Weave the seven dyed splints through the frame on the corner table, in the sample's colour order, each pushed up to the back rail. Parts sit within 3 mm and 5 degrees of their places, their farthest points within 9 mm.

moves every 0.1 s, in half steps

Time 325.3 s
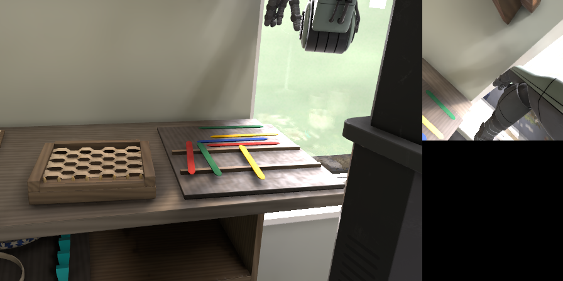C520 R552520552500600500457500590115t519487648i527625649m505626650r484626645e558516460

hold
R500504500
R500514500e500514500
R500528500e500530500
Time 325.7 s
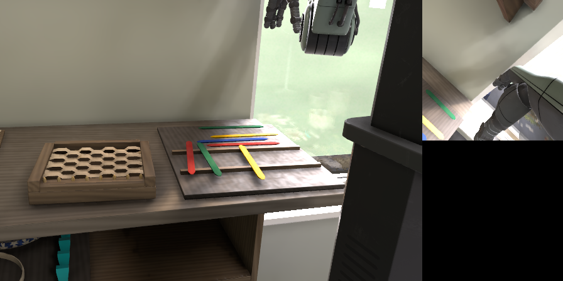C520 R552523552500600500457500590115t519487648i527625649m505626650r484626645e558517460

R500540500e500540500
R500548500e499544496
R500548500e499544496
R500542500e500540500
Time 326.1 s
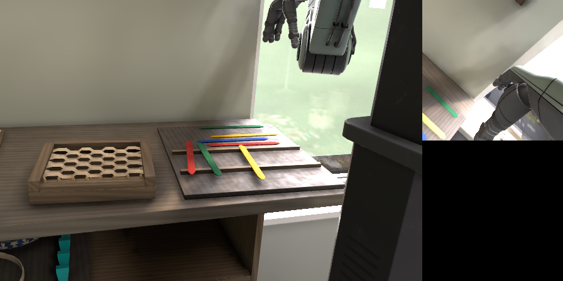C520 R552533552500600500457500590115t519487648i527625649m505626650r484626645e558526459

R500538500e500540500
R500538500e500540500
R500540500e500540500
R500538500e500540500
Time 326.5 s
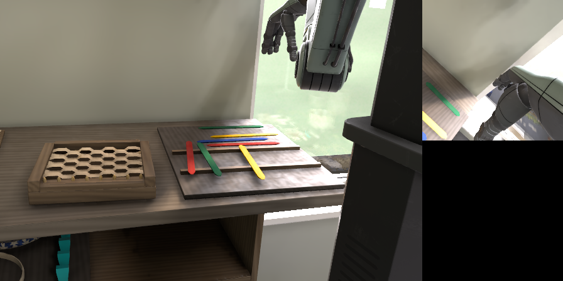C520 R552542552500600500457500590115t519487648i527625649m505626650r484626645e558535459

R500538500e500540500
R500538500e500540500
R500540500e500540500
R500534500e500538502
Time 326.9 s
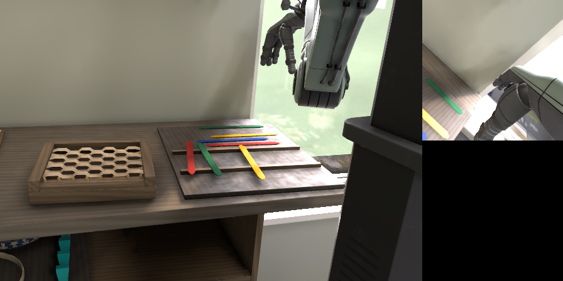C520 R552551552500600500457500590115t519487648i527625649m505626650r484626645e558544459

R500522500e501532506
R500508500
hold
hold
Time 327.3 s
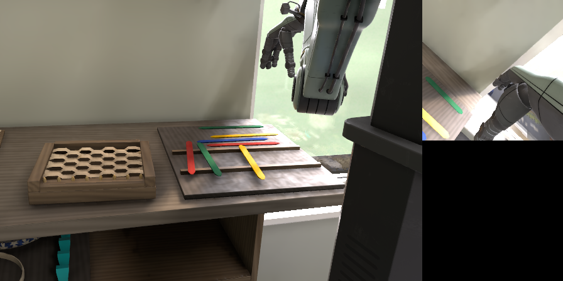C520 R552553552500600500457500590115t519487648i527625649m505626650r484626645e559548460

hold
hold
B499500500
B492500500
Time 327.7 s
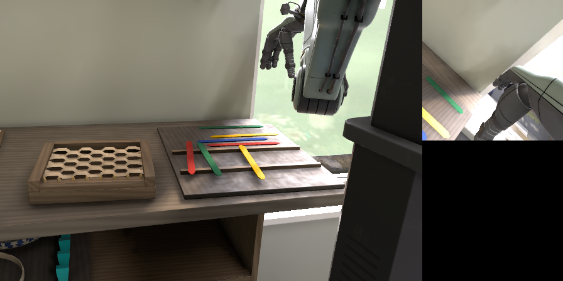C520 R552553552500600500457500590115t519487648i527625649m505626650r484626645e559548460

B480500500
R501498494 B467500500
B457500500
B452500500
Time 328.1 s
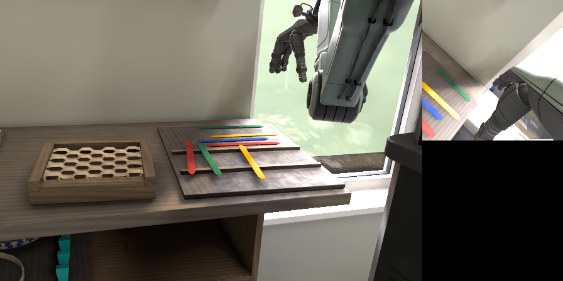C520 R559553537500600500457500590115t519487648i527625649m505626650r484626645e564548448

B453500500
B459500500
B469500500
B482500500
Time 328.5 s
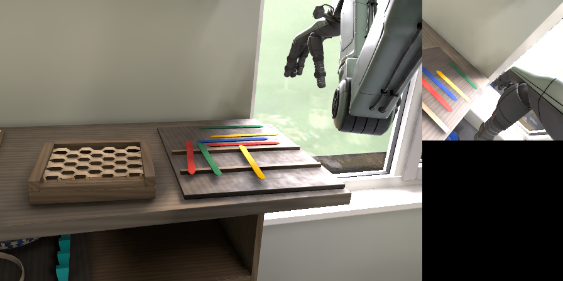C520 R567553522500600500457500590115t519487648i527625649m505626650r484626645e572548431

hold
hold
hold
hold
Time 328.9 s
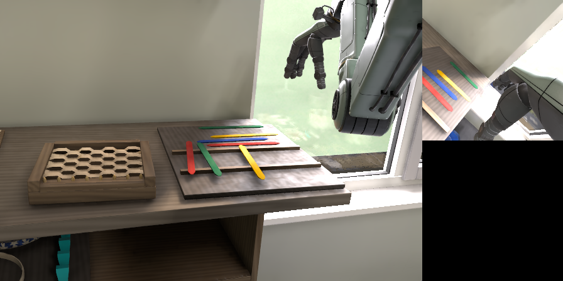C520 R566554523500600500457500590115t519487648i527625649m505626650r484626645e573548430

hold
hold
hold
hold
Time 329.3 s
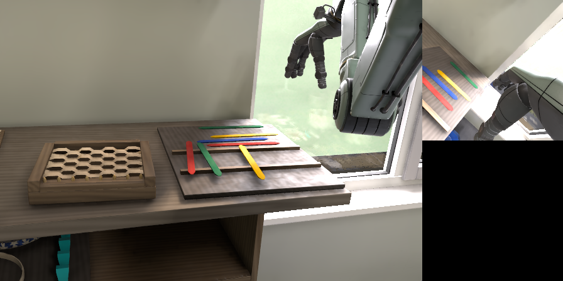C520 R566553522500600500457500590115t519487648i527625649m505626650r484626645e573548430

Rm500499500
Ri498500500m500486501r500492501
Ri495500500m501449485r500462497
Ri493500499m502433456r502429468
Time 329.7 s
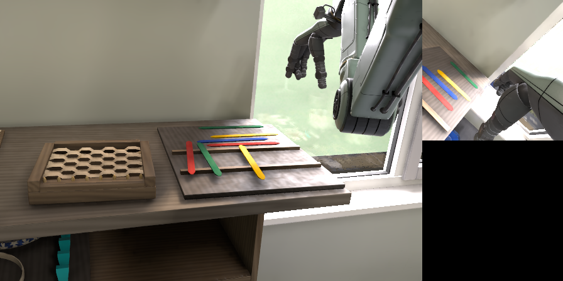C520 R566553522500600500457500590100t519487648i524625649m506587642r483598645e573548430

Rm502450447r502438444
Rm502480462r504468442
hold
Rm500498492
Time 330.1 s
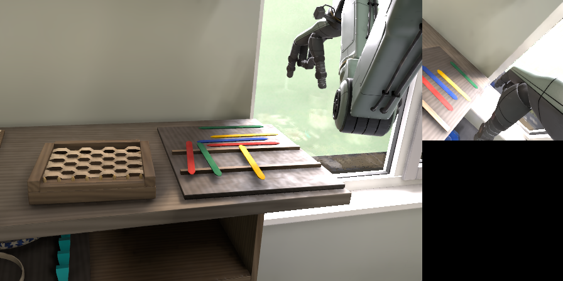C520 R566553522500600500457500590083t520487648i520625648m508553594r486549582e573548430

Rm500500495r500500497
hold
hold
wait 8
R487500487500496498500t500501500i500495501
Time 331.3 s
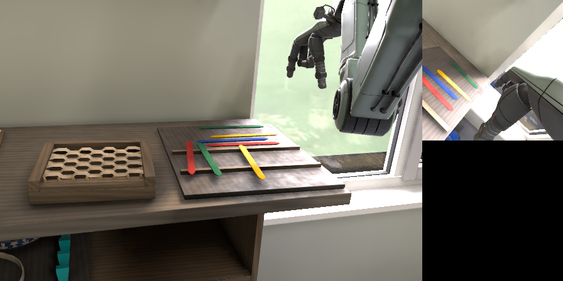C520 R566553522500600500457500590083t520487647i520625648m508553590r486549580e573548430

R469502472503490497500t500504501i500489502
R453504456505486495500t500507501i500487501
R438506440505482495500t500509501i500488501
R425508427506476493500t500510500i500490500
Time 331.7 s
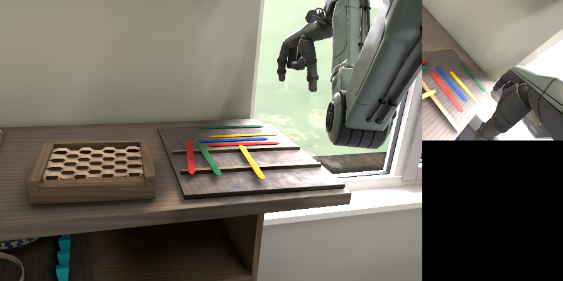C520 R557554513503600504448499585068t520494649i520610650m508553590r486549580e568554424

R412510418508472492500t500510500i500490500
R407510413508470492500t500510500i500490500
R408510411508470492500t500511500i500489500
R410512411508470494500t500511500i500495500
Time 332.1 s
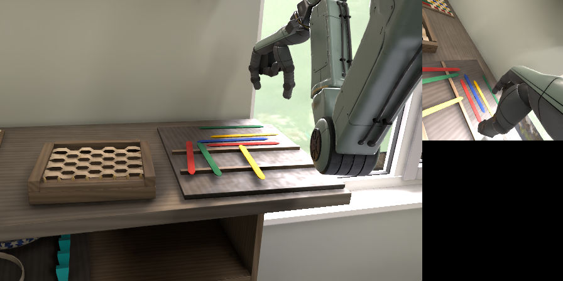C520 R537556495509599513430497572049t520507649i520597650m508553590r486549580e559563411

R408512411510470494500t500511500i500495500
R408514411510468494500t500502500i500496500
R408514411510468494500t500512499i501483498m500500497r500500497
R410514411510470494500t500501500i499500500m500499500r500499500
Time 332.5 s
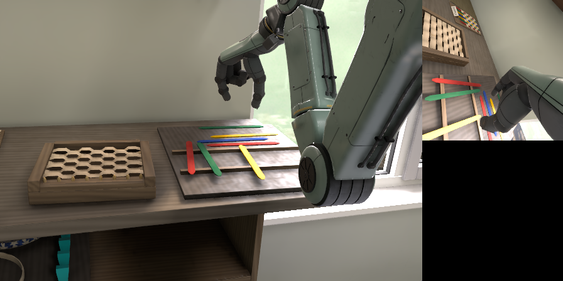C520 R517559475510597523415496553034t520517649i520588650m508553589r486549579e552569396

R410516411512470494500t500502500m500500501
R410516411511468496500r500500501
R412516412511468496500
R412518412513468497500
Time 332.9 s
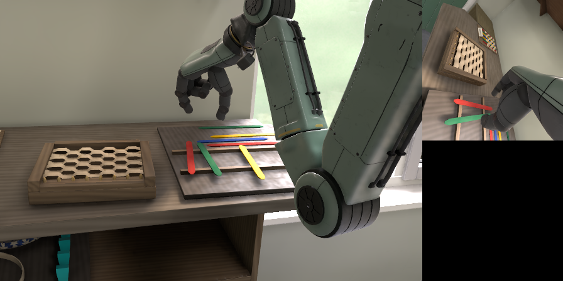C520 R497562456508593535405496532034t520519649i519593650m508553590r486548580e550573382

R412520412513468497500
R411518414513470499500
R411520414513468499500
R412520412513468499500
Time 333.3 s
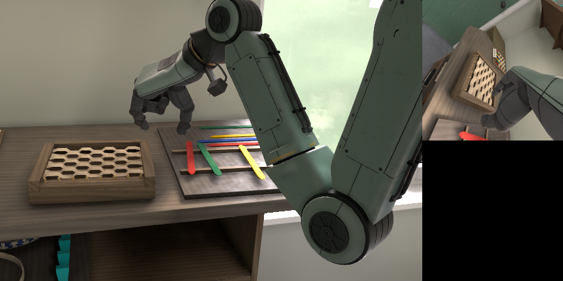C520 R477566437501589546400497508034t520519649i519593650m508553590r486549580e551575371

R412520412514468501500
R413526414514468501500
R420534420512470501500
R438550440508478502500
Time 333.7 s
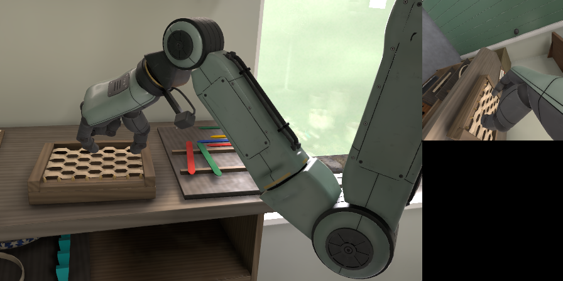C520 R457571418491583555401499484034t520519649i519593650m508553590r486549580e552575366

R460566462503488503500
R482562481501494502500
R495546495
R498526501
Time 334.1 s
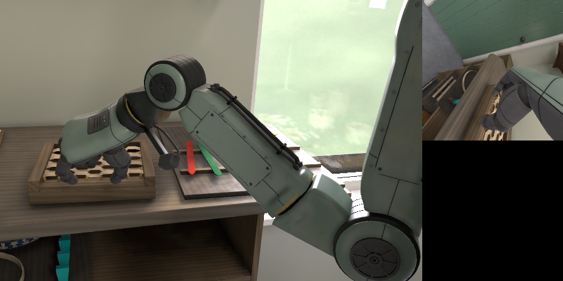C520 R452583413487582556402499479034t520519649i519593650m508553590r486549580e558576363

hold
R500502500
hold
R500502502
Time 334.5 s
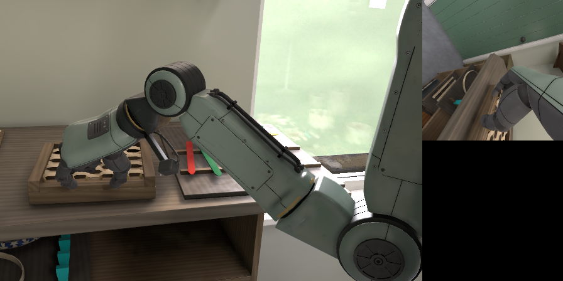C520 R451585413486582556402498479034t520519649i519593650m508553590r486549580e558576363

R498514508
R495528513
R494536519
R492532525
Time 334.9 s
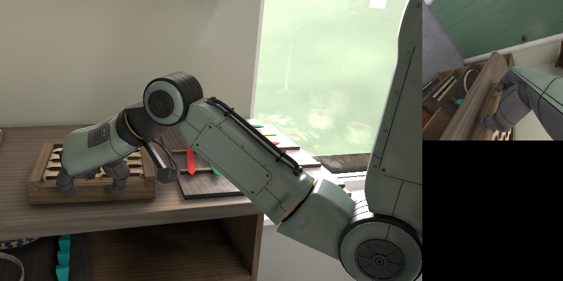C520 R450590416487582556402498479034t520519649i519593650m508553590r486549580e559576363

R492520527
R494508527
R495502530
R494500536
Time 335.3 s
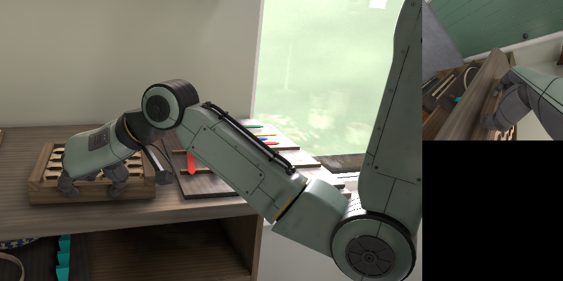C520 R449593421486582555402498478034t522519649i520593650m508553590r486549580e557575364

R493500558502496500500t497500500
R489500582502492500500t496500500
R488502598500490500500t494500500
R485500607502490500500t492500500
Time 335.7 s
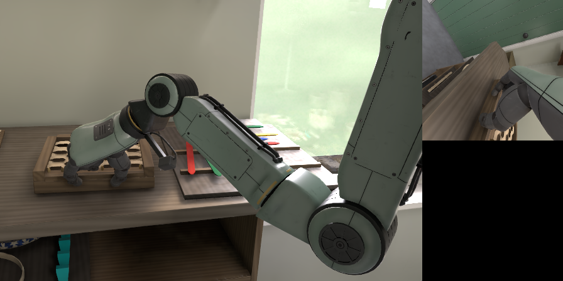C520 R447593435483582554404498473033t525520649i520593650m508553590r486549580e550575370

R476500612502494500500t491499500
R471500608502498500500t490499500
R467498607t490499499
R467498607t489499499
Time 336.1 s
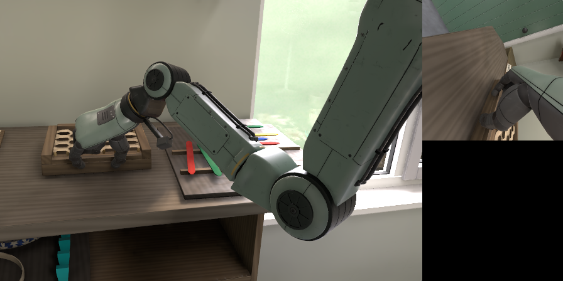C520 R442593457482583553405498470034t523520649i520592650m508553590r486549580e539571383

R467498605
R467498605t490499499
R468498603t491500499i498501500
R469496598504502501500
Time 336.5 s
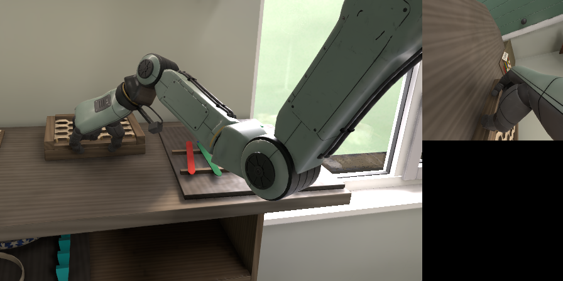C520 R435593477482583553405499470034t519520648i520592650m508553590r486549580e529563398

R475496580i498502500
R480498559501502502500t494499500
R487498540501502502500
R491496531t496499500
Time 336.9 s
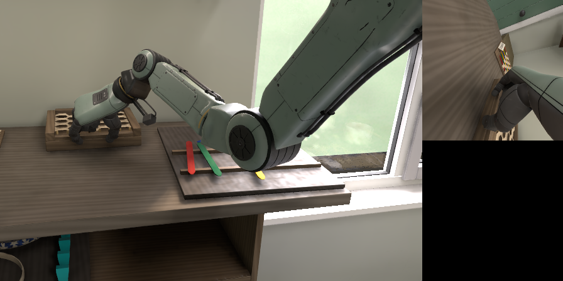C520 R431593490482582554404498472034t516520648i519592650m508553590r486549580e523557407

R494498527i499502500
R494498527t498499500
R495498519
hold
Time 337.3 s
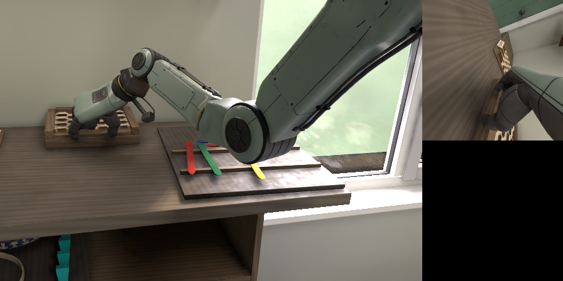C520 R430593492482582554404498471033t518521648i520594650m508553590r486549580e522555409

Rt497497501
hold
hold
Rt496495500i499498500
Rt496494500
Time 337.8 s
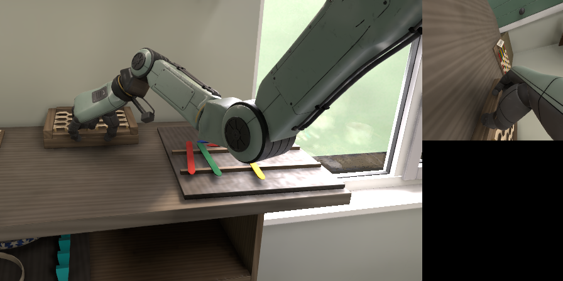C520 R430593493482582554404498472034t520521649i519595650m508553590r486549580e522555409

Ri499497499
R501498504t495494499
R506494491i500497499
R511490470i500499500
R523486446t499500500
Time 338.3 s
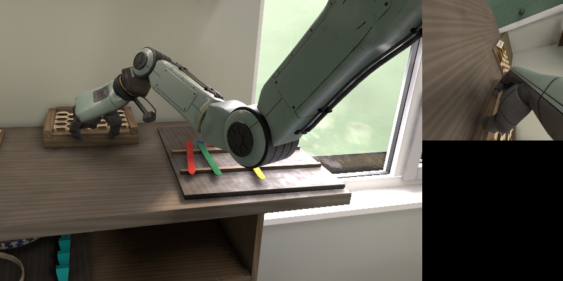C520 R431592491482582555404498472038t515516648i519592649m508553590r486549580e524557407

R536482434t503503500i500501501
R558480444500504500500t504504500
R582482457500508498500
R594486466500510498500i501499500
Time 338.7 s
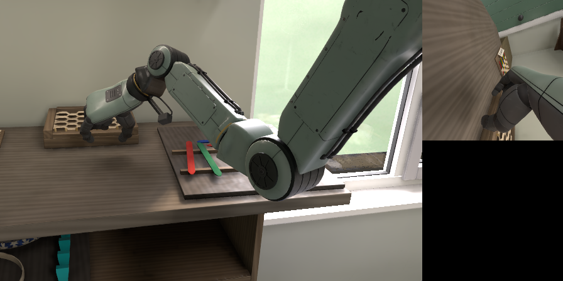C520 R444588478484581556403498474035t519519648i519593650m508553590r486549580e533566395

R597486469500512500500
R599488470498512500500
R597490469499510498500
R599496472500510498500
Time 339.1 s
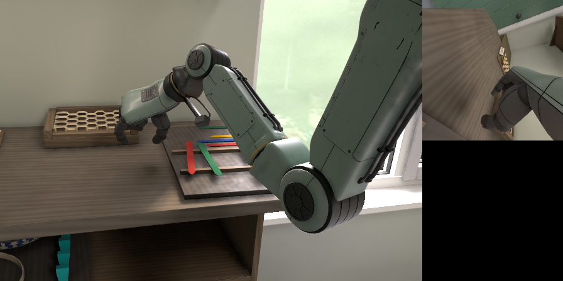C520 R466585471488581557402498482034t519520648i520593650m508553590r486549580e546572384

R599504472500512498500
R593510472500510498500
R582514476500510500500
R562514481498508500500
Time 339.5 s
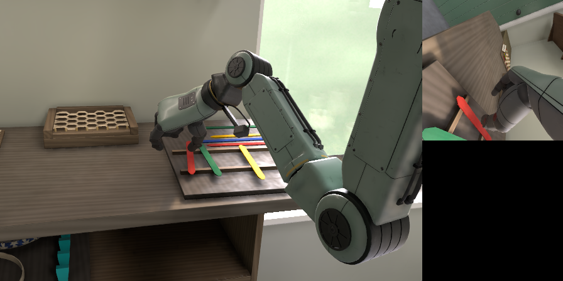C520 R486586465492581558401497489034t519520648i520593650m508553590r486549580e556575371

R542512489499506498500
R520508494
hold
R500500500
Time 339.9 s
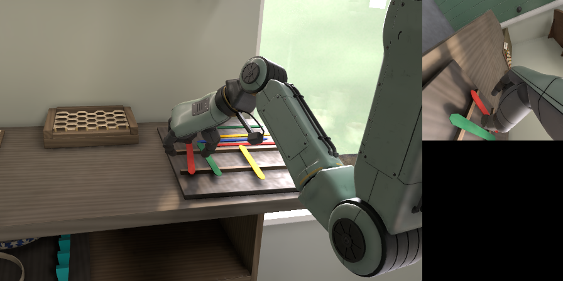C520 R492588463494581558400498492034t519520648i520593650m508553590r486549580e559575366

hold
Rt500501500i499498500
Rt500504500i499495500
Rt500508500i500492500
Rt500509500i500494500
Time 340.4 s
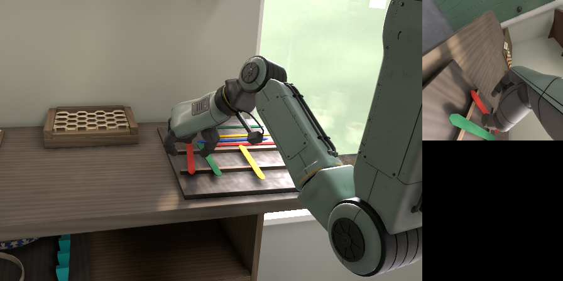C520 R492588463494581558400498492028t519523648i519588650m508553590r486549580e559575367

Rt500503500i500494500
Rt500502500i500496500
Rt500499500i500498500
Rt501507499i501492498m500500498r500500499
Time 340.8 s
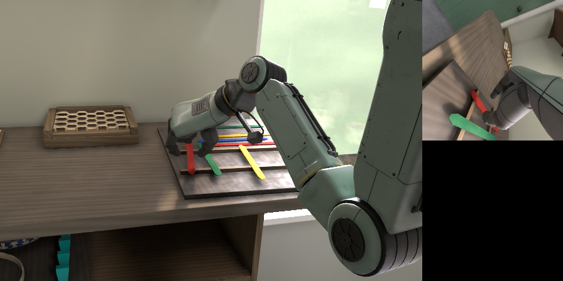C520 R492588463494581558400498492021t519528648i520583650m508553590r486549580e559575367

Rt500500501i500499500m500500499r501500500
Rt500499500i500499500m500500501
R500502500t500506499i501494499m500500499r500500499
R500512502t500501500i500501500m500500501r499500500
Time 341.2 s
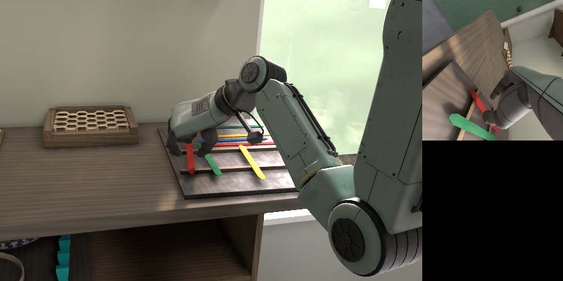C520 R492588463494581558400498492017t520530648i520579650m508552589r487549579e559575367

R497524503
R497528503i499505501r500500501
R498524501
R500518498
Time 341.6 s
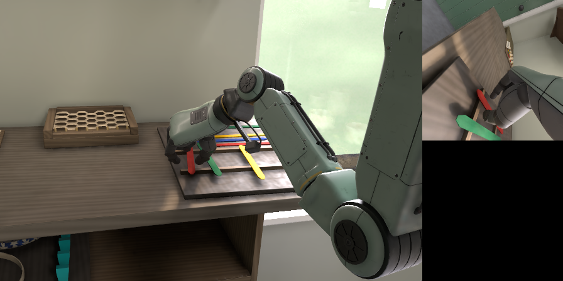C520 R491594464494582558400498492018t519530649i520582650m508553590r486549580e559576365

R500512498
R500508500
hold
R500506502500500500500
Rt502500500
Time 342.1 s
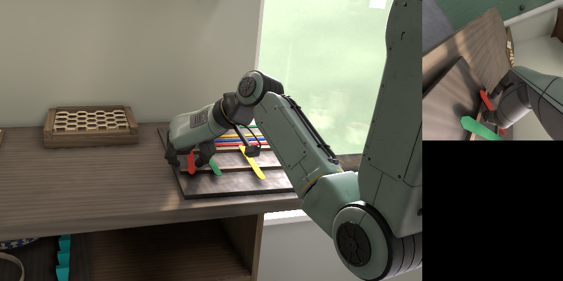C520 R491595464494581558400498492018t518530649i520582650m508553590r487549580e559576365

Rt501503500i500498500
Rt501506500i500495500
Rt501505500
R502506500t502505500i501494500
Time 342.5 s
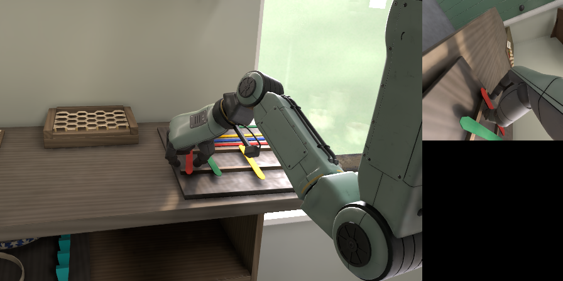C520 R491595464494581558400498492013t518534649i520580651m508552590r487549580e560576365

Rt501504500i501493500
Rt501504500i501492499
Rt501504500i501491499
Rt500504500i501491499
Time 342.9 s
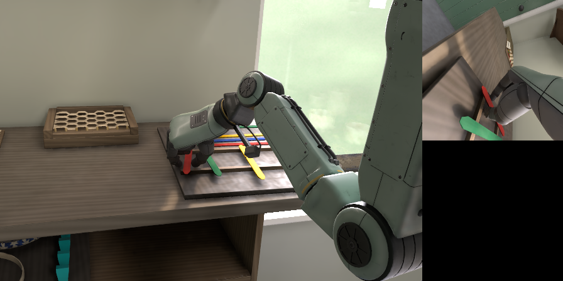C520 R491595464493581558400498492007t519538649i521575651m508552590r487549580e560576364

Rt501505500
Rt500504500i501491499
Rt500502500i501490499
Rt501505498i502490497m500500499r500500499
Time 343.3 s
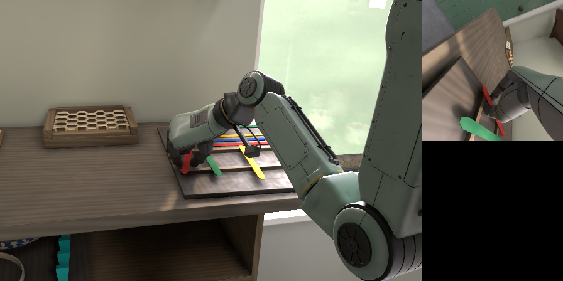C520 R491594464493581558400497492003t519541649i521573652m508552590r487549580e560576364

Rt502511496i503485494m500500496r500500496
Rt502517494i503480492
Ri503481493m500500496r500500496
Rm500500496r500500497
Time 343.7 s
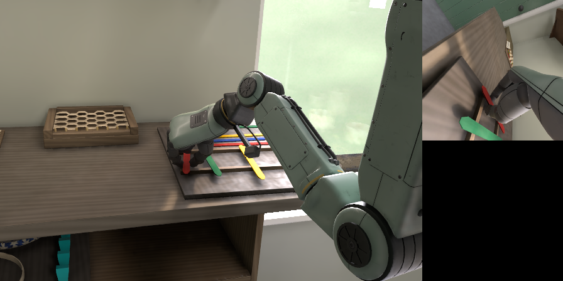C520 R491594464493581558400497492001t519542648i521572651m508553585r487549575e560576364

R502504500t502515495m500500496r500500497
R498490500m500500496r500501497
R492470498
R475458492t502513496i503484495m500500496r500501497
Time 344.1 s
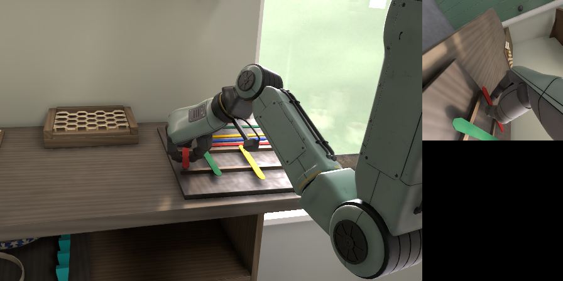C520 R490590463494581558400498492001t519542648i521571651m508553581r487550572e559576366

R454460487500496500500t502508498i502490497r500501497
R429474479500492502500t501507498i501492497m500500497r500501497
R412488473500492502500m500501497r500501498
R404494472500492502500t502508498i501491498
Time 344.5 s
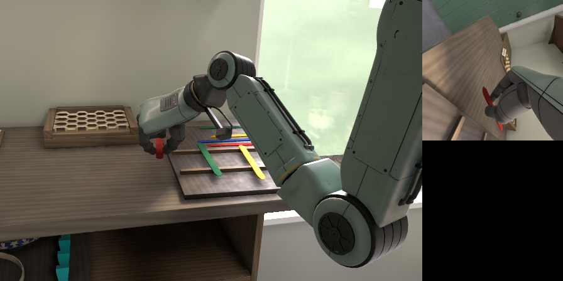C520 R473585459491581558401498487002t519541648i521571650m508554576r487551568e554575371

R402494471499490504500t502511497i502489497r500501499
R402494469499490504500t502512496i502487496
R402494471499490504500t502514496i502486495
R402494471499490504500t502515495i502485495
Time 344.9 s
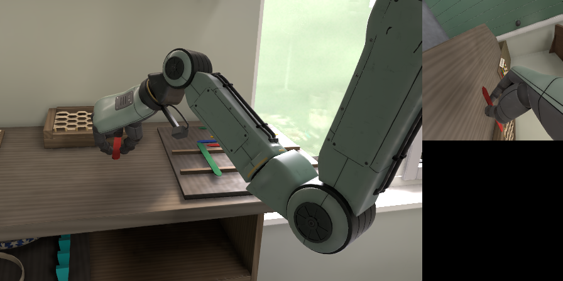C520 R450584452485581556402496481002t519541648i521570650m508554576r487552567e546573376

R404494472499490504500t503517494i503483494
R405496474499490504500
R410498479499490504500
R425506495t502516495
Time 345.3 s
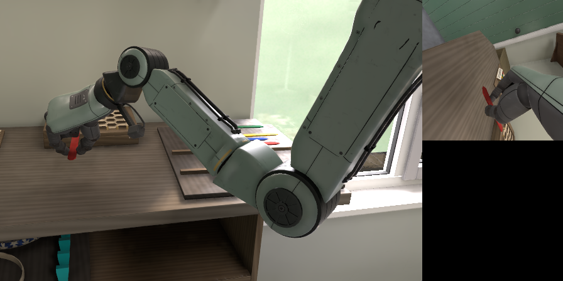C520 R430583447480581555404494474002t519541648i522570650m508554576r487552567e535570381

R442512509500496502500
R461516518
R475514521
R488508516
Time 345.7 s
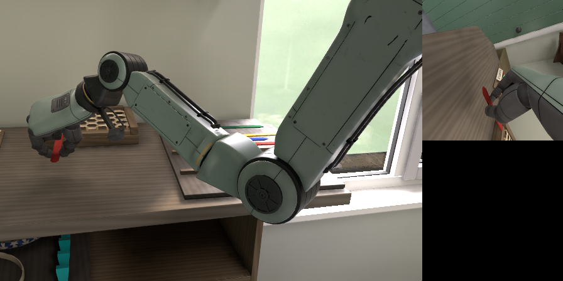C520 R421586450480581554404494473002t519541648i522570650m508554576r487552567e528567385

hold
R502502500t503512497i502488496
Rt502507498i501493498
Rt502508498
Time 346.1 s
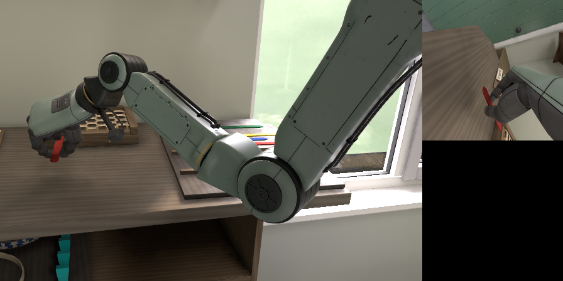C520 R421587451479581554404494473003t520541648i522571651m508554576r487552567e528567385

hold
R499498506502500500500
R497496514504498501500
R495498521504498501500
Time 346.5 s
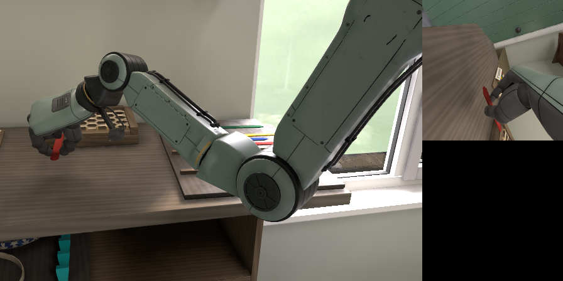C520 R421586453478580556404494472003t520541648i522571651m508554576r487552567e528567386

R494500527
R491502529
R492502527
R493506523
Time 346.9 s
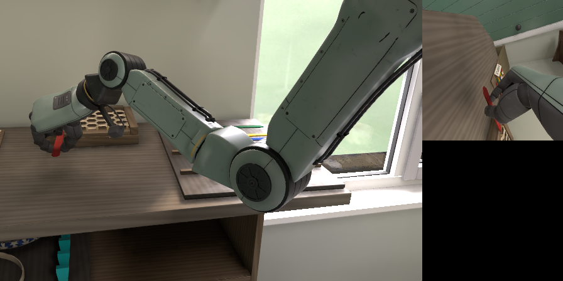C520 R419587459478580556404494472003t520541648i522571651m508554576r487552567e525565389

R494508519
R496510518
R495508519
R494504515
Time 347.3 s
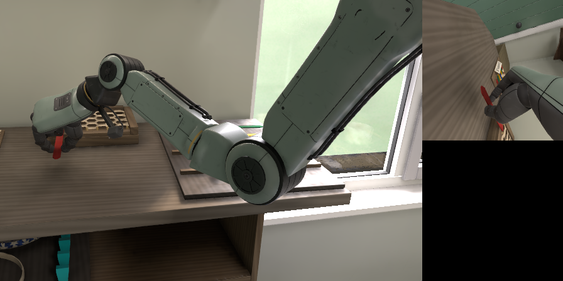C520 R418589463478580556404494472003t520541648i522571651m508554576r487552567e524564391

hold
hold
hold
Rt501507499i500496499
Rt500494502i498511502m500500502r500500501
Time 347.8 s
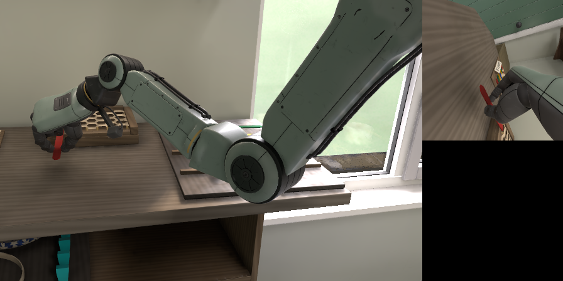C520 R418589463478580556404494472003t520541648i522571651m508554576r487552567e523563392

Rt499472503i497533502m500500504r500498504
Rt498460502i498542500m500499510r500497507
Rt500458497i500530498m500499510r500498509
Ri501523495m500499509r500498508
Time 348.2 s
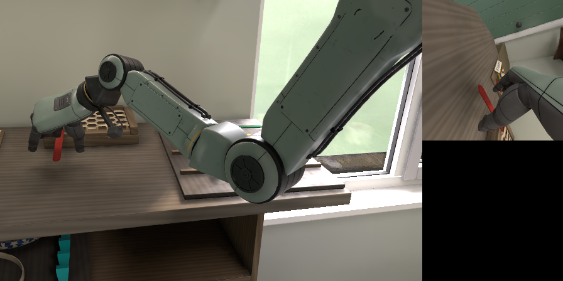C520 R418589464478580556404494472060t519503651i519612652m508553585r487549575e523563392

Rt500484496r500500505
hold
hold
Rt500499500
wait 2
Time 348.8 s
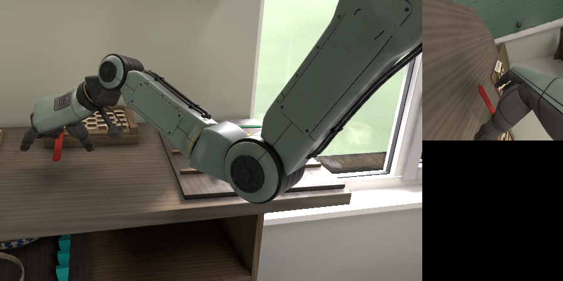C520 R418589464478580556404494472083t519487647i520625648m508552590r487549580e523563392

hold
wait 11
R503498497497506497500t500505501i500495501
R504496491493512494500t500509501i500490502
R504496484490518491500t500508501i500490501
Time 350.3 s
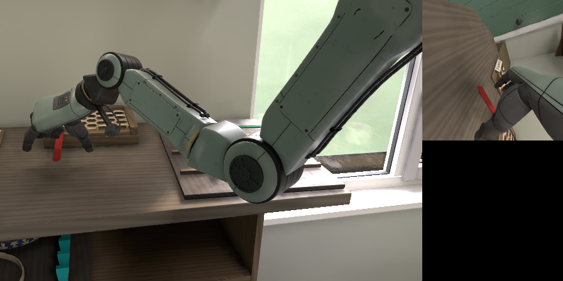C520 R418589463483582555403495477075t520492648i520619649m508552590r487549580e522563392

R505496481486522489500t500506500i500493500
R507494477484526488500t500505500i500495500
R507494477483528486500t500505500
R509494478483528486500t500504501i500494501
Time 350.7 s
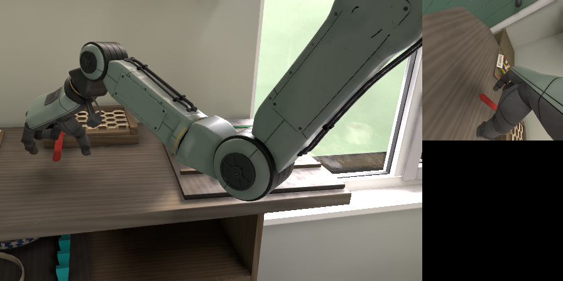C520 R420588458498588548400501493064t520499649i520612650m508552590r487549580e518561391

R507494477483528486500t500502500i500499500
R507496477483528486500i500501500
R509496478481528485500
R509496478481528485500
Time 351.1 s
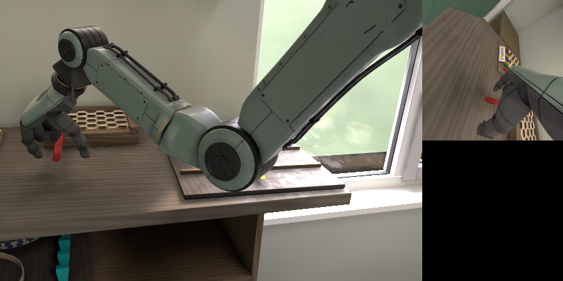C520 R423588452519593531402514517060t520502649i520610650m508552590r487549580e512558392

R509494479483526486500
R508496481485524486500
R508498483486524489500
R505498487488518491500
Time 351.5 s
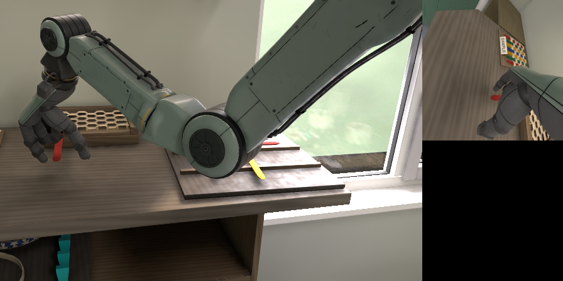C520 R426587447531593517408525531061t520502649i520611650m508552590r487549580e506554393

R504498491491510494500
R501498496497506497500
hold
hold
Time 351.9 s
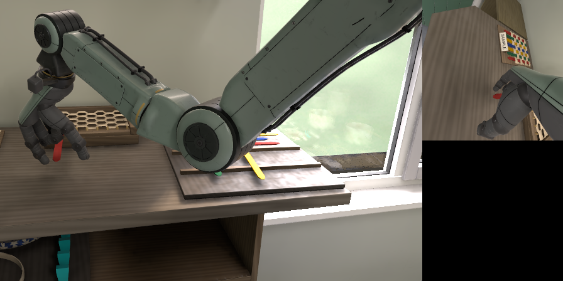C520 R426586445536593509412530537061t520502649i520611650m508552590r487549580e504552394

hold
R507502489
R511504480
R518504473
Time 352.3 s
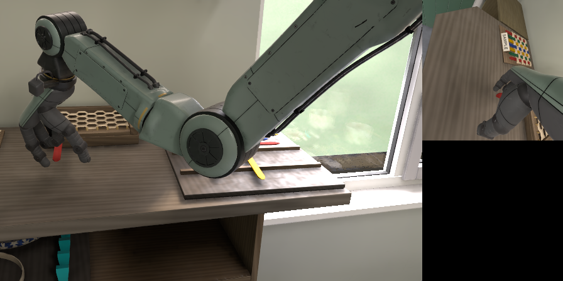C520 R428587442536593509412530537061t520502649i520611650m508552590r487549580e506554392

R527502473
R533506481
R533506491
R522504501
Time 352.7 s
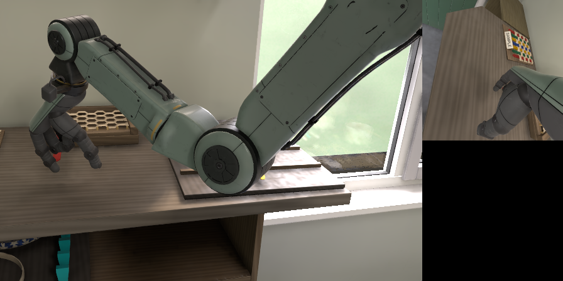C520 R435588439535593510412530537061t520502649i520611650m508552590r487549580e511559389

R512504511
R500502516
R495500521
R494496525
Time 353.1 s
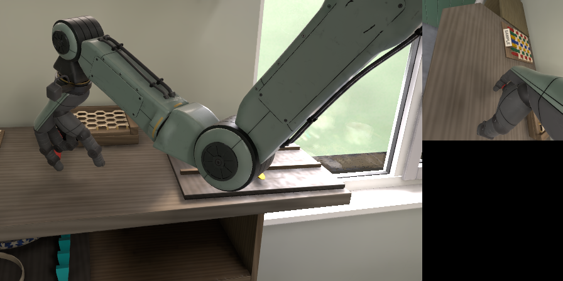C520 R435588442536593509412530537061t520502649i520611650m508552590r487549580e511558390

R493496529
R489494540500500500500
R486494552i498503499
R481498563i498504499
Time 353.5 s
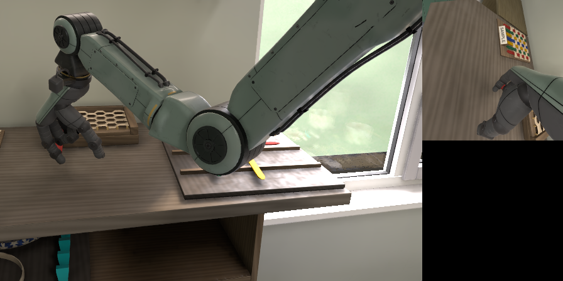C520 R433587450536593509412531536059t520502649i521608651m508552590r487549580e508554395

R480498569
R479498573i497505499
R479498573i497506499
R479498571i497506499
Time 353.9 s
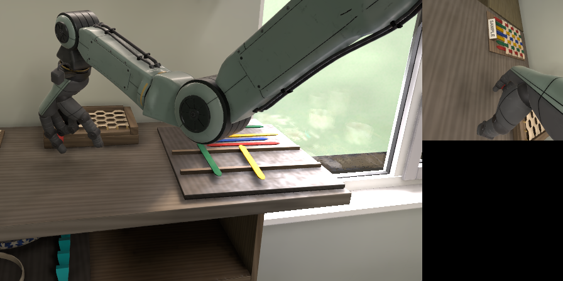C520 R428587467537593509412532536060t520502649i520609650m508552590r487549580e503546405

R478498567
R483498558i498505499
R488498544i498505499
R490500535
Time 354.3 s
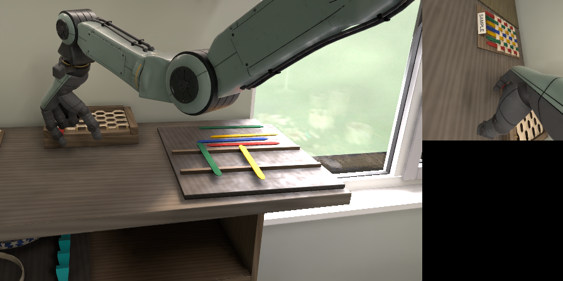C520 R425587477537593509412531536061t520502649i519611650m508552590r487549580e498537412

R492498527
R496498518
Ri498504499
R499500504
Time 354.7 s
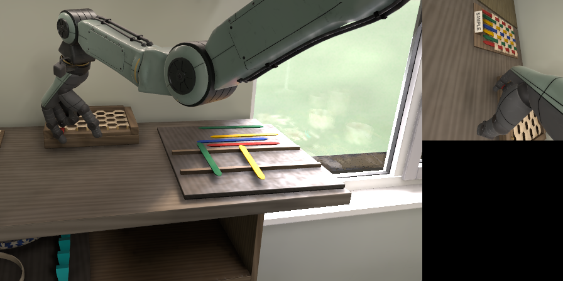C520 R424587480536593509412531536060t520502649i520610650m508552590r487549580e497534414

hold
R500498502t500502500i499503499
R505486495t500506500i500497499
R515472489502504500500t500508500i500493500
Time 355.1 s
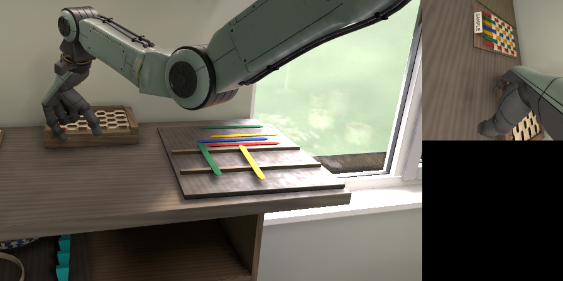C520 R425586480536593509412531536058t520504649i519610650m508552590r487549580e498535414

R536462502501512504500t500509496i500490497
R560456526502520509500t500510489i500489491
R575466548502524509500t501510484i501490486
R584484561502524509500i502491484
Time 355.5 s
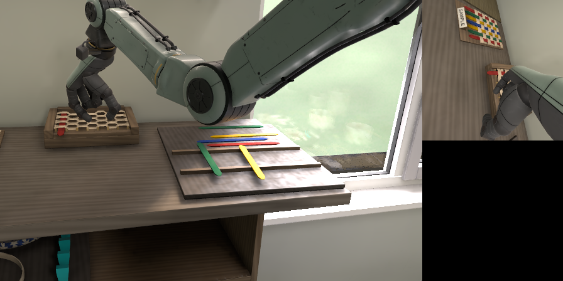C520 R436578484532595507416525548036t520518638i520594641m508552590r487549580e505541414

R586498565502524509500t501506491i502492490
R584502563502524509500t501507495i502491495
R584502563502524509500t501510497i501491499
R584502563504524509500t501509499i501495500
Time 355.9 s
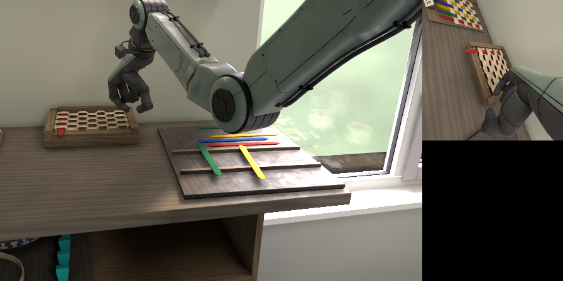C520 R457577500524597503426517565019t522529629i523582630m508552590r487549580e516546418

R586506563504524509500t500500501i500499500
R586506563504524509500t500499499i500495499m500500498r500500499
R584508563504524511500t500498499i500498500m499500500r500499500
R583512560502522511500t500504499
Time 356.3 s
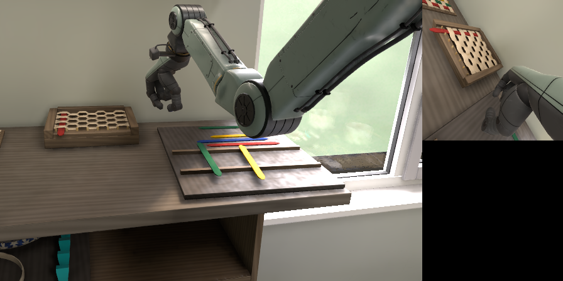C520 R476579514516599501438509578017t522529628i523579630m508552589r487548579e527549422

R584514561502522509500t500503500i500499500
R584516563504524509500t501506499i501495498m500500497r500501497
R582520562504524509500t500501500i500501500m501500500r500501500
R581524560504524509500r500500501
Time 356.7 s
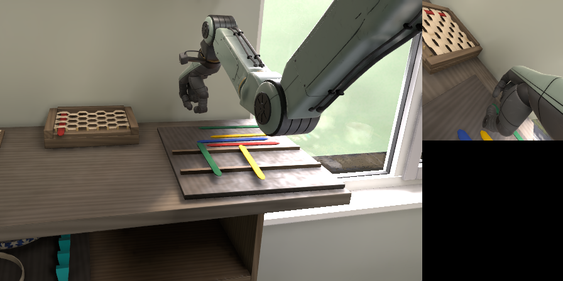C520 R495584528509600500453504588012t522534628i524578630m508552588r487549578e536549426

R581526560504524509500t500499501
R581528558504524509500
R576530554504524509500
R565530548504520509500
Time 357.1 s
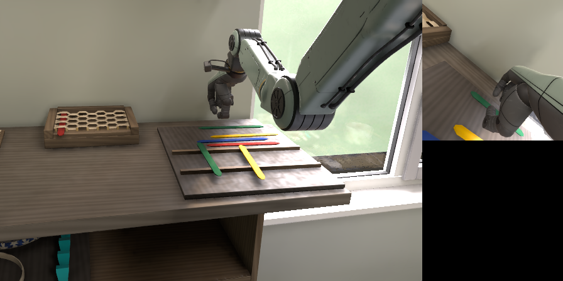C520 R512590540502600501469499595014t522533629i523580630m508552589r487548580e544548430

R548522534505514505500
R532514522503510503500
R514506511
R503502503
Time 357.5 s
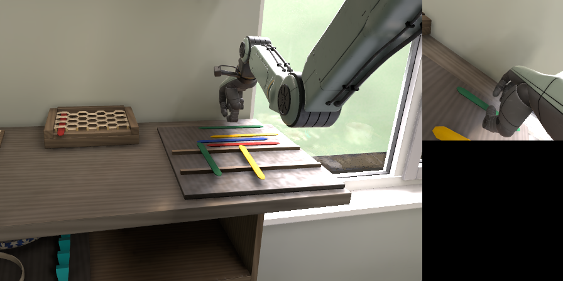C520 R518593545499600503475497597014t522533629i523580630m508552589r487548580e547547431

hold
hold
R503514497
R505528495500502500500
R503534497
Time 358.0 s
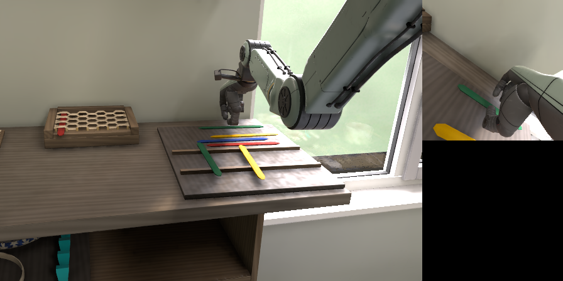C520 R518596544499600503476497597014t522533629i523580630m508552589r487548580e547548430

R500530498
R500518498
R500506500
hold
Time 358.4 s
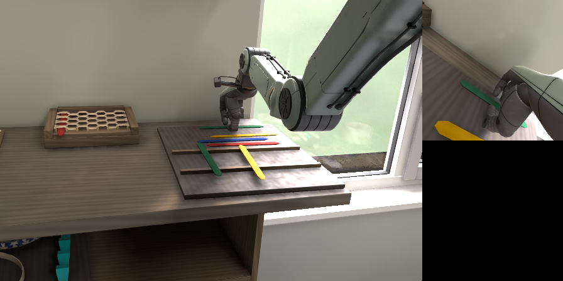C520 R519600544499600503476497597014t522533628i523580630m508552589r487548580e547548430

hold
Rt500503500i500497500
Rt500505500i500496500
Ri501496500
Ri501496500
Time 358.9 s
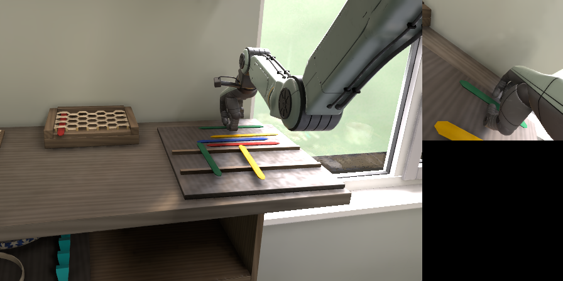C520 R519600544499600503476497597007t522537628i524576630m508552589r487548580e547548430

Ri501496501
Ri500496501
Rt500502500i500496500
Rt500503500i500495500
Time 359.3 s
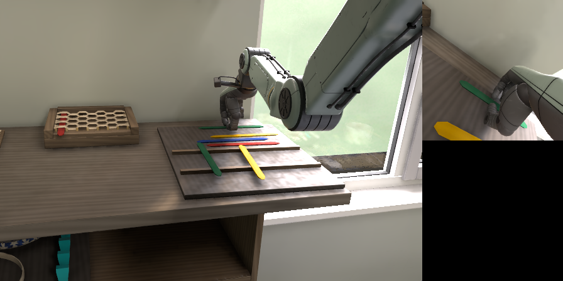C520 R518600544499600503476497597003t522539628i524570630m508552589r487548580e547548430

Rt500503500i500495500
Rt500499500i500501500
Rt500502498i500498498m500500499r500500499
Rt501506497i501495497m500500496r500500496
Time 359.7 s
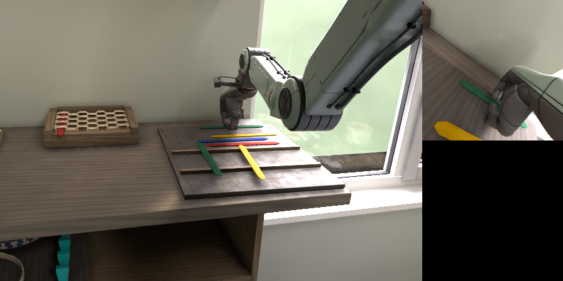C520 R518600544499600503476497597002t522539628i524570630m508552589r487548579e547548430

Rt501508497i502492497
Rm500500496r500500496
R497494495t501509497m500500496r500500497
R494476492i501491496m500500496r500500497
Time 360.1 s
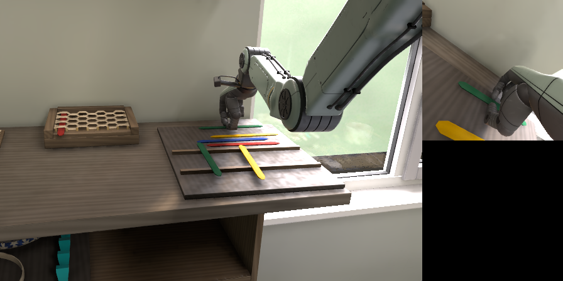C520 R518599543499600503476497597002t522540629i525569631m508552583r487548574e547548430

R488456489t501510496m500500496r500501497
R483444484
R473452473500492500500m500500496r500501497
R458470459500480500500
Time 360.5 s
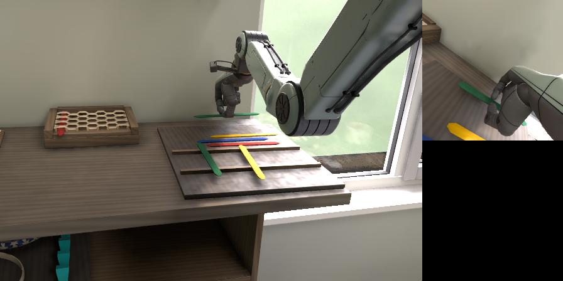C520 R513588539499600504472496596002t522540629i525569631m508552578r487549570e546550428

R443488446499470498500m500501497r500501497
R433496435497464497500
R429498432497462497500
R430498430498462500500m500501499r500502499
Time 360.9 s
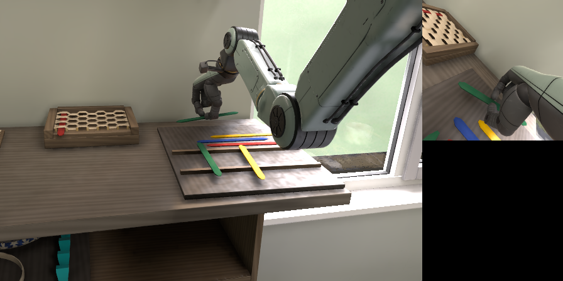C520 R498587524501600503447498585002t522540629i525569631m508553576r487550568e543554422

R428498430498462500500
R430498430496464499500
R428498432496462499500
R428500430498462500500
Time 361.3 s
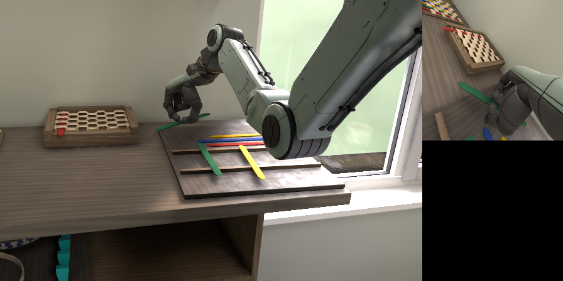C520 R483587509501600502425500566003t522540629i525569631m508554575r487552567e539557417

R430498430499462498500
R429498432497462497500
R428496432496464499500
R428498430498464500500
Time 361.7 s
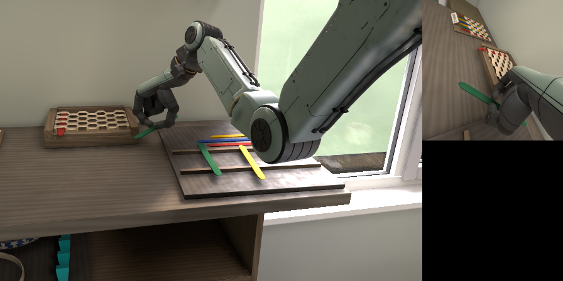C520 R467586493503600501410502543003t522540629i525569631m508554575r487552567e534557414

R430498430498462500500
R430498430496462499500
R429496432496464499500
R429496432498464500500
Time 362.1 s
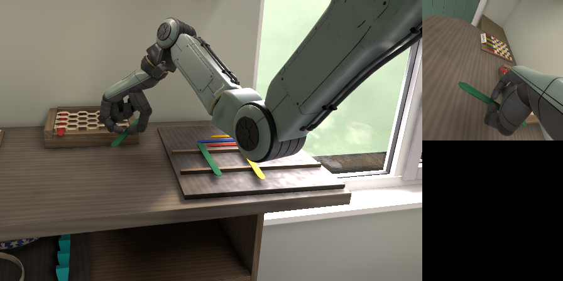C520 R451585478504600501401504515003t522540629i525569631m508554575r487552567e527556412

R429498432498464500500
R429498432499464498500
R433500435499464498500
R437502444498466500500
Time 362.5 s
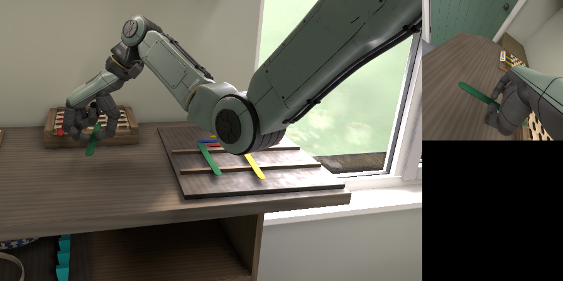C520 R437585465505600502401506490003t522540629i525569631m508554575r487552567e518552411

R443510464498472500500
R452520487498484500500
R462524506498494501500
R474524516500498502500
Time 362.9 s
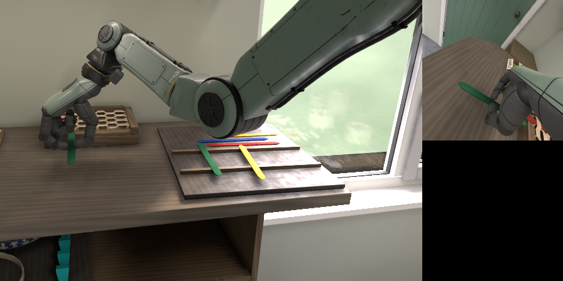C520 R425590461506600501403506475003t522540629i525569631m508554575r487552567e510546413

R484518515
hold
hold
hold
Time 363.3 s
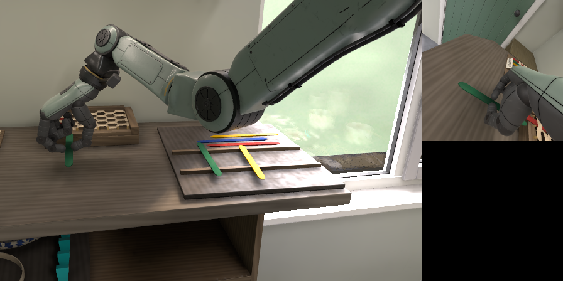C520 R424592462505600501403506475003t522540629i525569631m508554575r487552567e509544414

hold
R497498514498502500500
R496498528
R495496532498502500500
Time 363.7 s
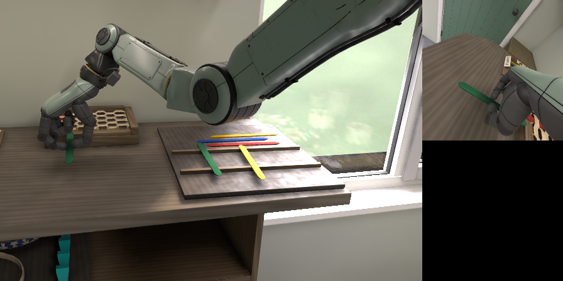C520 R423591466506600500403506476003t522540629i525569631m508554575r487552567e508542416

R493498529
R494500527
R494502525
R492502525
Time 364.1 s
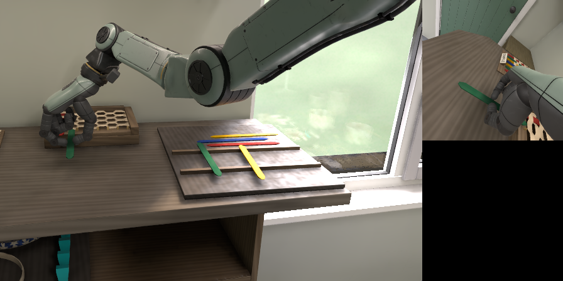C520 R422591472506600500403506477003t522540629i525569631m508554575r487552567e506535421

R493502523
R492500525
R494500527
R494500525
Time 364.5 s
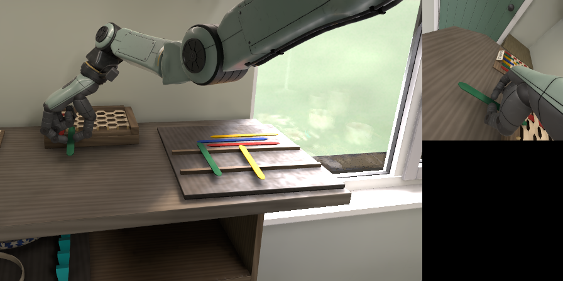C520 R420592477506600500403506477003t522540629i525569631m508554575r487552567e503528426

R493500521t503510495
R494498515
R498498508
hold
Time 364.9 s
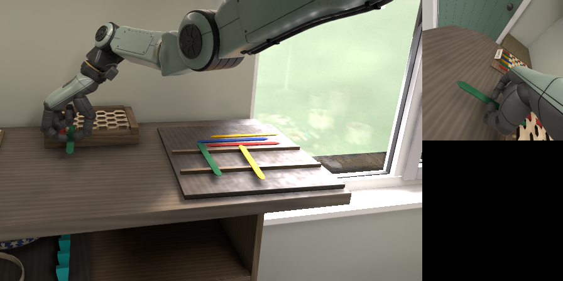C520 R419592480506600500403506477003t525540629i525569631m508554575r487552567e501522429

hold
Rt500508496i501494497
Rt500503499i500498499
Rt500499500i500501500
hold
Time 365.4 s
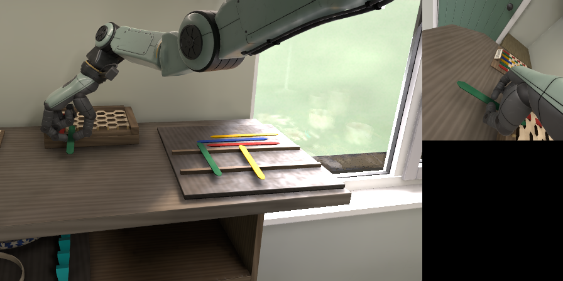C520 R419592480506600500403506477003t525540629i525569631m508554575r487552567e501522429

Rt500498500i500501500
Rt499497500i499505500m500499504r500498503
Rt499494500i499508500m500498508r500497507
Rt498492500i498510500m500498509r500497508
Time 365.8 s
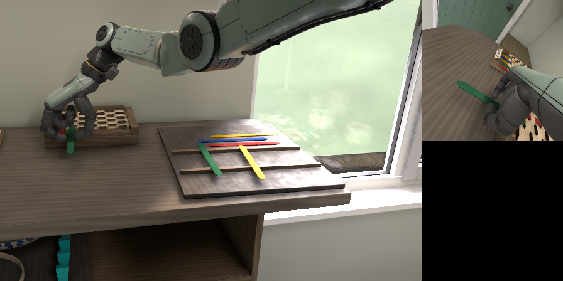C520 R419592480506600500403505477008t524536629i524574631m508553580r487550571e501522429

Rt498491500i498510500m500500508r500499507
Rt499493499i499510500m499500506r500500505
Rt498490504i498510502
Rt495488511i497510508m500500502r500500502
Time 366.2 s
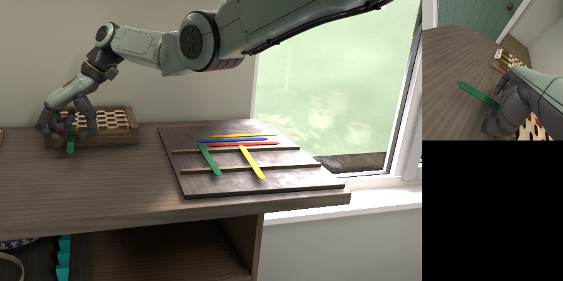C520 R419592480506600500403506477025t522526629i522587631m508552588r487549578e501522429

Rt495488515i497510512
Rt499490514i498513515
Rt503490509i500507510
Rt503491504i500508505
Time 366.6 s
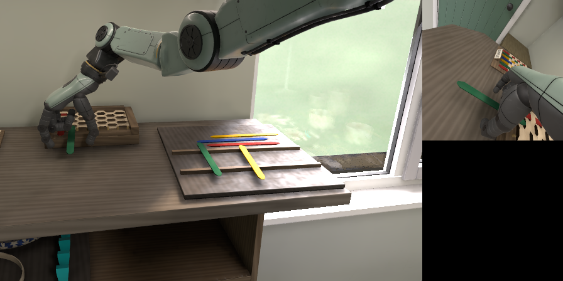C520 R419592480506600500403506477049t519510647i519603648m508552589r487549579e501522429

Rt501489501i501507501
Rt502489501i500509501
Rt502487500i500508501
Rt499491500i500512500
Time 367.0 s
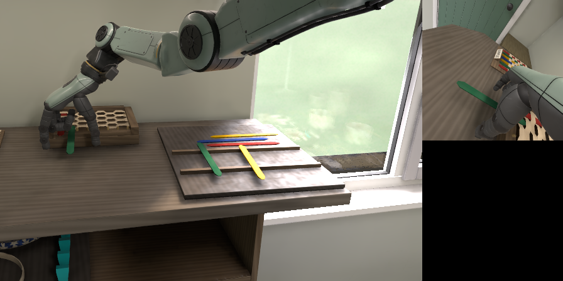C520 R419592480506600500403506477066t522498649i519612650m508552589r487549579e501522429

Rt497492498i500511498
hold
Rt499497499
hold
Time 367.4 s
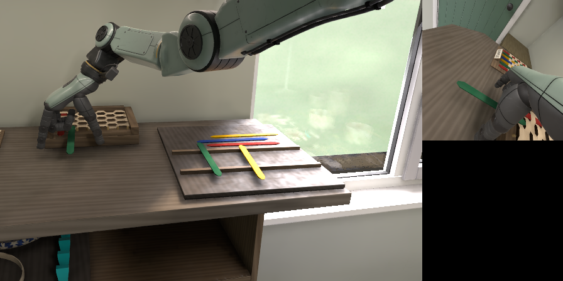C520 R419592480506600500403506477082t519487647i519625648m508552589r487549579e501522429

hold
hold
R502500492504506501500t500507501i500493501
R504500484508510500500t500510501i500489501
R505500477510512500500t500512501i500488501
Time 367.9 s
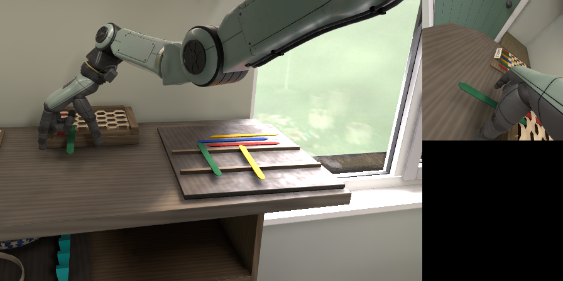C520 R420592479506600503402506481072t520494649i519617650m508552589r487549579e503530425

R506496473512516501500t500511500i500490500
R507498469515518499500t500511500i500490500
R508498465516520500500t500510499i500489497
R509498461518522500500t500509495i500489491
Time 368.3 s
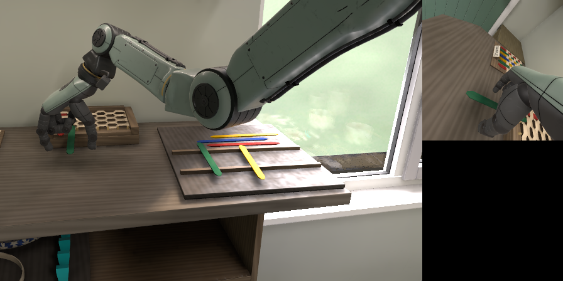C520 R421591473506599511400507493054t520506649i519605649m508552589r487549579e509545412

R510498457519524498500t500510488i501490486
R510498457521524499500t501510484i502492485
R510498457522526501500i502492490
R508498457520526501500t502506491i502491495
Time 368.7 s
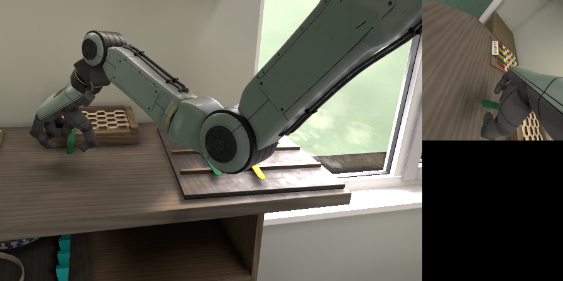C520 R424590464510596527401506516031t521520633i522589632m508552589r487549579e514557398

R508498459519524498500t502508496i501497499
R508498465517520498500t501510498i500497500
R506498475515514499500t500502501i500499500
R502498484510510500500t499497501i500497499m500500499r500500499
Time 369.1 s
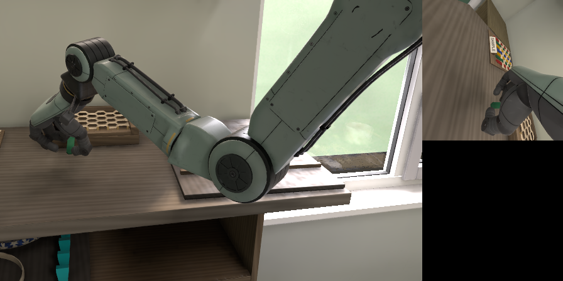C520 R426589456515592537405502531020t522529629i522584630m508552589r487549579e517562388

R502500492t500498499i500499500m500500501r500500501
Rt500503499i500498501m500500501
Rt501502499i500499500r500500501
Rt501505498i501495498m500500497r500500497
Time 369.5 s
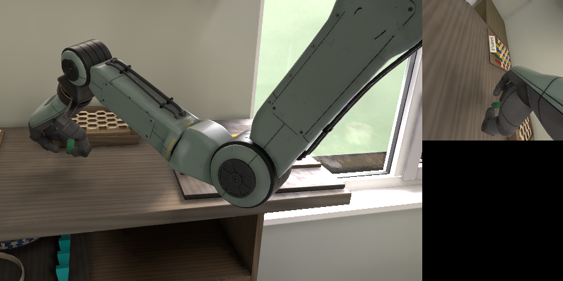C520 R426589455516591539406502533019t522529629i523582631m508552590r487549580e517562387

R502502500t500502500i500499500m500501500r500499500
R510516500t500501500i500499500
R519530498t500504499i500496499m500500498r500500499
R525524487t500501500i500501500m500499500r500501500
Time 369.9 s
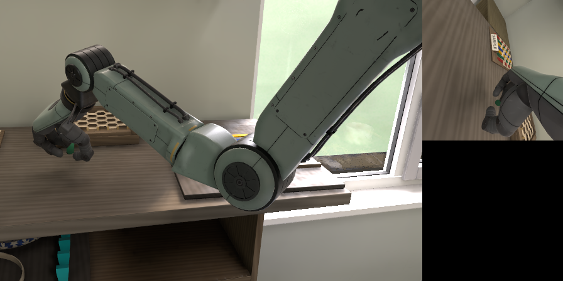C520 R428593455516591538406502533015t522532628i523579630m508553589r487548579e520564386

R528510478m500500501
R532504479r500500501
R531504489
R522506501
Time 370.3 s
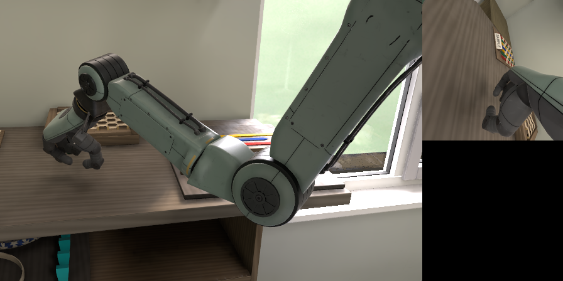C520 R435595451515591539406502533016t522532628i523581630m508553590r487549579e526567382

R512504511
R502502519
R495500521
R492500525
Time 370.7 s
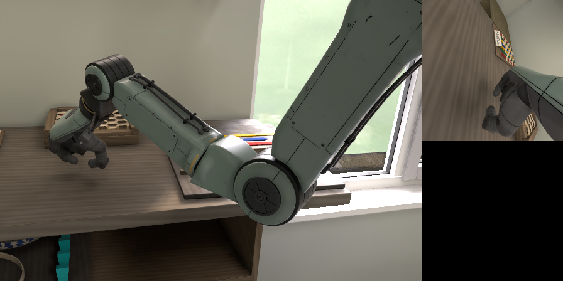C520 R436595454516591538406502533016t522532628i523581630m508553590r487549580e526567384

R491500531
R488500542
R484502552
R482500561
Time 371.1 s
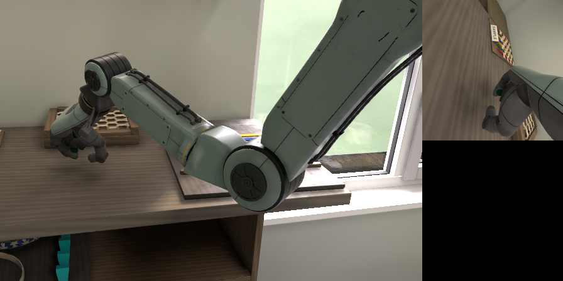C520 R433596464516591538406502533016t522532628i523581630m508553590r487549580e522564389

R480498567
R482498570
R483498566
R485498554
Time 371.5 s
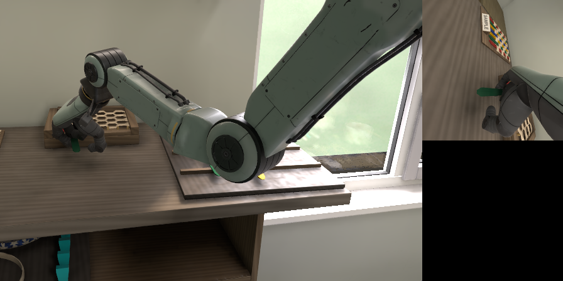C520 R429596477516591538406503534016t522532628i523581630m508553590r487549580e515557398

R489498540
R491500531
R492498525i500500501
R497500514
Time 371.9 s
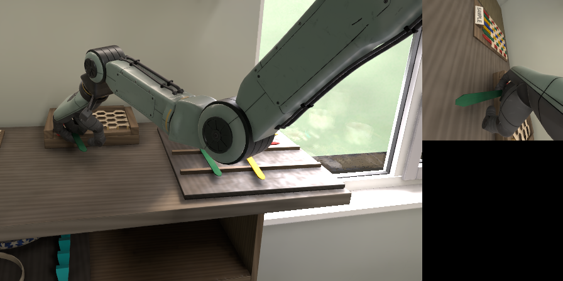C520 R427595486516591538406502533015t522532628i523580630m508553590r487549580e512553403

R499500506i499501501
hold
hold
R499502506
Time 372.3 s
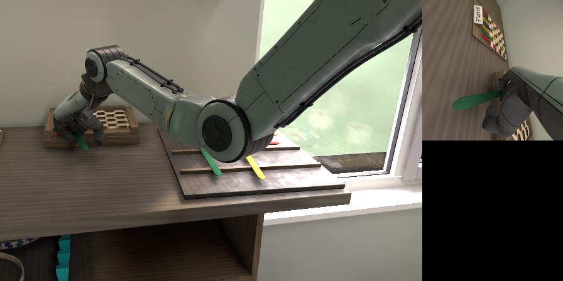C520 R426595487515591539406502533015t522532628i523580631m508553590r487549580e512553404

R498502508
R499502506i499502500
Ri499503500
hold
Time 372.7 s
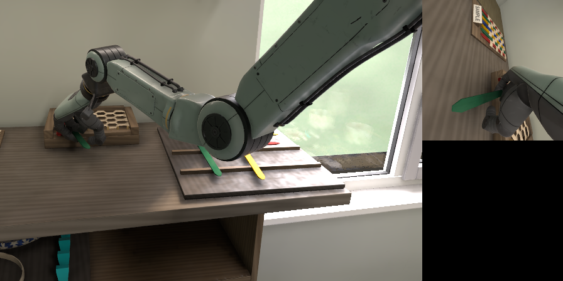C520 R426595488515591539406501533015t522532628i523579630m508553590r487549580e512552404

hold
Ri499504500
R499502494t500498500i499505500
R502502482i499506500
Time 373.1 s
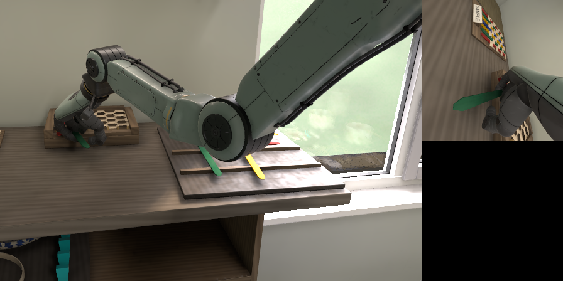C520 R426595488515591539406501533016t522532628i523581630m508553590r487549580e512553404

R505502470
R506500464
R507500463
R506498464i500498500
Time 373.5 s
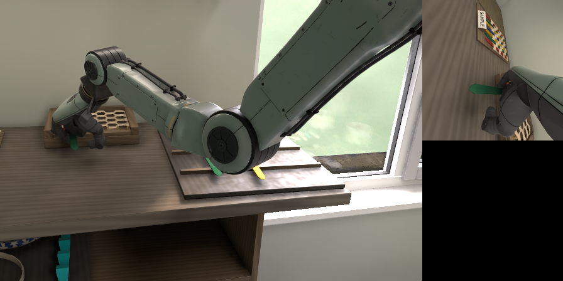C520 R428595481515591539406502533020t522530628i522586630m508553590r487549580e515556399

R508498465i500497500
R508494467
R507492469
R508490473
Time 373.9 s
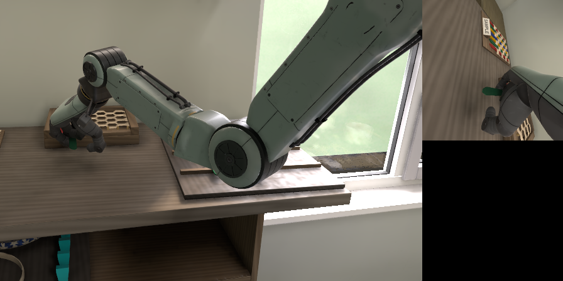C520 R429594473515591539406502533019t522530628i523583630m508553590r487549580e517560395

R508492481
R504496491
hold
hold
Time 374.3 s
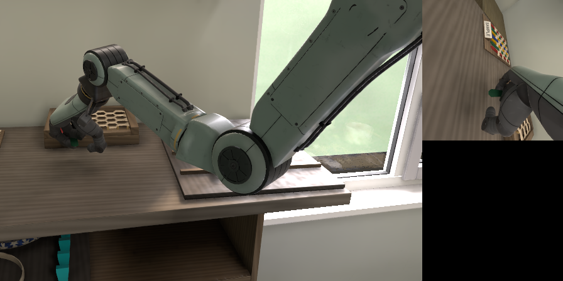C520 R430593471516591539406502533019t522530628i523583630m508553590r487549580e518561393

Rt500497500i500502500
Rt499494500i499506500
Rt498491504i498509504
Rt497490510i498510509
Rt496490514i498507512
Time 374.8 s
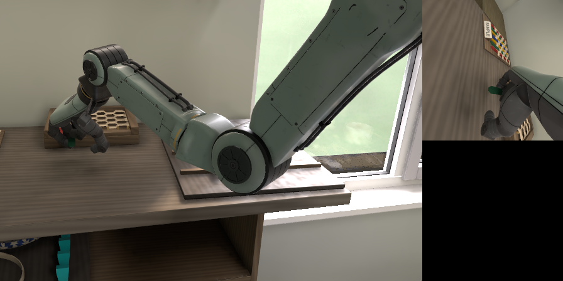C520 R430593471516591538406502533030t521523631i521591633m508553590r487549580e518561393

Rt499491514i499509515
Rt501490510i500507510
Rt503490505i500510505
Rt502492502i500509501
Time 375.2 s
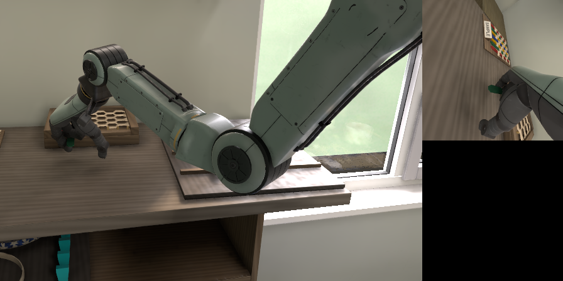C520 R430593471516591538406502533052t520508648i520604650m508553590r487549580e518561393

Rt501494500
Rt500496500
R500494490495502497500t499498500
R499488477488504491500
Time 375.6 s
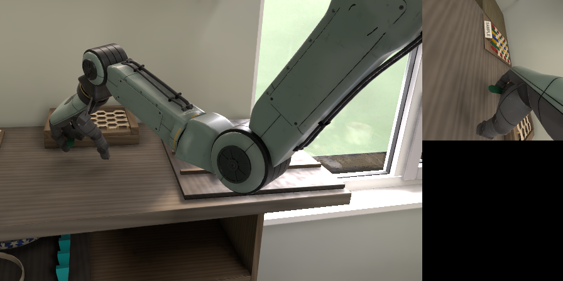C520 R430592470517591537406504534061t521501649i520611650m508553590r487549580e517560394

R498480465482506488500t499500500
R498476454477508484500
R499472451473508482500
R501474453473508482500
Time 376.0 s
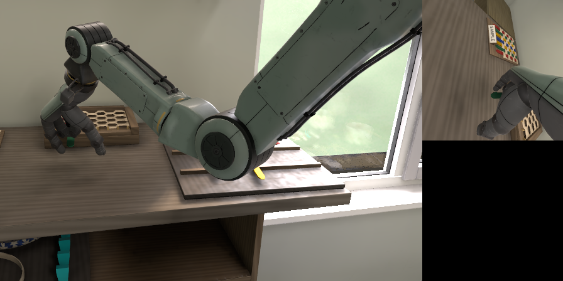C520 R431588460529594521409520537061t520502649i520611650m508553590r487549580e510555396

R500478465481508485500
R501486478486506491500
R501492488
hold
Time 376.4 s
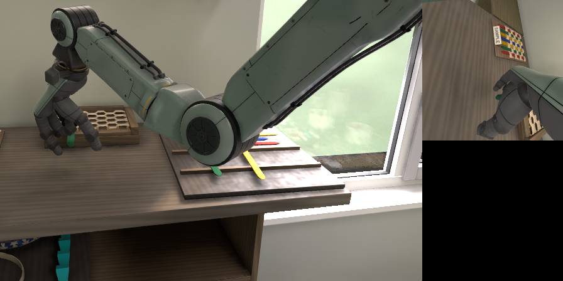C520 R431584454536593509413530538061t520502649i520611650m508553590r487549580e506552398

hold
hold
R505498489
R511494478
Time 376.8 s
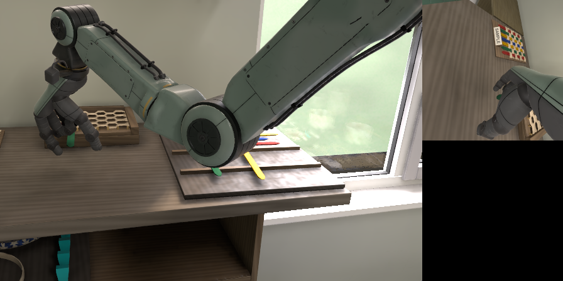C520 R432584452536593509412530538061t520502649i520611650m508553590r487549580e506552397

R521492472
R527492473
R533496481
R535500492
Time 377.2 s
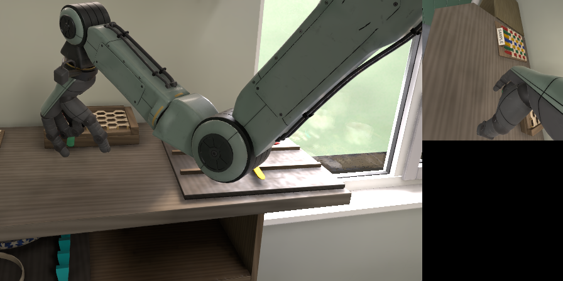C520 R438582447536593509412530538061t520502649i520611650m508553590r487549580e510556394

R524502502
R512502511
R502500517
R495500521
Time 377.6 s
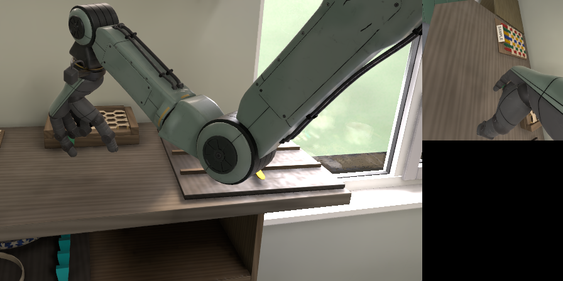C520 R440583449536593509412530538061t520502649i520611650m508553590r487549580e512557394

R493500521
R496500518
R496504516
R495510513
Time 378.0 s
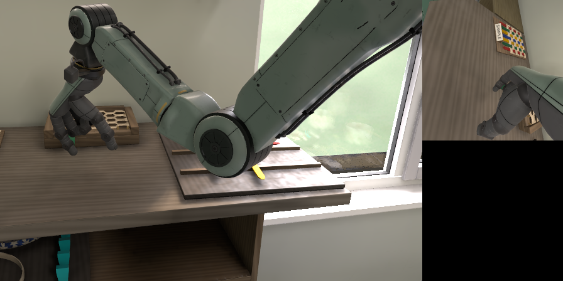C520 R439583453536593509412531537060t520502649i521609651m508553590r487549580e511555396

R495514511i498503499
R495516511
R495516511i498504499
R496514509
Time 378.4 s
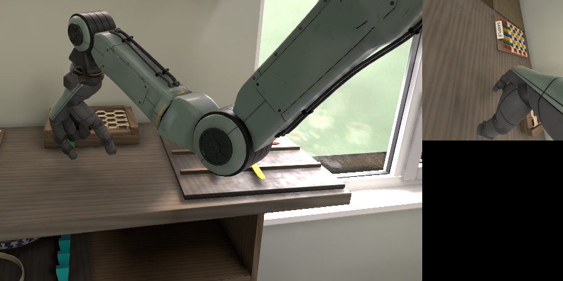C520 R438587454536593509412531537060t520502649i520609650m508553590r487549580e511555397

R498508508i498505499
hold
hold
hold
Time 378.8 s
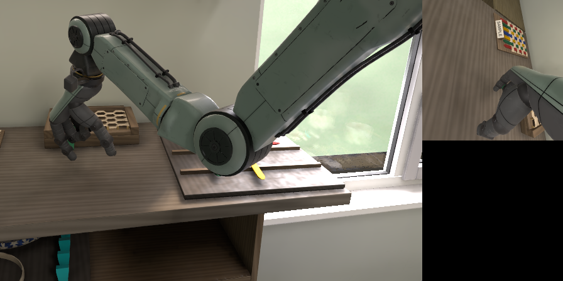C520 R438588455536593509412531537061t520502649i519611650m508553590r487549580e511555397

hold
R497498512
R495498523
R491498531
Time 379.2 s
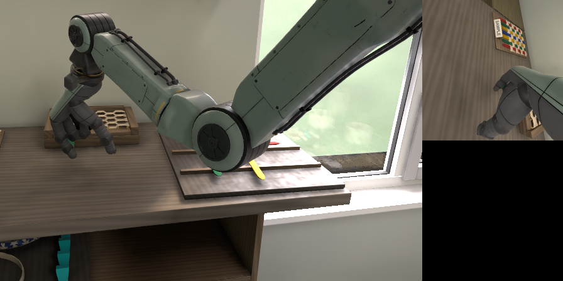C520 R437587458536593509412531537061t520502649i519611650m508553590r487549580e510554398

R490500535
R488500544
R485498556
R483498566
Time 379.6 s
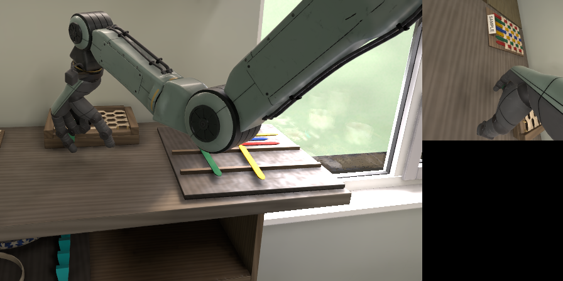C520 R434587468537593509412531537061t520502649i519611650m508553590r487549580e507549404

R479498571
R483498564
R487498548
R489500537
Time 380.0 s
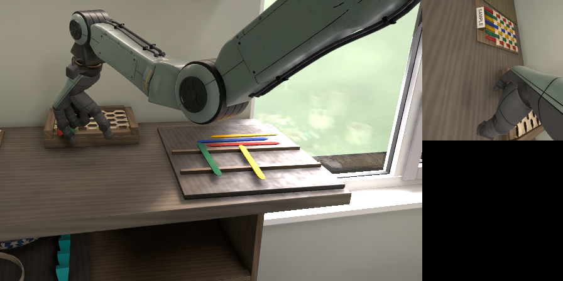C520 R431587479537593508412531537061t520502649i519611650m508553590r487549580e502540412

R493498531
R495498519
hold
R500500508502502500500
Ri496506499
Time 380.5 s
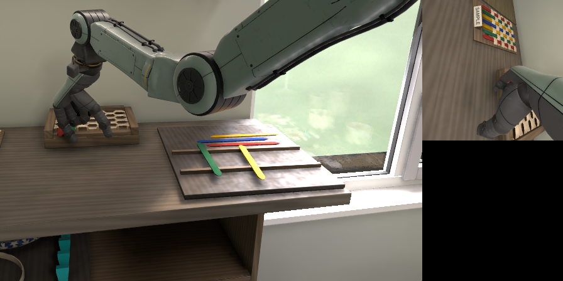C520 R430587482536593509412531536060t520502649i521608650m508553590r487549580e501537414

R501498504t500502500i497502499
R505486495t500505500i498498499
R517472490502504500500t500505500
R539460501506510501500t500501500i500499500
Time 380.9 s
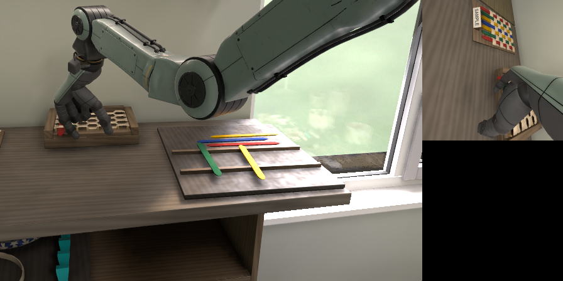C520 R432584481536593509412530537055t520505649i519607650m508553590r487549580e502539413

R561454518510518502500t500505500i501494500m500500499
R578464536512522503500t499501500i500497500m500499500
R587480549510524502500t499504500i500496500
R591496552510524502500t500501500i500501500
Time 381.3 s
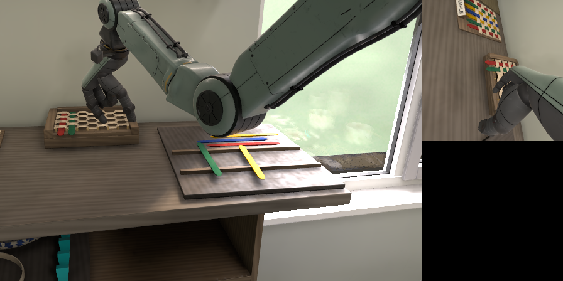C520 R448577488535593511418524553050t519508649i519603650m508552590r487549580e511546413

R591502552512522503500
R591504552512522503500
R591504552512522503500
R593506552512522501500
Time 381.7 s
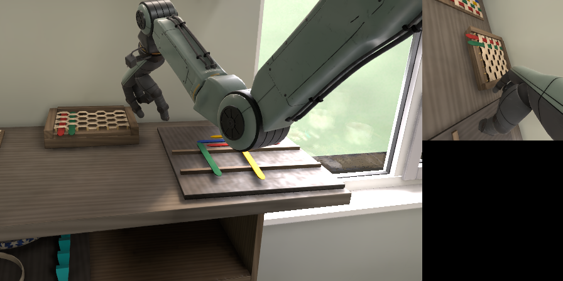C520 R468577500534593513428516568050t520509649i520603650m508552590r487549580e521552413

R591506552512522501500
R589506551512522503500
R589508551512522503500
R591510552514522503500
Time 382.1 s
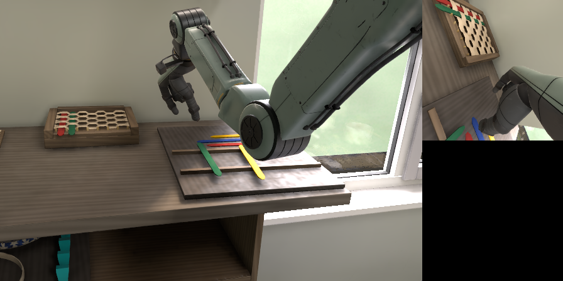C520 R489579512534593516441509580050t520509649i520603650m508552590r487549580e530556414

R591512552514520503500
R589512551512520503500
R587514551512522501500
R587516551514522501500
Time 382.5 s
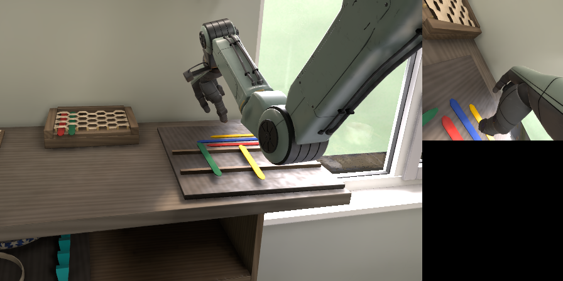C520 R509581523535592518455499589050t520509649i520603650m508552590r487549580e538558414

R587518551514522503500
R583518548512520503500
R573518541510518502500
R554512531508514502500
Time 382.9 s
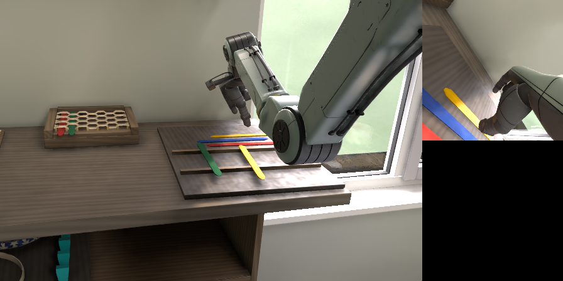C520 R527585534536591520470491595050t520509649i520603650m508552590r487549580e544558416

R534508520506508501500
R516504510
hold
hold
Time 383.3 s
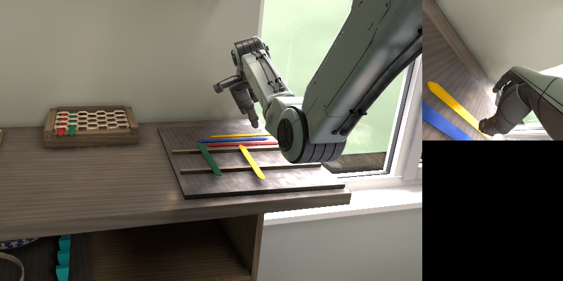C520 R532587537536591521473488596050t520509649i520603650m508552590r487549580e546558417

hold
R498514500
R500526498
R500530498
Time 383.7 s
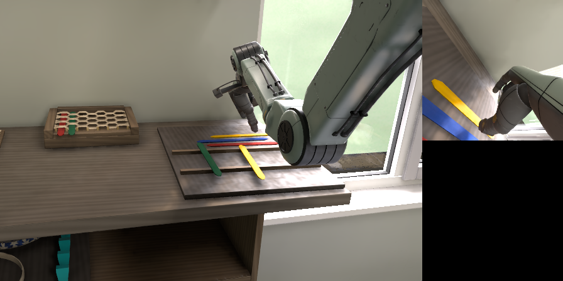C520 R532590537536591521473488596050t520509649i520603650m508552590r487549580e546559416

R500526500
R500516500
hold
hold
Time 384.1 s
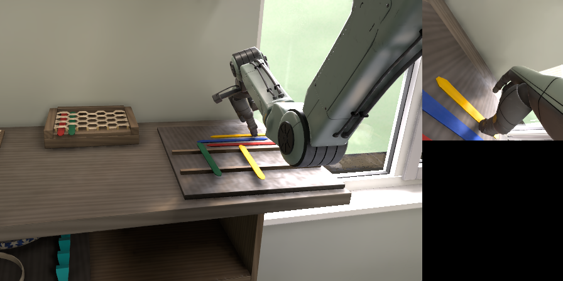C520 R532593537536591521473488596050t519509649i520603650m508552590r487549580e546559415

R498502510t500499500
R495500519
R492500525
R492500525
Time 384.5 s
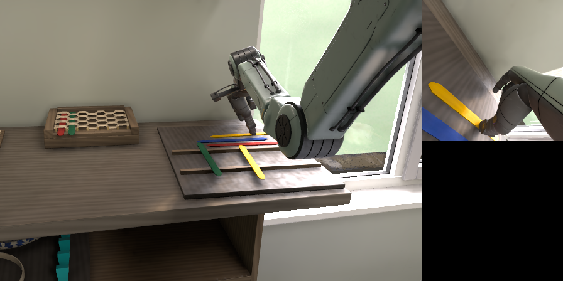C520 R531593541536591521473489596051t519507648i520603650m508552590r487549580e545557418

R493500523502500500500t501501500
R493498523
R494494519
R496492518
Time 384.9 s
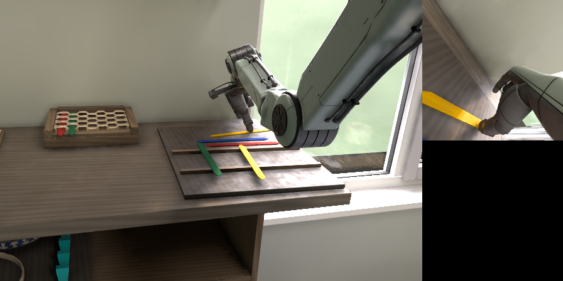C520 R530592545536591521473488596051t519508648i520603650m508552590r487549580e544554423

R497486505499498504500
R498482491496498509500
R498490481490494516500
R496502474487490522500
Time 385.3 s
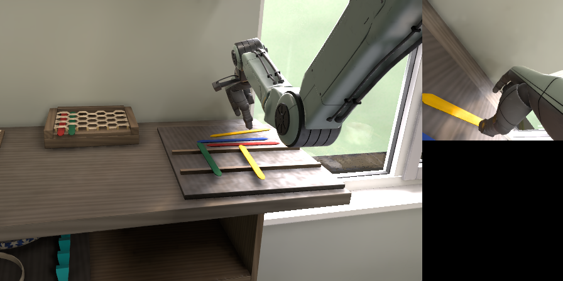C520 R528590543527595518471490595051t519508648i520603650m508552590r487549580e545553423

R492508472484490525500
R493508470482490527500
R492508472483490527500
R496508474486490525500
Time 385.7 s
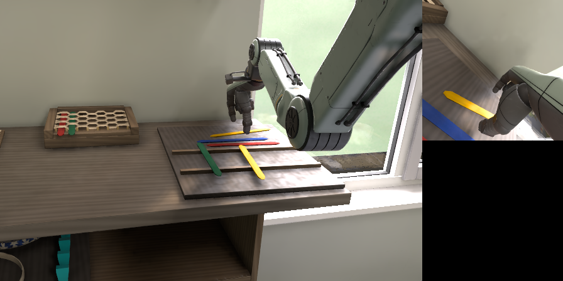C520 R526592537509599509466495594051t519508648i520603650m508552590r487549580e550555423

R496504481490492518500
R497502487491494512500
hold
hold
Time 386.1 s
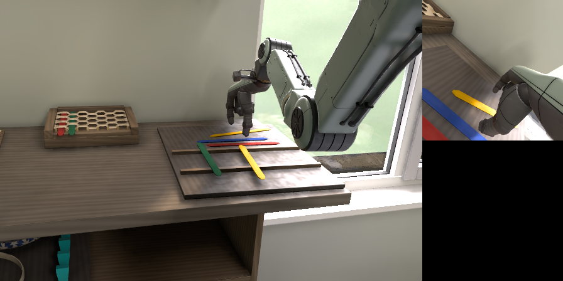C520 R525593534499600503461497592051t519508648i520603650m508552590r487549580e553555423

hold
Rt500502500i500496497
Rt500505497i500493492
Rt500508490i501491486
Rt502511483i502491484
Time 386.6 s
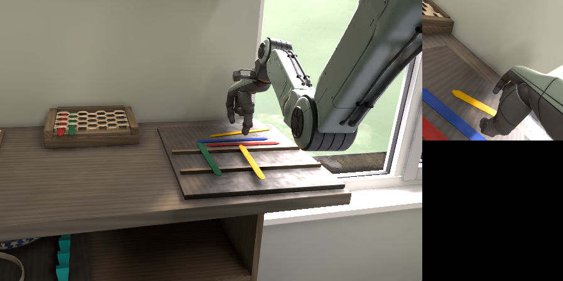C520 R525593534499600503462497592040t520514645i520595641m508552590r487549580e553555423

Rt502509484i502491490
Rt502508490i502491495
Rt501508496i501491499
Rt500510499i500495500
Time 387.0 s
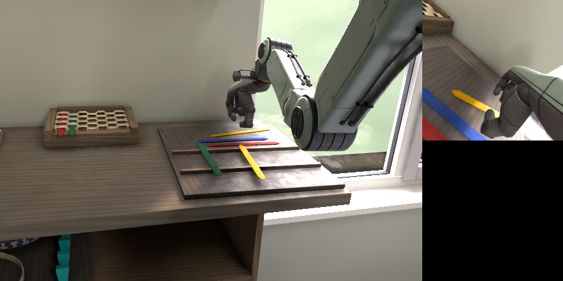C520 R525593534499600503462497592022t522526629i523583630m508552590r487549580e553555423

Rt499499501i500499500
Rt500500499i501495499m500500498r500500499
Rt500499500i500498500m500501500r500500501
Rt501504499
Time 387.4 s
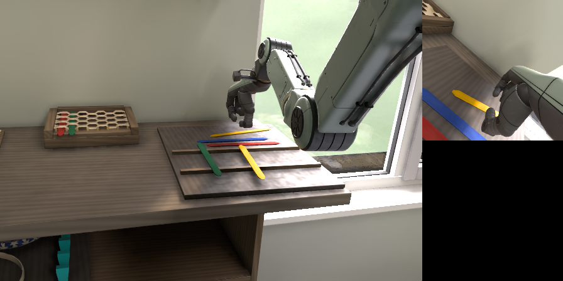C520 R525593534499600503462497592018t522528629i523579630m508552589r487549579e553555423

Rm500500501r500500501
Ri500497499m500500499r500500499
R500500498i500501500m499500500
R503506497500494500500t500501500i500501500
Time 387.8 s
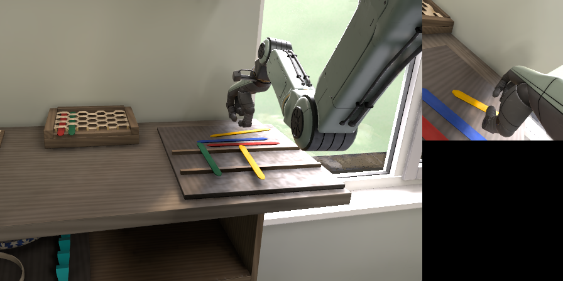C520 R525593533499600503462497592014t523532628i523578630m508553589r487549579e553555423

R507512496500490500500m500500501
R507518496500488500500r500500501
R505524497500490500500
R502526499
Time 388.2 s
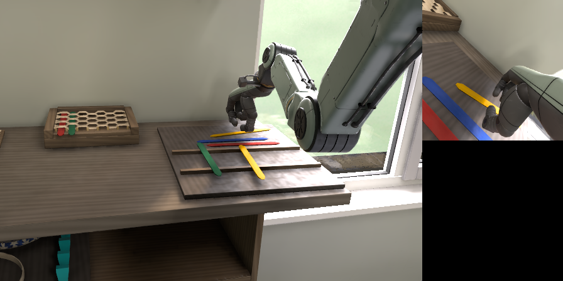C520 R526597533499600502454497589014t523533628i523579630m508552590r487548580e554555422

R502524499500498500500
R500516498
hold
hold
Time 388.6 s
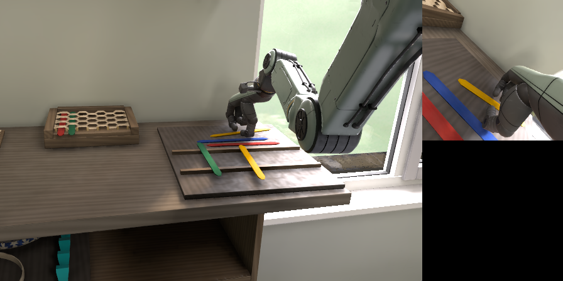C520 R526600532499600503453497588014t523533628i523579630m508552590r487548580e555556422

Rt499503501i500497501
Rt499505501i500496501
R500504500t500504500i501495500
Rt500503500i500495500
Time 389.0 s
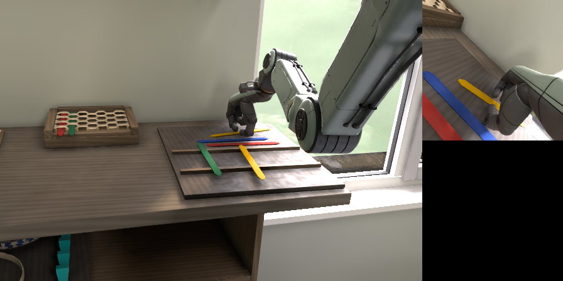C520 R526600533499600503453497588008t522537629i524575630m508552590r487548580e555556422

Ri500495500
Ri500495500
Rt500502500i500495500
Rt500503500i500496500
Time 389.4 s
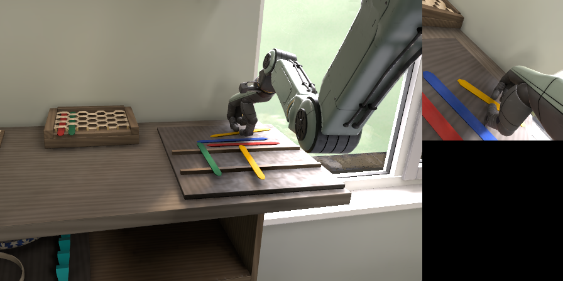C520 R526600533499600503453497588003t522539628i524570630m508552590r487548580e555556422

Rt500504500i500496500
Rt500501499i500499499r500500499
Rt501504498i501496498m500500497r500500497
Rt501507496i501493496m500499496r500500496
R497494497t501508496i501492496r500500496
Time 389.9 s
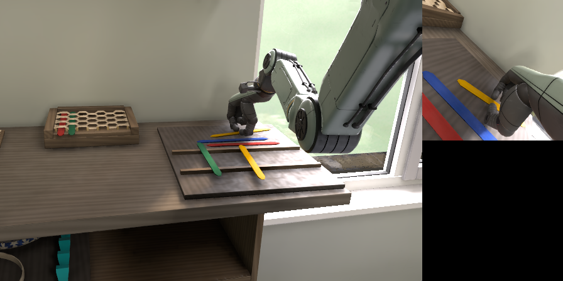C520 R526600533499600503453497588003t522539628i524569630m508552587r487549577e555556422

R492476492t501509496i502491496m500500496r500500497
R481462485500498500500m500500496r500500497
R471458475500492500500m500500496r500500497
R453466462500484500500m500500496r500501497
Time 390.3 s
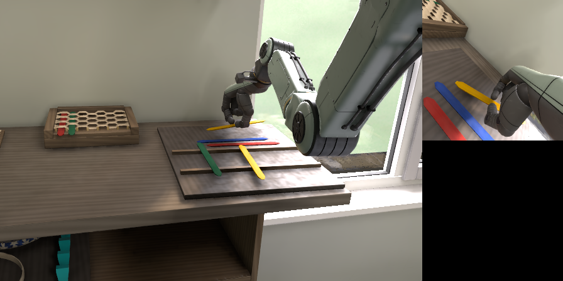C520 R521592528499600503450497586002t522539629i525568631m508552582r487549573e553556421

R432482447499474498500m500500496r500501497
R420492436499466498500
R417496434499464498500m500501497r500501497
R417496434499464498500
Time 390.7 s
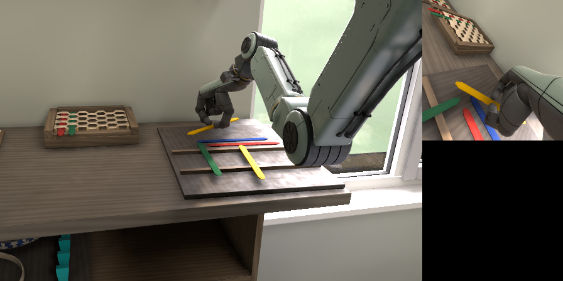C520 R504590514500600503430498571002t522539629i525568631m508553577r487550569e548559416

R417494434496464499500
R415496431496462499500m500501499r500501499
R415496433498462500500
R417494434498464500500
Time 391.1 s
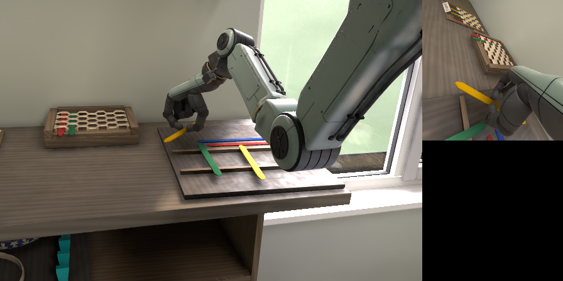C520 R485589499501600502412500548003t522539629i525568631m508554576r487551568e543560413

R417494434497464497500
R417494434497464497500
R417494434498464500500
R417494434498464500500
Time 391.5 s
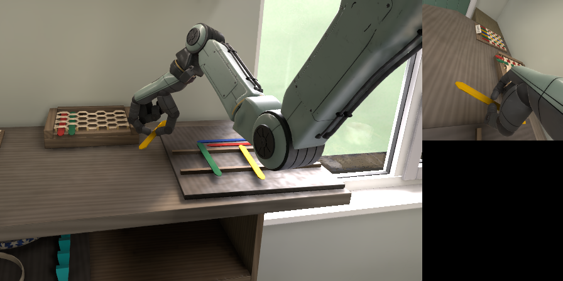C520 R466588484503600501403503522003t522539629i525568631m508554576r487551568e535559411

R417494434498464500500
R417494434498464500500
R417496434499466498500
R418496438499466498500
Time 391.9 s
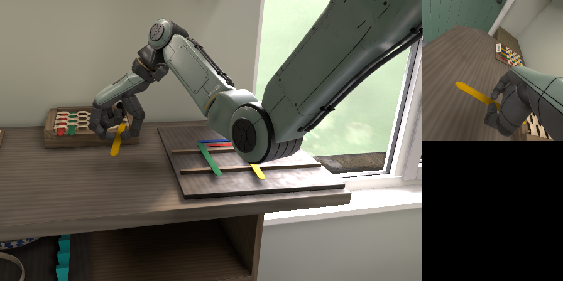C520 R447586469505600502400505495003t522539629i525568631m508554576r487551568e525556410

R423498443496466499500
R431504461498472500500
R445516487500484500500
R460522505500494502500
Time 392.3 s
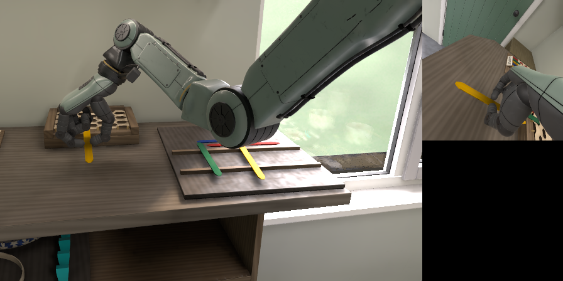C520 R433589463506600502403506477003t522539629i525568631m508554576r487551568e515550412

R472522516500498502500
R484516517
R494508509
Rt503510496
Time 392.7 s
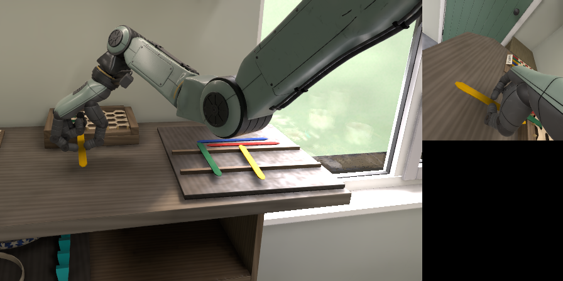C520 R430592465505600501403506476003t522539629i525568631m508554576r487551568e513547414

hold
hold
R497498514498502500500
R494496527496504499500
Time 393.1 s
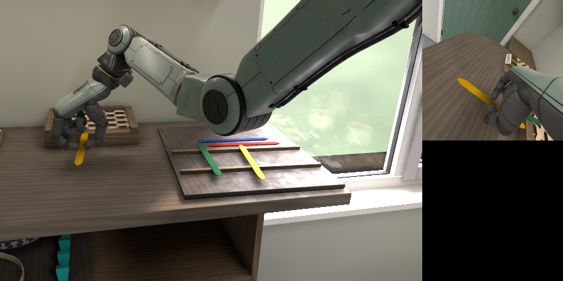C520 R429591467505600501403505478003t523539629i525568631m508554576r487551568e512546415

R492496533496504499500
R492500533
R491500529
R492502525500500500500
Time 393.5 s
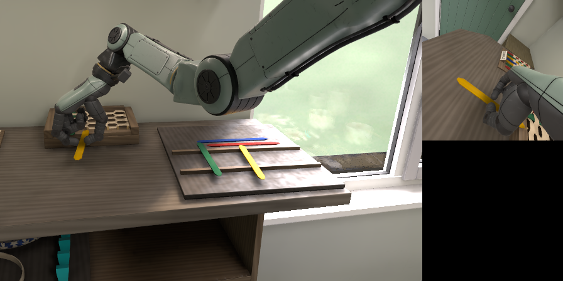C520 R428591474506600499402506479003t525539629i525568631m508554576r487551568e509539421

R492502525
R494502525
R496500518
hold
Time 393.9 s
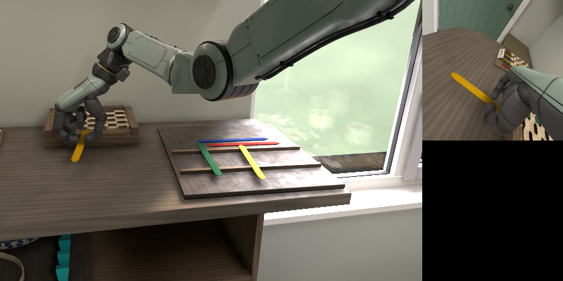C520 R426592478506600499402506479003t525539629i525568631m508554576r487551568e507534424

hold
Rt499509495
R500500498
R505500489
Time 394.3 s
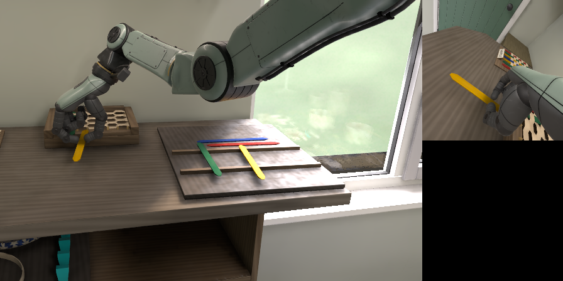C520 R427592477506600499402505479003t524539629i525568631m508554576r487551568e508534424

R507500477
R509500471
R509498471
R505494477
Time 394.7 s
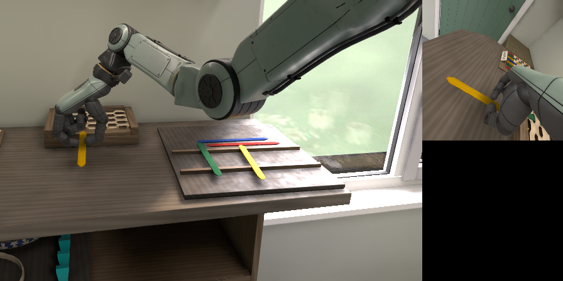C520 R429591471506600499402505479003t523539629i525568631m508554576r487551568e510541420

R504490484
R502492492
R500496498
hold
hold
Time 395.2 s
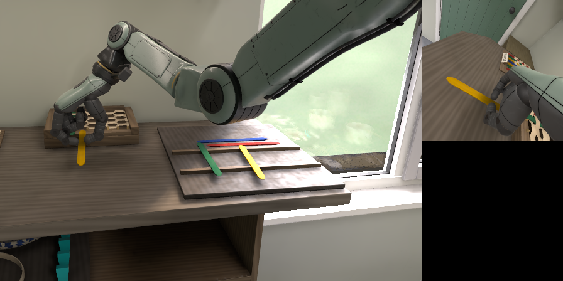C520 R429590470506600499402506479003t523539629i525568631m508554576r487551568e511542418

R497502512
R493506523498500500500
R492506527
R492504525
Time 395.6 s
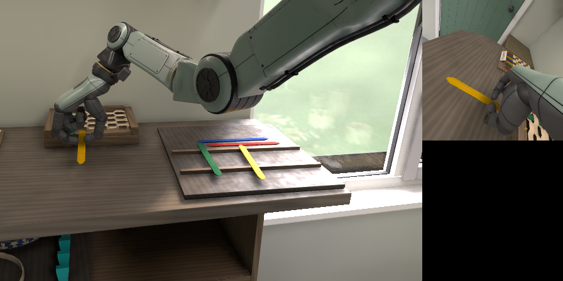C520 R428591474506600498402506479003t523539629i525568631m508554576r487551568e509538422

R492502525
R495500523500500500500
R495502521
R495504521
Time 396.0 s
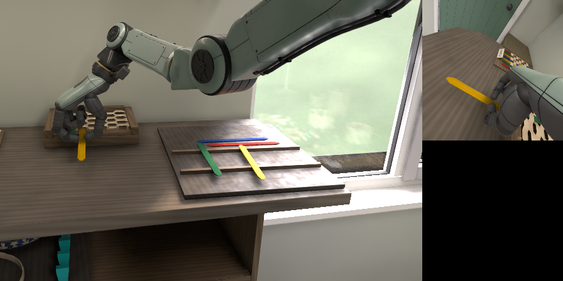C520 R426591479507600497403506478003t523539629i525568631m508554576r487551568e506531426

R493502521
R494500517
R498498510
R499498506
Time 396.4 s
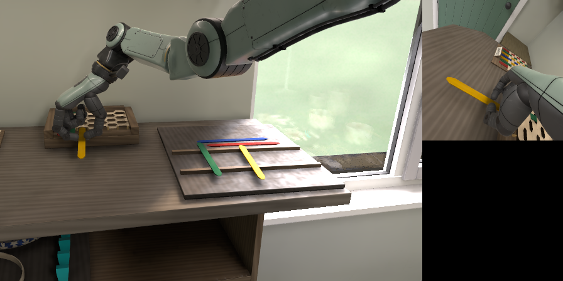C520 R425592482506600498403506478003t523539629i525568631m508554576r487551568e505525430

hold
hold
Rt500507497i501494497
Rt500502499i500498499
Rt500499500i500501500
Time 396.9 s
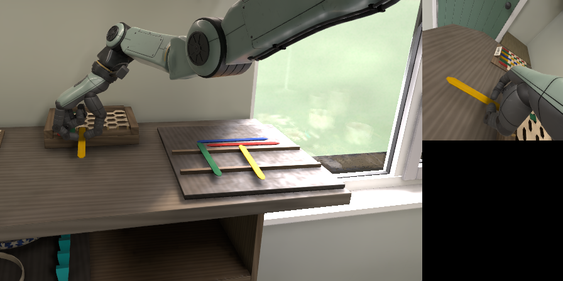C520 R425592483506600498402506479003t523539629i525568631m508554576r487551568e505525430

hold
Rt500498500i500502500
Rt500497500i499505500m500499504r500499504
Rt499494500i498508500m500498508r500499506
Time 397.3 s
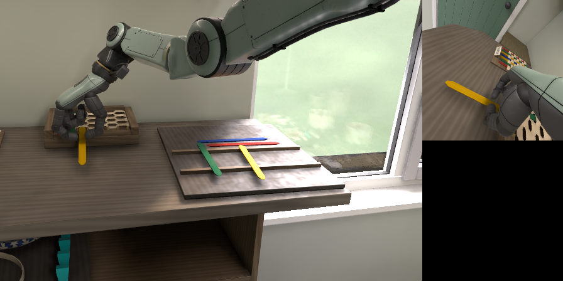C520 R425592483506600498402506479007t523537629i525572631m508553578r487551570e505525430

Rt499492502i498510500m500498509r500499506
Rt499490502i498511500m500500507r500499506
Rt499490501i498511500m500501505r500499505
Rt497490504i498511502r500499504
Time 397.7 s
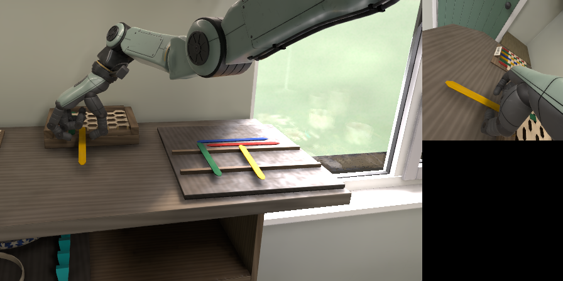C520 R425592483506600498402506479026t522525631i522586631m508552588r487549578e505525430

Rt496490510i498509508m500500502
Rt497490514i498508512
Rt500490513i499507515m500500501r500500501
Rt502491508i500509511
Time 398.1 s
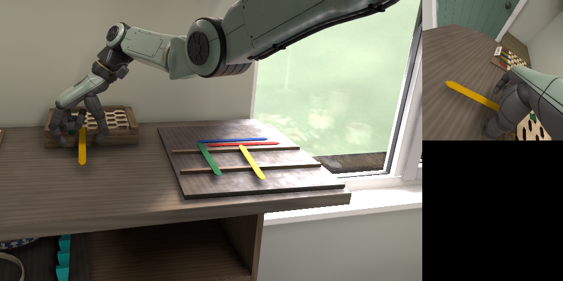C520 R425592483506600498402506479046t519511647i520599647m508552589r487549579e505525430

Rt502489503i500511505
Rt502491501i500510501
hold
R500500498t500498500
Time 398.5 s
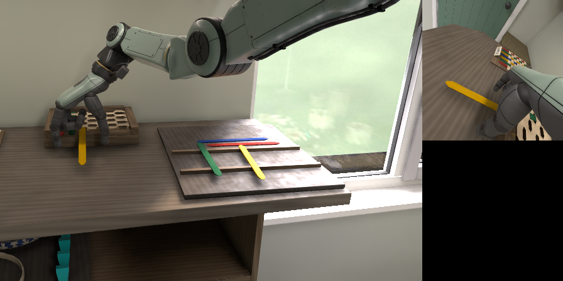C520 R425592483506600498402506479061t521501649i520610650m508553589r487549580e505525430

R504498491502504499500t498500500
R507496479503510495500
R511494470506514493500
R512494464508516492500
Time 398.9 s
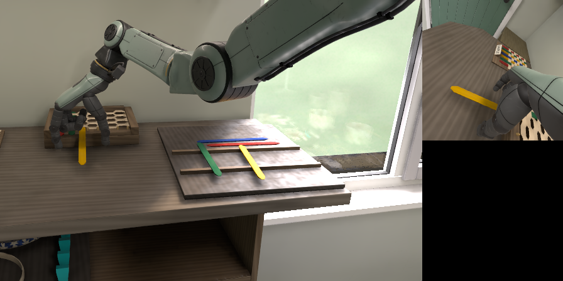C520 R427591479509600500402509485061t520501649i520610650m508553589r487549580e507534424

R516494458509520490500
R517492453509524488500
R518492447509526486500
R519492443509526486500
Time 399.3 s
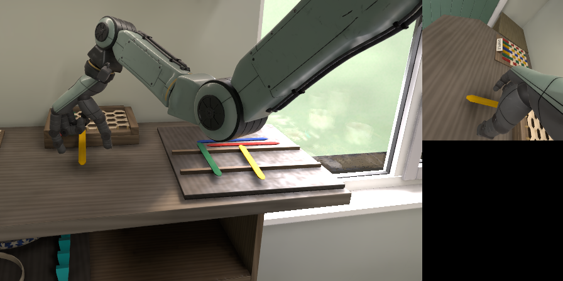C520 R431589469518598505402518504061t520501649i520610650m508553589r487549580e510547411

R519492443511526486500
R519492445511526486500
R518492449509526486500
R517492453509524486500
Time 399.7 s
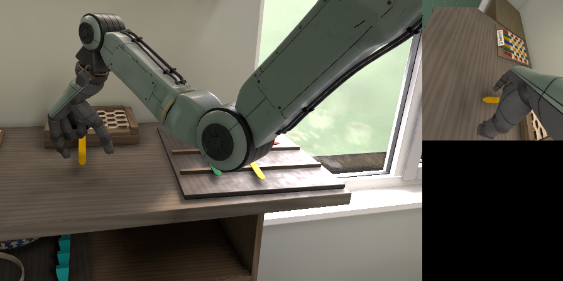C520 R436587455530595508408527528061t520501649i520610650m508553589r487549580e512555400

R513494460507518487500
R509496471504512491500
R506498485503508495500
R501500494
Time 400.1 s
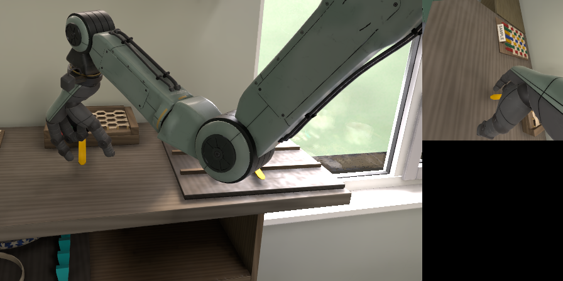C520 R438586450536593509412530538061t520501649i520610650m508553589r487549580e512557394

hold
hold
R505508487
R512518474
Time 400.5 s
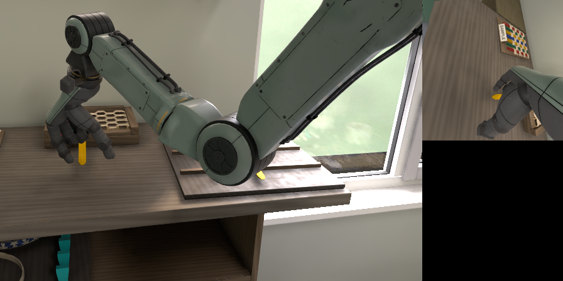C520 R439587448536593509412530537061t520501649i520610650m508553589r487549580e512557394

R521516470
R527508473
R531504481
R531506489
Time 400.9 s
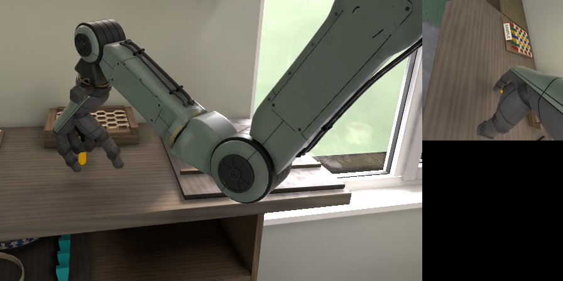C520 R445589443536593509412530537061t520501649i520610650m508553589r487549580e518562389

R524506502
R512504511
R502502517
R495500523
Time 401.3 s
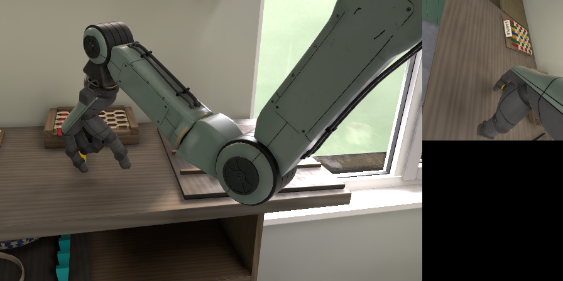C520 R447590445536593509412530537061t520501649i520610650m508553589r487549580e520563389

R492496527
R491492531
R491488537
R489486547i498505500
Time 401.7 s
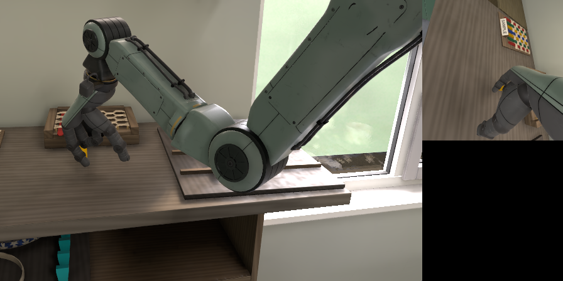C520 R446588452536593509412531537058t520501649i522604651m508553589r487549580e517560393

R485490558i497507499
R481496565i496510499
R481498574i496511498
R479498583504504501500i495520498
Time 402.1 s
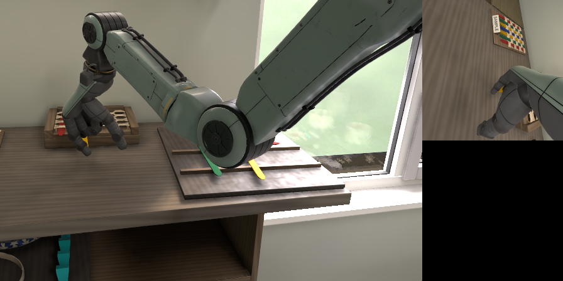C520 R442587464536593508412531535055t519501649i523597651m508553589r487549580e512554401

R478504585i494522497
R480506588i493525496
R484506576i492527495
R486504552i494516495
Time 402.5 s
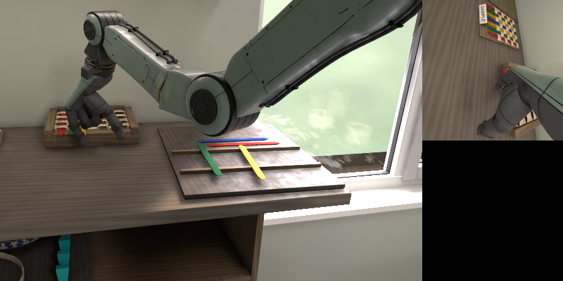C520 R438588480537593508412532536066t519501649i518619649m508553589r487549580e507545411

R490498535i496508497
R492496525i497502498
R494496517i498499500
Ri499494501
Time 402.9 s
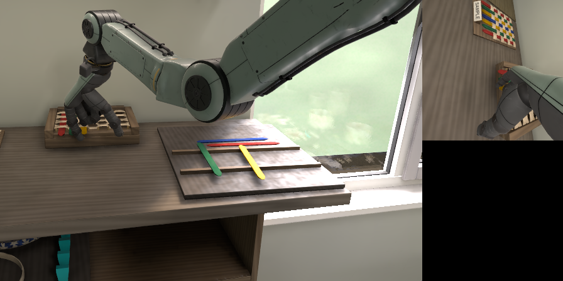C520 R436587484537593509412531537068t519501649i517624647m508553589r487549580e505540415

Ri499492502
Ri500491502
Ri500490502
Ri500491502
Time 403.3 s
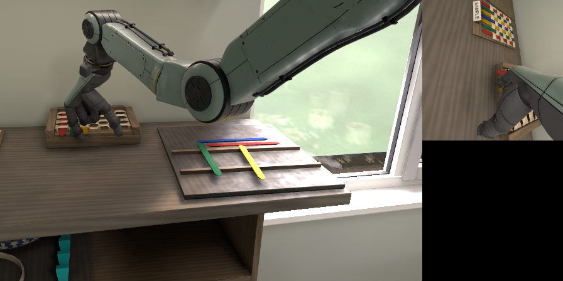C520 R436587484536593509412531537065t519501649i518617649m508553589r487549580e505540415

Ri500491501
Ri500492501
hold
Ri500494501
hold
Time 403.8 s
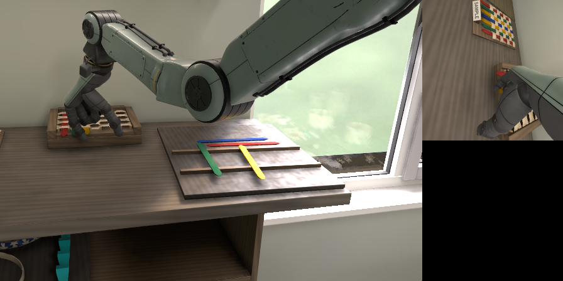C520 R436587484536593509412531537061t519501649i519609650m508553589r487549580e505540415

Ri500496500
Ri500498500
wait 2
R499498494i499500500
R495498487
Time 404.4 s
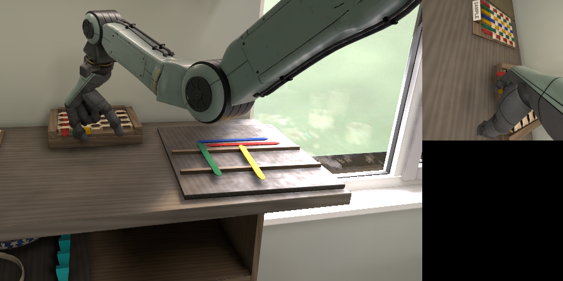C520 R436587484536593509413531537060t519501649i520608650m508553589r487549580e505541414

R497500479i499500500
R506500475i500501500
R515500479i500502500
R522500487i501502500
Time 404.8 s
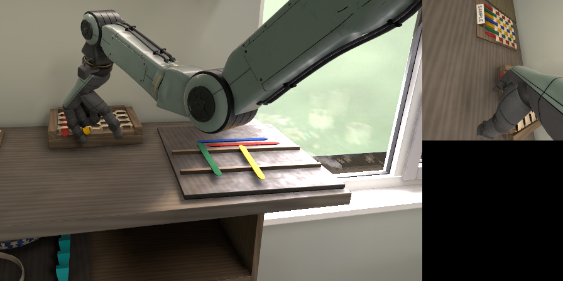C520 R437587479536593509412530538061t519501649i519609650m508553589r487549580e506544411

R518502494
hold
hold
R501500513
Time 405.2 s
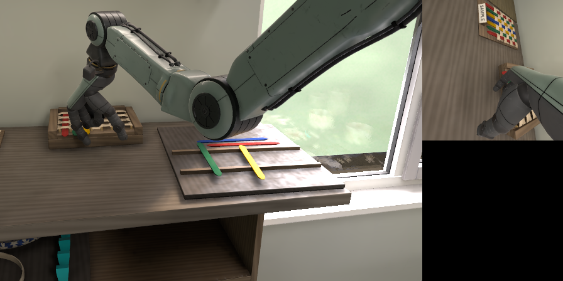C520 R439587478536593509412530538061t519501649i520610650m508553589r487549580e508546410

R504500526
R502500527
R497500520
R495498513
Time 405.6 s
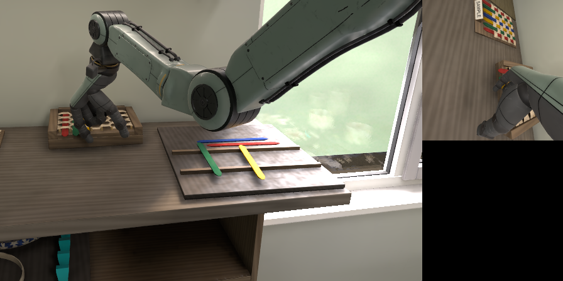C520 R440587483536593509412531537060t519501649i521608651m508553589r487549580e507543413

R493500511
R489500510i498504499
R489500510i497507499
R491500510i496509498
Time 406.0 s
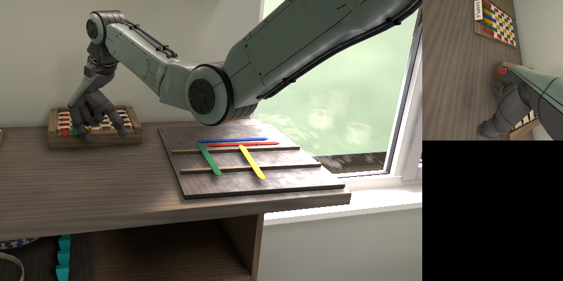C520 R438587484537593509412531536058t519501649i522604651m508553589r487549580e506541415

Ri496511498
Ri496511498
Ri496512498
hold
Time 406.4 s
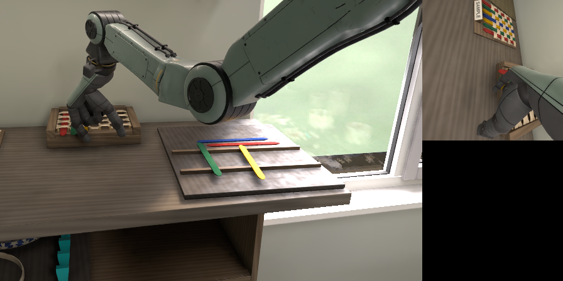C520 R438587484537593509412531536060t519501649i521608651m508553589r487549580e506541415

R501496506i497505499
R505484497t500504500i498499499
R517470490502506500500i499499499
R539456499508514502500i500497500
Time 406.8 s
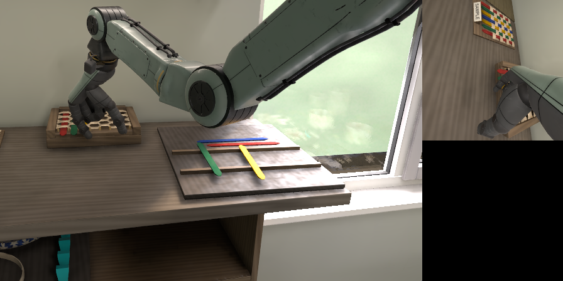C520 R439584483536593509413531538057t520504649i519608650m508553589r487549580e507543414

R564450517511522505500t500503500i501496500
R583466533513528505500t500503500i500496500
R592488546514528503500t500499500i500500499
R595502551514528501500t500504500i500495500m500500499r500500499
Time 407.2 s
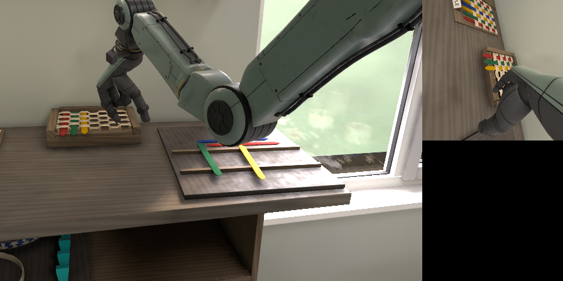C520 R456577490534593512420522556053t520506649i519604650m508553589r487549580e516550412

R595504551514528501500t500500499i500499500m499500500r500499500
R594506548516526504500t500500499i500498501m500500501
R594506548516526504500t500501500i500502500m500500501r500500501
R595508549514528503500t500501500
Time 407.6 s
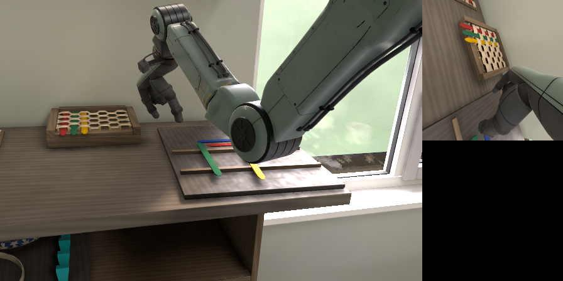C520 R477578501534593515434513574051t520507648i520603650m508553590r487548580e526556410

R593510550514528503500
R593514550516526504500
R592516548516526502500
R592516548516526502500
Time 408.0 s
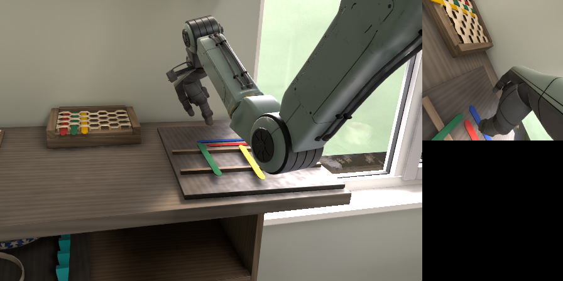C520 R498581512535592518451502587051t520508648i520604650m508553590r487548580e535560409

R592520548516526504500
R586522545516526504500
R577522540514524503500
R559516530510518502500
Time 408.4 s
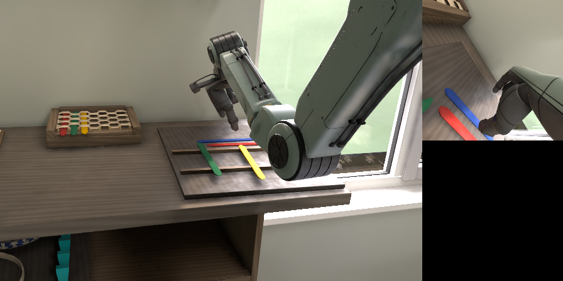C520 R518585522536591520469491595051t520508648i520604650m508553590r487548580e542562408

R537510519508510500500
R516506510504504499500
hold
hold
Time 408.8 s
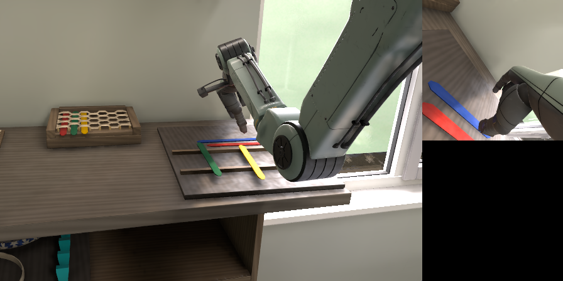C520 R523587525536591521473488596051t520508648i520604650m508553590r487548580e543563408

hold
R500514500
R500528502
R500532502
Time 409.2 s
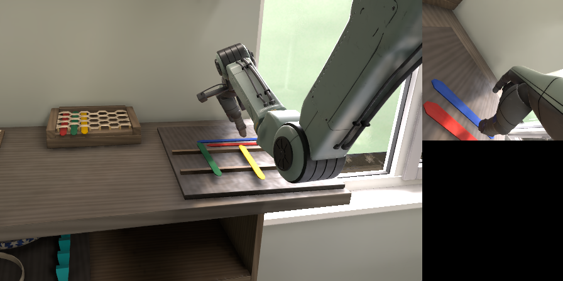C520 R523591525537591521473488596051t520508648i520604650m508553590r487548580e544563408

R500528500
R500516498
hold
R500504500
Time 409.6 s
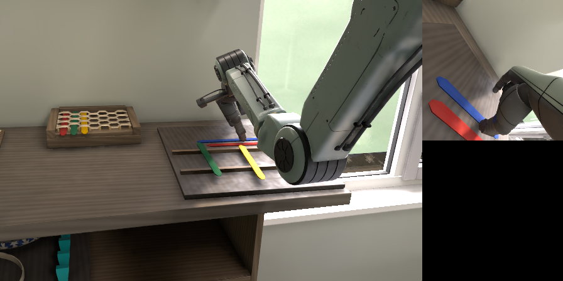C520 R523593525537591521473488596050t519509648i520604650m508553590r487548580e544563407

Rt501499501
R500504502
R498504510
R496504518
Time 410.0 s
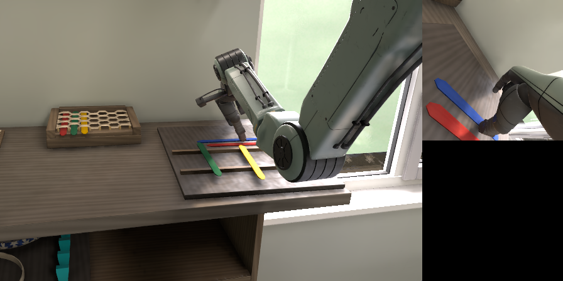C520 R522593527537591521473489596053t518506649i520604650m508553590r487548580e543563408

R495502523t502502500
R494502525
R492502525t503503500
R493500523t503503500
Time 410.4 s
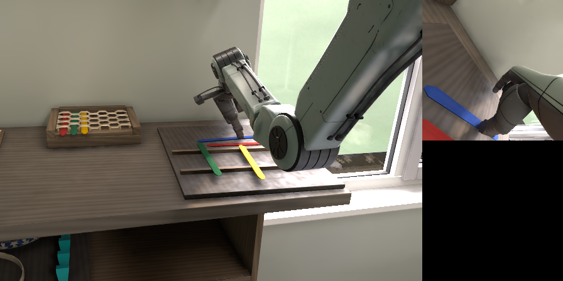C520 R521593532537591521473489596052t519507649i520604650m508553590r487548580e542560412

R493496521t503504500
R496492518501500502500
R496486507499498506500
R497484493496496509500t499499500
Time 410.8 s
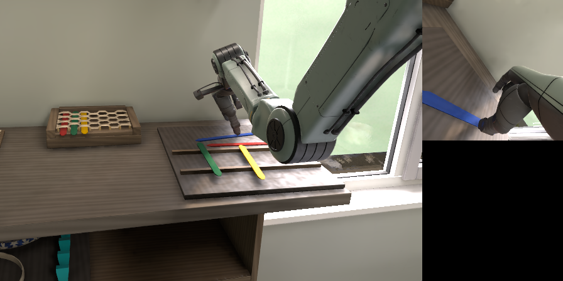C520 R520591534534592520473489596049t521510649i520604650m508553590r487548580e541558416

R496490481492494515500
R494502472487492522500
R494506472483490527500t499499500
R494506472483488527500
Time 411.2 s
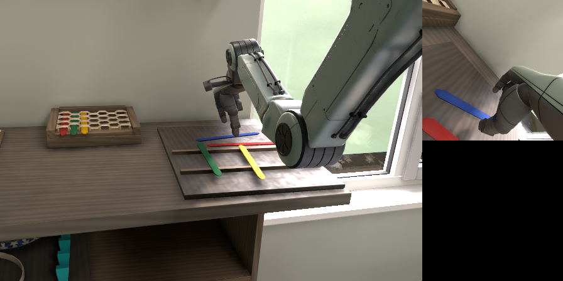C520 R518591528517598513468493594050t520509649i520604650m508553590r487548580e545560414

R494506472484490525500
R494506474484492523500
R496504481490492518500
R497502487493494513500
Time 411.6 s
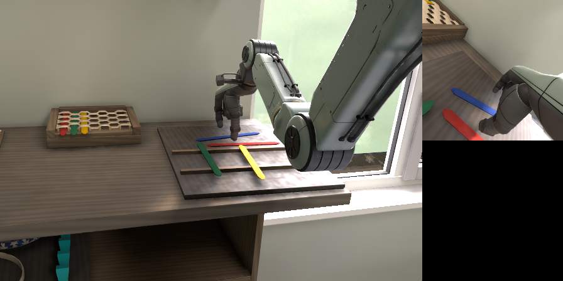C520 R516593523501600504462496593050t520509649i520604650m508553590r487548580e549561414

hold
hold
hold
Rt500504497i500496497
Rt500508490i500492491
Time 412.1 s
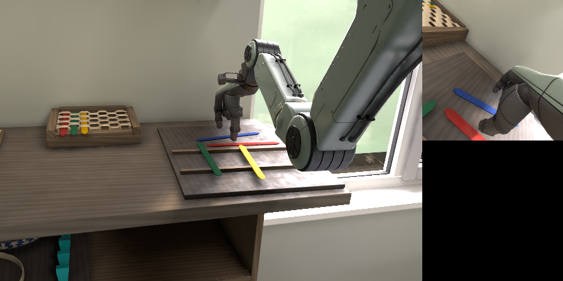C520 R516593522499600503462497592048t520510648i520602649m508553590r487548580e550561414

Rt502511483i501491486
Rt502509483i502491484
Rt502508490i502492490
Rt501508496i502491495
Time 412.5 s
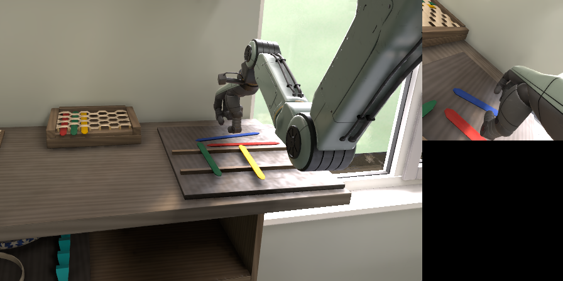C520 R516593522499600503462497592029t522523630i522589631m508553590r487548580e550561414

Ri501491499
Rt500507500i501495500
Rt500500501i500500501
Rt500499499i500496499m500500498r500500498
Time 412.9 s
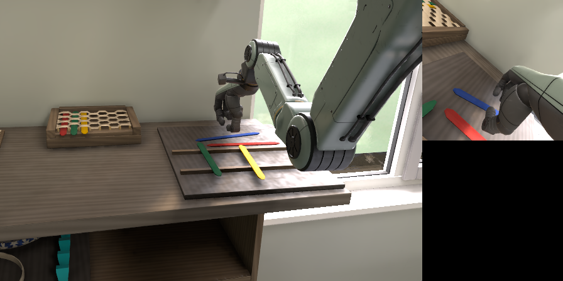C520 R516593522499600503462497592017t522531629i523582631m508553590r487548580e550561414

Rt500497500i500498500m500500499r500500499
Rt500502500
Rt500501500i500499500m500500501
Rt501505498i501495498m500500498r500500498
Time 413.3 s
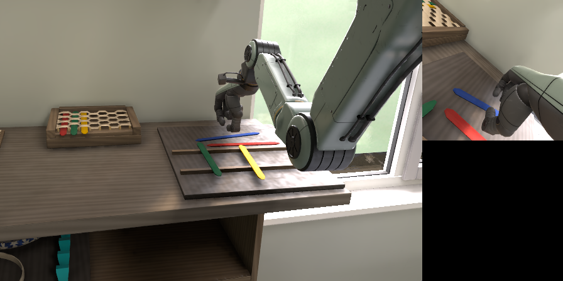C520 R516593522499600503462497592017t522530629i523579630m508552589r487548579e550561414

Rt500502500i500501500m500500501r500500501
Rt500502500i500499500m500500501r500500501
R500504498500498502500i500503501
R499510498500492502500
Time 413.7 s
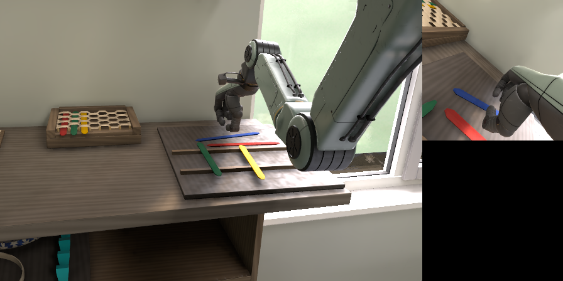C520 R516593522499600503462497592014t522533628i523578630m508552589r487548580e550561414

R499518498500490500500
R499522498500490500500
R501526496
R500526498500498500500
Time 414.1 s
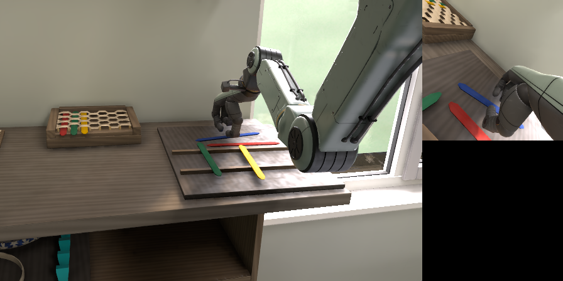C520 R515598522499600503455497589014t522533628i524580630m508552589r487548580e551561413

R500520500
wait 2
Rt500500501i499500501
hold
Rt500503501i500497501
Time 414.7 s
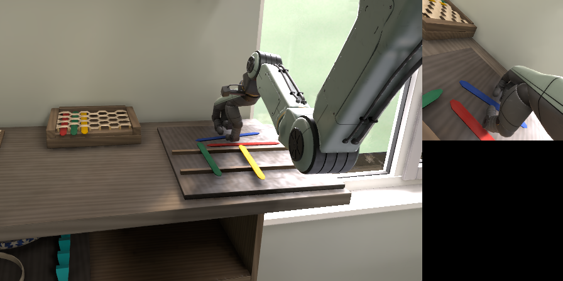C520 R515600522498600503455497589014t522533628i523579631m508552589r487548580e551561413

Rt500505500i501495500
Ri501495500
R500506498i501495500
Ri500495500
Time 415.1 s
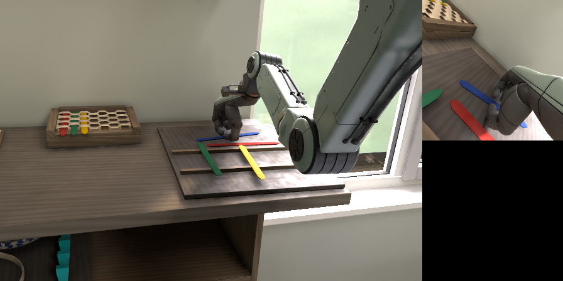C520 R515600522498600503455496589006t522538628i524573630m508552589r487548580e551561413

Rt500501500i500495500
Rt500502500i500496500
Rt500503501i500496501
Rt500503501i500496501
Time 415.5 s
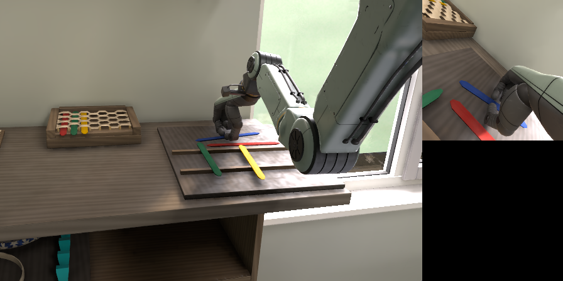C520 R515600522498600503455496589003t522539629i524569631m508552589r487548580e551561413

Rt500501499i500499499
Rt501504497i501496497m500500497r500500497
Rt501507496i502493496m500500496r500500496
R499496498
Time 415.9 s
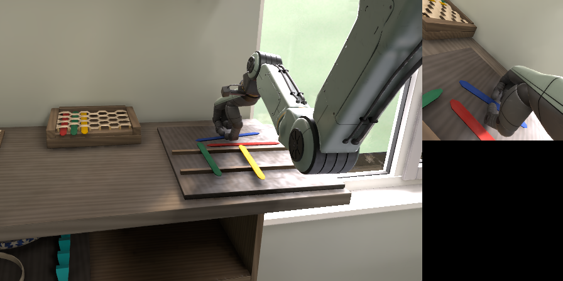C520 R515600521498600503455497589003t522539628i525569630m508553586r487549576e551561413

R493478494t501509497i501492497m500500496r500500497
R484462488500496500500t501510496i501491496m500500496r500500497
R474456478500492500500m500500496r500500497
R461468466499482498500m500500496r500501497
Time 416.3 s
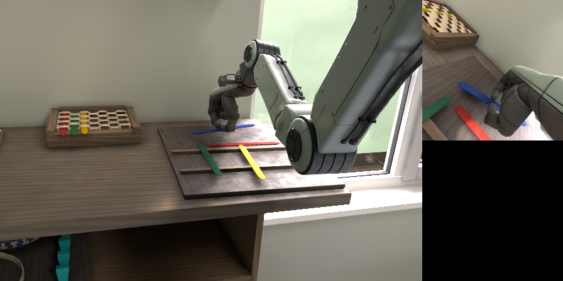C520 R511592518499600503451497587002t522539629i525569631m508553582r487549573e550562412

R447482455499472498500m500500496r500501497
R438492449499466498500
R435494446499464498500m500501497r500501497
R435494446499464498500
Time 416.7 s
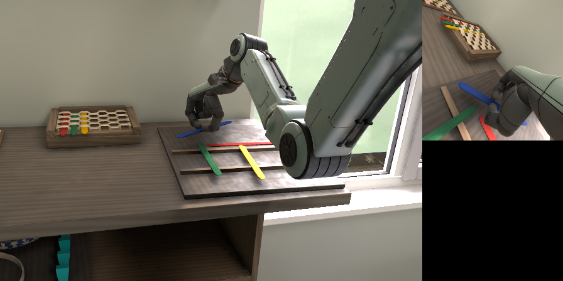C520 R497590506500600503430498571003t522539629i525569631m508553577r487550569e546562410

R435494444496462499500
R435496444496462499500m500501499r500502499
R435494446498464500500
R435494446499464498500
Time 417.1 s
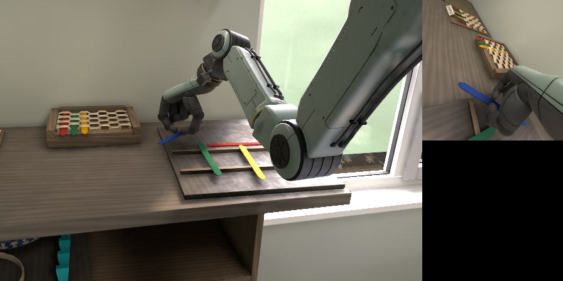C520 R482589494502600502413501549003t522539629i525569631m508554576r487552568e542562408

R435494446499464498500
R435494446498464500500
R435494446496464499500
R435496444497464497500
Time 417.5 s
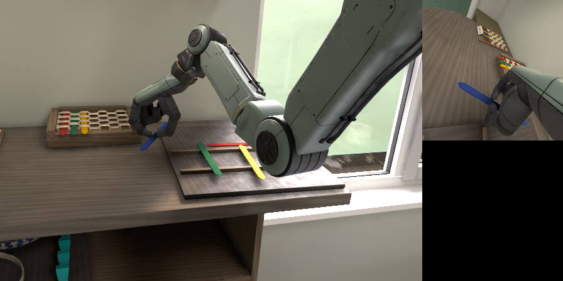C520 R468588481503600501403503522003t522539629i525569631m508554576r487552568e536561409

R435494444499464498500
R435494446498464500500
R435494446498464500500
R436496448498464500500
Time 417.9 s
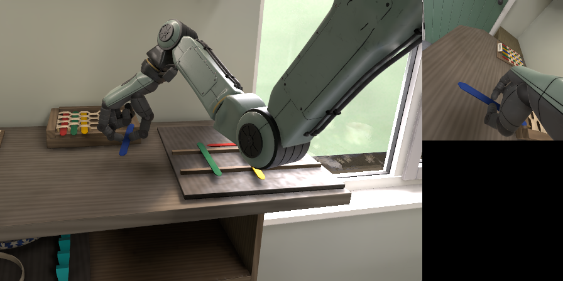C520 R453586469504600502400505494003t522539629i525569631m508554576r487552568e528558409

R441500455498466500500
R447506473498472500500
R455516492498482500500
R462520506
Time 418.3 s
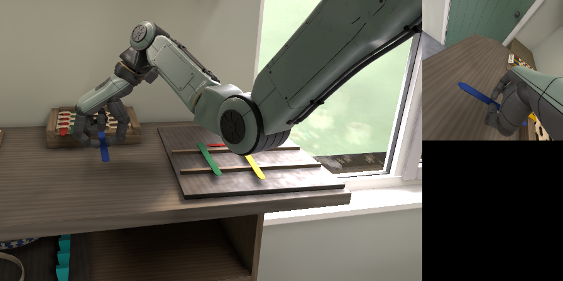C520 R442589464505600501403506476003t522539629i525569631m508554576r487552568e520553412

R472522516500498500500
R482518514
hold
hold
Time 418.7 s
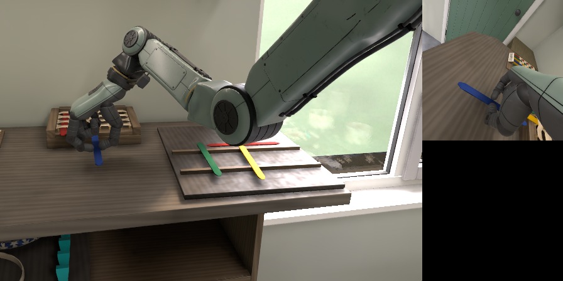C520 R438592467506600501403506475003t522539629i525569631m508554576r487552568e517550414

hold
hold
R497498514498502500500
R492496527
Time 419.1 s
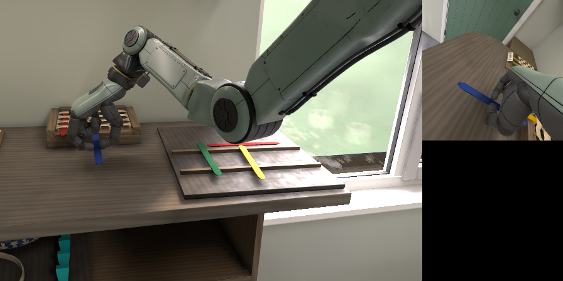C520 R438592468506600501403506476003t522539629i525569631m508554576r487552568e517549415

R491496531498502500500
R491498529
R492498527
R492502525
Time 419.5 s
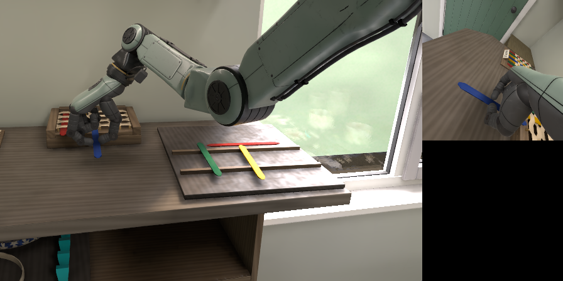C520 R436591475506600500403506477003t522539629i525569631m508554576r487552568e514543420

R492502525
R492500527
R494500525
R492500525
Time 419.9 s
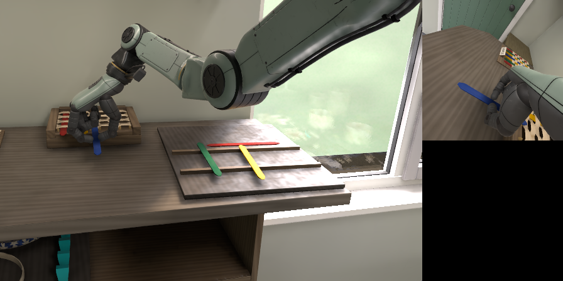C520 R434592481506600500403506477003t522539629i525569631m508554576r487552568e512537425

R492500525t503510496
R493500523
R496500516
hold
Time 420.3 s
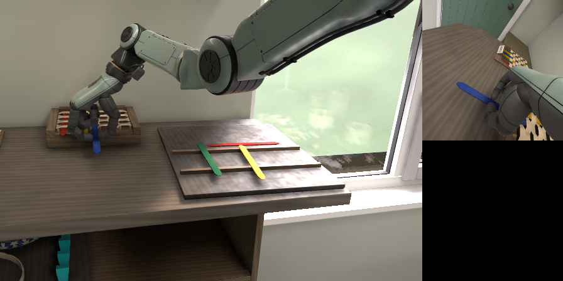C520 R433592484506600500403506477003t524539629i525569631m508554576r487552568e510532428

hold
hold
Rt500510496
Rt500506501i499497504
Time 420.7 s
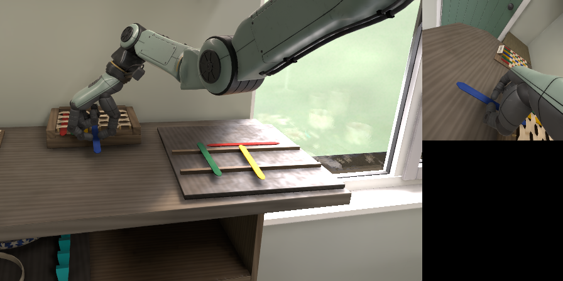C520 R433592484506600500403506477003t524539630i525568631m508554576r487552568e510532428

Rt500491514i496517517m500499504r500499502
Rt498468520i495542519m500500507r500498505
Rt495452515i496549511m500498510r500497508
Rt497460504i499537499m500499509r500497508
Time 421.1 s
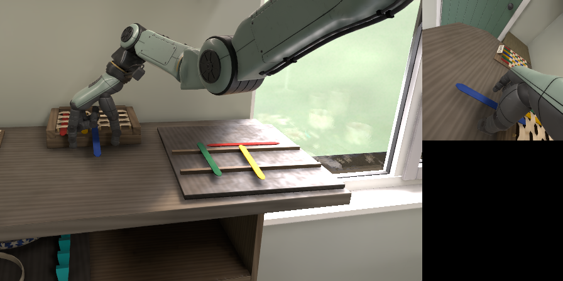C520 R433592485506600500403506477064t521501650i519616651m508553585r487549574e510532428

Rt498480498r500499506
Rt499491498m500500503r500500504
Ri500502499
hold
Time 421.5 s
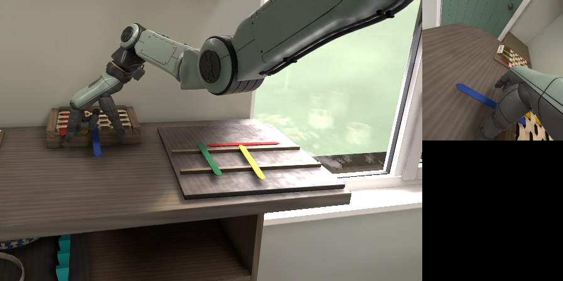C520 R433592484506600500403506477081t520487648i520622649m508552589r487549580e510532428

R500500498t500502501i500498501
R504498493500504498500t500505501i500497500
R506498483503510495500t500508501i500494500
R511498472506516491500t500510501
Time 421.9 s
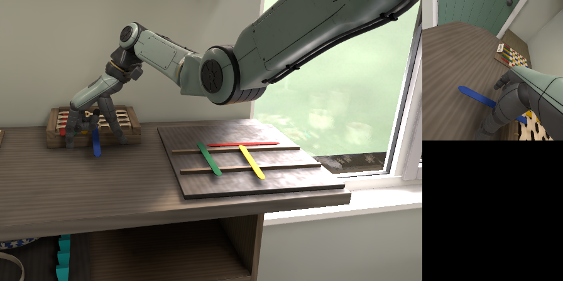C520 R434592482509600501402509482072t519493648i520616650m508552589r487549580e511536426

R513496462509522490500t500509500i500495500
R516494457509526488500t500506500i500496500
R519494455509526486500t500495499
R519494455511526486500t499500500i500491501m500500498r500500498
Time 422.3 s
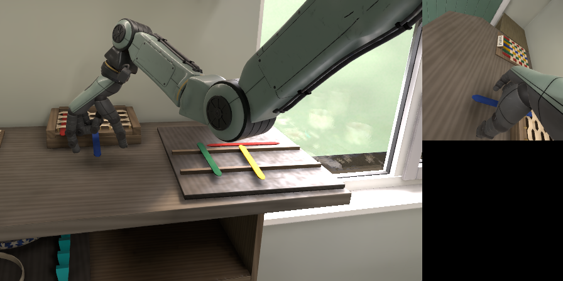C520 R438590474517598505401517500064t520499649i520611650m508552589r487549580e514548414

R517494455511528486500t500500499i500499500m500500501r500499500
R517494455509528486500t500501499m500500501r500500501
R516494457509526486500t500500499r500500501
R515496460509524488500t500499500i500501500
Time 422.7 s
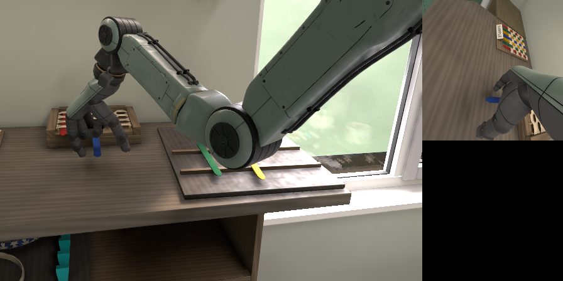C520 R443589463529595509407526525063t519499649i520610650m508552590r487548580e515555403

R514496464509522488500t500506501i500494501m500500498r500500499
R511498472506516491500t500501500i500501500m499500500r499500500
R506498483503510495500i500501500m500500501r500500501
R504498493501506496500t500504500i500496500m500500499r500500499
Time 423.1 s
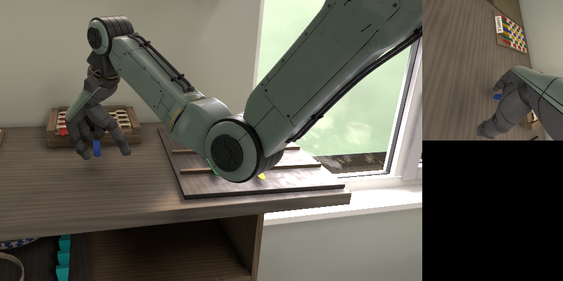C520 R445588457535593509412530537061t519501649i520609650m508552590r486548580e516558397

R500500498t500511501i500488501m501500496r500500496
Rt501514501i501486501
Rt500496499i500507499m500500502r500500502
R500500498
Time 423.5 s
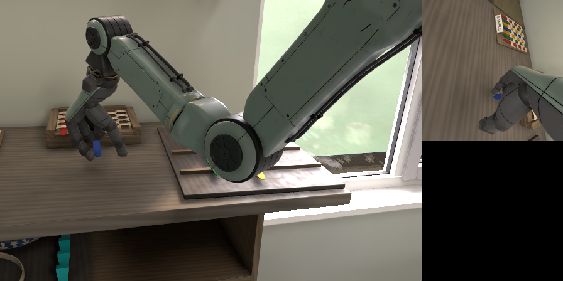C520 R445588457536593509412530537051t520508649i520603651m508552588r486548578e515558397

R500502490
R502504482
R509504478
R518506477i500501500
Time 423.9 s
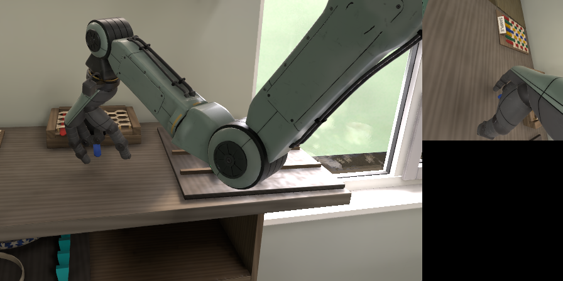C520 R446589454536593509412530537060t519502649i520610650m508552590r486548580e517559395

R524506483
R527506490
R520504501
R513504507
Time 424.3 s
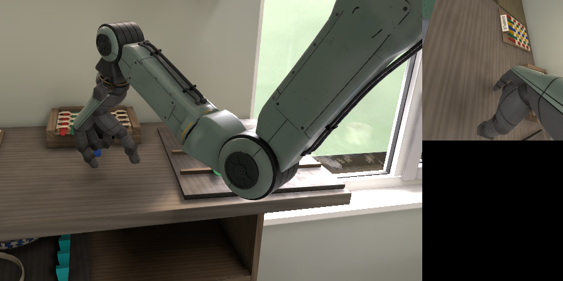C520 R451590452536593509412530537061t519501648i520611650m508552590r486548580e521562392

hold
hold
R500500500
hold
R502500500
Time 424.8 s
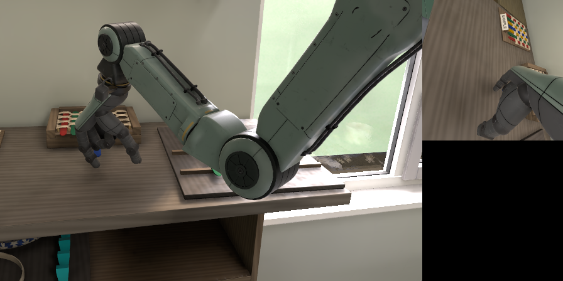C520 R452590452536593509412530537061t519501648i520611650m508552590r486548580e521562393

R508496502
R514494503
R512496503
R505498505
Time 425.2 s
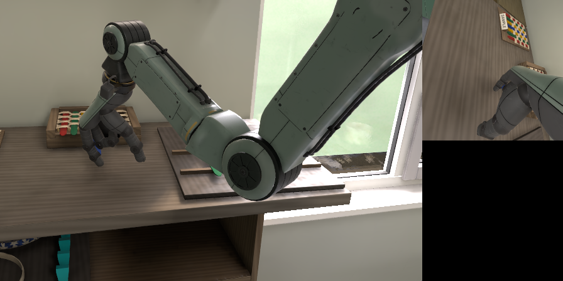C520 R454589453536593509412530537061t519501648i520611650m508552590r486548580e522563393

R499500512
R495500521
R491496529
R488490534
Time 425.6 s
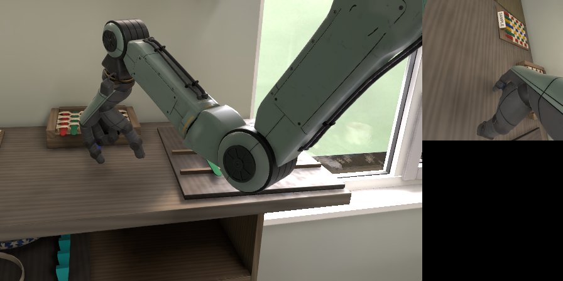C520 R453589457536593509412531536060t519501648i521608650m508552590r486548580e521561395

R486488542
R485488548i498504499
R483494558
R480498567502500500500i497505499
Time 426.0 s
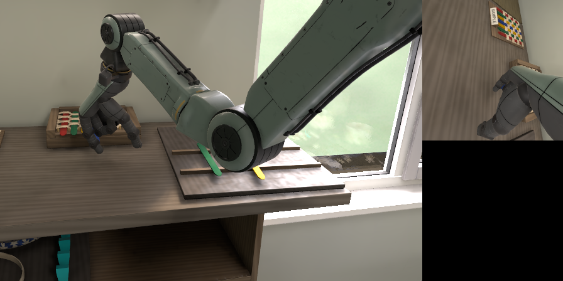C520 R449587469536593509412531536060t519501648i520609650m508552590r486548580e516556402

R479498571
R480498569
R483500558i498505499
R488500544
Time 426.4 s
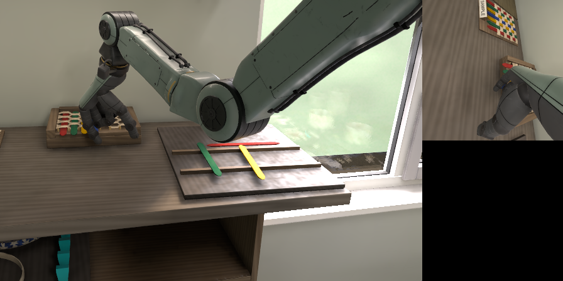C520 R445587482537593509412531536061t519501648i519611650m508552590r486549580e511547412

R490498533
R492498525
R496500516
hold
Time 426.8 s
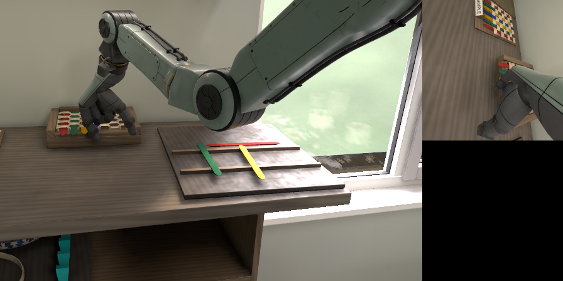C520 R444587486536593509412531535060t519501648i521608650m508552590r486549580e509544415

Ri497506499
hold
R501500504t500503500i497502499
R508492494t500506500i498497499
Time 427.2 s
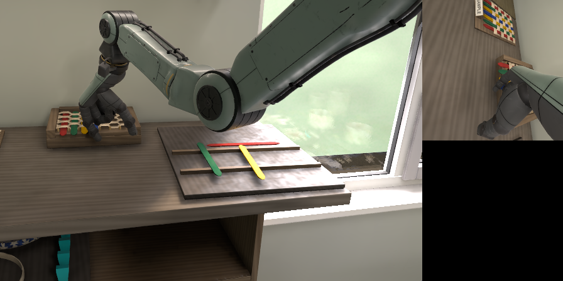C520 R444587486536593510412531535058t519503648i520608650m508552590r486549580e510544415

R517482481t500509500i499493499
R537482472503496503500t500511500i500490500
R559488466507490504500t500511500i500489500
R575492468511486507500t500511500i500489500
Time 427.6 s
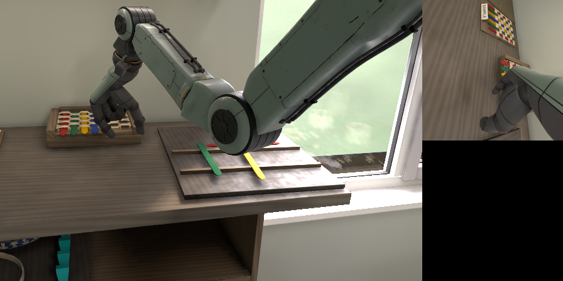C520 R454583481532593516409526533039t519516649i519596650m508552590r486549580e516552409

R587494469513484507500t500510500i500489500
R595498471513482507500t500509500i500489500
R599498470511480507500t500509500i501489500
R601498470511480507500t500509500i500495500
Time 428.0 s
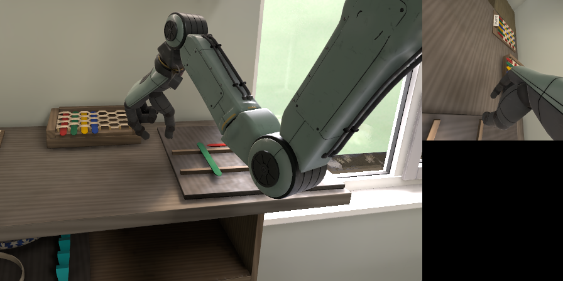C520 R474582475522593530404516521021t519527649i520583650m508552589r486549580e533565398

R601498470513482507500t500503500i500495500
R599500470513482507500t500503500i500497500
R600504468513480507500t501500500i500499500
R602508468513480507500t501506499i501494499m500500499r500500498
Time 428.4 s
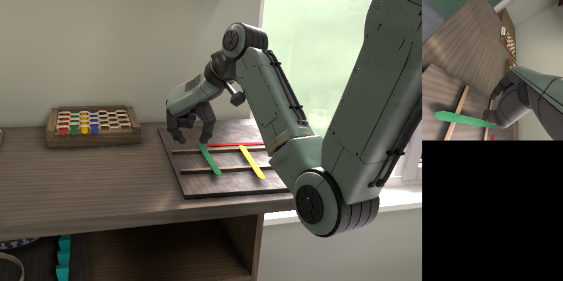C520 R496582468511590542401508508016t520531649i520580650m508552589r486549580e549572384

R601510470513480507500t500502500i500499500m500500501r501500500
R597512471513480507500t500503499i501496499m500500499r500500499
R593514472513482505500t500508498i501492498m500500497r500500497
R590518474511484505500t500499500i500502500m500500501r500500501
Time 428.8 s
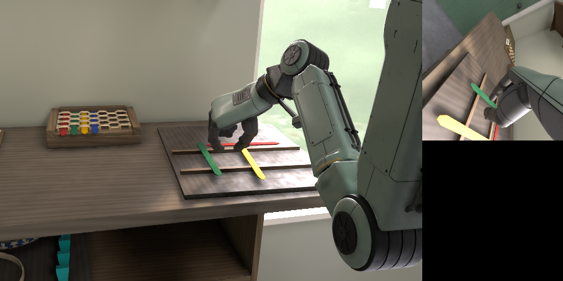C520 R516584462498585552400502494006t520538647i522573648m508552587r487549577e560575368

R585520477511484507500i499505501m500500502
R575518478511484507500m500500502r500500502
R553514484507490504500
R531510491504494501500
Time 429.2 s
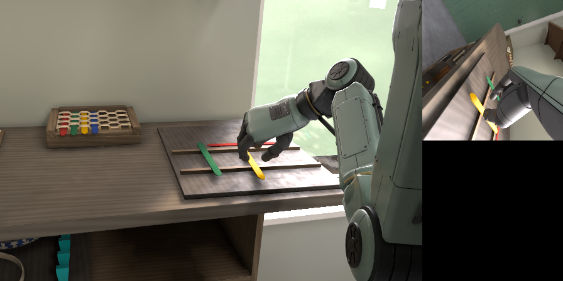C520 R529587459489581557401497485014t520533648i521579650m508552590r487548580e561576358

R513506495
R504502499
hold
hold
R500516498
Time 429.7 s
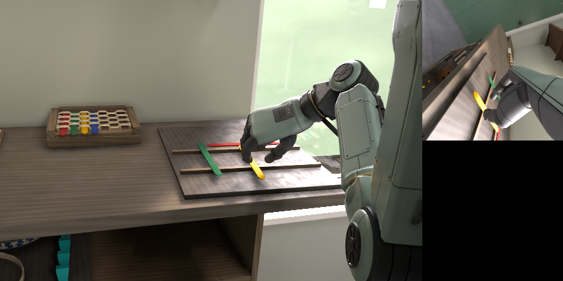C520 R531588458488581557401498483014t520533648i521579650m508552590r487548580e561576358

R501530496500502500500
R501534496
R500530498
R500518500
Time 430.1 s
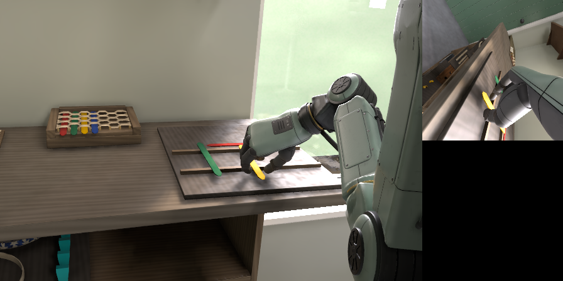C520 R531594458489581558401498484014t520533648i521579650m508552590r487548580e560575354

hold
hold
Rt501505499i501494499m500500498r500500499
Rt502511498i502489497m500499496r500500496
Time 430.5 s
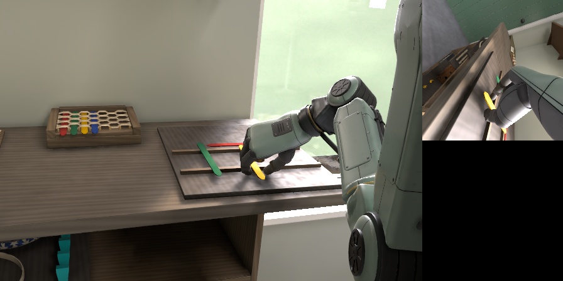C520 R531595458489581558401498484013t519533648i520579650m508552589r487548580e560575353

Rt502516497i502485496
Rt502512497i502488497m500500496r500500496
R498492500t501509498m500500496r500500497
R492476500t502510497i502490497m500500496r500500497
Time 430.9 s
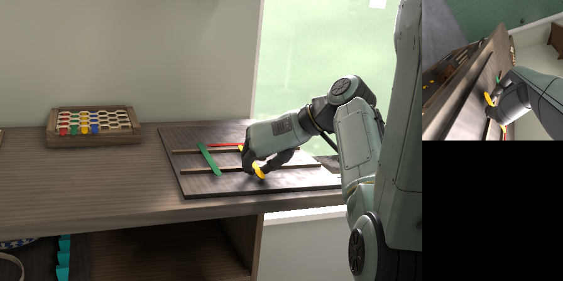C520 R531593458489581558401498484001t519541647i522571648m508552583r487549574e560575354

R480462499t501508498i501492498m500500496r500500497
R464458496t501504499i500496499m500500496r500501497
R442466493500498500500t501502500i500498500m500500496r500501497
R418482491500496502500r500501497
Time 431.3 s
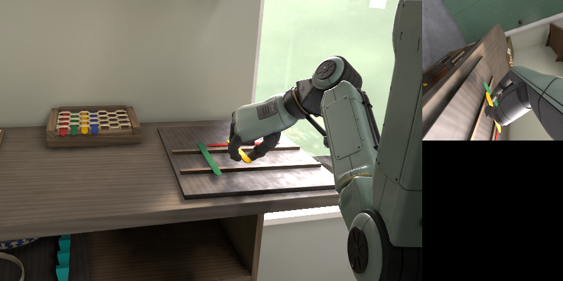C520 R521586457489581557401498483003t520540648i522572649m508552578r487550570e561575356

R404492490500496502500t500504499i500496499m500501498
R398496489499494504500t501506498i501494498r500501498
R398496489t500508498i501492498m500502499r500502499
R398496489501496504500t501509497i502491497m500501499
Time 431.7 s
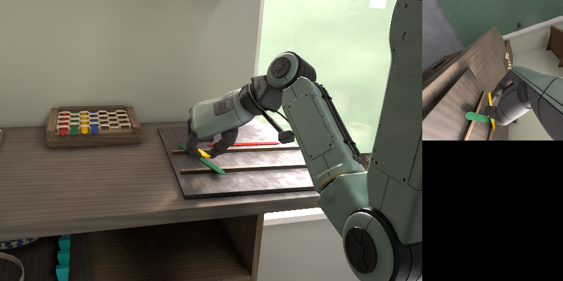C520 R498585454486581556402497481003t520541647i522571649m508554576r487551568e561576360

R398494489501494504500t501511497i502489497
R398494487499494504500t502512497i502488496
R398496489499494504500t501512497
R398496489499494504500t501513497i501487496
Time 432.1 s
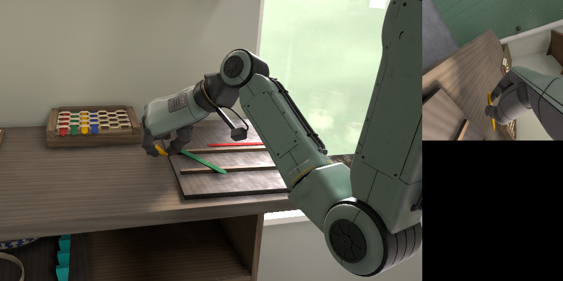C520 R478584452484581556403496477002t520541648i522571649m508554576r487552568e557575367

R399496491499494504500
R403498492
R416504501501496504500
R436510512t502513495i502486495
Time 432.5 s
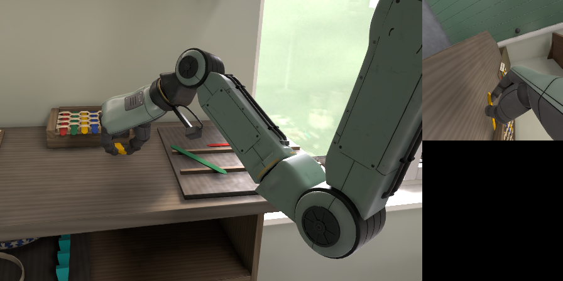C520 R455584451480581555404494474002t519542648i521571649m508554576r487552568e549574375

R454514520500498502500
R468516523
R481512518
R494506509
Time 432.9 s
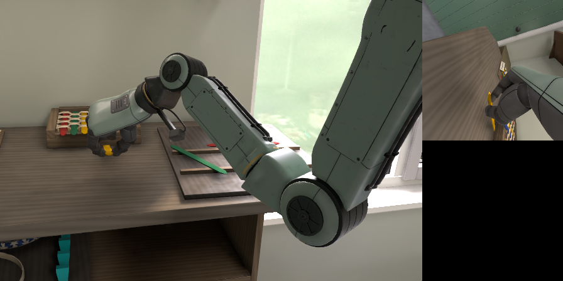C520 R448587455480581555404494474002t519542647i521571649m508554576r487552568e544573379

Rt502511497i502489496
Rt501506499i501494498m500501499r500500499
Rt501504499i500495499
R500500500504500501500t501505499
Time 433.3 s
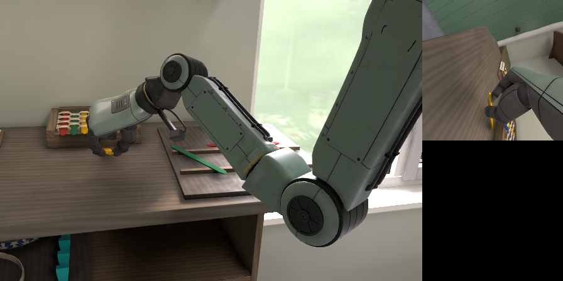C520 R449587455480581555404494474003t519541648i521571650m508555575r487552567e544573379

R500500498510500502500i501495499m500500501
R503498497515500506500t501506499
R503498495519498506500
R503500497521498507500
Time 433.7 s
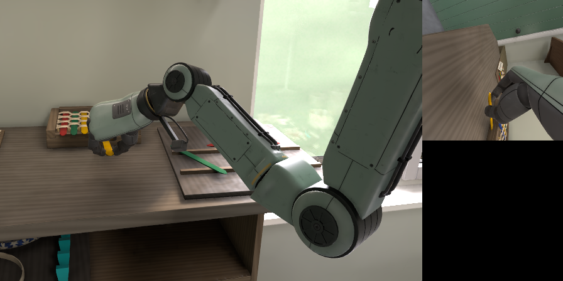C520 R449586455476573564404493472003t519541648i522571650m508554576r487552567e547574375

R502500499517500506500t501506498i501493498
R500500498510500502500
hold
R500500500
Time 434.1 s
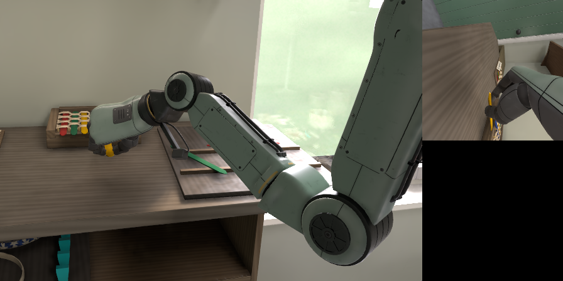C520 R449586455475568569404493472003t519541648i522571650m508554576r487552567e550575372

hold
hold
R499488506
R495476511
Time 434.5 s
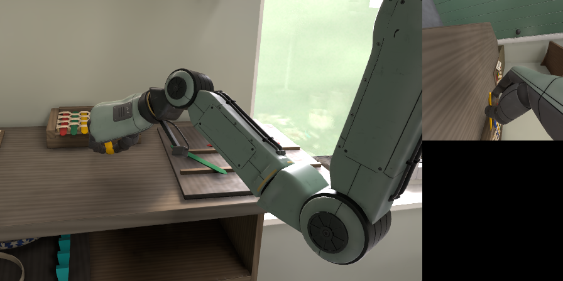C520 R449584456475568569404493472003t519541648i522571650m508554576r487552567e550574372

R494480519
R492494525
R493506523
R496516518
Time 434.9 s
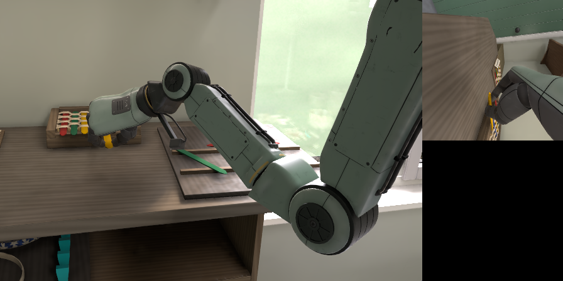C520 R447584461475568569404493472003t519541648i522571650m508554576r487552567e547574376

R496520516
R495520513
R494514515
R496510518
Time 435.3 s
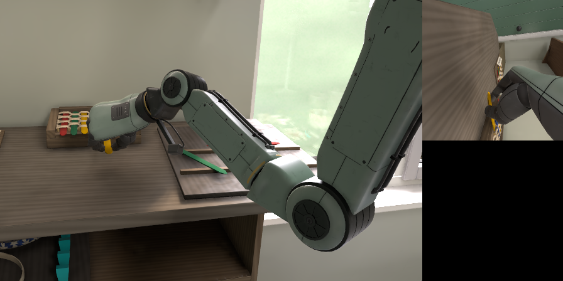C520 R446588464475568569404493472003t519541648i522571650m508554576r487552567e546573377

R495506519
R495504519
R497500514
hold
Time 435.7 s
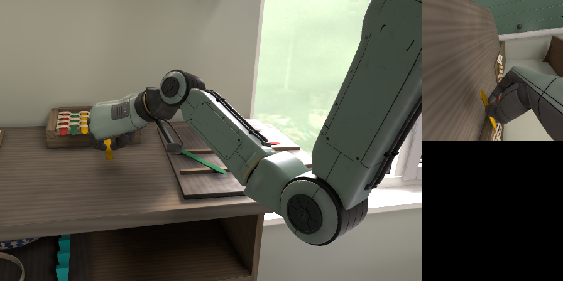C520 R445588468475568569404493472000t520545647i522566648m508554576r487552567e544573380

Ri500497499r500500501
Rt500503500i500498500
Rt499496502i499504502m499498514r500497513
Rt499498502i499502502
Rt500500502i500500502
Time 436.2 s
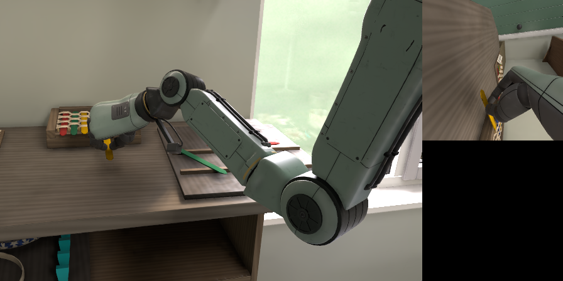C520 R445588467475568569404493472000t520544648i522568650m508552587r487549577e544573380

Rt500503501i500497501
Rt500498500i500503500
R499500496498506500500t500493499i499507499
R500500492494512499500t500489500i499511500
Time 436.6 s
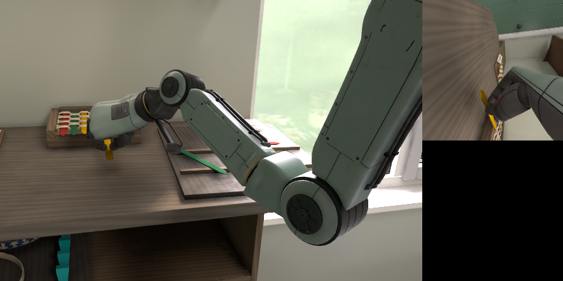C520 R445588467476569569404493474000t520543649i522569650m507552590r487549580e544573380

R501502488488518497500t500488500i499512500
R501504486484522498500i499508500
R500502484482526498500t500496500
R500502482482528496500
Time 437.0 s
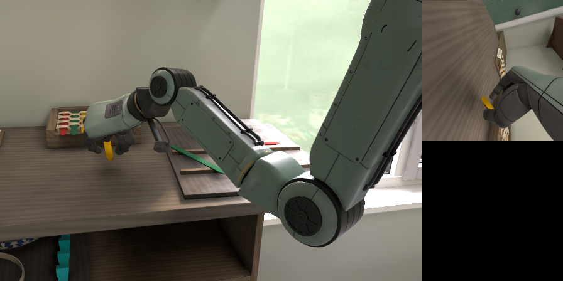C520 R446589464486575565401493488015t520532649i521580650m507553590r487549580e542572379

R500504482482528496500
R502504482481528495500
R502504484481528495500
R500504484481528495500
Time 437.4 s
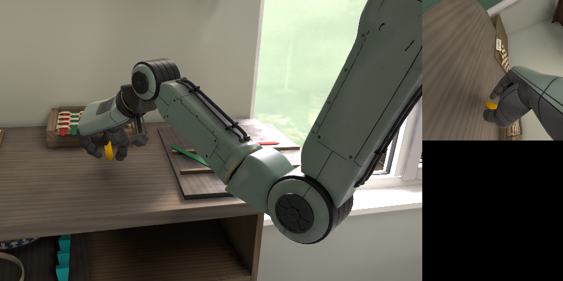C520 R447591459504585553401496513016t520531649i521580650m508553590r487549580e538571380

R502504484482526496500
R501502486484522496500
R500502490488518497500
R499502494492512498500
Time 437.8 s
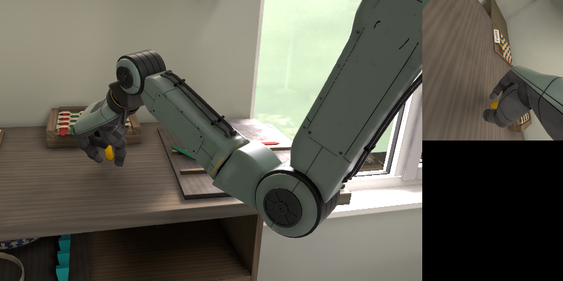C520 R448592456514590541405501531016t520531649i521580650m508553590r487549580e534570381

hold
R500500498
R500500498500500500500
R500500500
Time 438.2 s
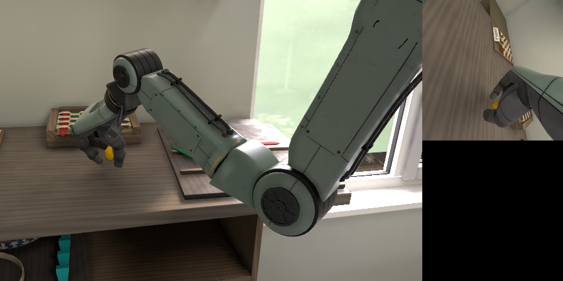C520 R448592455516591539406502533016t520531649i521580650m508553590r487549580e533570381

R500500500
R503502495
R509502486
R520504478
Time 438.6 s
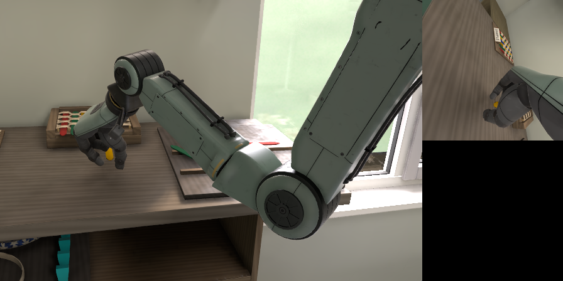C520 R449592453515591539406502533016t520531649i521580650m508553590r487549580e535570380

R527504473
R531506481
R533506491
R524504502
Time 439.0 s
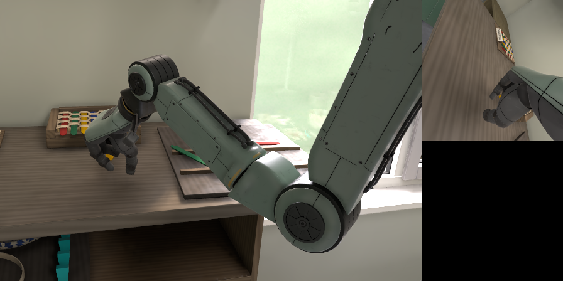C520 R456593450515591539406502533016t520531649i521580650m508553590r487549580e541573376

R512504511
R500502518
R495500521
R492496527
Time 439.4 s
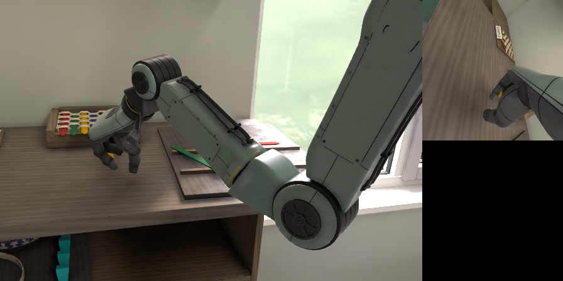C520 R456594453516591538406502533015t520531649i521578650m508553590r487549580e540572377

R491492531
R487488540i499504501
R485488548i498506501
R483490558
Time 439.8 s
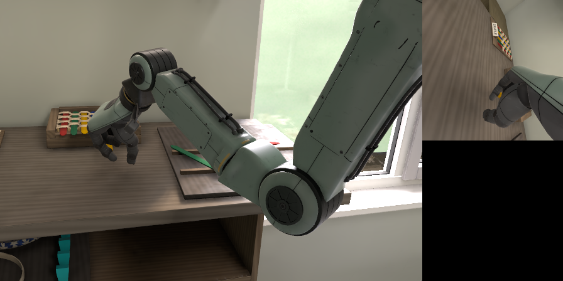C520 R453592462516591539405502532014t520531649i521577650m508552590r487549580e536570382

R481496565i498507501
R479498571i498508501
R479498575i497509501
R478498577
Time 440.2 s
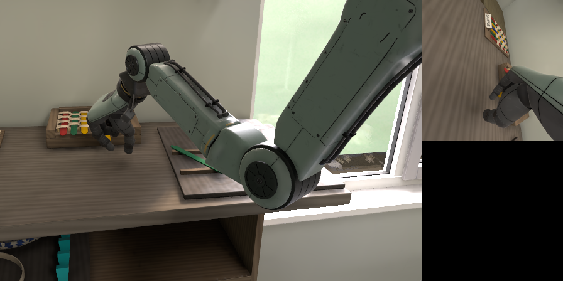C520 R449591476516591538405503532015t520531649i521579650m508553590r487549580e529566392

R479498573i497509500
R484498562
R487498548
R489498539
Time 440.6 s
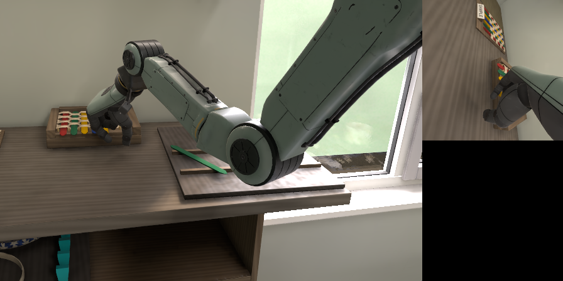C520 R446591487516591538405503532017t520531649i520581650m508553590r487549580e524561400

R491500531i498506501
R495500521
hold
hold
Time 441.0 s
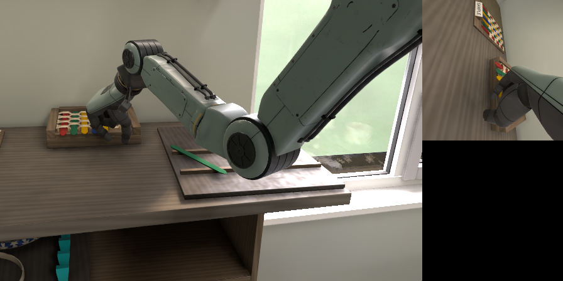C520 R445591490515591539405502532016t520531649i521580650m508552590r487549580e523559402

R505490495t500502500i498504501
R515482481500500500500t500503499i499500500m500500499
R528480469502492500500t500508498i501492498m500500497r500500498
R543484465504482501500t501513497i502485496m500499496r500500496
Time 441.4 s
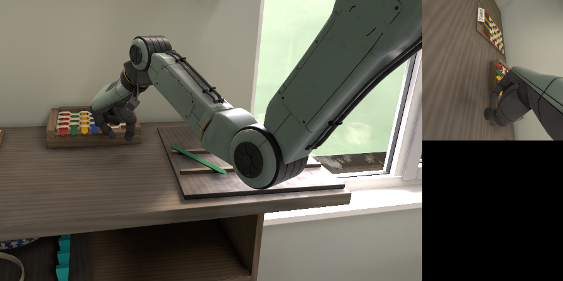C520 R449588486513590541404501527009t520537647i521577649m508552588r487549579e526562400

R554486469503472503500t500498501i500501501m500500501r500499500
R563490476506468501500t500497501i500502501m500500502r500500501
R566492480506466501500t499492502i499506502r500500502
R564494480504466501500m500500501
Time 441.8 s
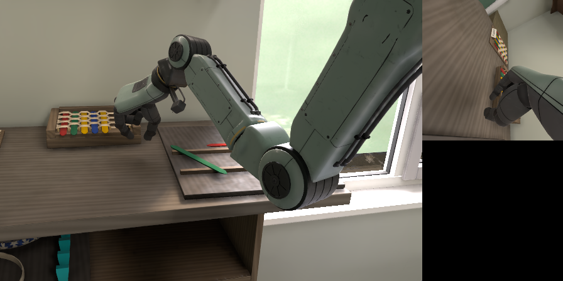C520 R462585480500588547400499503011t519535648i521578650m508552589r487548579e537567394

R564492480504466501500
R566492480505466503500t500499500
R566496480505466503500
R564500480506466501500
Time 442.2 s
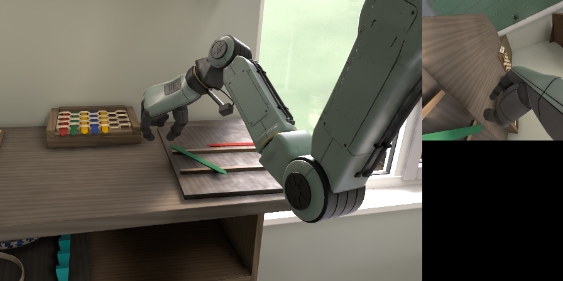C520 R476584476485586549403497477013t519533649i521579650m508552589r487548579e546570390

R564502482506466501500
R564506482504466501500
R564508482504466501500
R563510484506466501500
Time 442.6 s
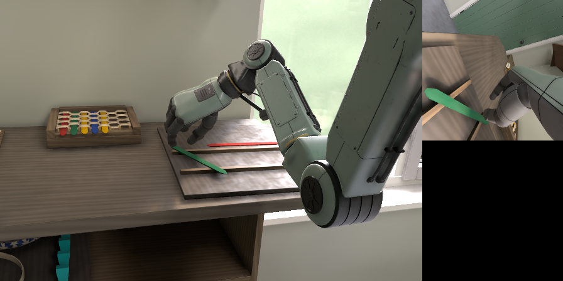C520 R489585471471583548412497452013t519533649i521579650m508552589r487548579e552572388

R559514485506468501500
R553514486504472501500
R539512491502478500500
R524510493500486498500
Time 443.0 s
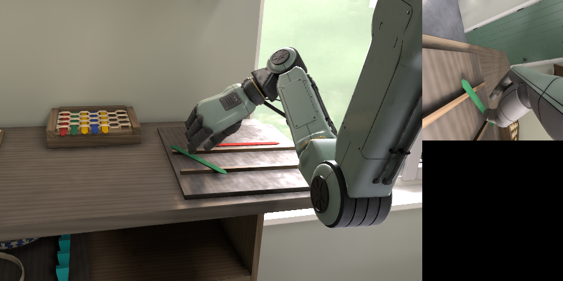C520 R499587468461581544423498436013t519533649i521579650m508552589r487548579e556572388

R511506496500492498500
hold
hold
R502514500
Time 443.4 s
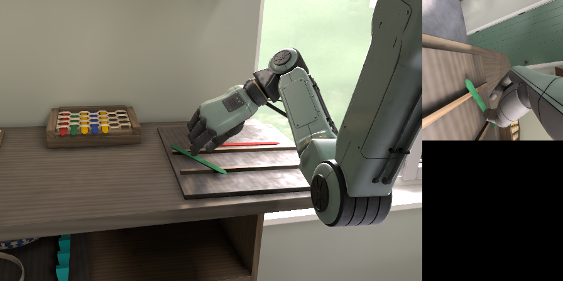C520 R500588468461581543425498434013t519533649i521579650m508552589r487548579e556572389

R502530500
R502534499
R500530498
R500518500
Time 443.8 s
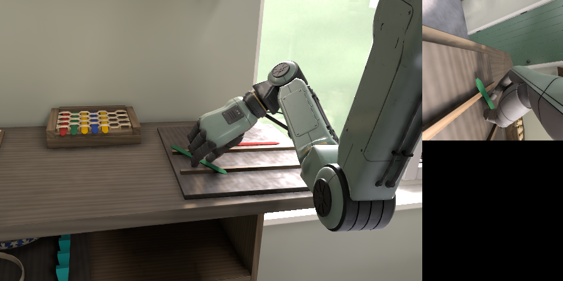C520 R500595468460581543425498434013t519533649i520579650m508552589r487548579e557572386

hold
hold
Rt501502500i500498500
Rt501505500i501494500
hold
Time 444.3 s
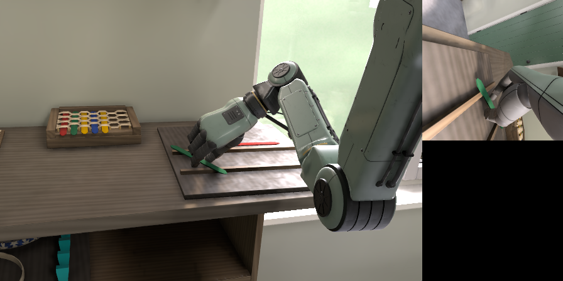C520 R500595468460581543425498434010t519536649i520578651m508552589r487548579e557572386

Rt501505500i501493500
Rt500504500i501492499
Rt500504500i501492499
Rt500504500i501491499
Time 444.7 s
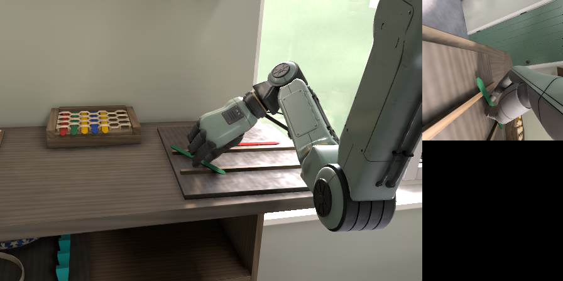C520 R500594468460581543425498434003t519540649i521574651m508552589r487548579e557572386

Rt500499500i501495499
Rt501505498i502491497m500500499r500500499
Rt501512496i502485495m500500496r500500497
R500502500t502517495i503482494r500500496
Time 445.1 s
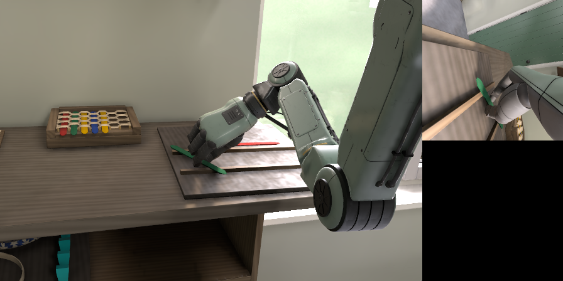C520 R500594468460581543425498434002t520541648i521571651m508552588r487549578e557572386

R498486500m500500496
R492468500t502516495i503483494m500500496r500500497
R474456496500506500500t501511497i502488496m500500496r500500497
R453460491500514502500t501507498i501493498m500500496r500500497
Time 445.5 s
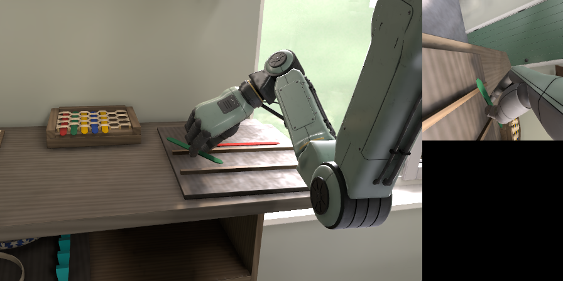C520 R496587468462581545422498437001t519541648i521570650m508552582r487549573e556572388

R427474485500522502500m500500496r500501497
R406486482499528504500t501508498i501492498m500500496r500501497
R396490480499530504500t502510497i502490497m500500497r500501497
R393492481499530504500t502512497i502488496m500501497r500501497
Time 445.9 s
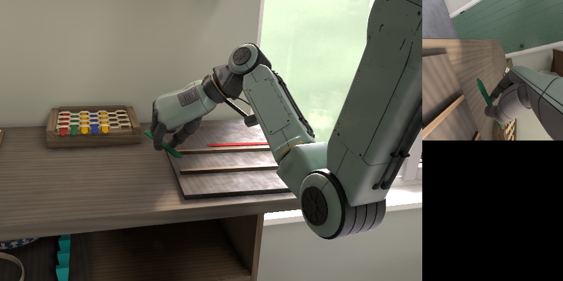C520 R476584464471581551411496455002t519541648i522571651m508553578r487550569e552573383

R397492484499530506500t502514496i502486495
R404496488499528506500t502515495i502485494r500502499
R422504500501520504500t502517494i502484494m500501499
R442512513501512502500
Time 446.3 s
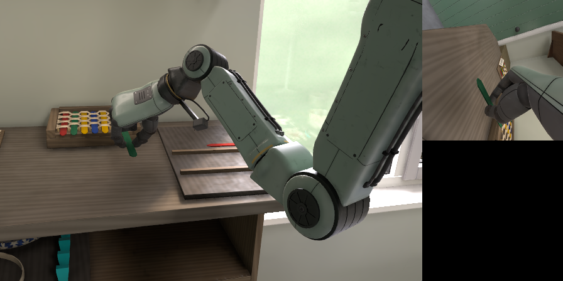C520 R457584463479581555404494472002t519541648i521570650m508554576r487552568e545572382

R461518520
R473516520t502516495
R487510513
Rt502513496i502486495
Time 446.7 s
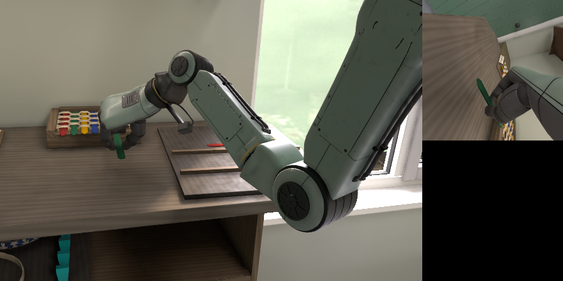C520 R452587467480581555404494474002t519541648i521570650m508554575r487552568e542571385

Rt502512497i502488496r499500499
Rt502507498i501493498
R500502502
R499502514
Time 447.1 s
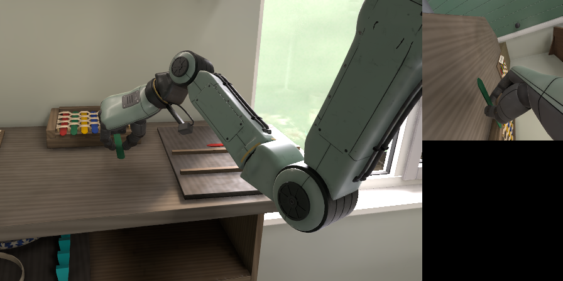C520 R451587467480581555404494473003t520541648i521571650m508554575r486552567e542571385

R496504526t501508498
R493504531
R493504531
R494502527
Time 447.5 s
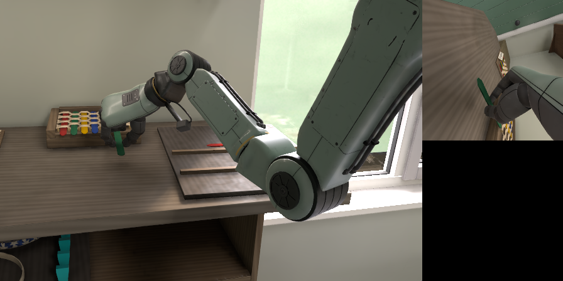C520 R450588473480581555404494473003t520540648i521571650m508554575r486552567e540569390

R493504523
R493504523
R495504523
R494504525
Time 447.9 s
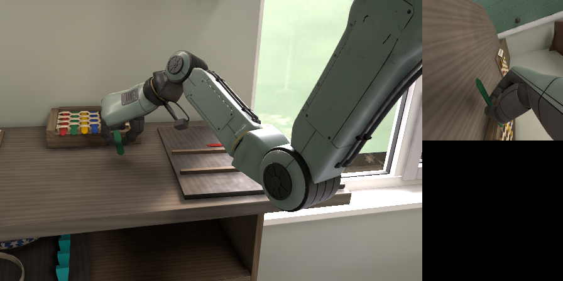C520 R449589479480581555404494473003t520540648i521571650m508554575r486552567e537568394

R493500523
R495500513
hold
hold
Rt500509498i501492498
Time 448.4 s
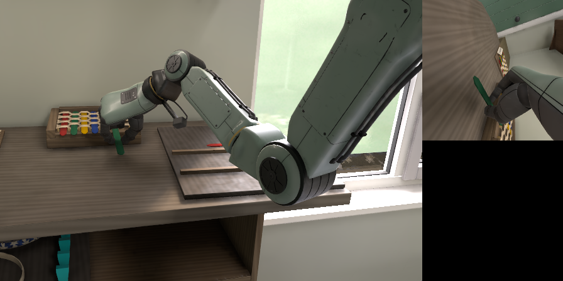C520 R448589482480581555404494473003t520540648i521571650m508554575r486552567e536566396

Rt500508498i501493498
Rt500502500i500502501m500499501r500500501
Rt500487502i499521503m500498504r501499502
Rt499468503i497538501m500499504r501498506
Rt499451499i498544497m500498507r501497509
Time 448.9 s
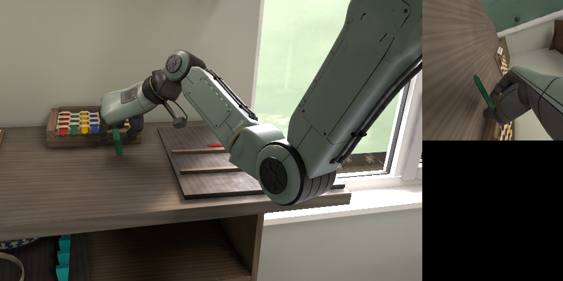C520 R448589482480581555404494473026t520527651i520592653m508553579r487551570e536566396

Rt500461497i500532495m500500511r500498509
Ri501517496m500500509r500499506
Rt500491498r500500503
hold
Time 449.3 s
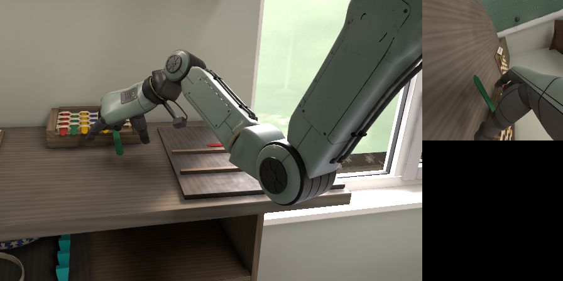C520 R448589482480581555404494473081t520488648i520624648m508552589r487548579e536566396

Rr500500501
hold
hold
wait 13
R500498500498502500500t500504501i500498501
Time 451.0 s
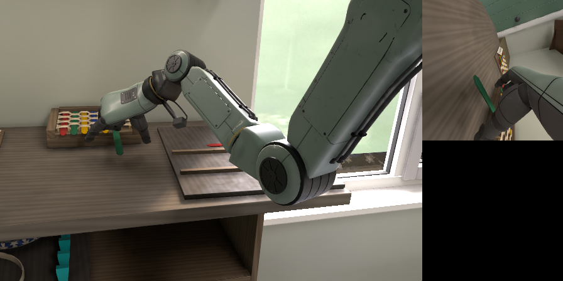C520 R448589482480581555404494473083t520487647i520625648m508552589r487548580e536566396

R503498495497506497500t500508502i500490502
R505498489493510494500t500511501
R507496479490516491500t500506500
R508494473486522489500t500503500i500496500
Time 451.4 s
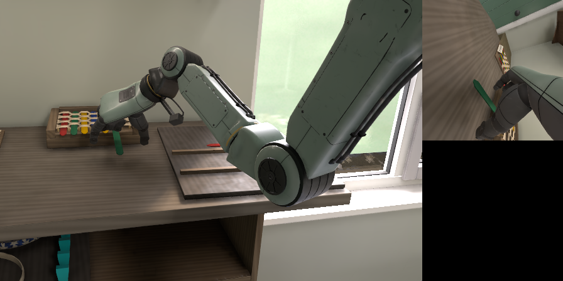C520 R449589479487584552402496482067t520497649i520615650m508552589r487548580e535567395

R509494469484526488500t500504500i500496500
R509492469485528486500t500503500i500499500
R510494467483528486500t500508501i500495501m500500498r500500498
R512494468483528486500t500501500i500499500m500500501r499500500
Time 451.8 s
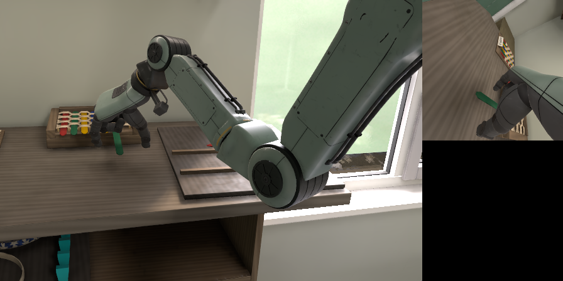C520 R452588473503590544400504500063t520500649i520612650m508552589r487548580e532566393

R512494468483526486500t500502500i500498500m499500500r499500500
R511494470483526486500t500507500i500493500m500500498r500500498
R511496470483528486500t500498500i500502500m500501500r501500500
R509496469483526486500t500497499i500503499m500500501
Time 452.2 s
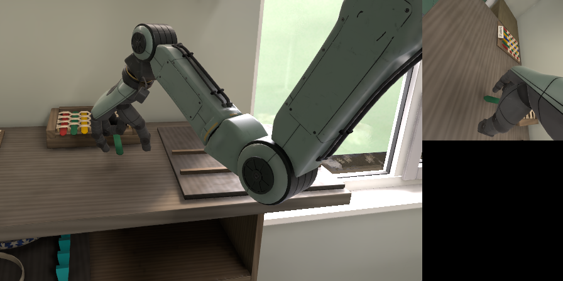C520 R455587464523594527404517522054t520506649i520606651m508553588r487548578e528565394

R511496472485524486500r500500502
R510496476487522487500
R508496483488518489500
R505498489491512494500
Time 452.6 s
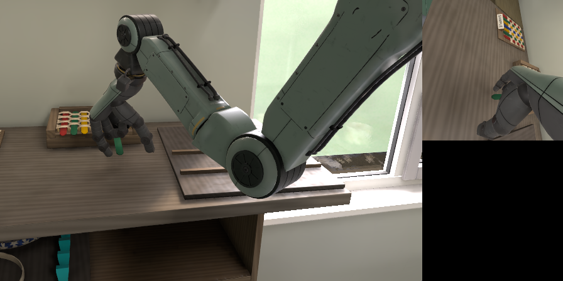C520 R458586458535593512411529535061t520502648i520610650m508552590r487548580e524563395

R502500492
hold
hold
hold
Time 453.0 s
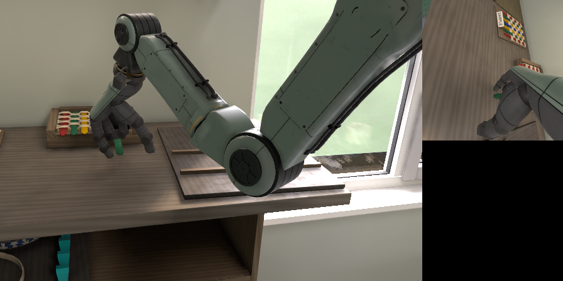C520 R458586457536593509412530537061t520502648i520610650m508552590r487548580e523562395

R504502493
R508502481
R518504473
R527504473
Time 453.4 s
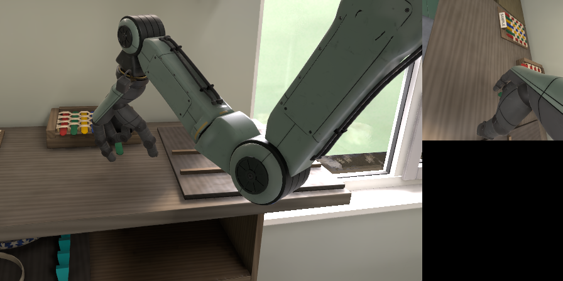C520 R461586453536593510412530536061t520502648i520610650m508552590r487548580e525564392

R531504481
R533506491
R524506502
R512504511
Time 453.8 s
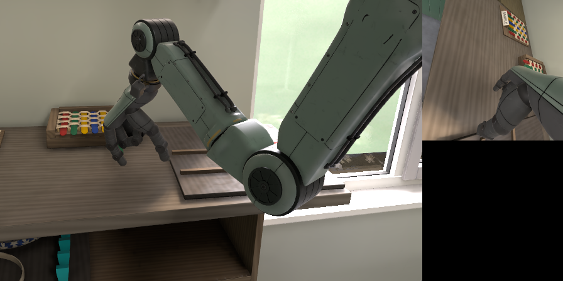C520 R467588451536593510412530537061t520502648i520610650m508552590r487548580e530567389

R500502516
R495500521
R492498525
R492498527
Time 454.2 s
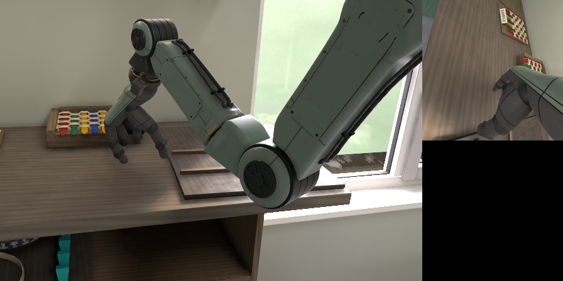C520 R466588455536593509412531536060t520502648i521608650m508552590r487548580e529566392

R491498539i498503500
R486498550i498504500
R484498560i497505499
R480498567i497506499
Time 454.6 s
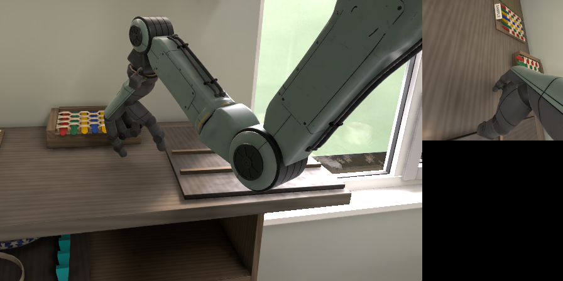C520 R463587466536593509412531536059t520502648i521607651m508552590r487548580e525562398

R479498571502502500500
R479498571i497507499
R478498569i497506498
R481498565i497506498
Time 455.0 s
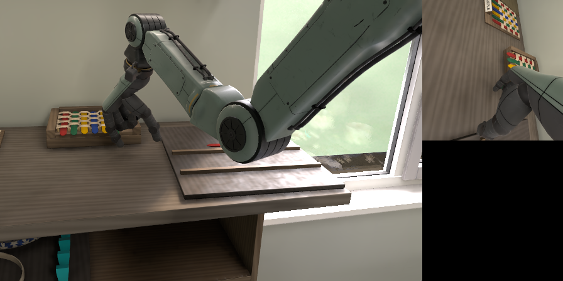C520 R459587481537593509412532536060t520502648i520610650m508552590r487548580e520555408

R485498554
R488498542
R490500533i497505499
R492500527
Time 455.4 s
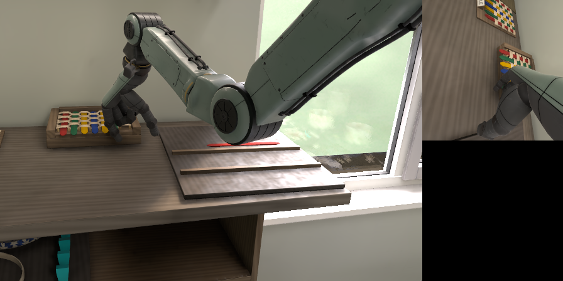C520 R457588489537593509412531536061t520502648i519612650m508552590r487548580e517549414

R496498518
R498498510
hold
R498498508
R499496506t499504501i498502499
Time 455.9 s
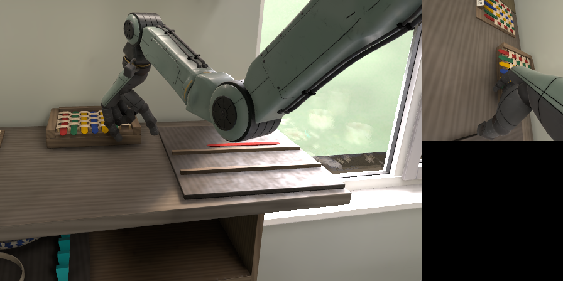C520 R457587489536593509412531535060t520502648i520610650m508552590r487548580e516548415

R505484497t499507500i499497499
R515468487502506500500t500506500
R536456494508516502500i500495500
R555450509513526505500t501504501i501494501m500500499r500500499
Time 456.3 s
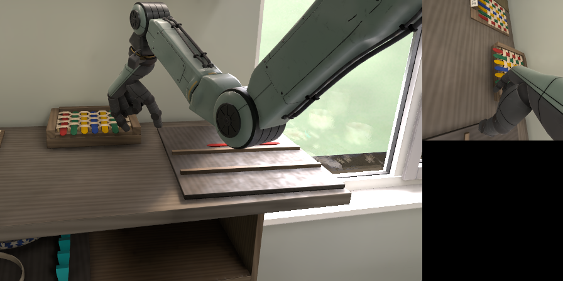C520 R462580489536593510415528544051t519508648i519605650m508552589r487548580e518551413

R575466523515530506500t500501500i500497500m501500500r500500499
R588488537516532504500r500499500
R595502542516534504500t500499500i500501500m500500501r500500501
R597506543518534504500t500499500
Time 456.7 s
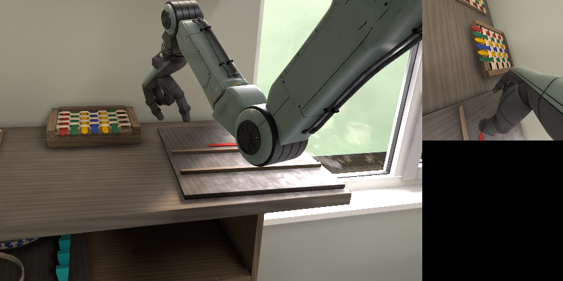C520 R482577497534593513428517567050t520509649i519603650m508552590r487548580e528557410

R595508541518534502500
R595510541518532502500
R593512542518532504500
R593516542518532504500
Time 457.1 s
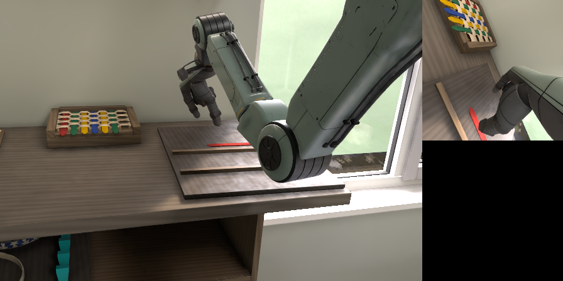C520 R503579506535592516447505584050t520509649i519604650m508552590r487548580e537562406

R593520540518532504500
R591522540516532504500
R586522538516532502500
R578524535516528502500
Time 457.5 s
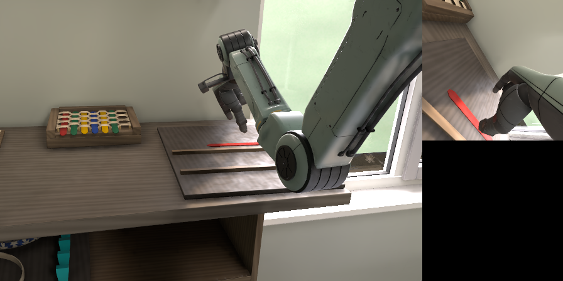C520 R523584515536591518469493595050t520509649i519604650m508552590r487548580e544565403

R558520526512520501500
R537514517508514502500
R519508508
R504504501502502499500
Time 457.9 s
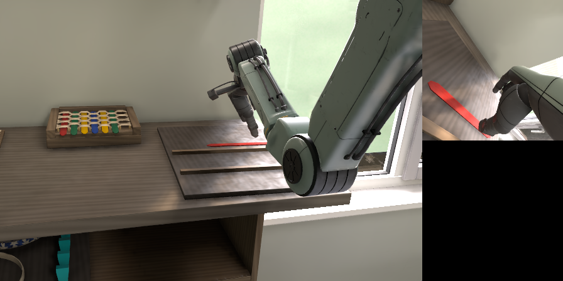C520 R531587518537591520478488597050t520509649i519604650m508552590r487548580e547566402

hold
hold
R500512502
R500524502
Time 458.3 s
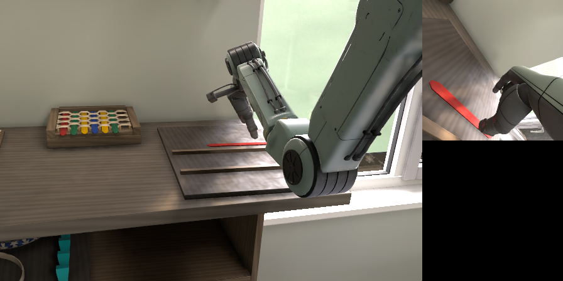C520 R530589518537591520478488597050t520509649i519604650m508552590r487548580e547566402

R500528500
R498524500
R498514500
R500506500
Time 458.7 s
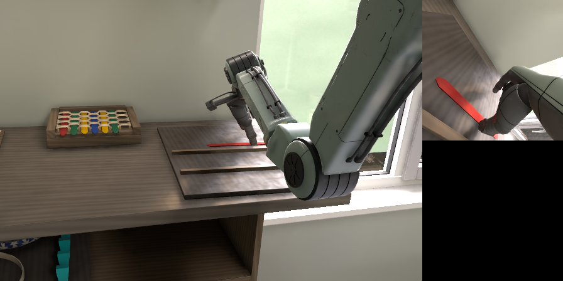C520 R530593518537591520478488597050t519509649i519604650m508552590r487548580e547567400

hold
hold
R498500510
R495500519
R494500525
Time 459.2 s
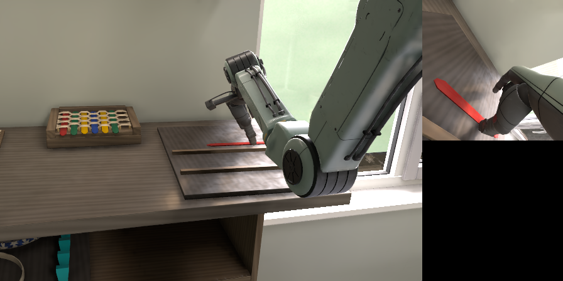C520 R530593520537591520478488597051t519508649i519604650m508552590r487548580e547566402

R494500525
R495498523
R495498523
R495496521
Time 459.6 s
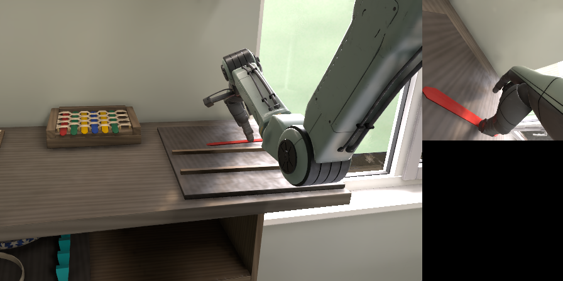C520 R528593526538591520478488597051t519508649i519604650m508552590r487548580e545564407

R496490518
R497484503499498504500
R496484491496496509500
R496492481492494517500
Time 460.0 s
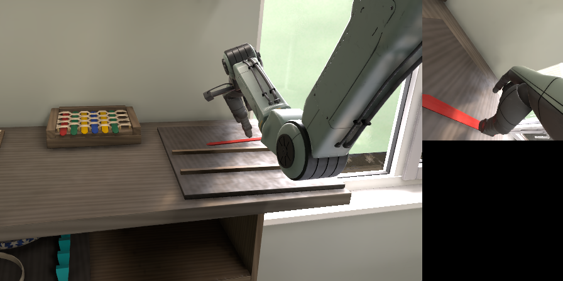C520 R527590527534592519477489597051t519508649i519604650m508552590r487548580e545563409

R496502474486490524500
R492508472483488527500
R492508472483490527500
R492506472485490527500
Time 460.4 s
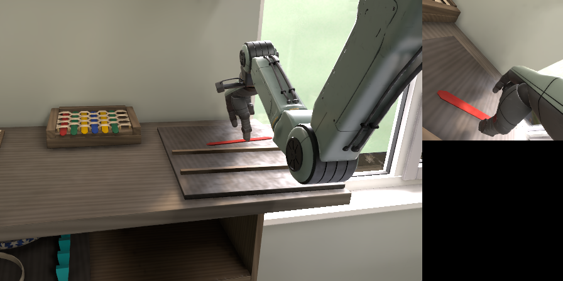C520 R525591520515598510471494595051t519508649i519604650m508552590r487548580e549564408

R493506476488490524500
R496504481490494518500
R497504487493496513500
hold
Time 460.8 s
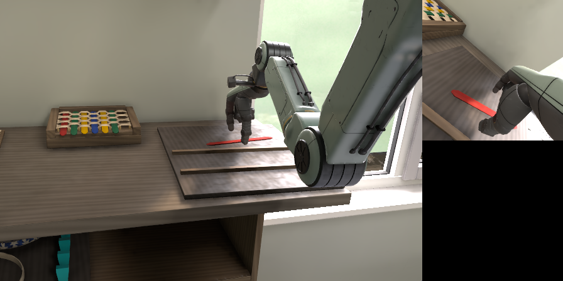C520 R523592516501600504466496594051t519508649i519604650m508552590r487548580e553565407

R499500498498500501500
hold
hold
Rt500502499i500499500
Rt500506494i500495495
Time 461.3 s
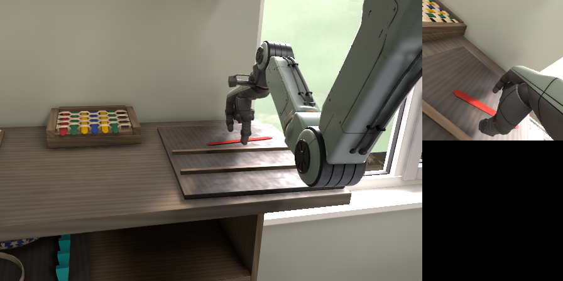C520 R523593515499600503466497594048t519510648i519603650m508552590r487548580e553565407

Rt501510486i500492489
Rt502511482i501491485
Rt502509487i502492486
Rt501508493i502491491
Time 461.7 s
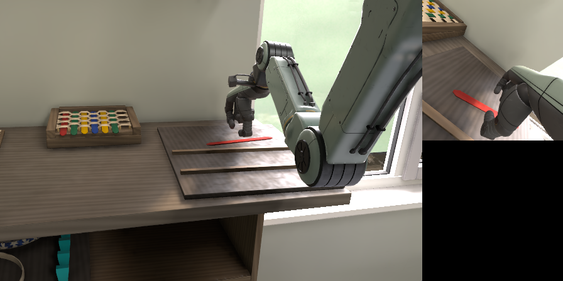C520 R523593515499600503466497594028t522524630i522590632m508552590r487548580e553565407

Rt501507498i502491497
Rt500506499i501494499
Rt500506500i500495500
Rt500497499i500496499m500500499r500500499
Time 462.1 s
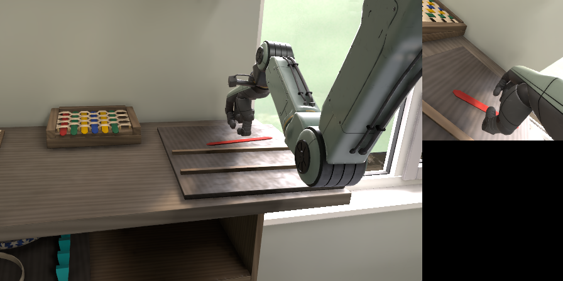C520 R523593515499600503466497594016t522532629i523581630m508552590r487548580e553565407

Rt501499499i501494498m500500497r500500497
Rt500499500i500499500m500500499r500500499
Rt500503501m500500501r500500501
Rt500501501i500501501
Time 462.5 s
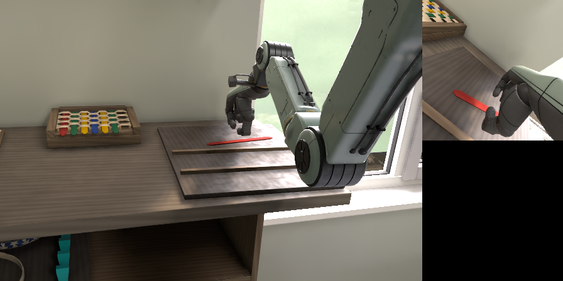C520 R523593515499600503466497594016t522530629i523579630m508552589r487548579e553565407

R502502500500498500500t500503499i500496499m500500499r500500499
R504508499500494500500t500501500i500501500m500500501r500500501
R507516497500492500500t500502500i500501500m500500501r500500501
R507522496500492500500r500500501
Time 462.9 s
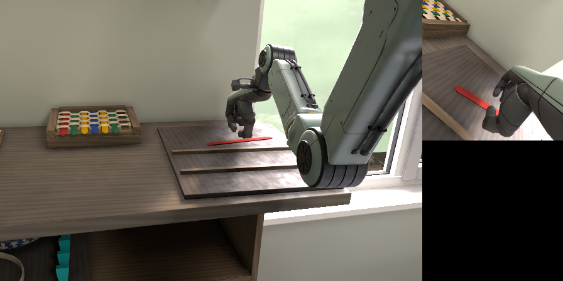C520 R524595515499600503462497592014t522533629i523579630m508552590r487548580e553565407

R505524495500492500500
R502526499
R500524500
R500514500
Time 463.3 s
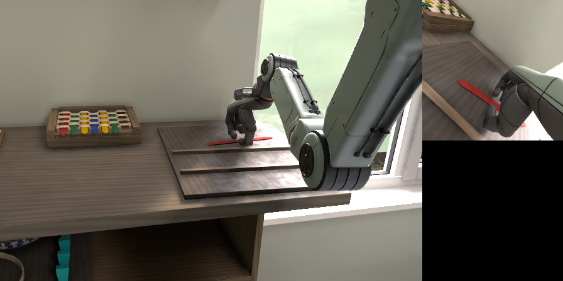C520 R524600515499600503459497591013t522534628i523579630m508552590r487548580e554566405

hold
Rt500499501
Ri500500501
Rt500501501i500499501
Rt500505501i500496501
Rt500505500i501495500
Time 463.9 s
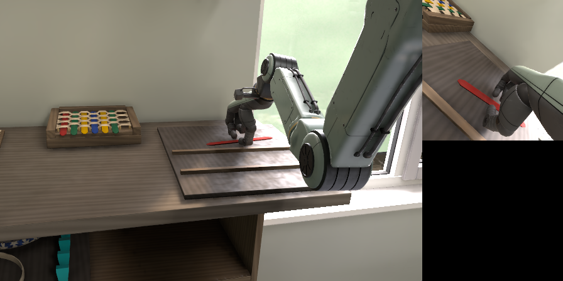C520 R524600515499600503459497591009t522536629i523577631m508552590r487548580e554566405

Ri501495500
Ri501495500
Ri500495500
Rt500501500i500496500
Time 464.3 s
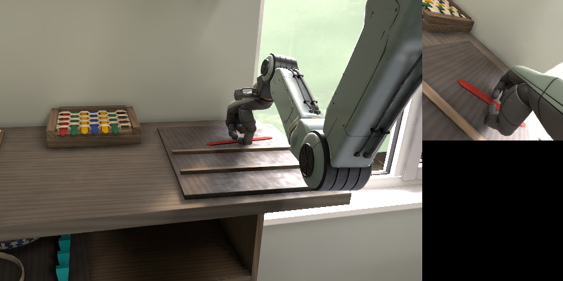C520 R524600515499600503459497591004t522539628i524571630m508552590r487548580e554566405

Rt500502501i500496501
Rt500503501i500496501
Rt500499500i500501500
Rt500503498i500498498m500500498r500500498
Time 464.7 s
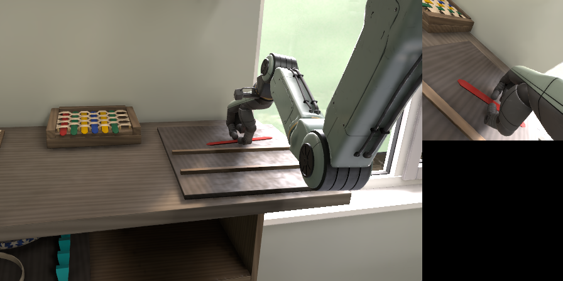C520 R524600515499600503459497591002t522539629i524569631m508552590r487548580e554566405

Rt501506496i501494496m500499496r500500496
R500502498t501508497i502492497
R497486495m500500496r500500496
R490468491500498500500t501509497m500500496r500500497
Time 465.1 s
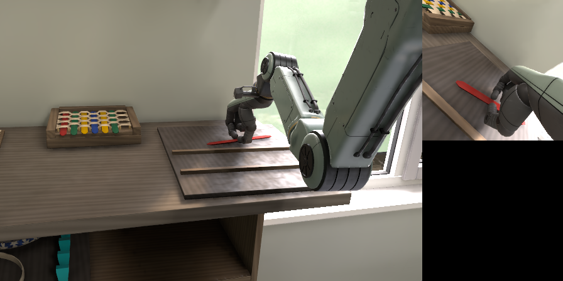C520 R524598514499600503459497591002t522539629i525569631m508552585r487548575e554566405

R481458485500494500500t501510496i501491496m500500496r500500497
R470462479500486500500m500500496r500501497
R458474470499476498500
R449488464499466498500m500500496r500501497
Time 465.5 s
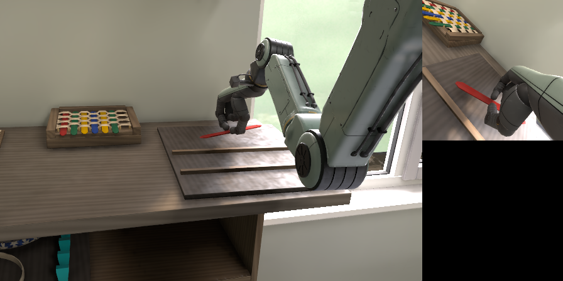C520 R516591508500600503446498584002t522540629i525569631m508552580r487549572e553565405

R444494460499462498500
R444494458498462500500i501491495m500501497r500501497
R444494456498464500500
R444496456497464497500
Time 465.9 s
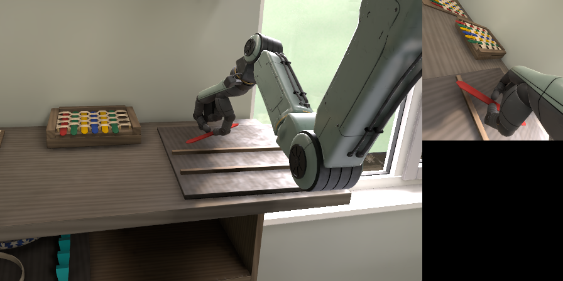C520 R505590500501600502427499568002t522539629i524569631m508553577r486550569e550565405

R442496458497462497500m500501499r500501499
R442494460498462500500
R442494458498462500500
R444494456498462500500
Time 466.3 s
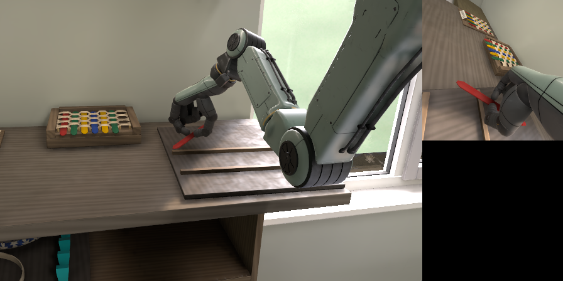C520 R491588489502600502409501541003t522539629i524569631m508554576r486551568e546564406

R444494458496464499500
R444494458497464497500
R444494458499462498500
R442496458498462500500
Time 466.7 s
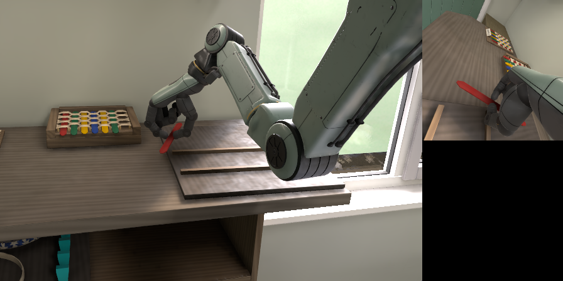C520 R478587480504600501401504513003t522539629i524569631m508554576r486551568e540562408

R444494458498464500500
R444494458498464500500
R447498465499464498500
R449502474499466498500
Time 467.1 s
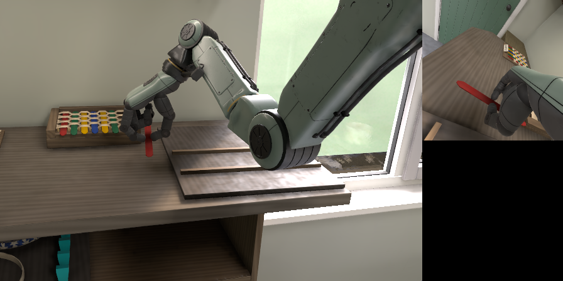C520 R466587471505600502401506484003t522539629i524569631m508554576r486551568e533559411

R453512489498478500500
R461518501498488500500
R469520511
R476520517
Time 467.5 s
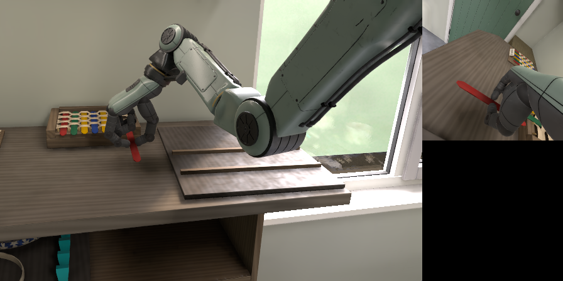C520 R457591472506600501403506476003t522539629i524569631m508554576r486551568e527555414

R487512511501500502500
R497504503
hold
hold
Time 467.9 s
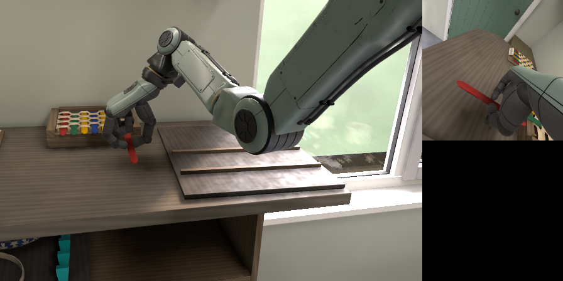C520 R456592473505600502403505476003t522539629i524569631m508554576r486551568e527554415

R497498514498500500500
R494496527494500499500
R492496533
R493498531
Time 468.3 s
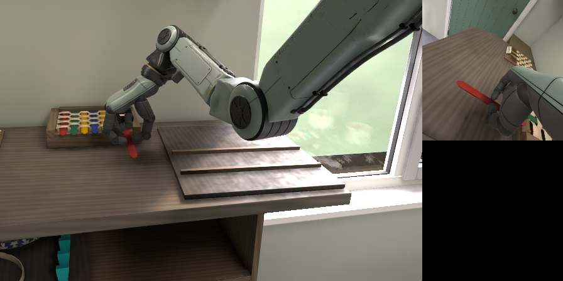C520 R455591479506600499403505476003t522539629i524569631m508554576r486551568e525549420

R492500525
R493502523500500500500
R492502525
R494500527
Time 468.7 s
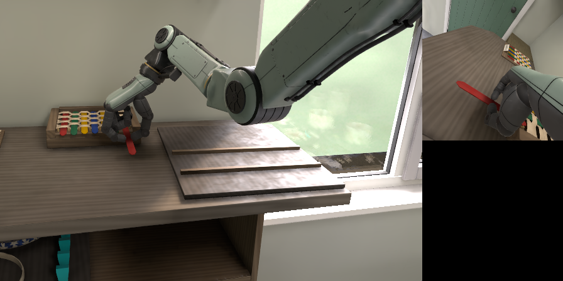C520 R453592484506600498403506475003t522539629i524569631m508554576r486551568e522544425

R494500525
R495500523
R494500515
hold
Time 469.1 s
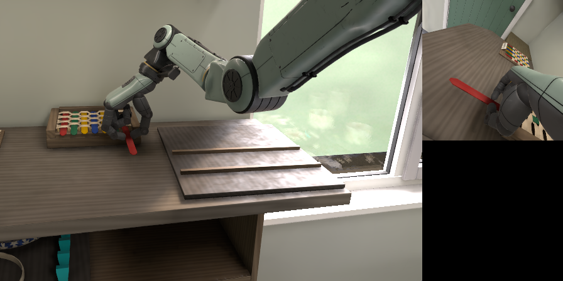C520 R452592488506600498403505475003t523539629i524569631m508554576r486551568e521540428

R500500502
hold
hold
Rt502506501i500497504m500500501
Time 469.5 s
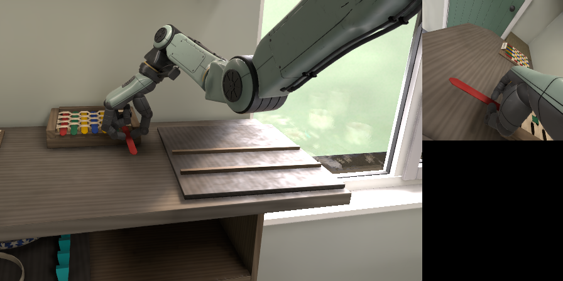C520 R452592488506600499403505475003t523539629i524569631m508554576r486551568e521540428

Rt502491514i496517517m500499504r500500502
Rt499467521i495542519m500500507r500498506
Rt497452515i496549511m500500507r500497509
Rt498463504i500536499m500500507r500497508
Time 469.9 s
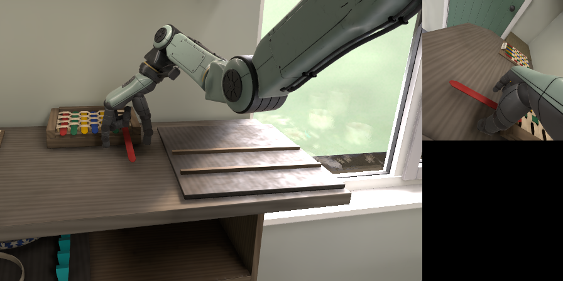C520 R452592488506600499403505475053t522509650i519609652m508553582r487549574e521540428

Rt498479498m500500506r500499506
Rt498490498m500499505
hold
hold
hold
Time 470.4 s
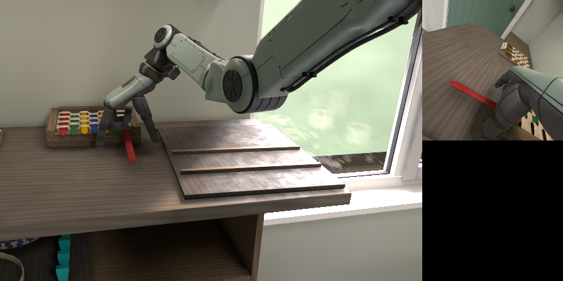C520 R452592488506600499403505475082t520487648i520625648m508552589r487548579e521540428

hold
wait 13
R502500490502504499500t500505501i500496501
R507498479505510495500t500509501i500490501
R512498468506516491500t500509501i500490501
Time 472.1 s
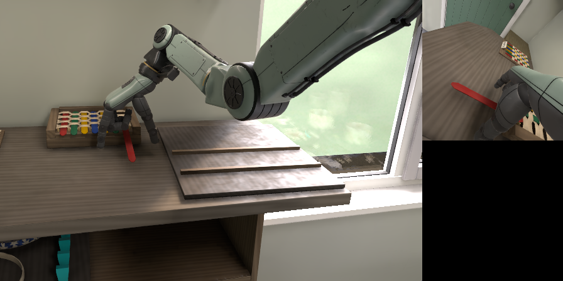C520 R453592486508600500402508479075t520492648i520619649m508552589r487548579e522544425

R516498458509522490500t499506500i499492500
R518498451511526488500t499505500i499495500
R518498447511528486500t500505500
R518498447509528486500t500505501i500495501
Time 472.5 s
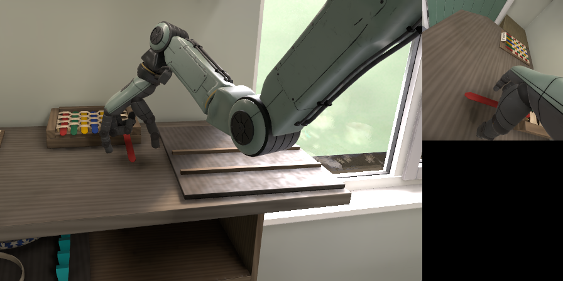C520 R457591476517598506401517499063t519500649i519611649m508552589r487548579e525555412

R518498449509528486500t500502500i500500501
R518498449509528486500i500501500
R518498449509526486500
R517498453511524488500
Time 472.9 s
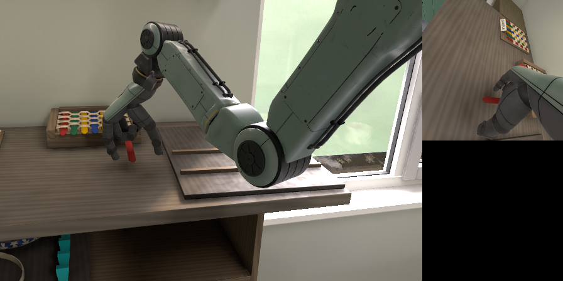C520 R461590466527596508405525520060t519502649i519610650m508552589r487548579e527562399

R516498458509522488500
R511500470506516491500
R506500481503512495500
R504500491501506496500
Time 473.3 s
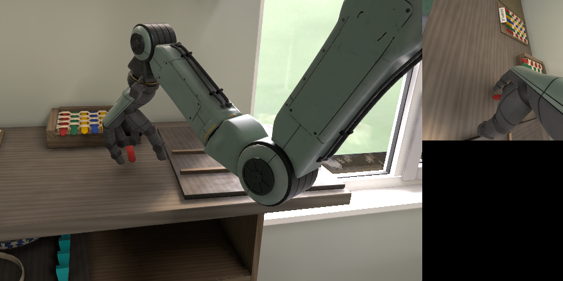C520 R465590457535593509412530537060t519502649i519610650m508552589r487548579e528565393

hold
R498500500
hold
hold
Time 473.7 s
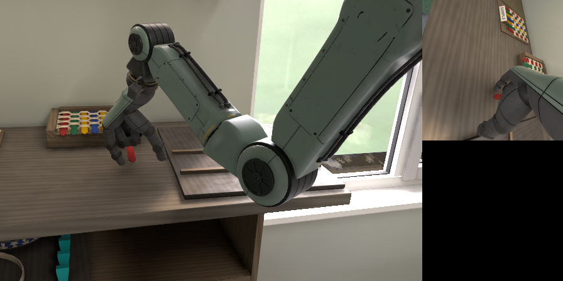C520 R465590457536593509412530537060t519502649i519610650m508552589r487548579e528565393

hold
R506500491
R511500480
R518502473
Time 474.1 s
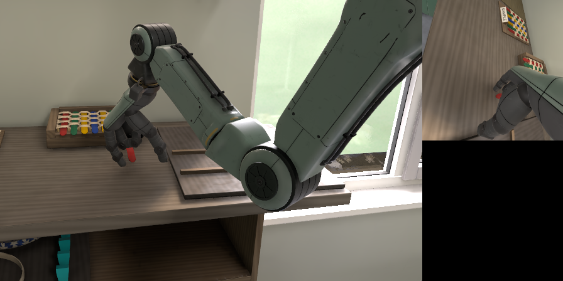C520 R466590455536593509412530537060t519502649i519610650m508552589r487548579e529566391

R527506473
R533506481
R533506491
R522504501
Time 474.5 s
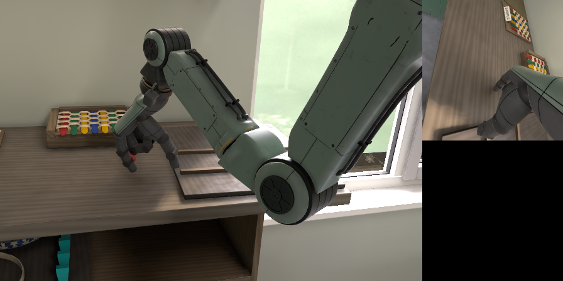C520 R473591451536593509412530537060t519502649i519610650m508552589r487548579e535569387

R512504511
R502502519
R495500521
R493496521
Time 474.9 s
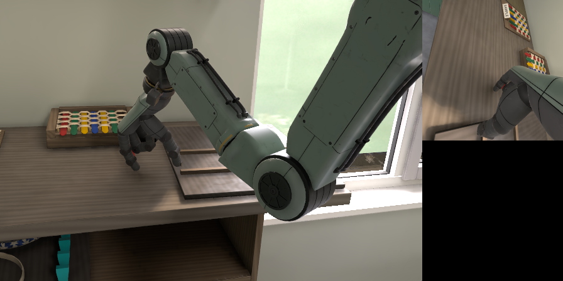C520 R473592454536593509412531536059t519502649i520608650m508552589r487548579e534568389

R492492525
R490488535
R488486542i498505499
R489486547i497507499
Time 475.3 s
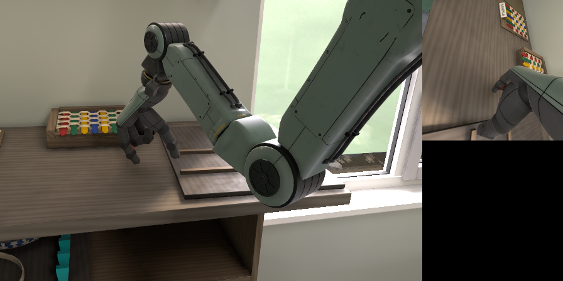C520 R471589461536593509412531536058t519502649i522605651m508552589r487548579e531566393

R489486549i496510499
R486488550i496509499
R485492554
R482496561i497506498
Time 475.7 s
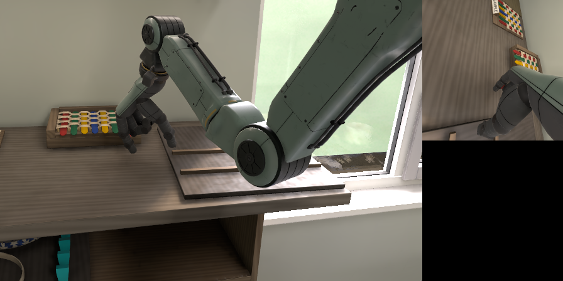C520 R469587472536593509412531536060t519502649i520611651m508552589r487548579e527561401

R480498567
R480498569
R481498565
R483498554
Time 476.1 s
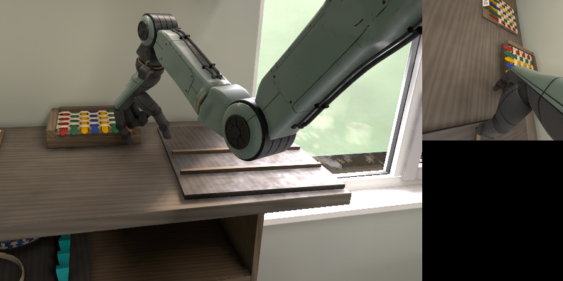C520 R465587485536593508412531536061t519502649i520611650m508552589r487548579e522555410

R488498542
R492498535
R494498527
R494498517
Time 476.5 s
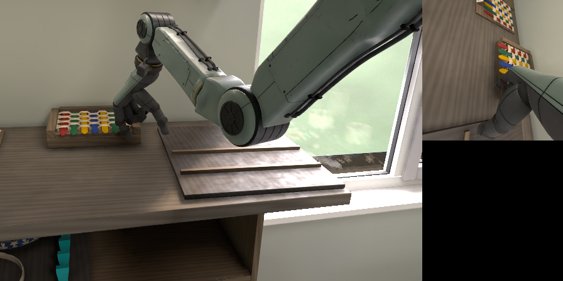C520 R463587491536593509412531536061t519502649i520611650m508552589r487548579e520550415

R498500510
hold
Ri496506498
R499498504
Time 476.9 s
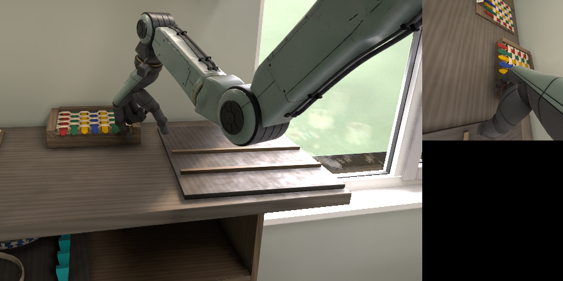C520 R463587491536593509412531535060t519502649i520609650m508552589r487548579e520550415

R504494491
R510486476
R519474461507500504500
R529466455513496507500i502497501
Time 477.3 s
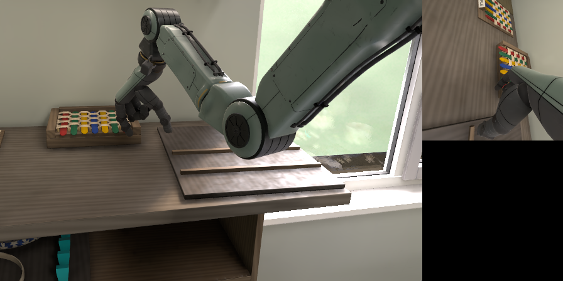C520 R466583485534593513411527536063t519502649i516615648m508552589r487548579e522554411

R534458461519490508500i503495502
R535452471524488512500
R538452478525486514500
R539452480525486514500
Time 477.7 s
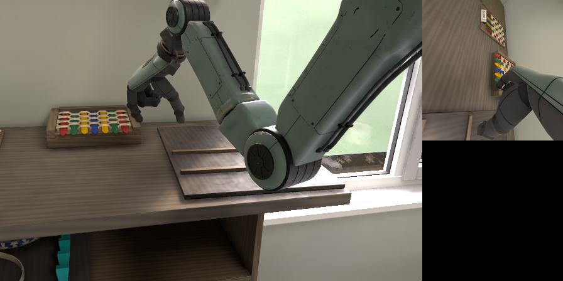C520 R473572480522592533406511531060t519502649i519610650m508552589r487548579e531563401

R537454482524488514500
R533458483520490511500
R523468489517492508500
R516480493511494505500
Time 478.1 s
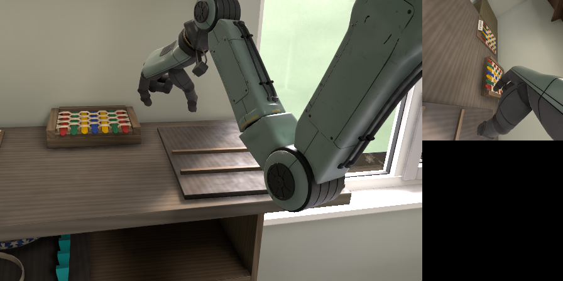C520 R479564477511587548403499525060t519502649i519610650m508552589r487548579e539568394

hold
R502498499
R500500500500500500500
hold
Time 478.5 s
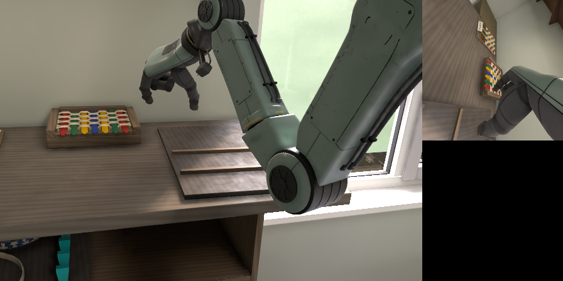C520 R480563477510586549403498524060t519502649i519610650m508552589r487548579e540568393

hold
hold
hold
hold
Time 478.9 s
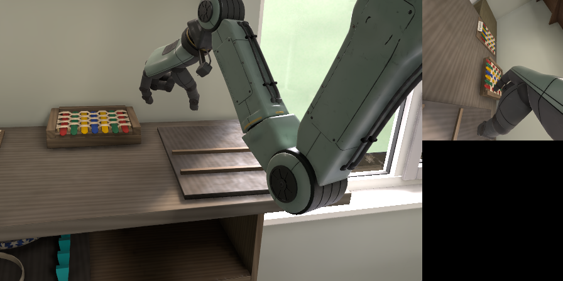C520 R480563477511586549403498524060t519502649i519610650m508552589r487548579e540568393

done
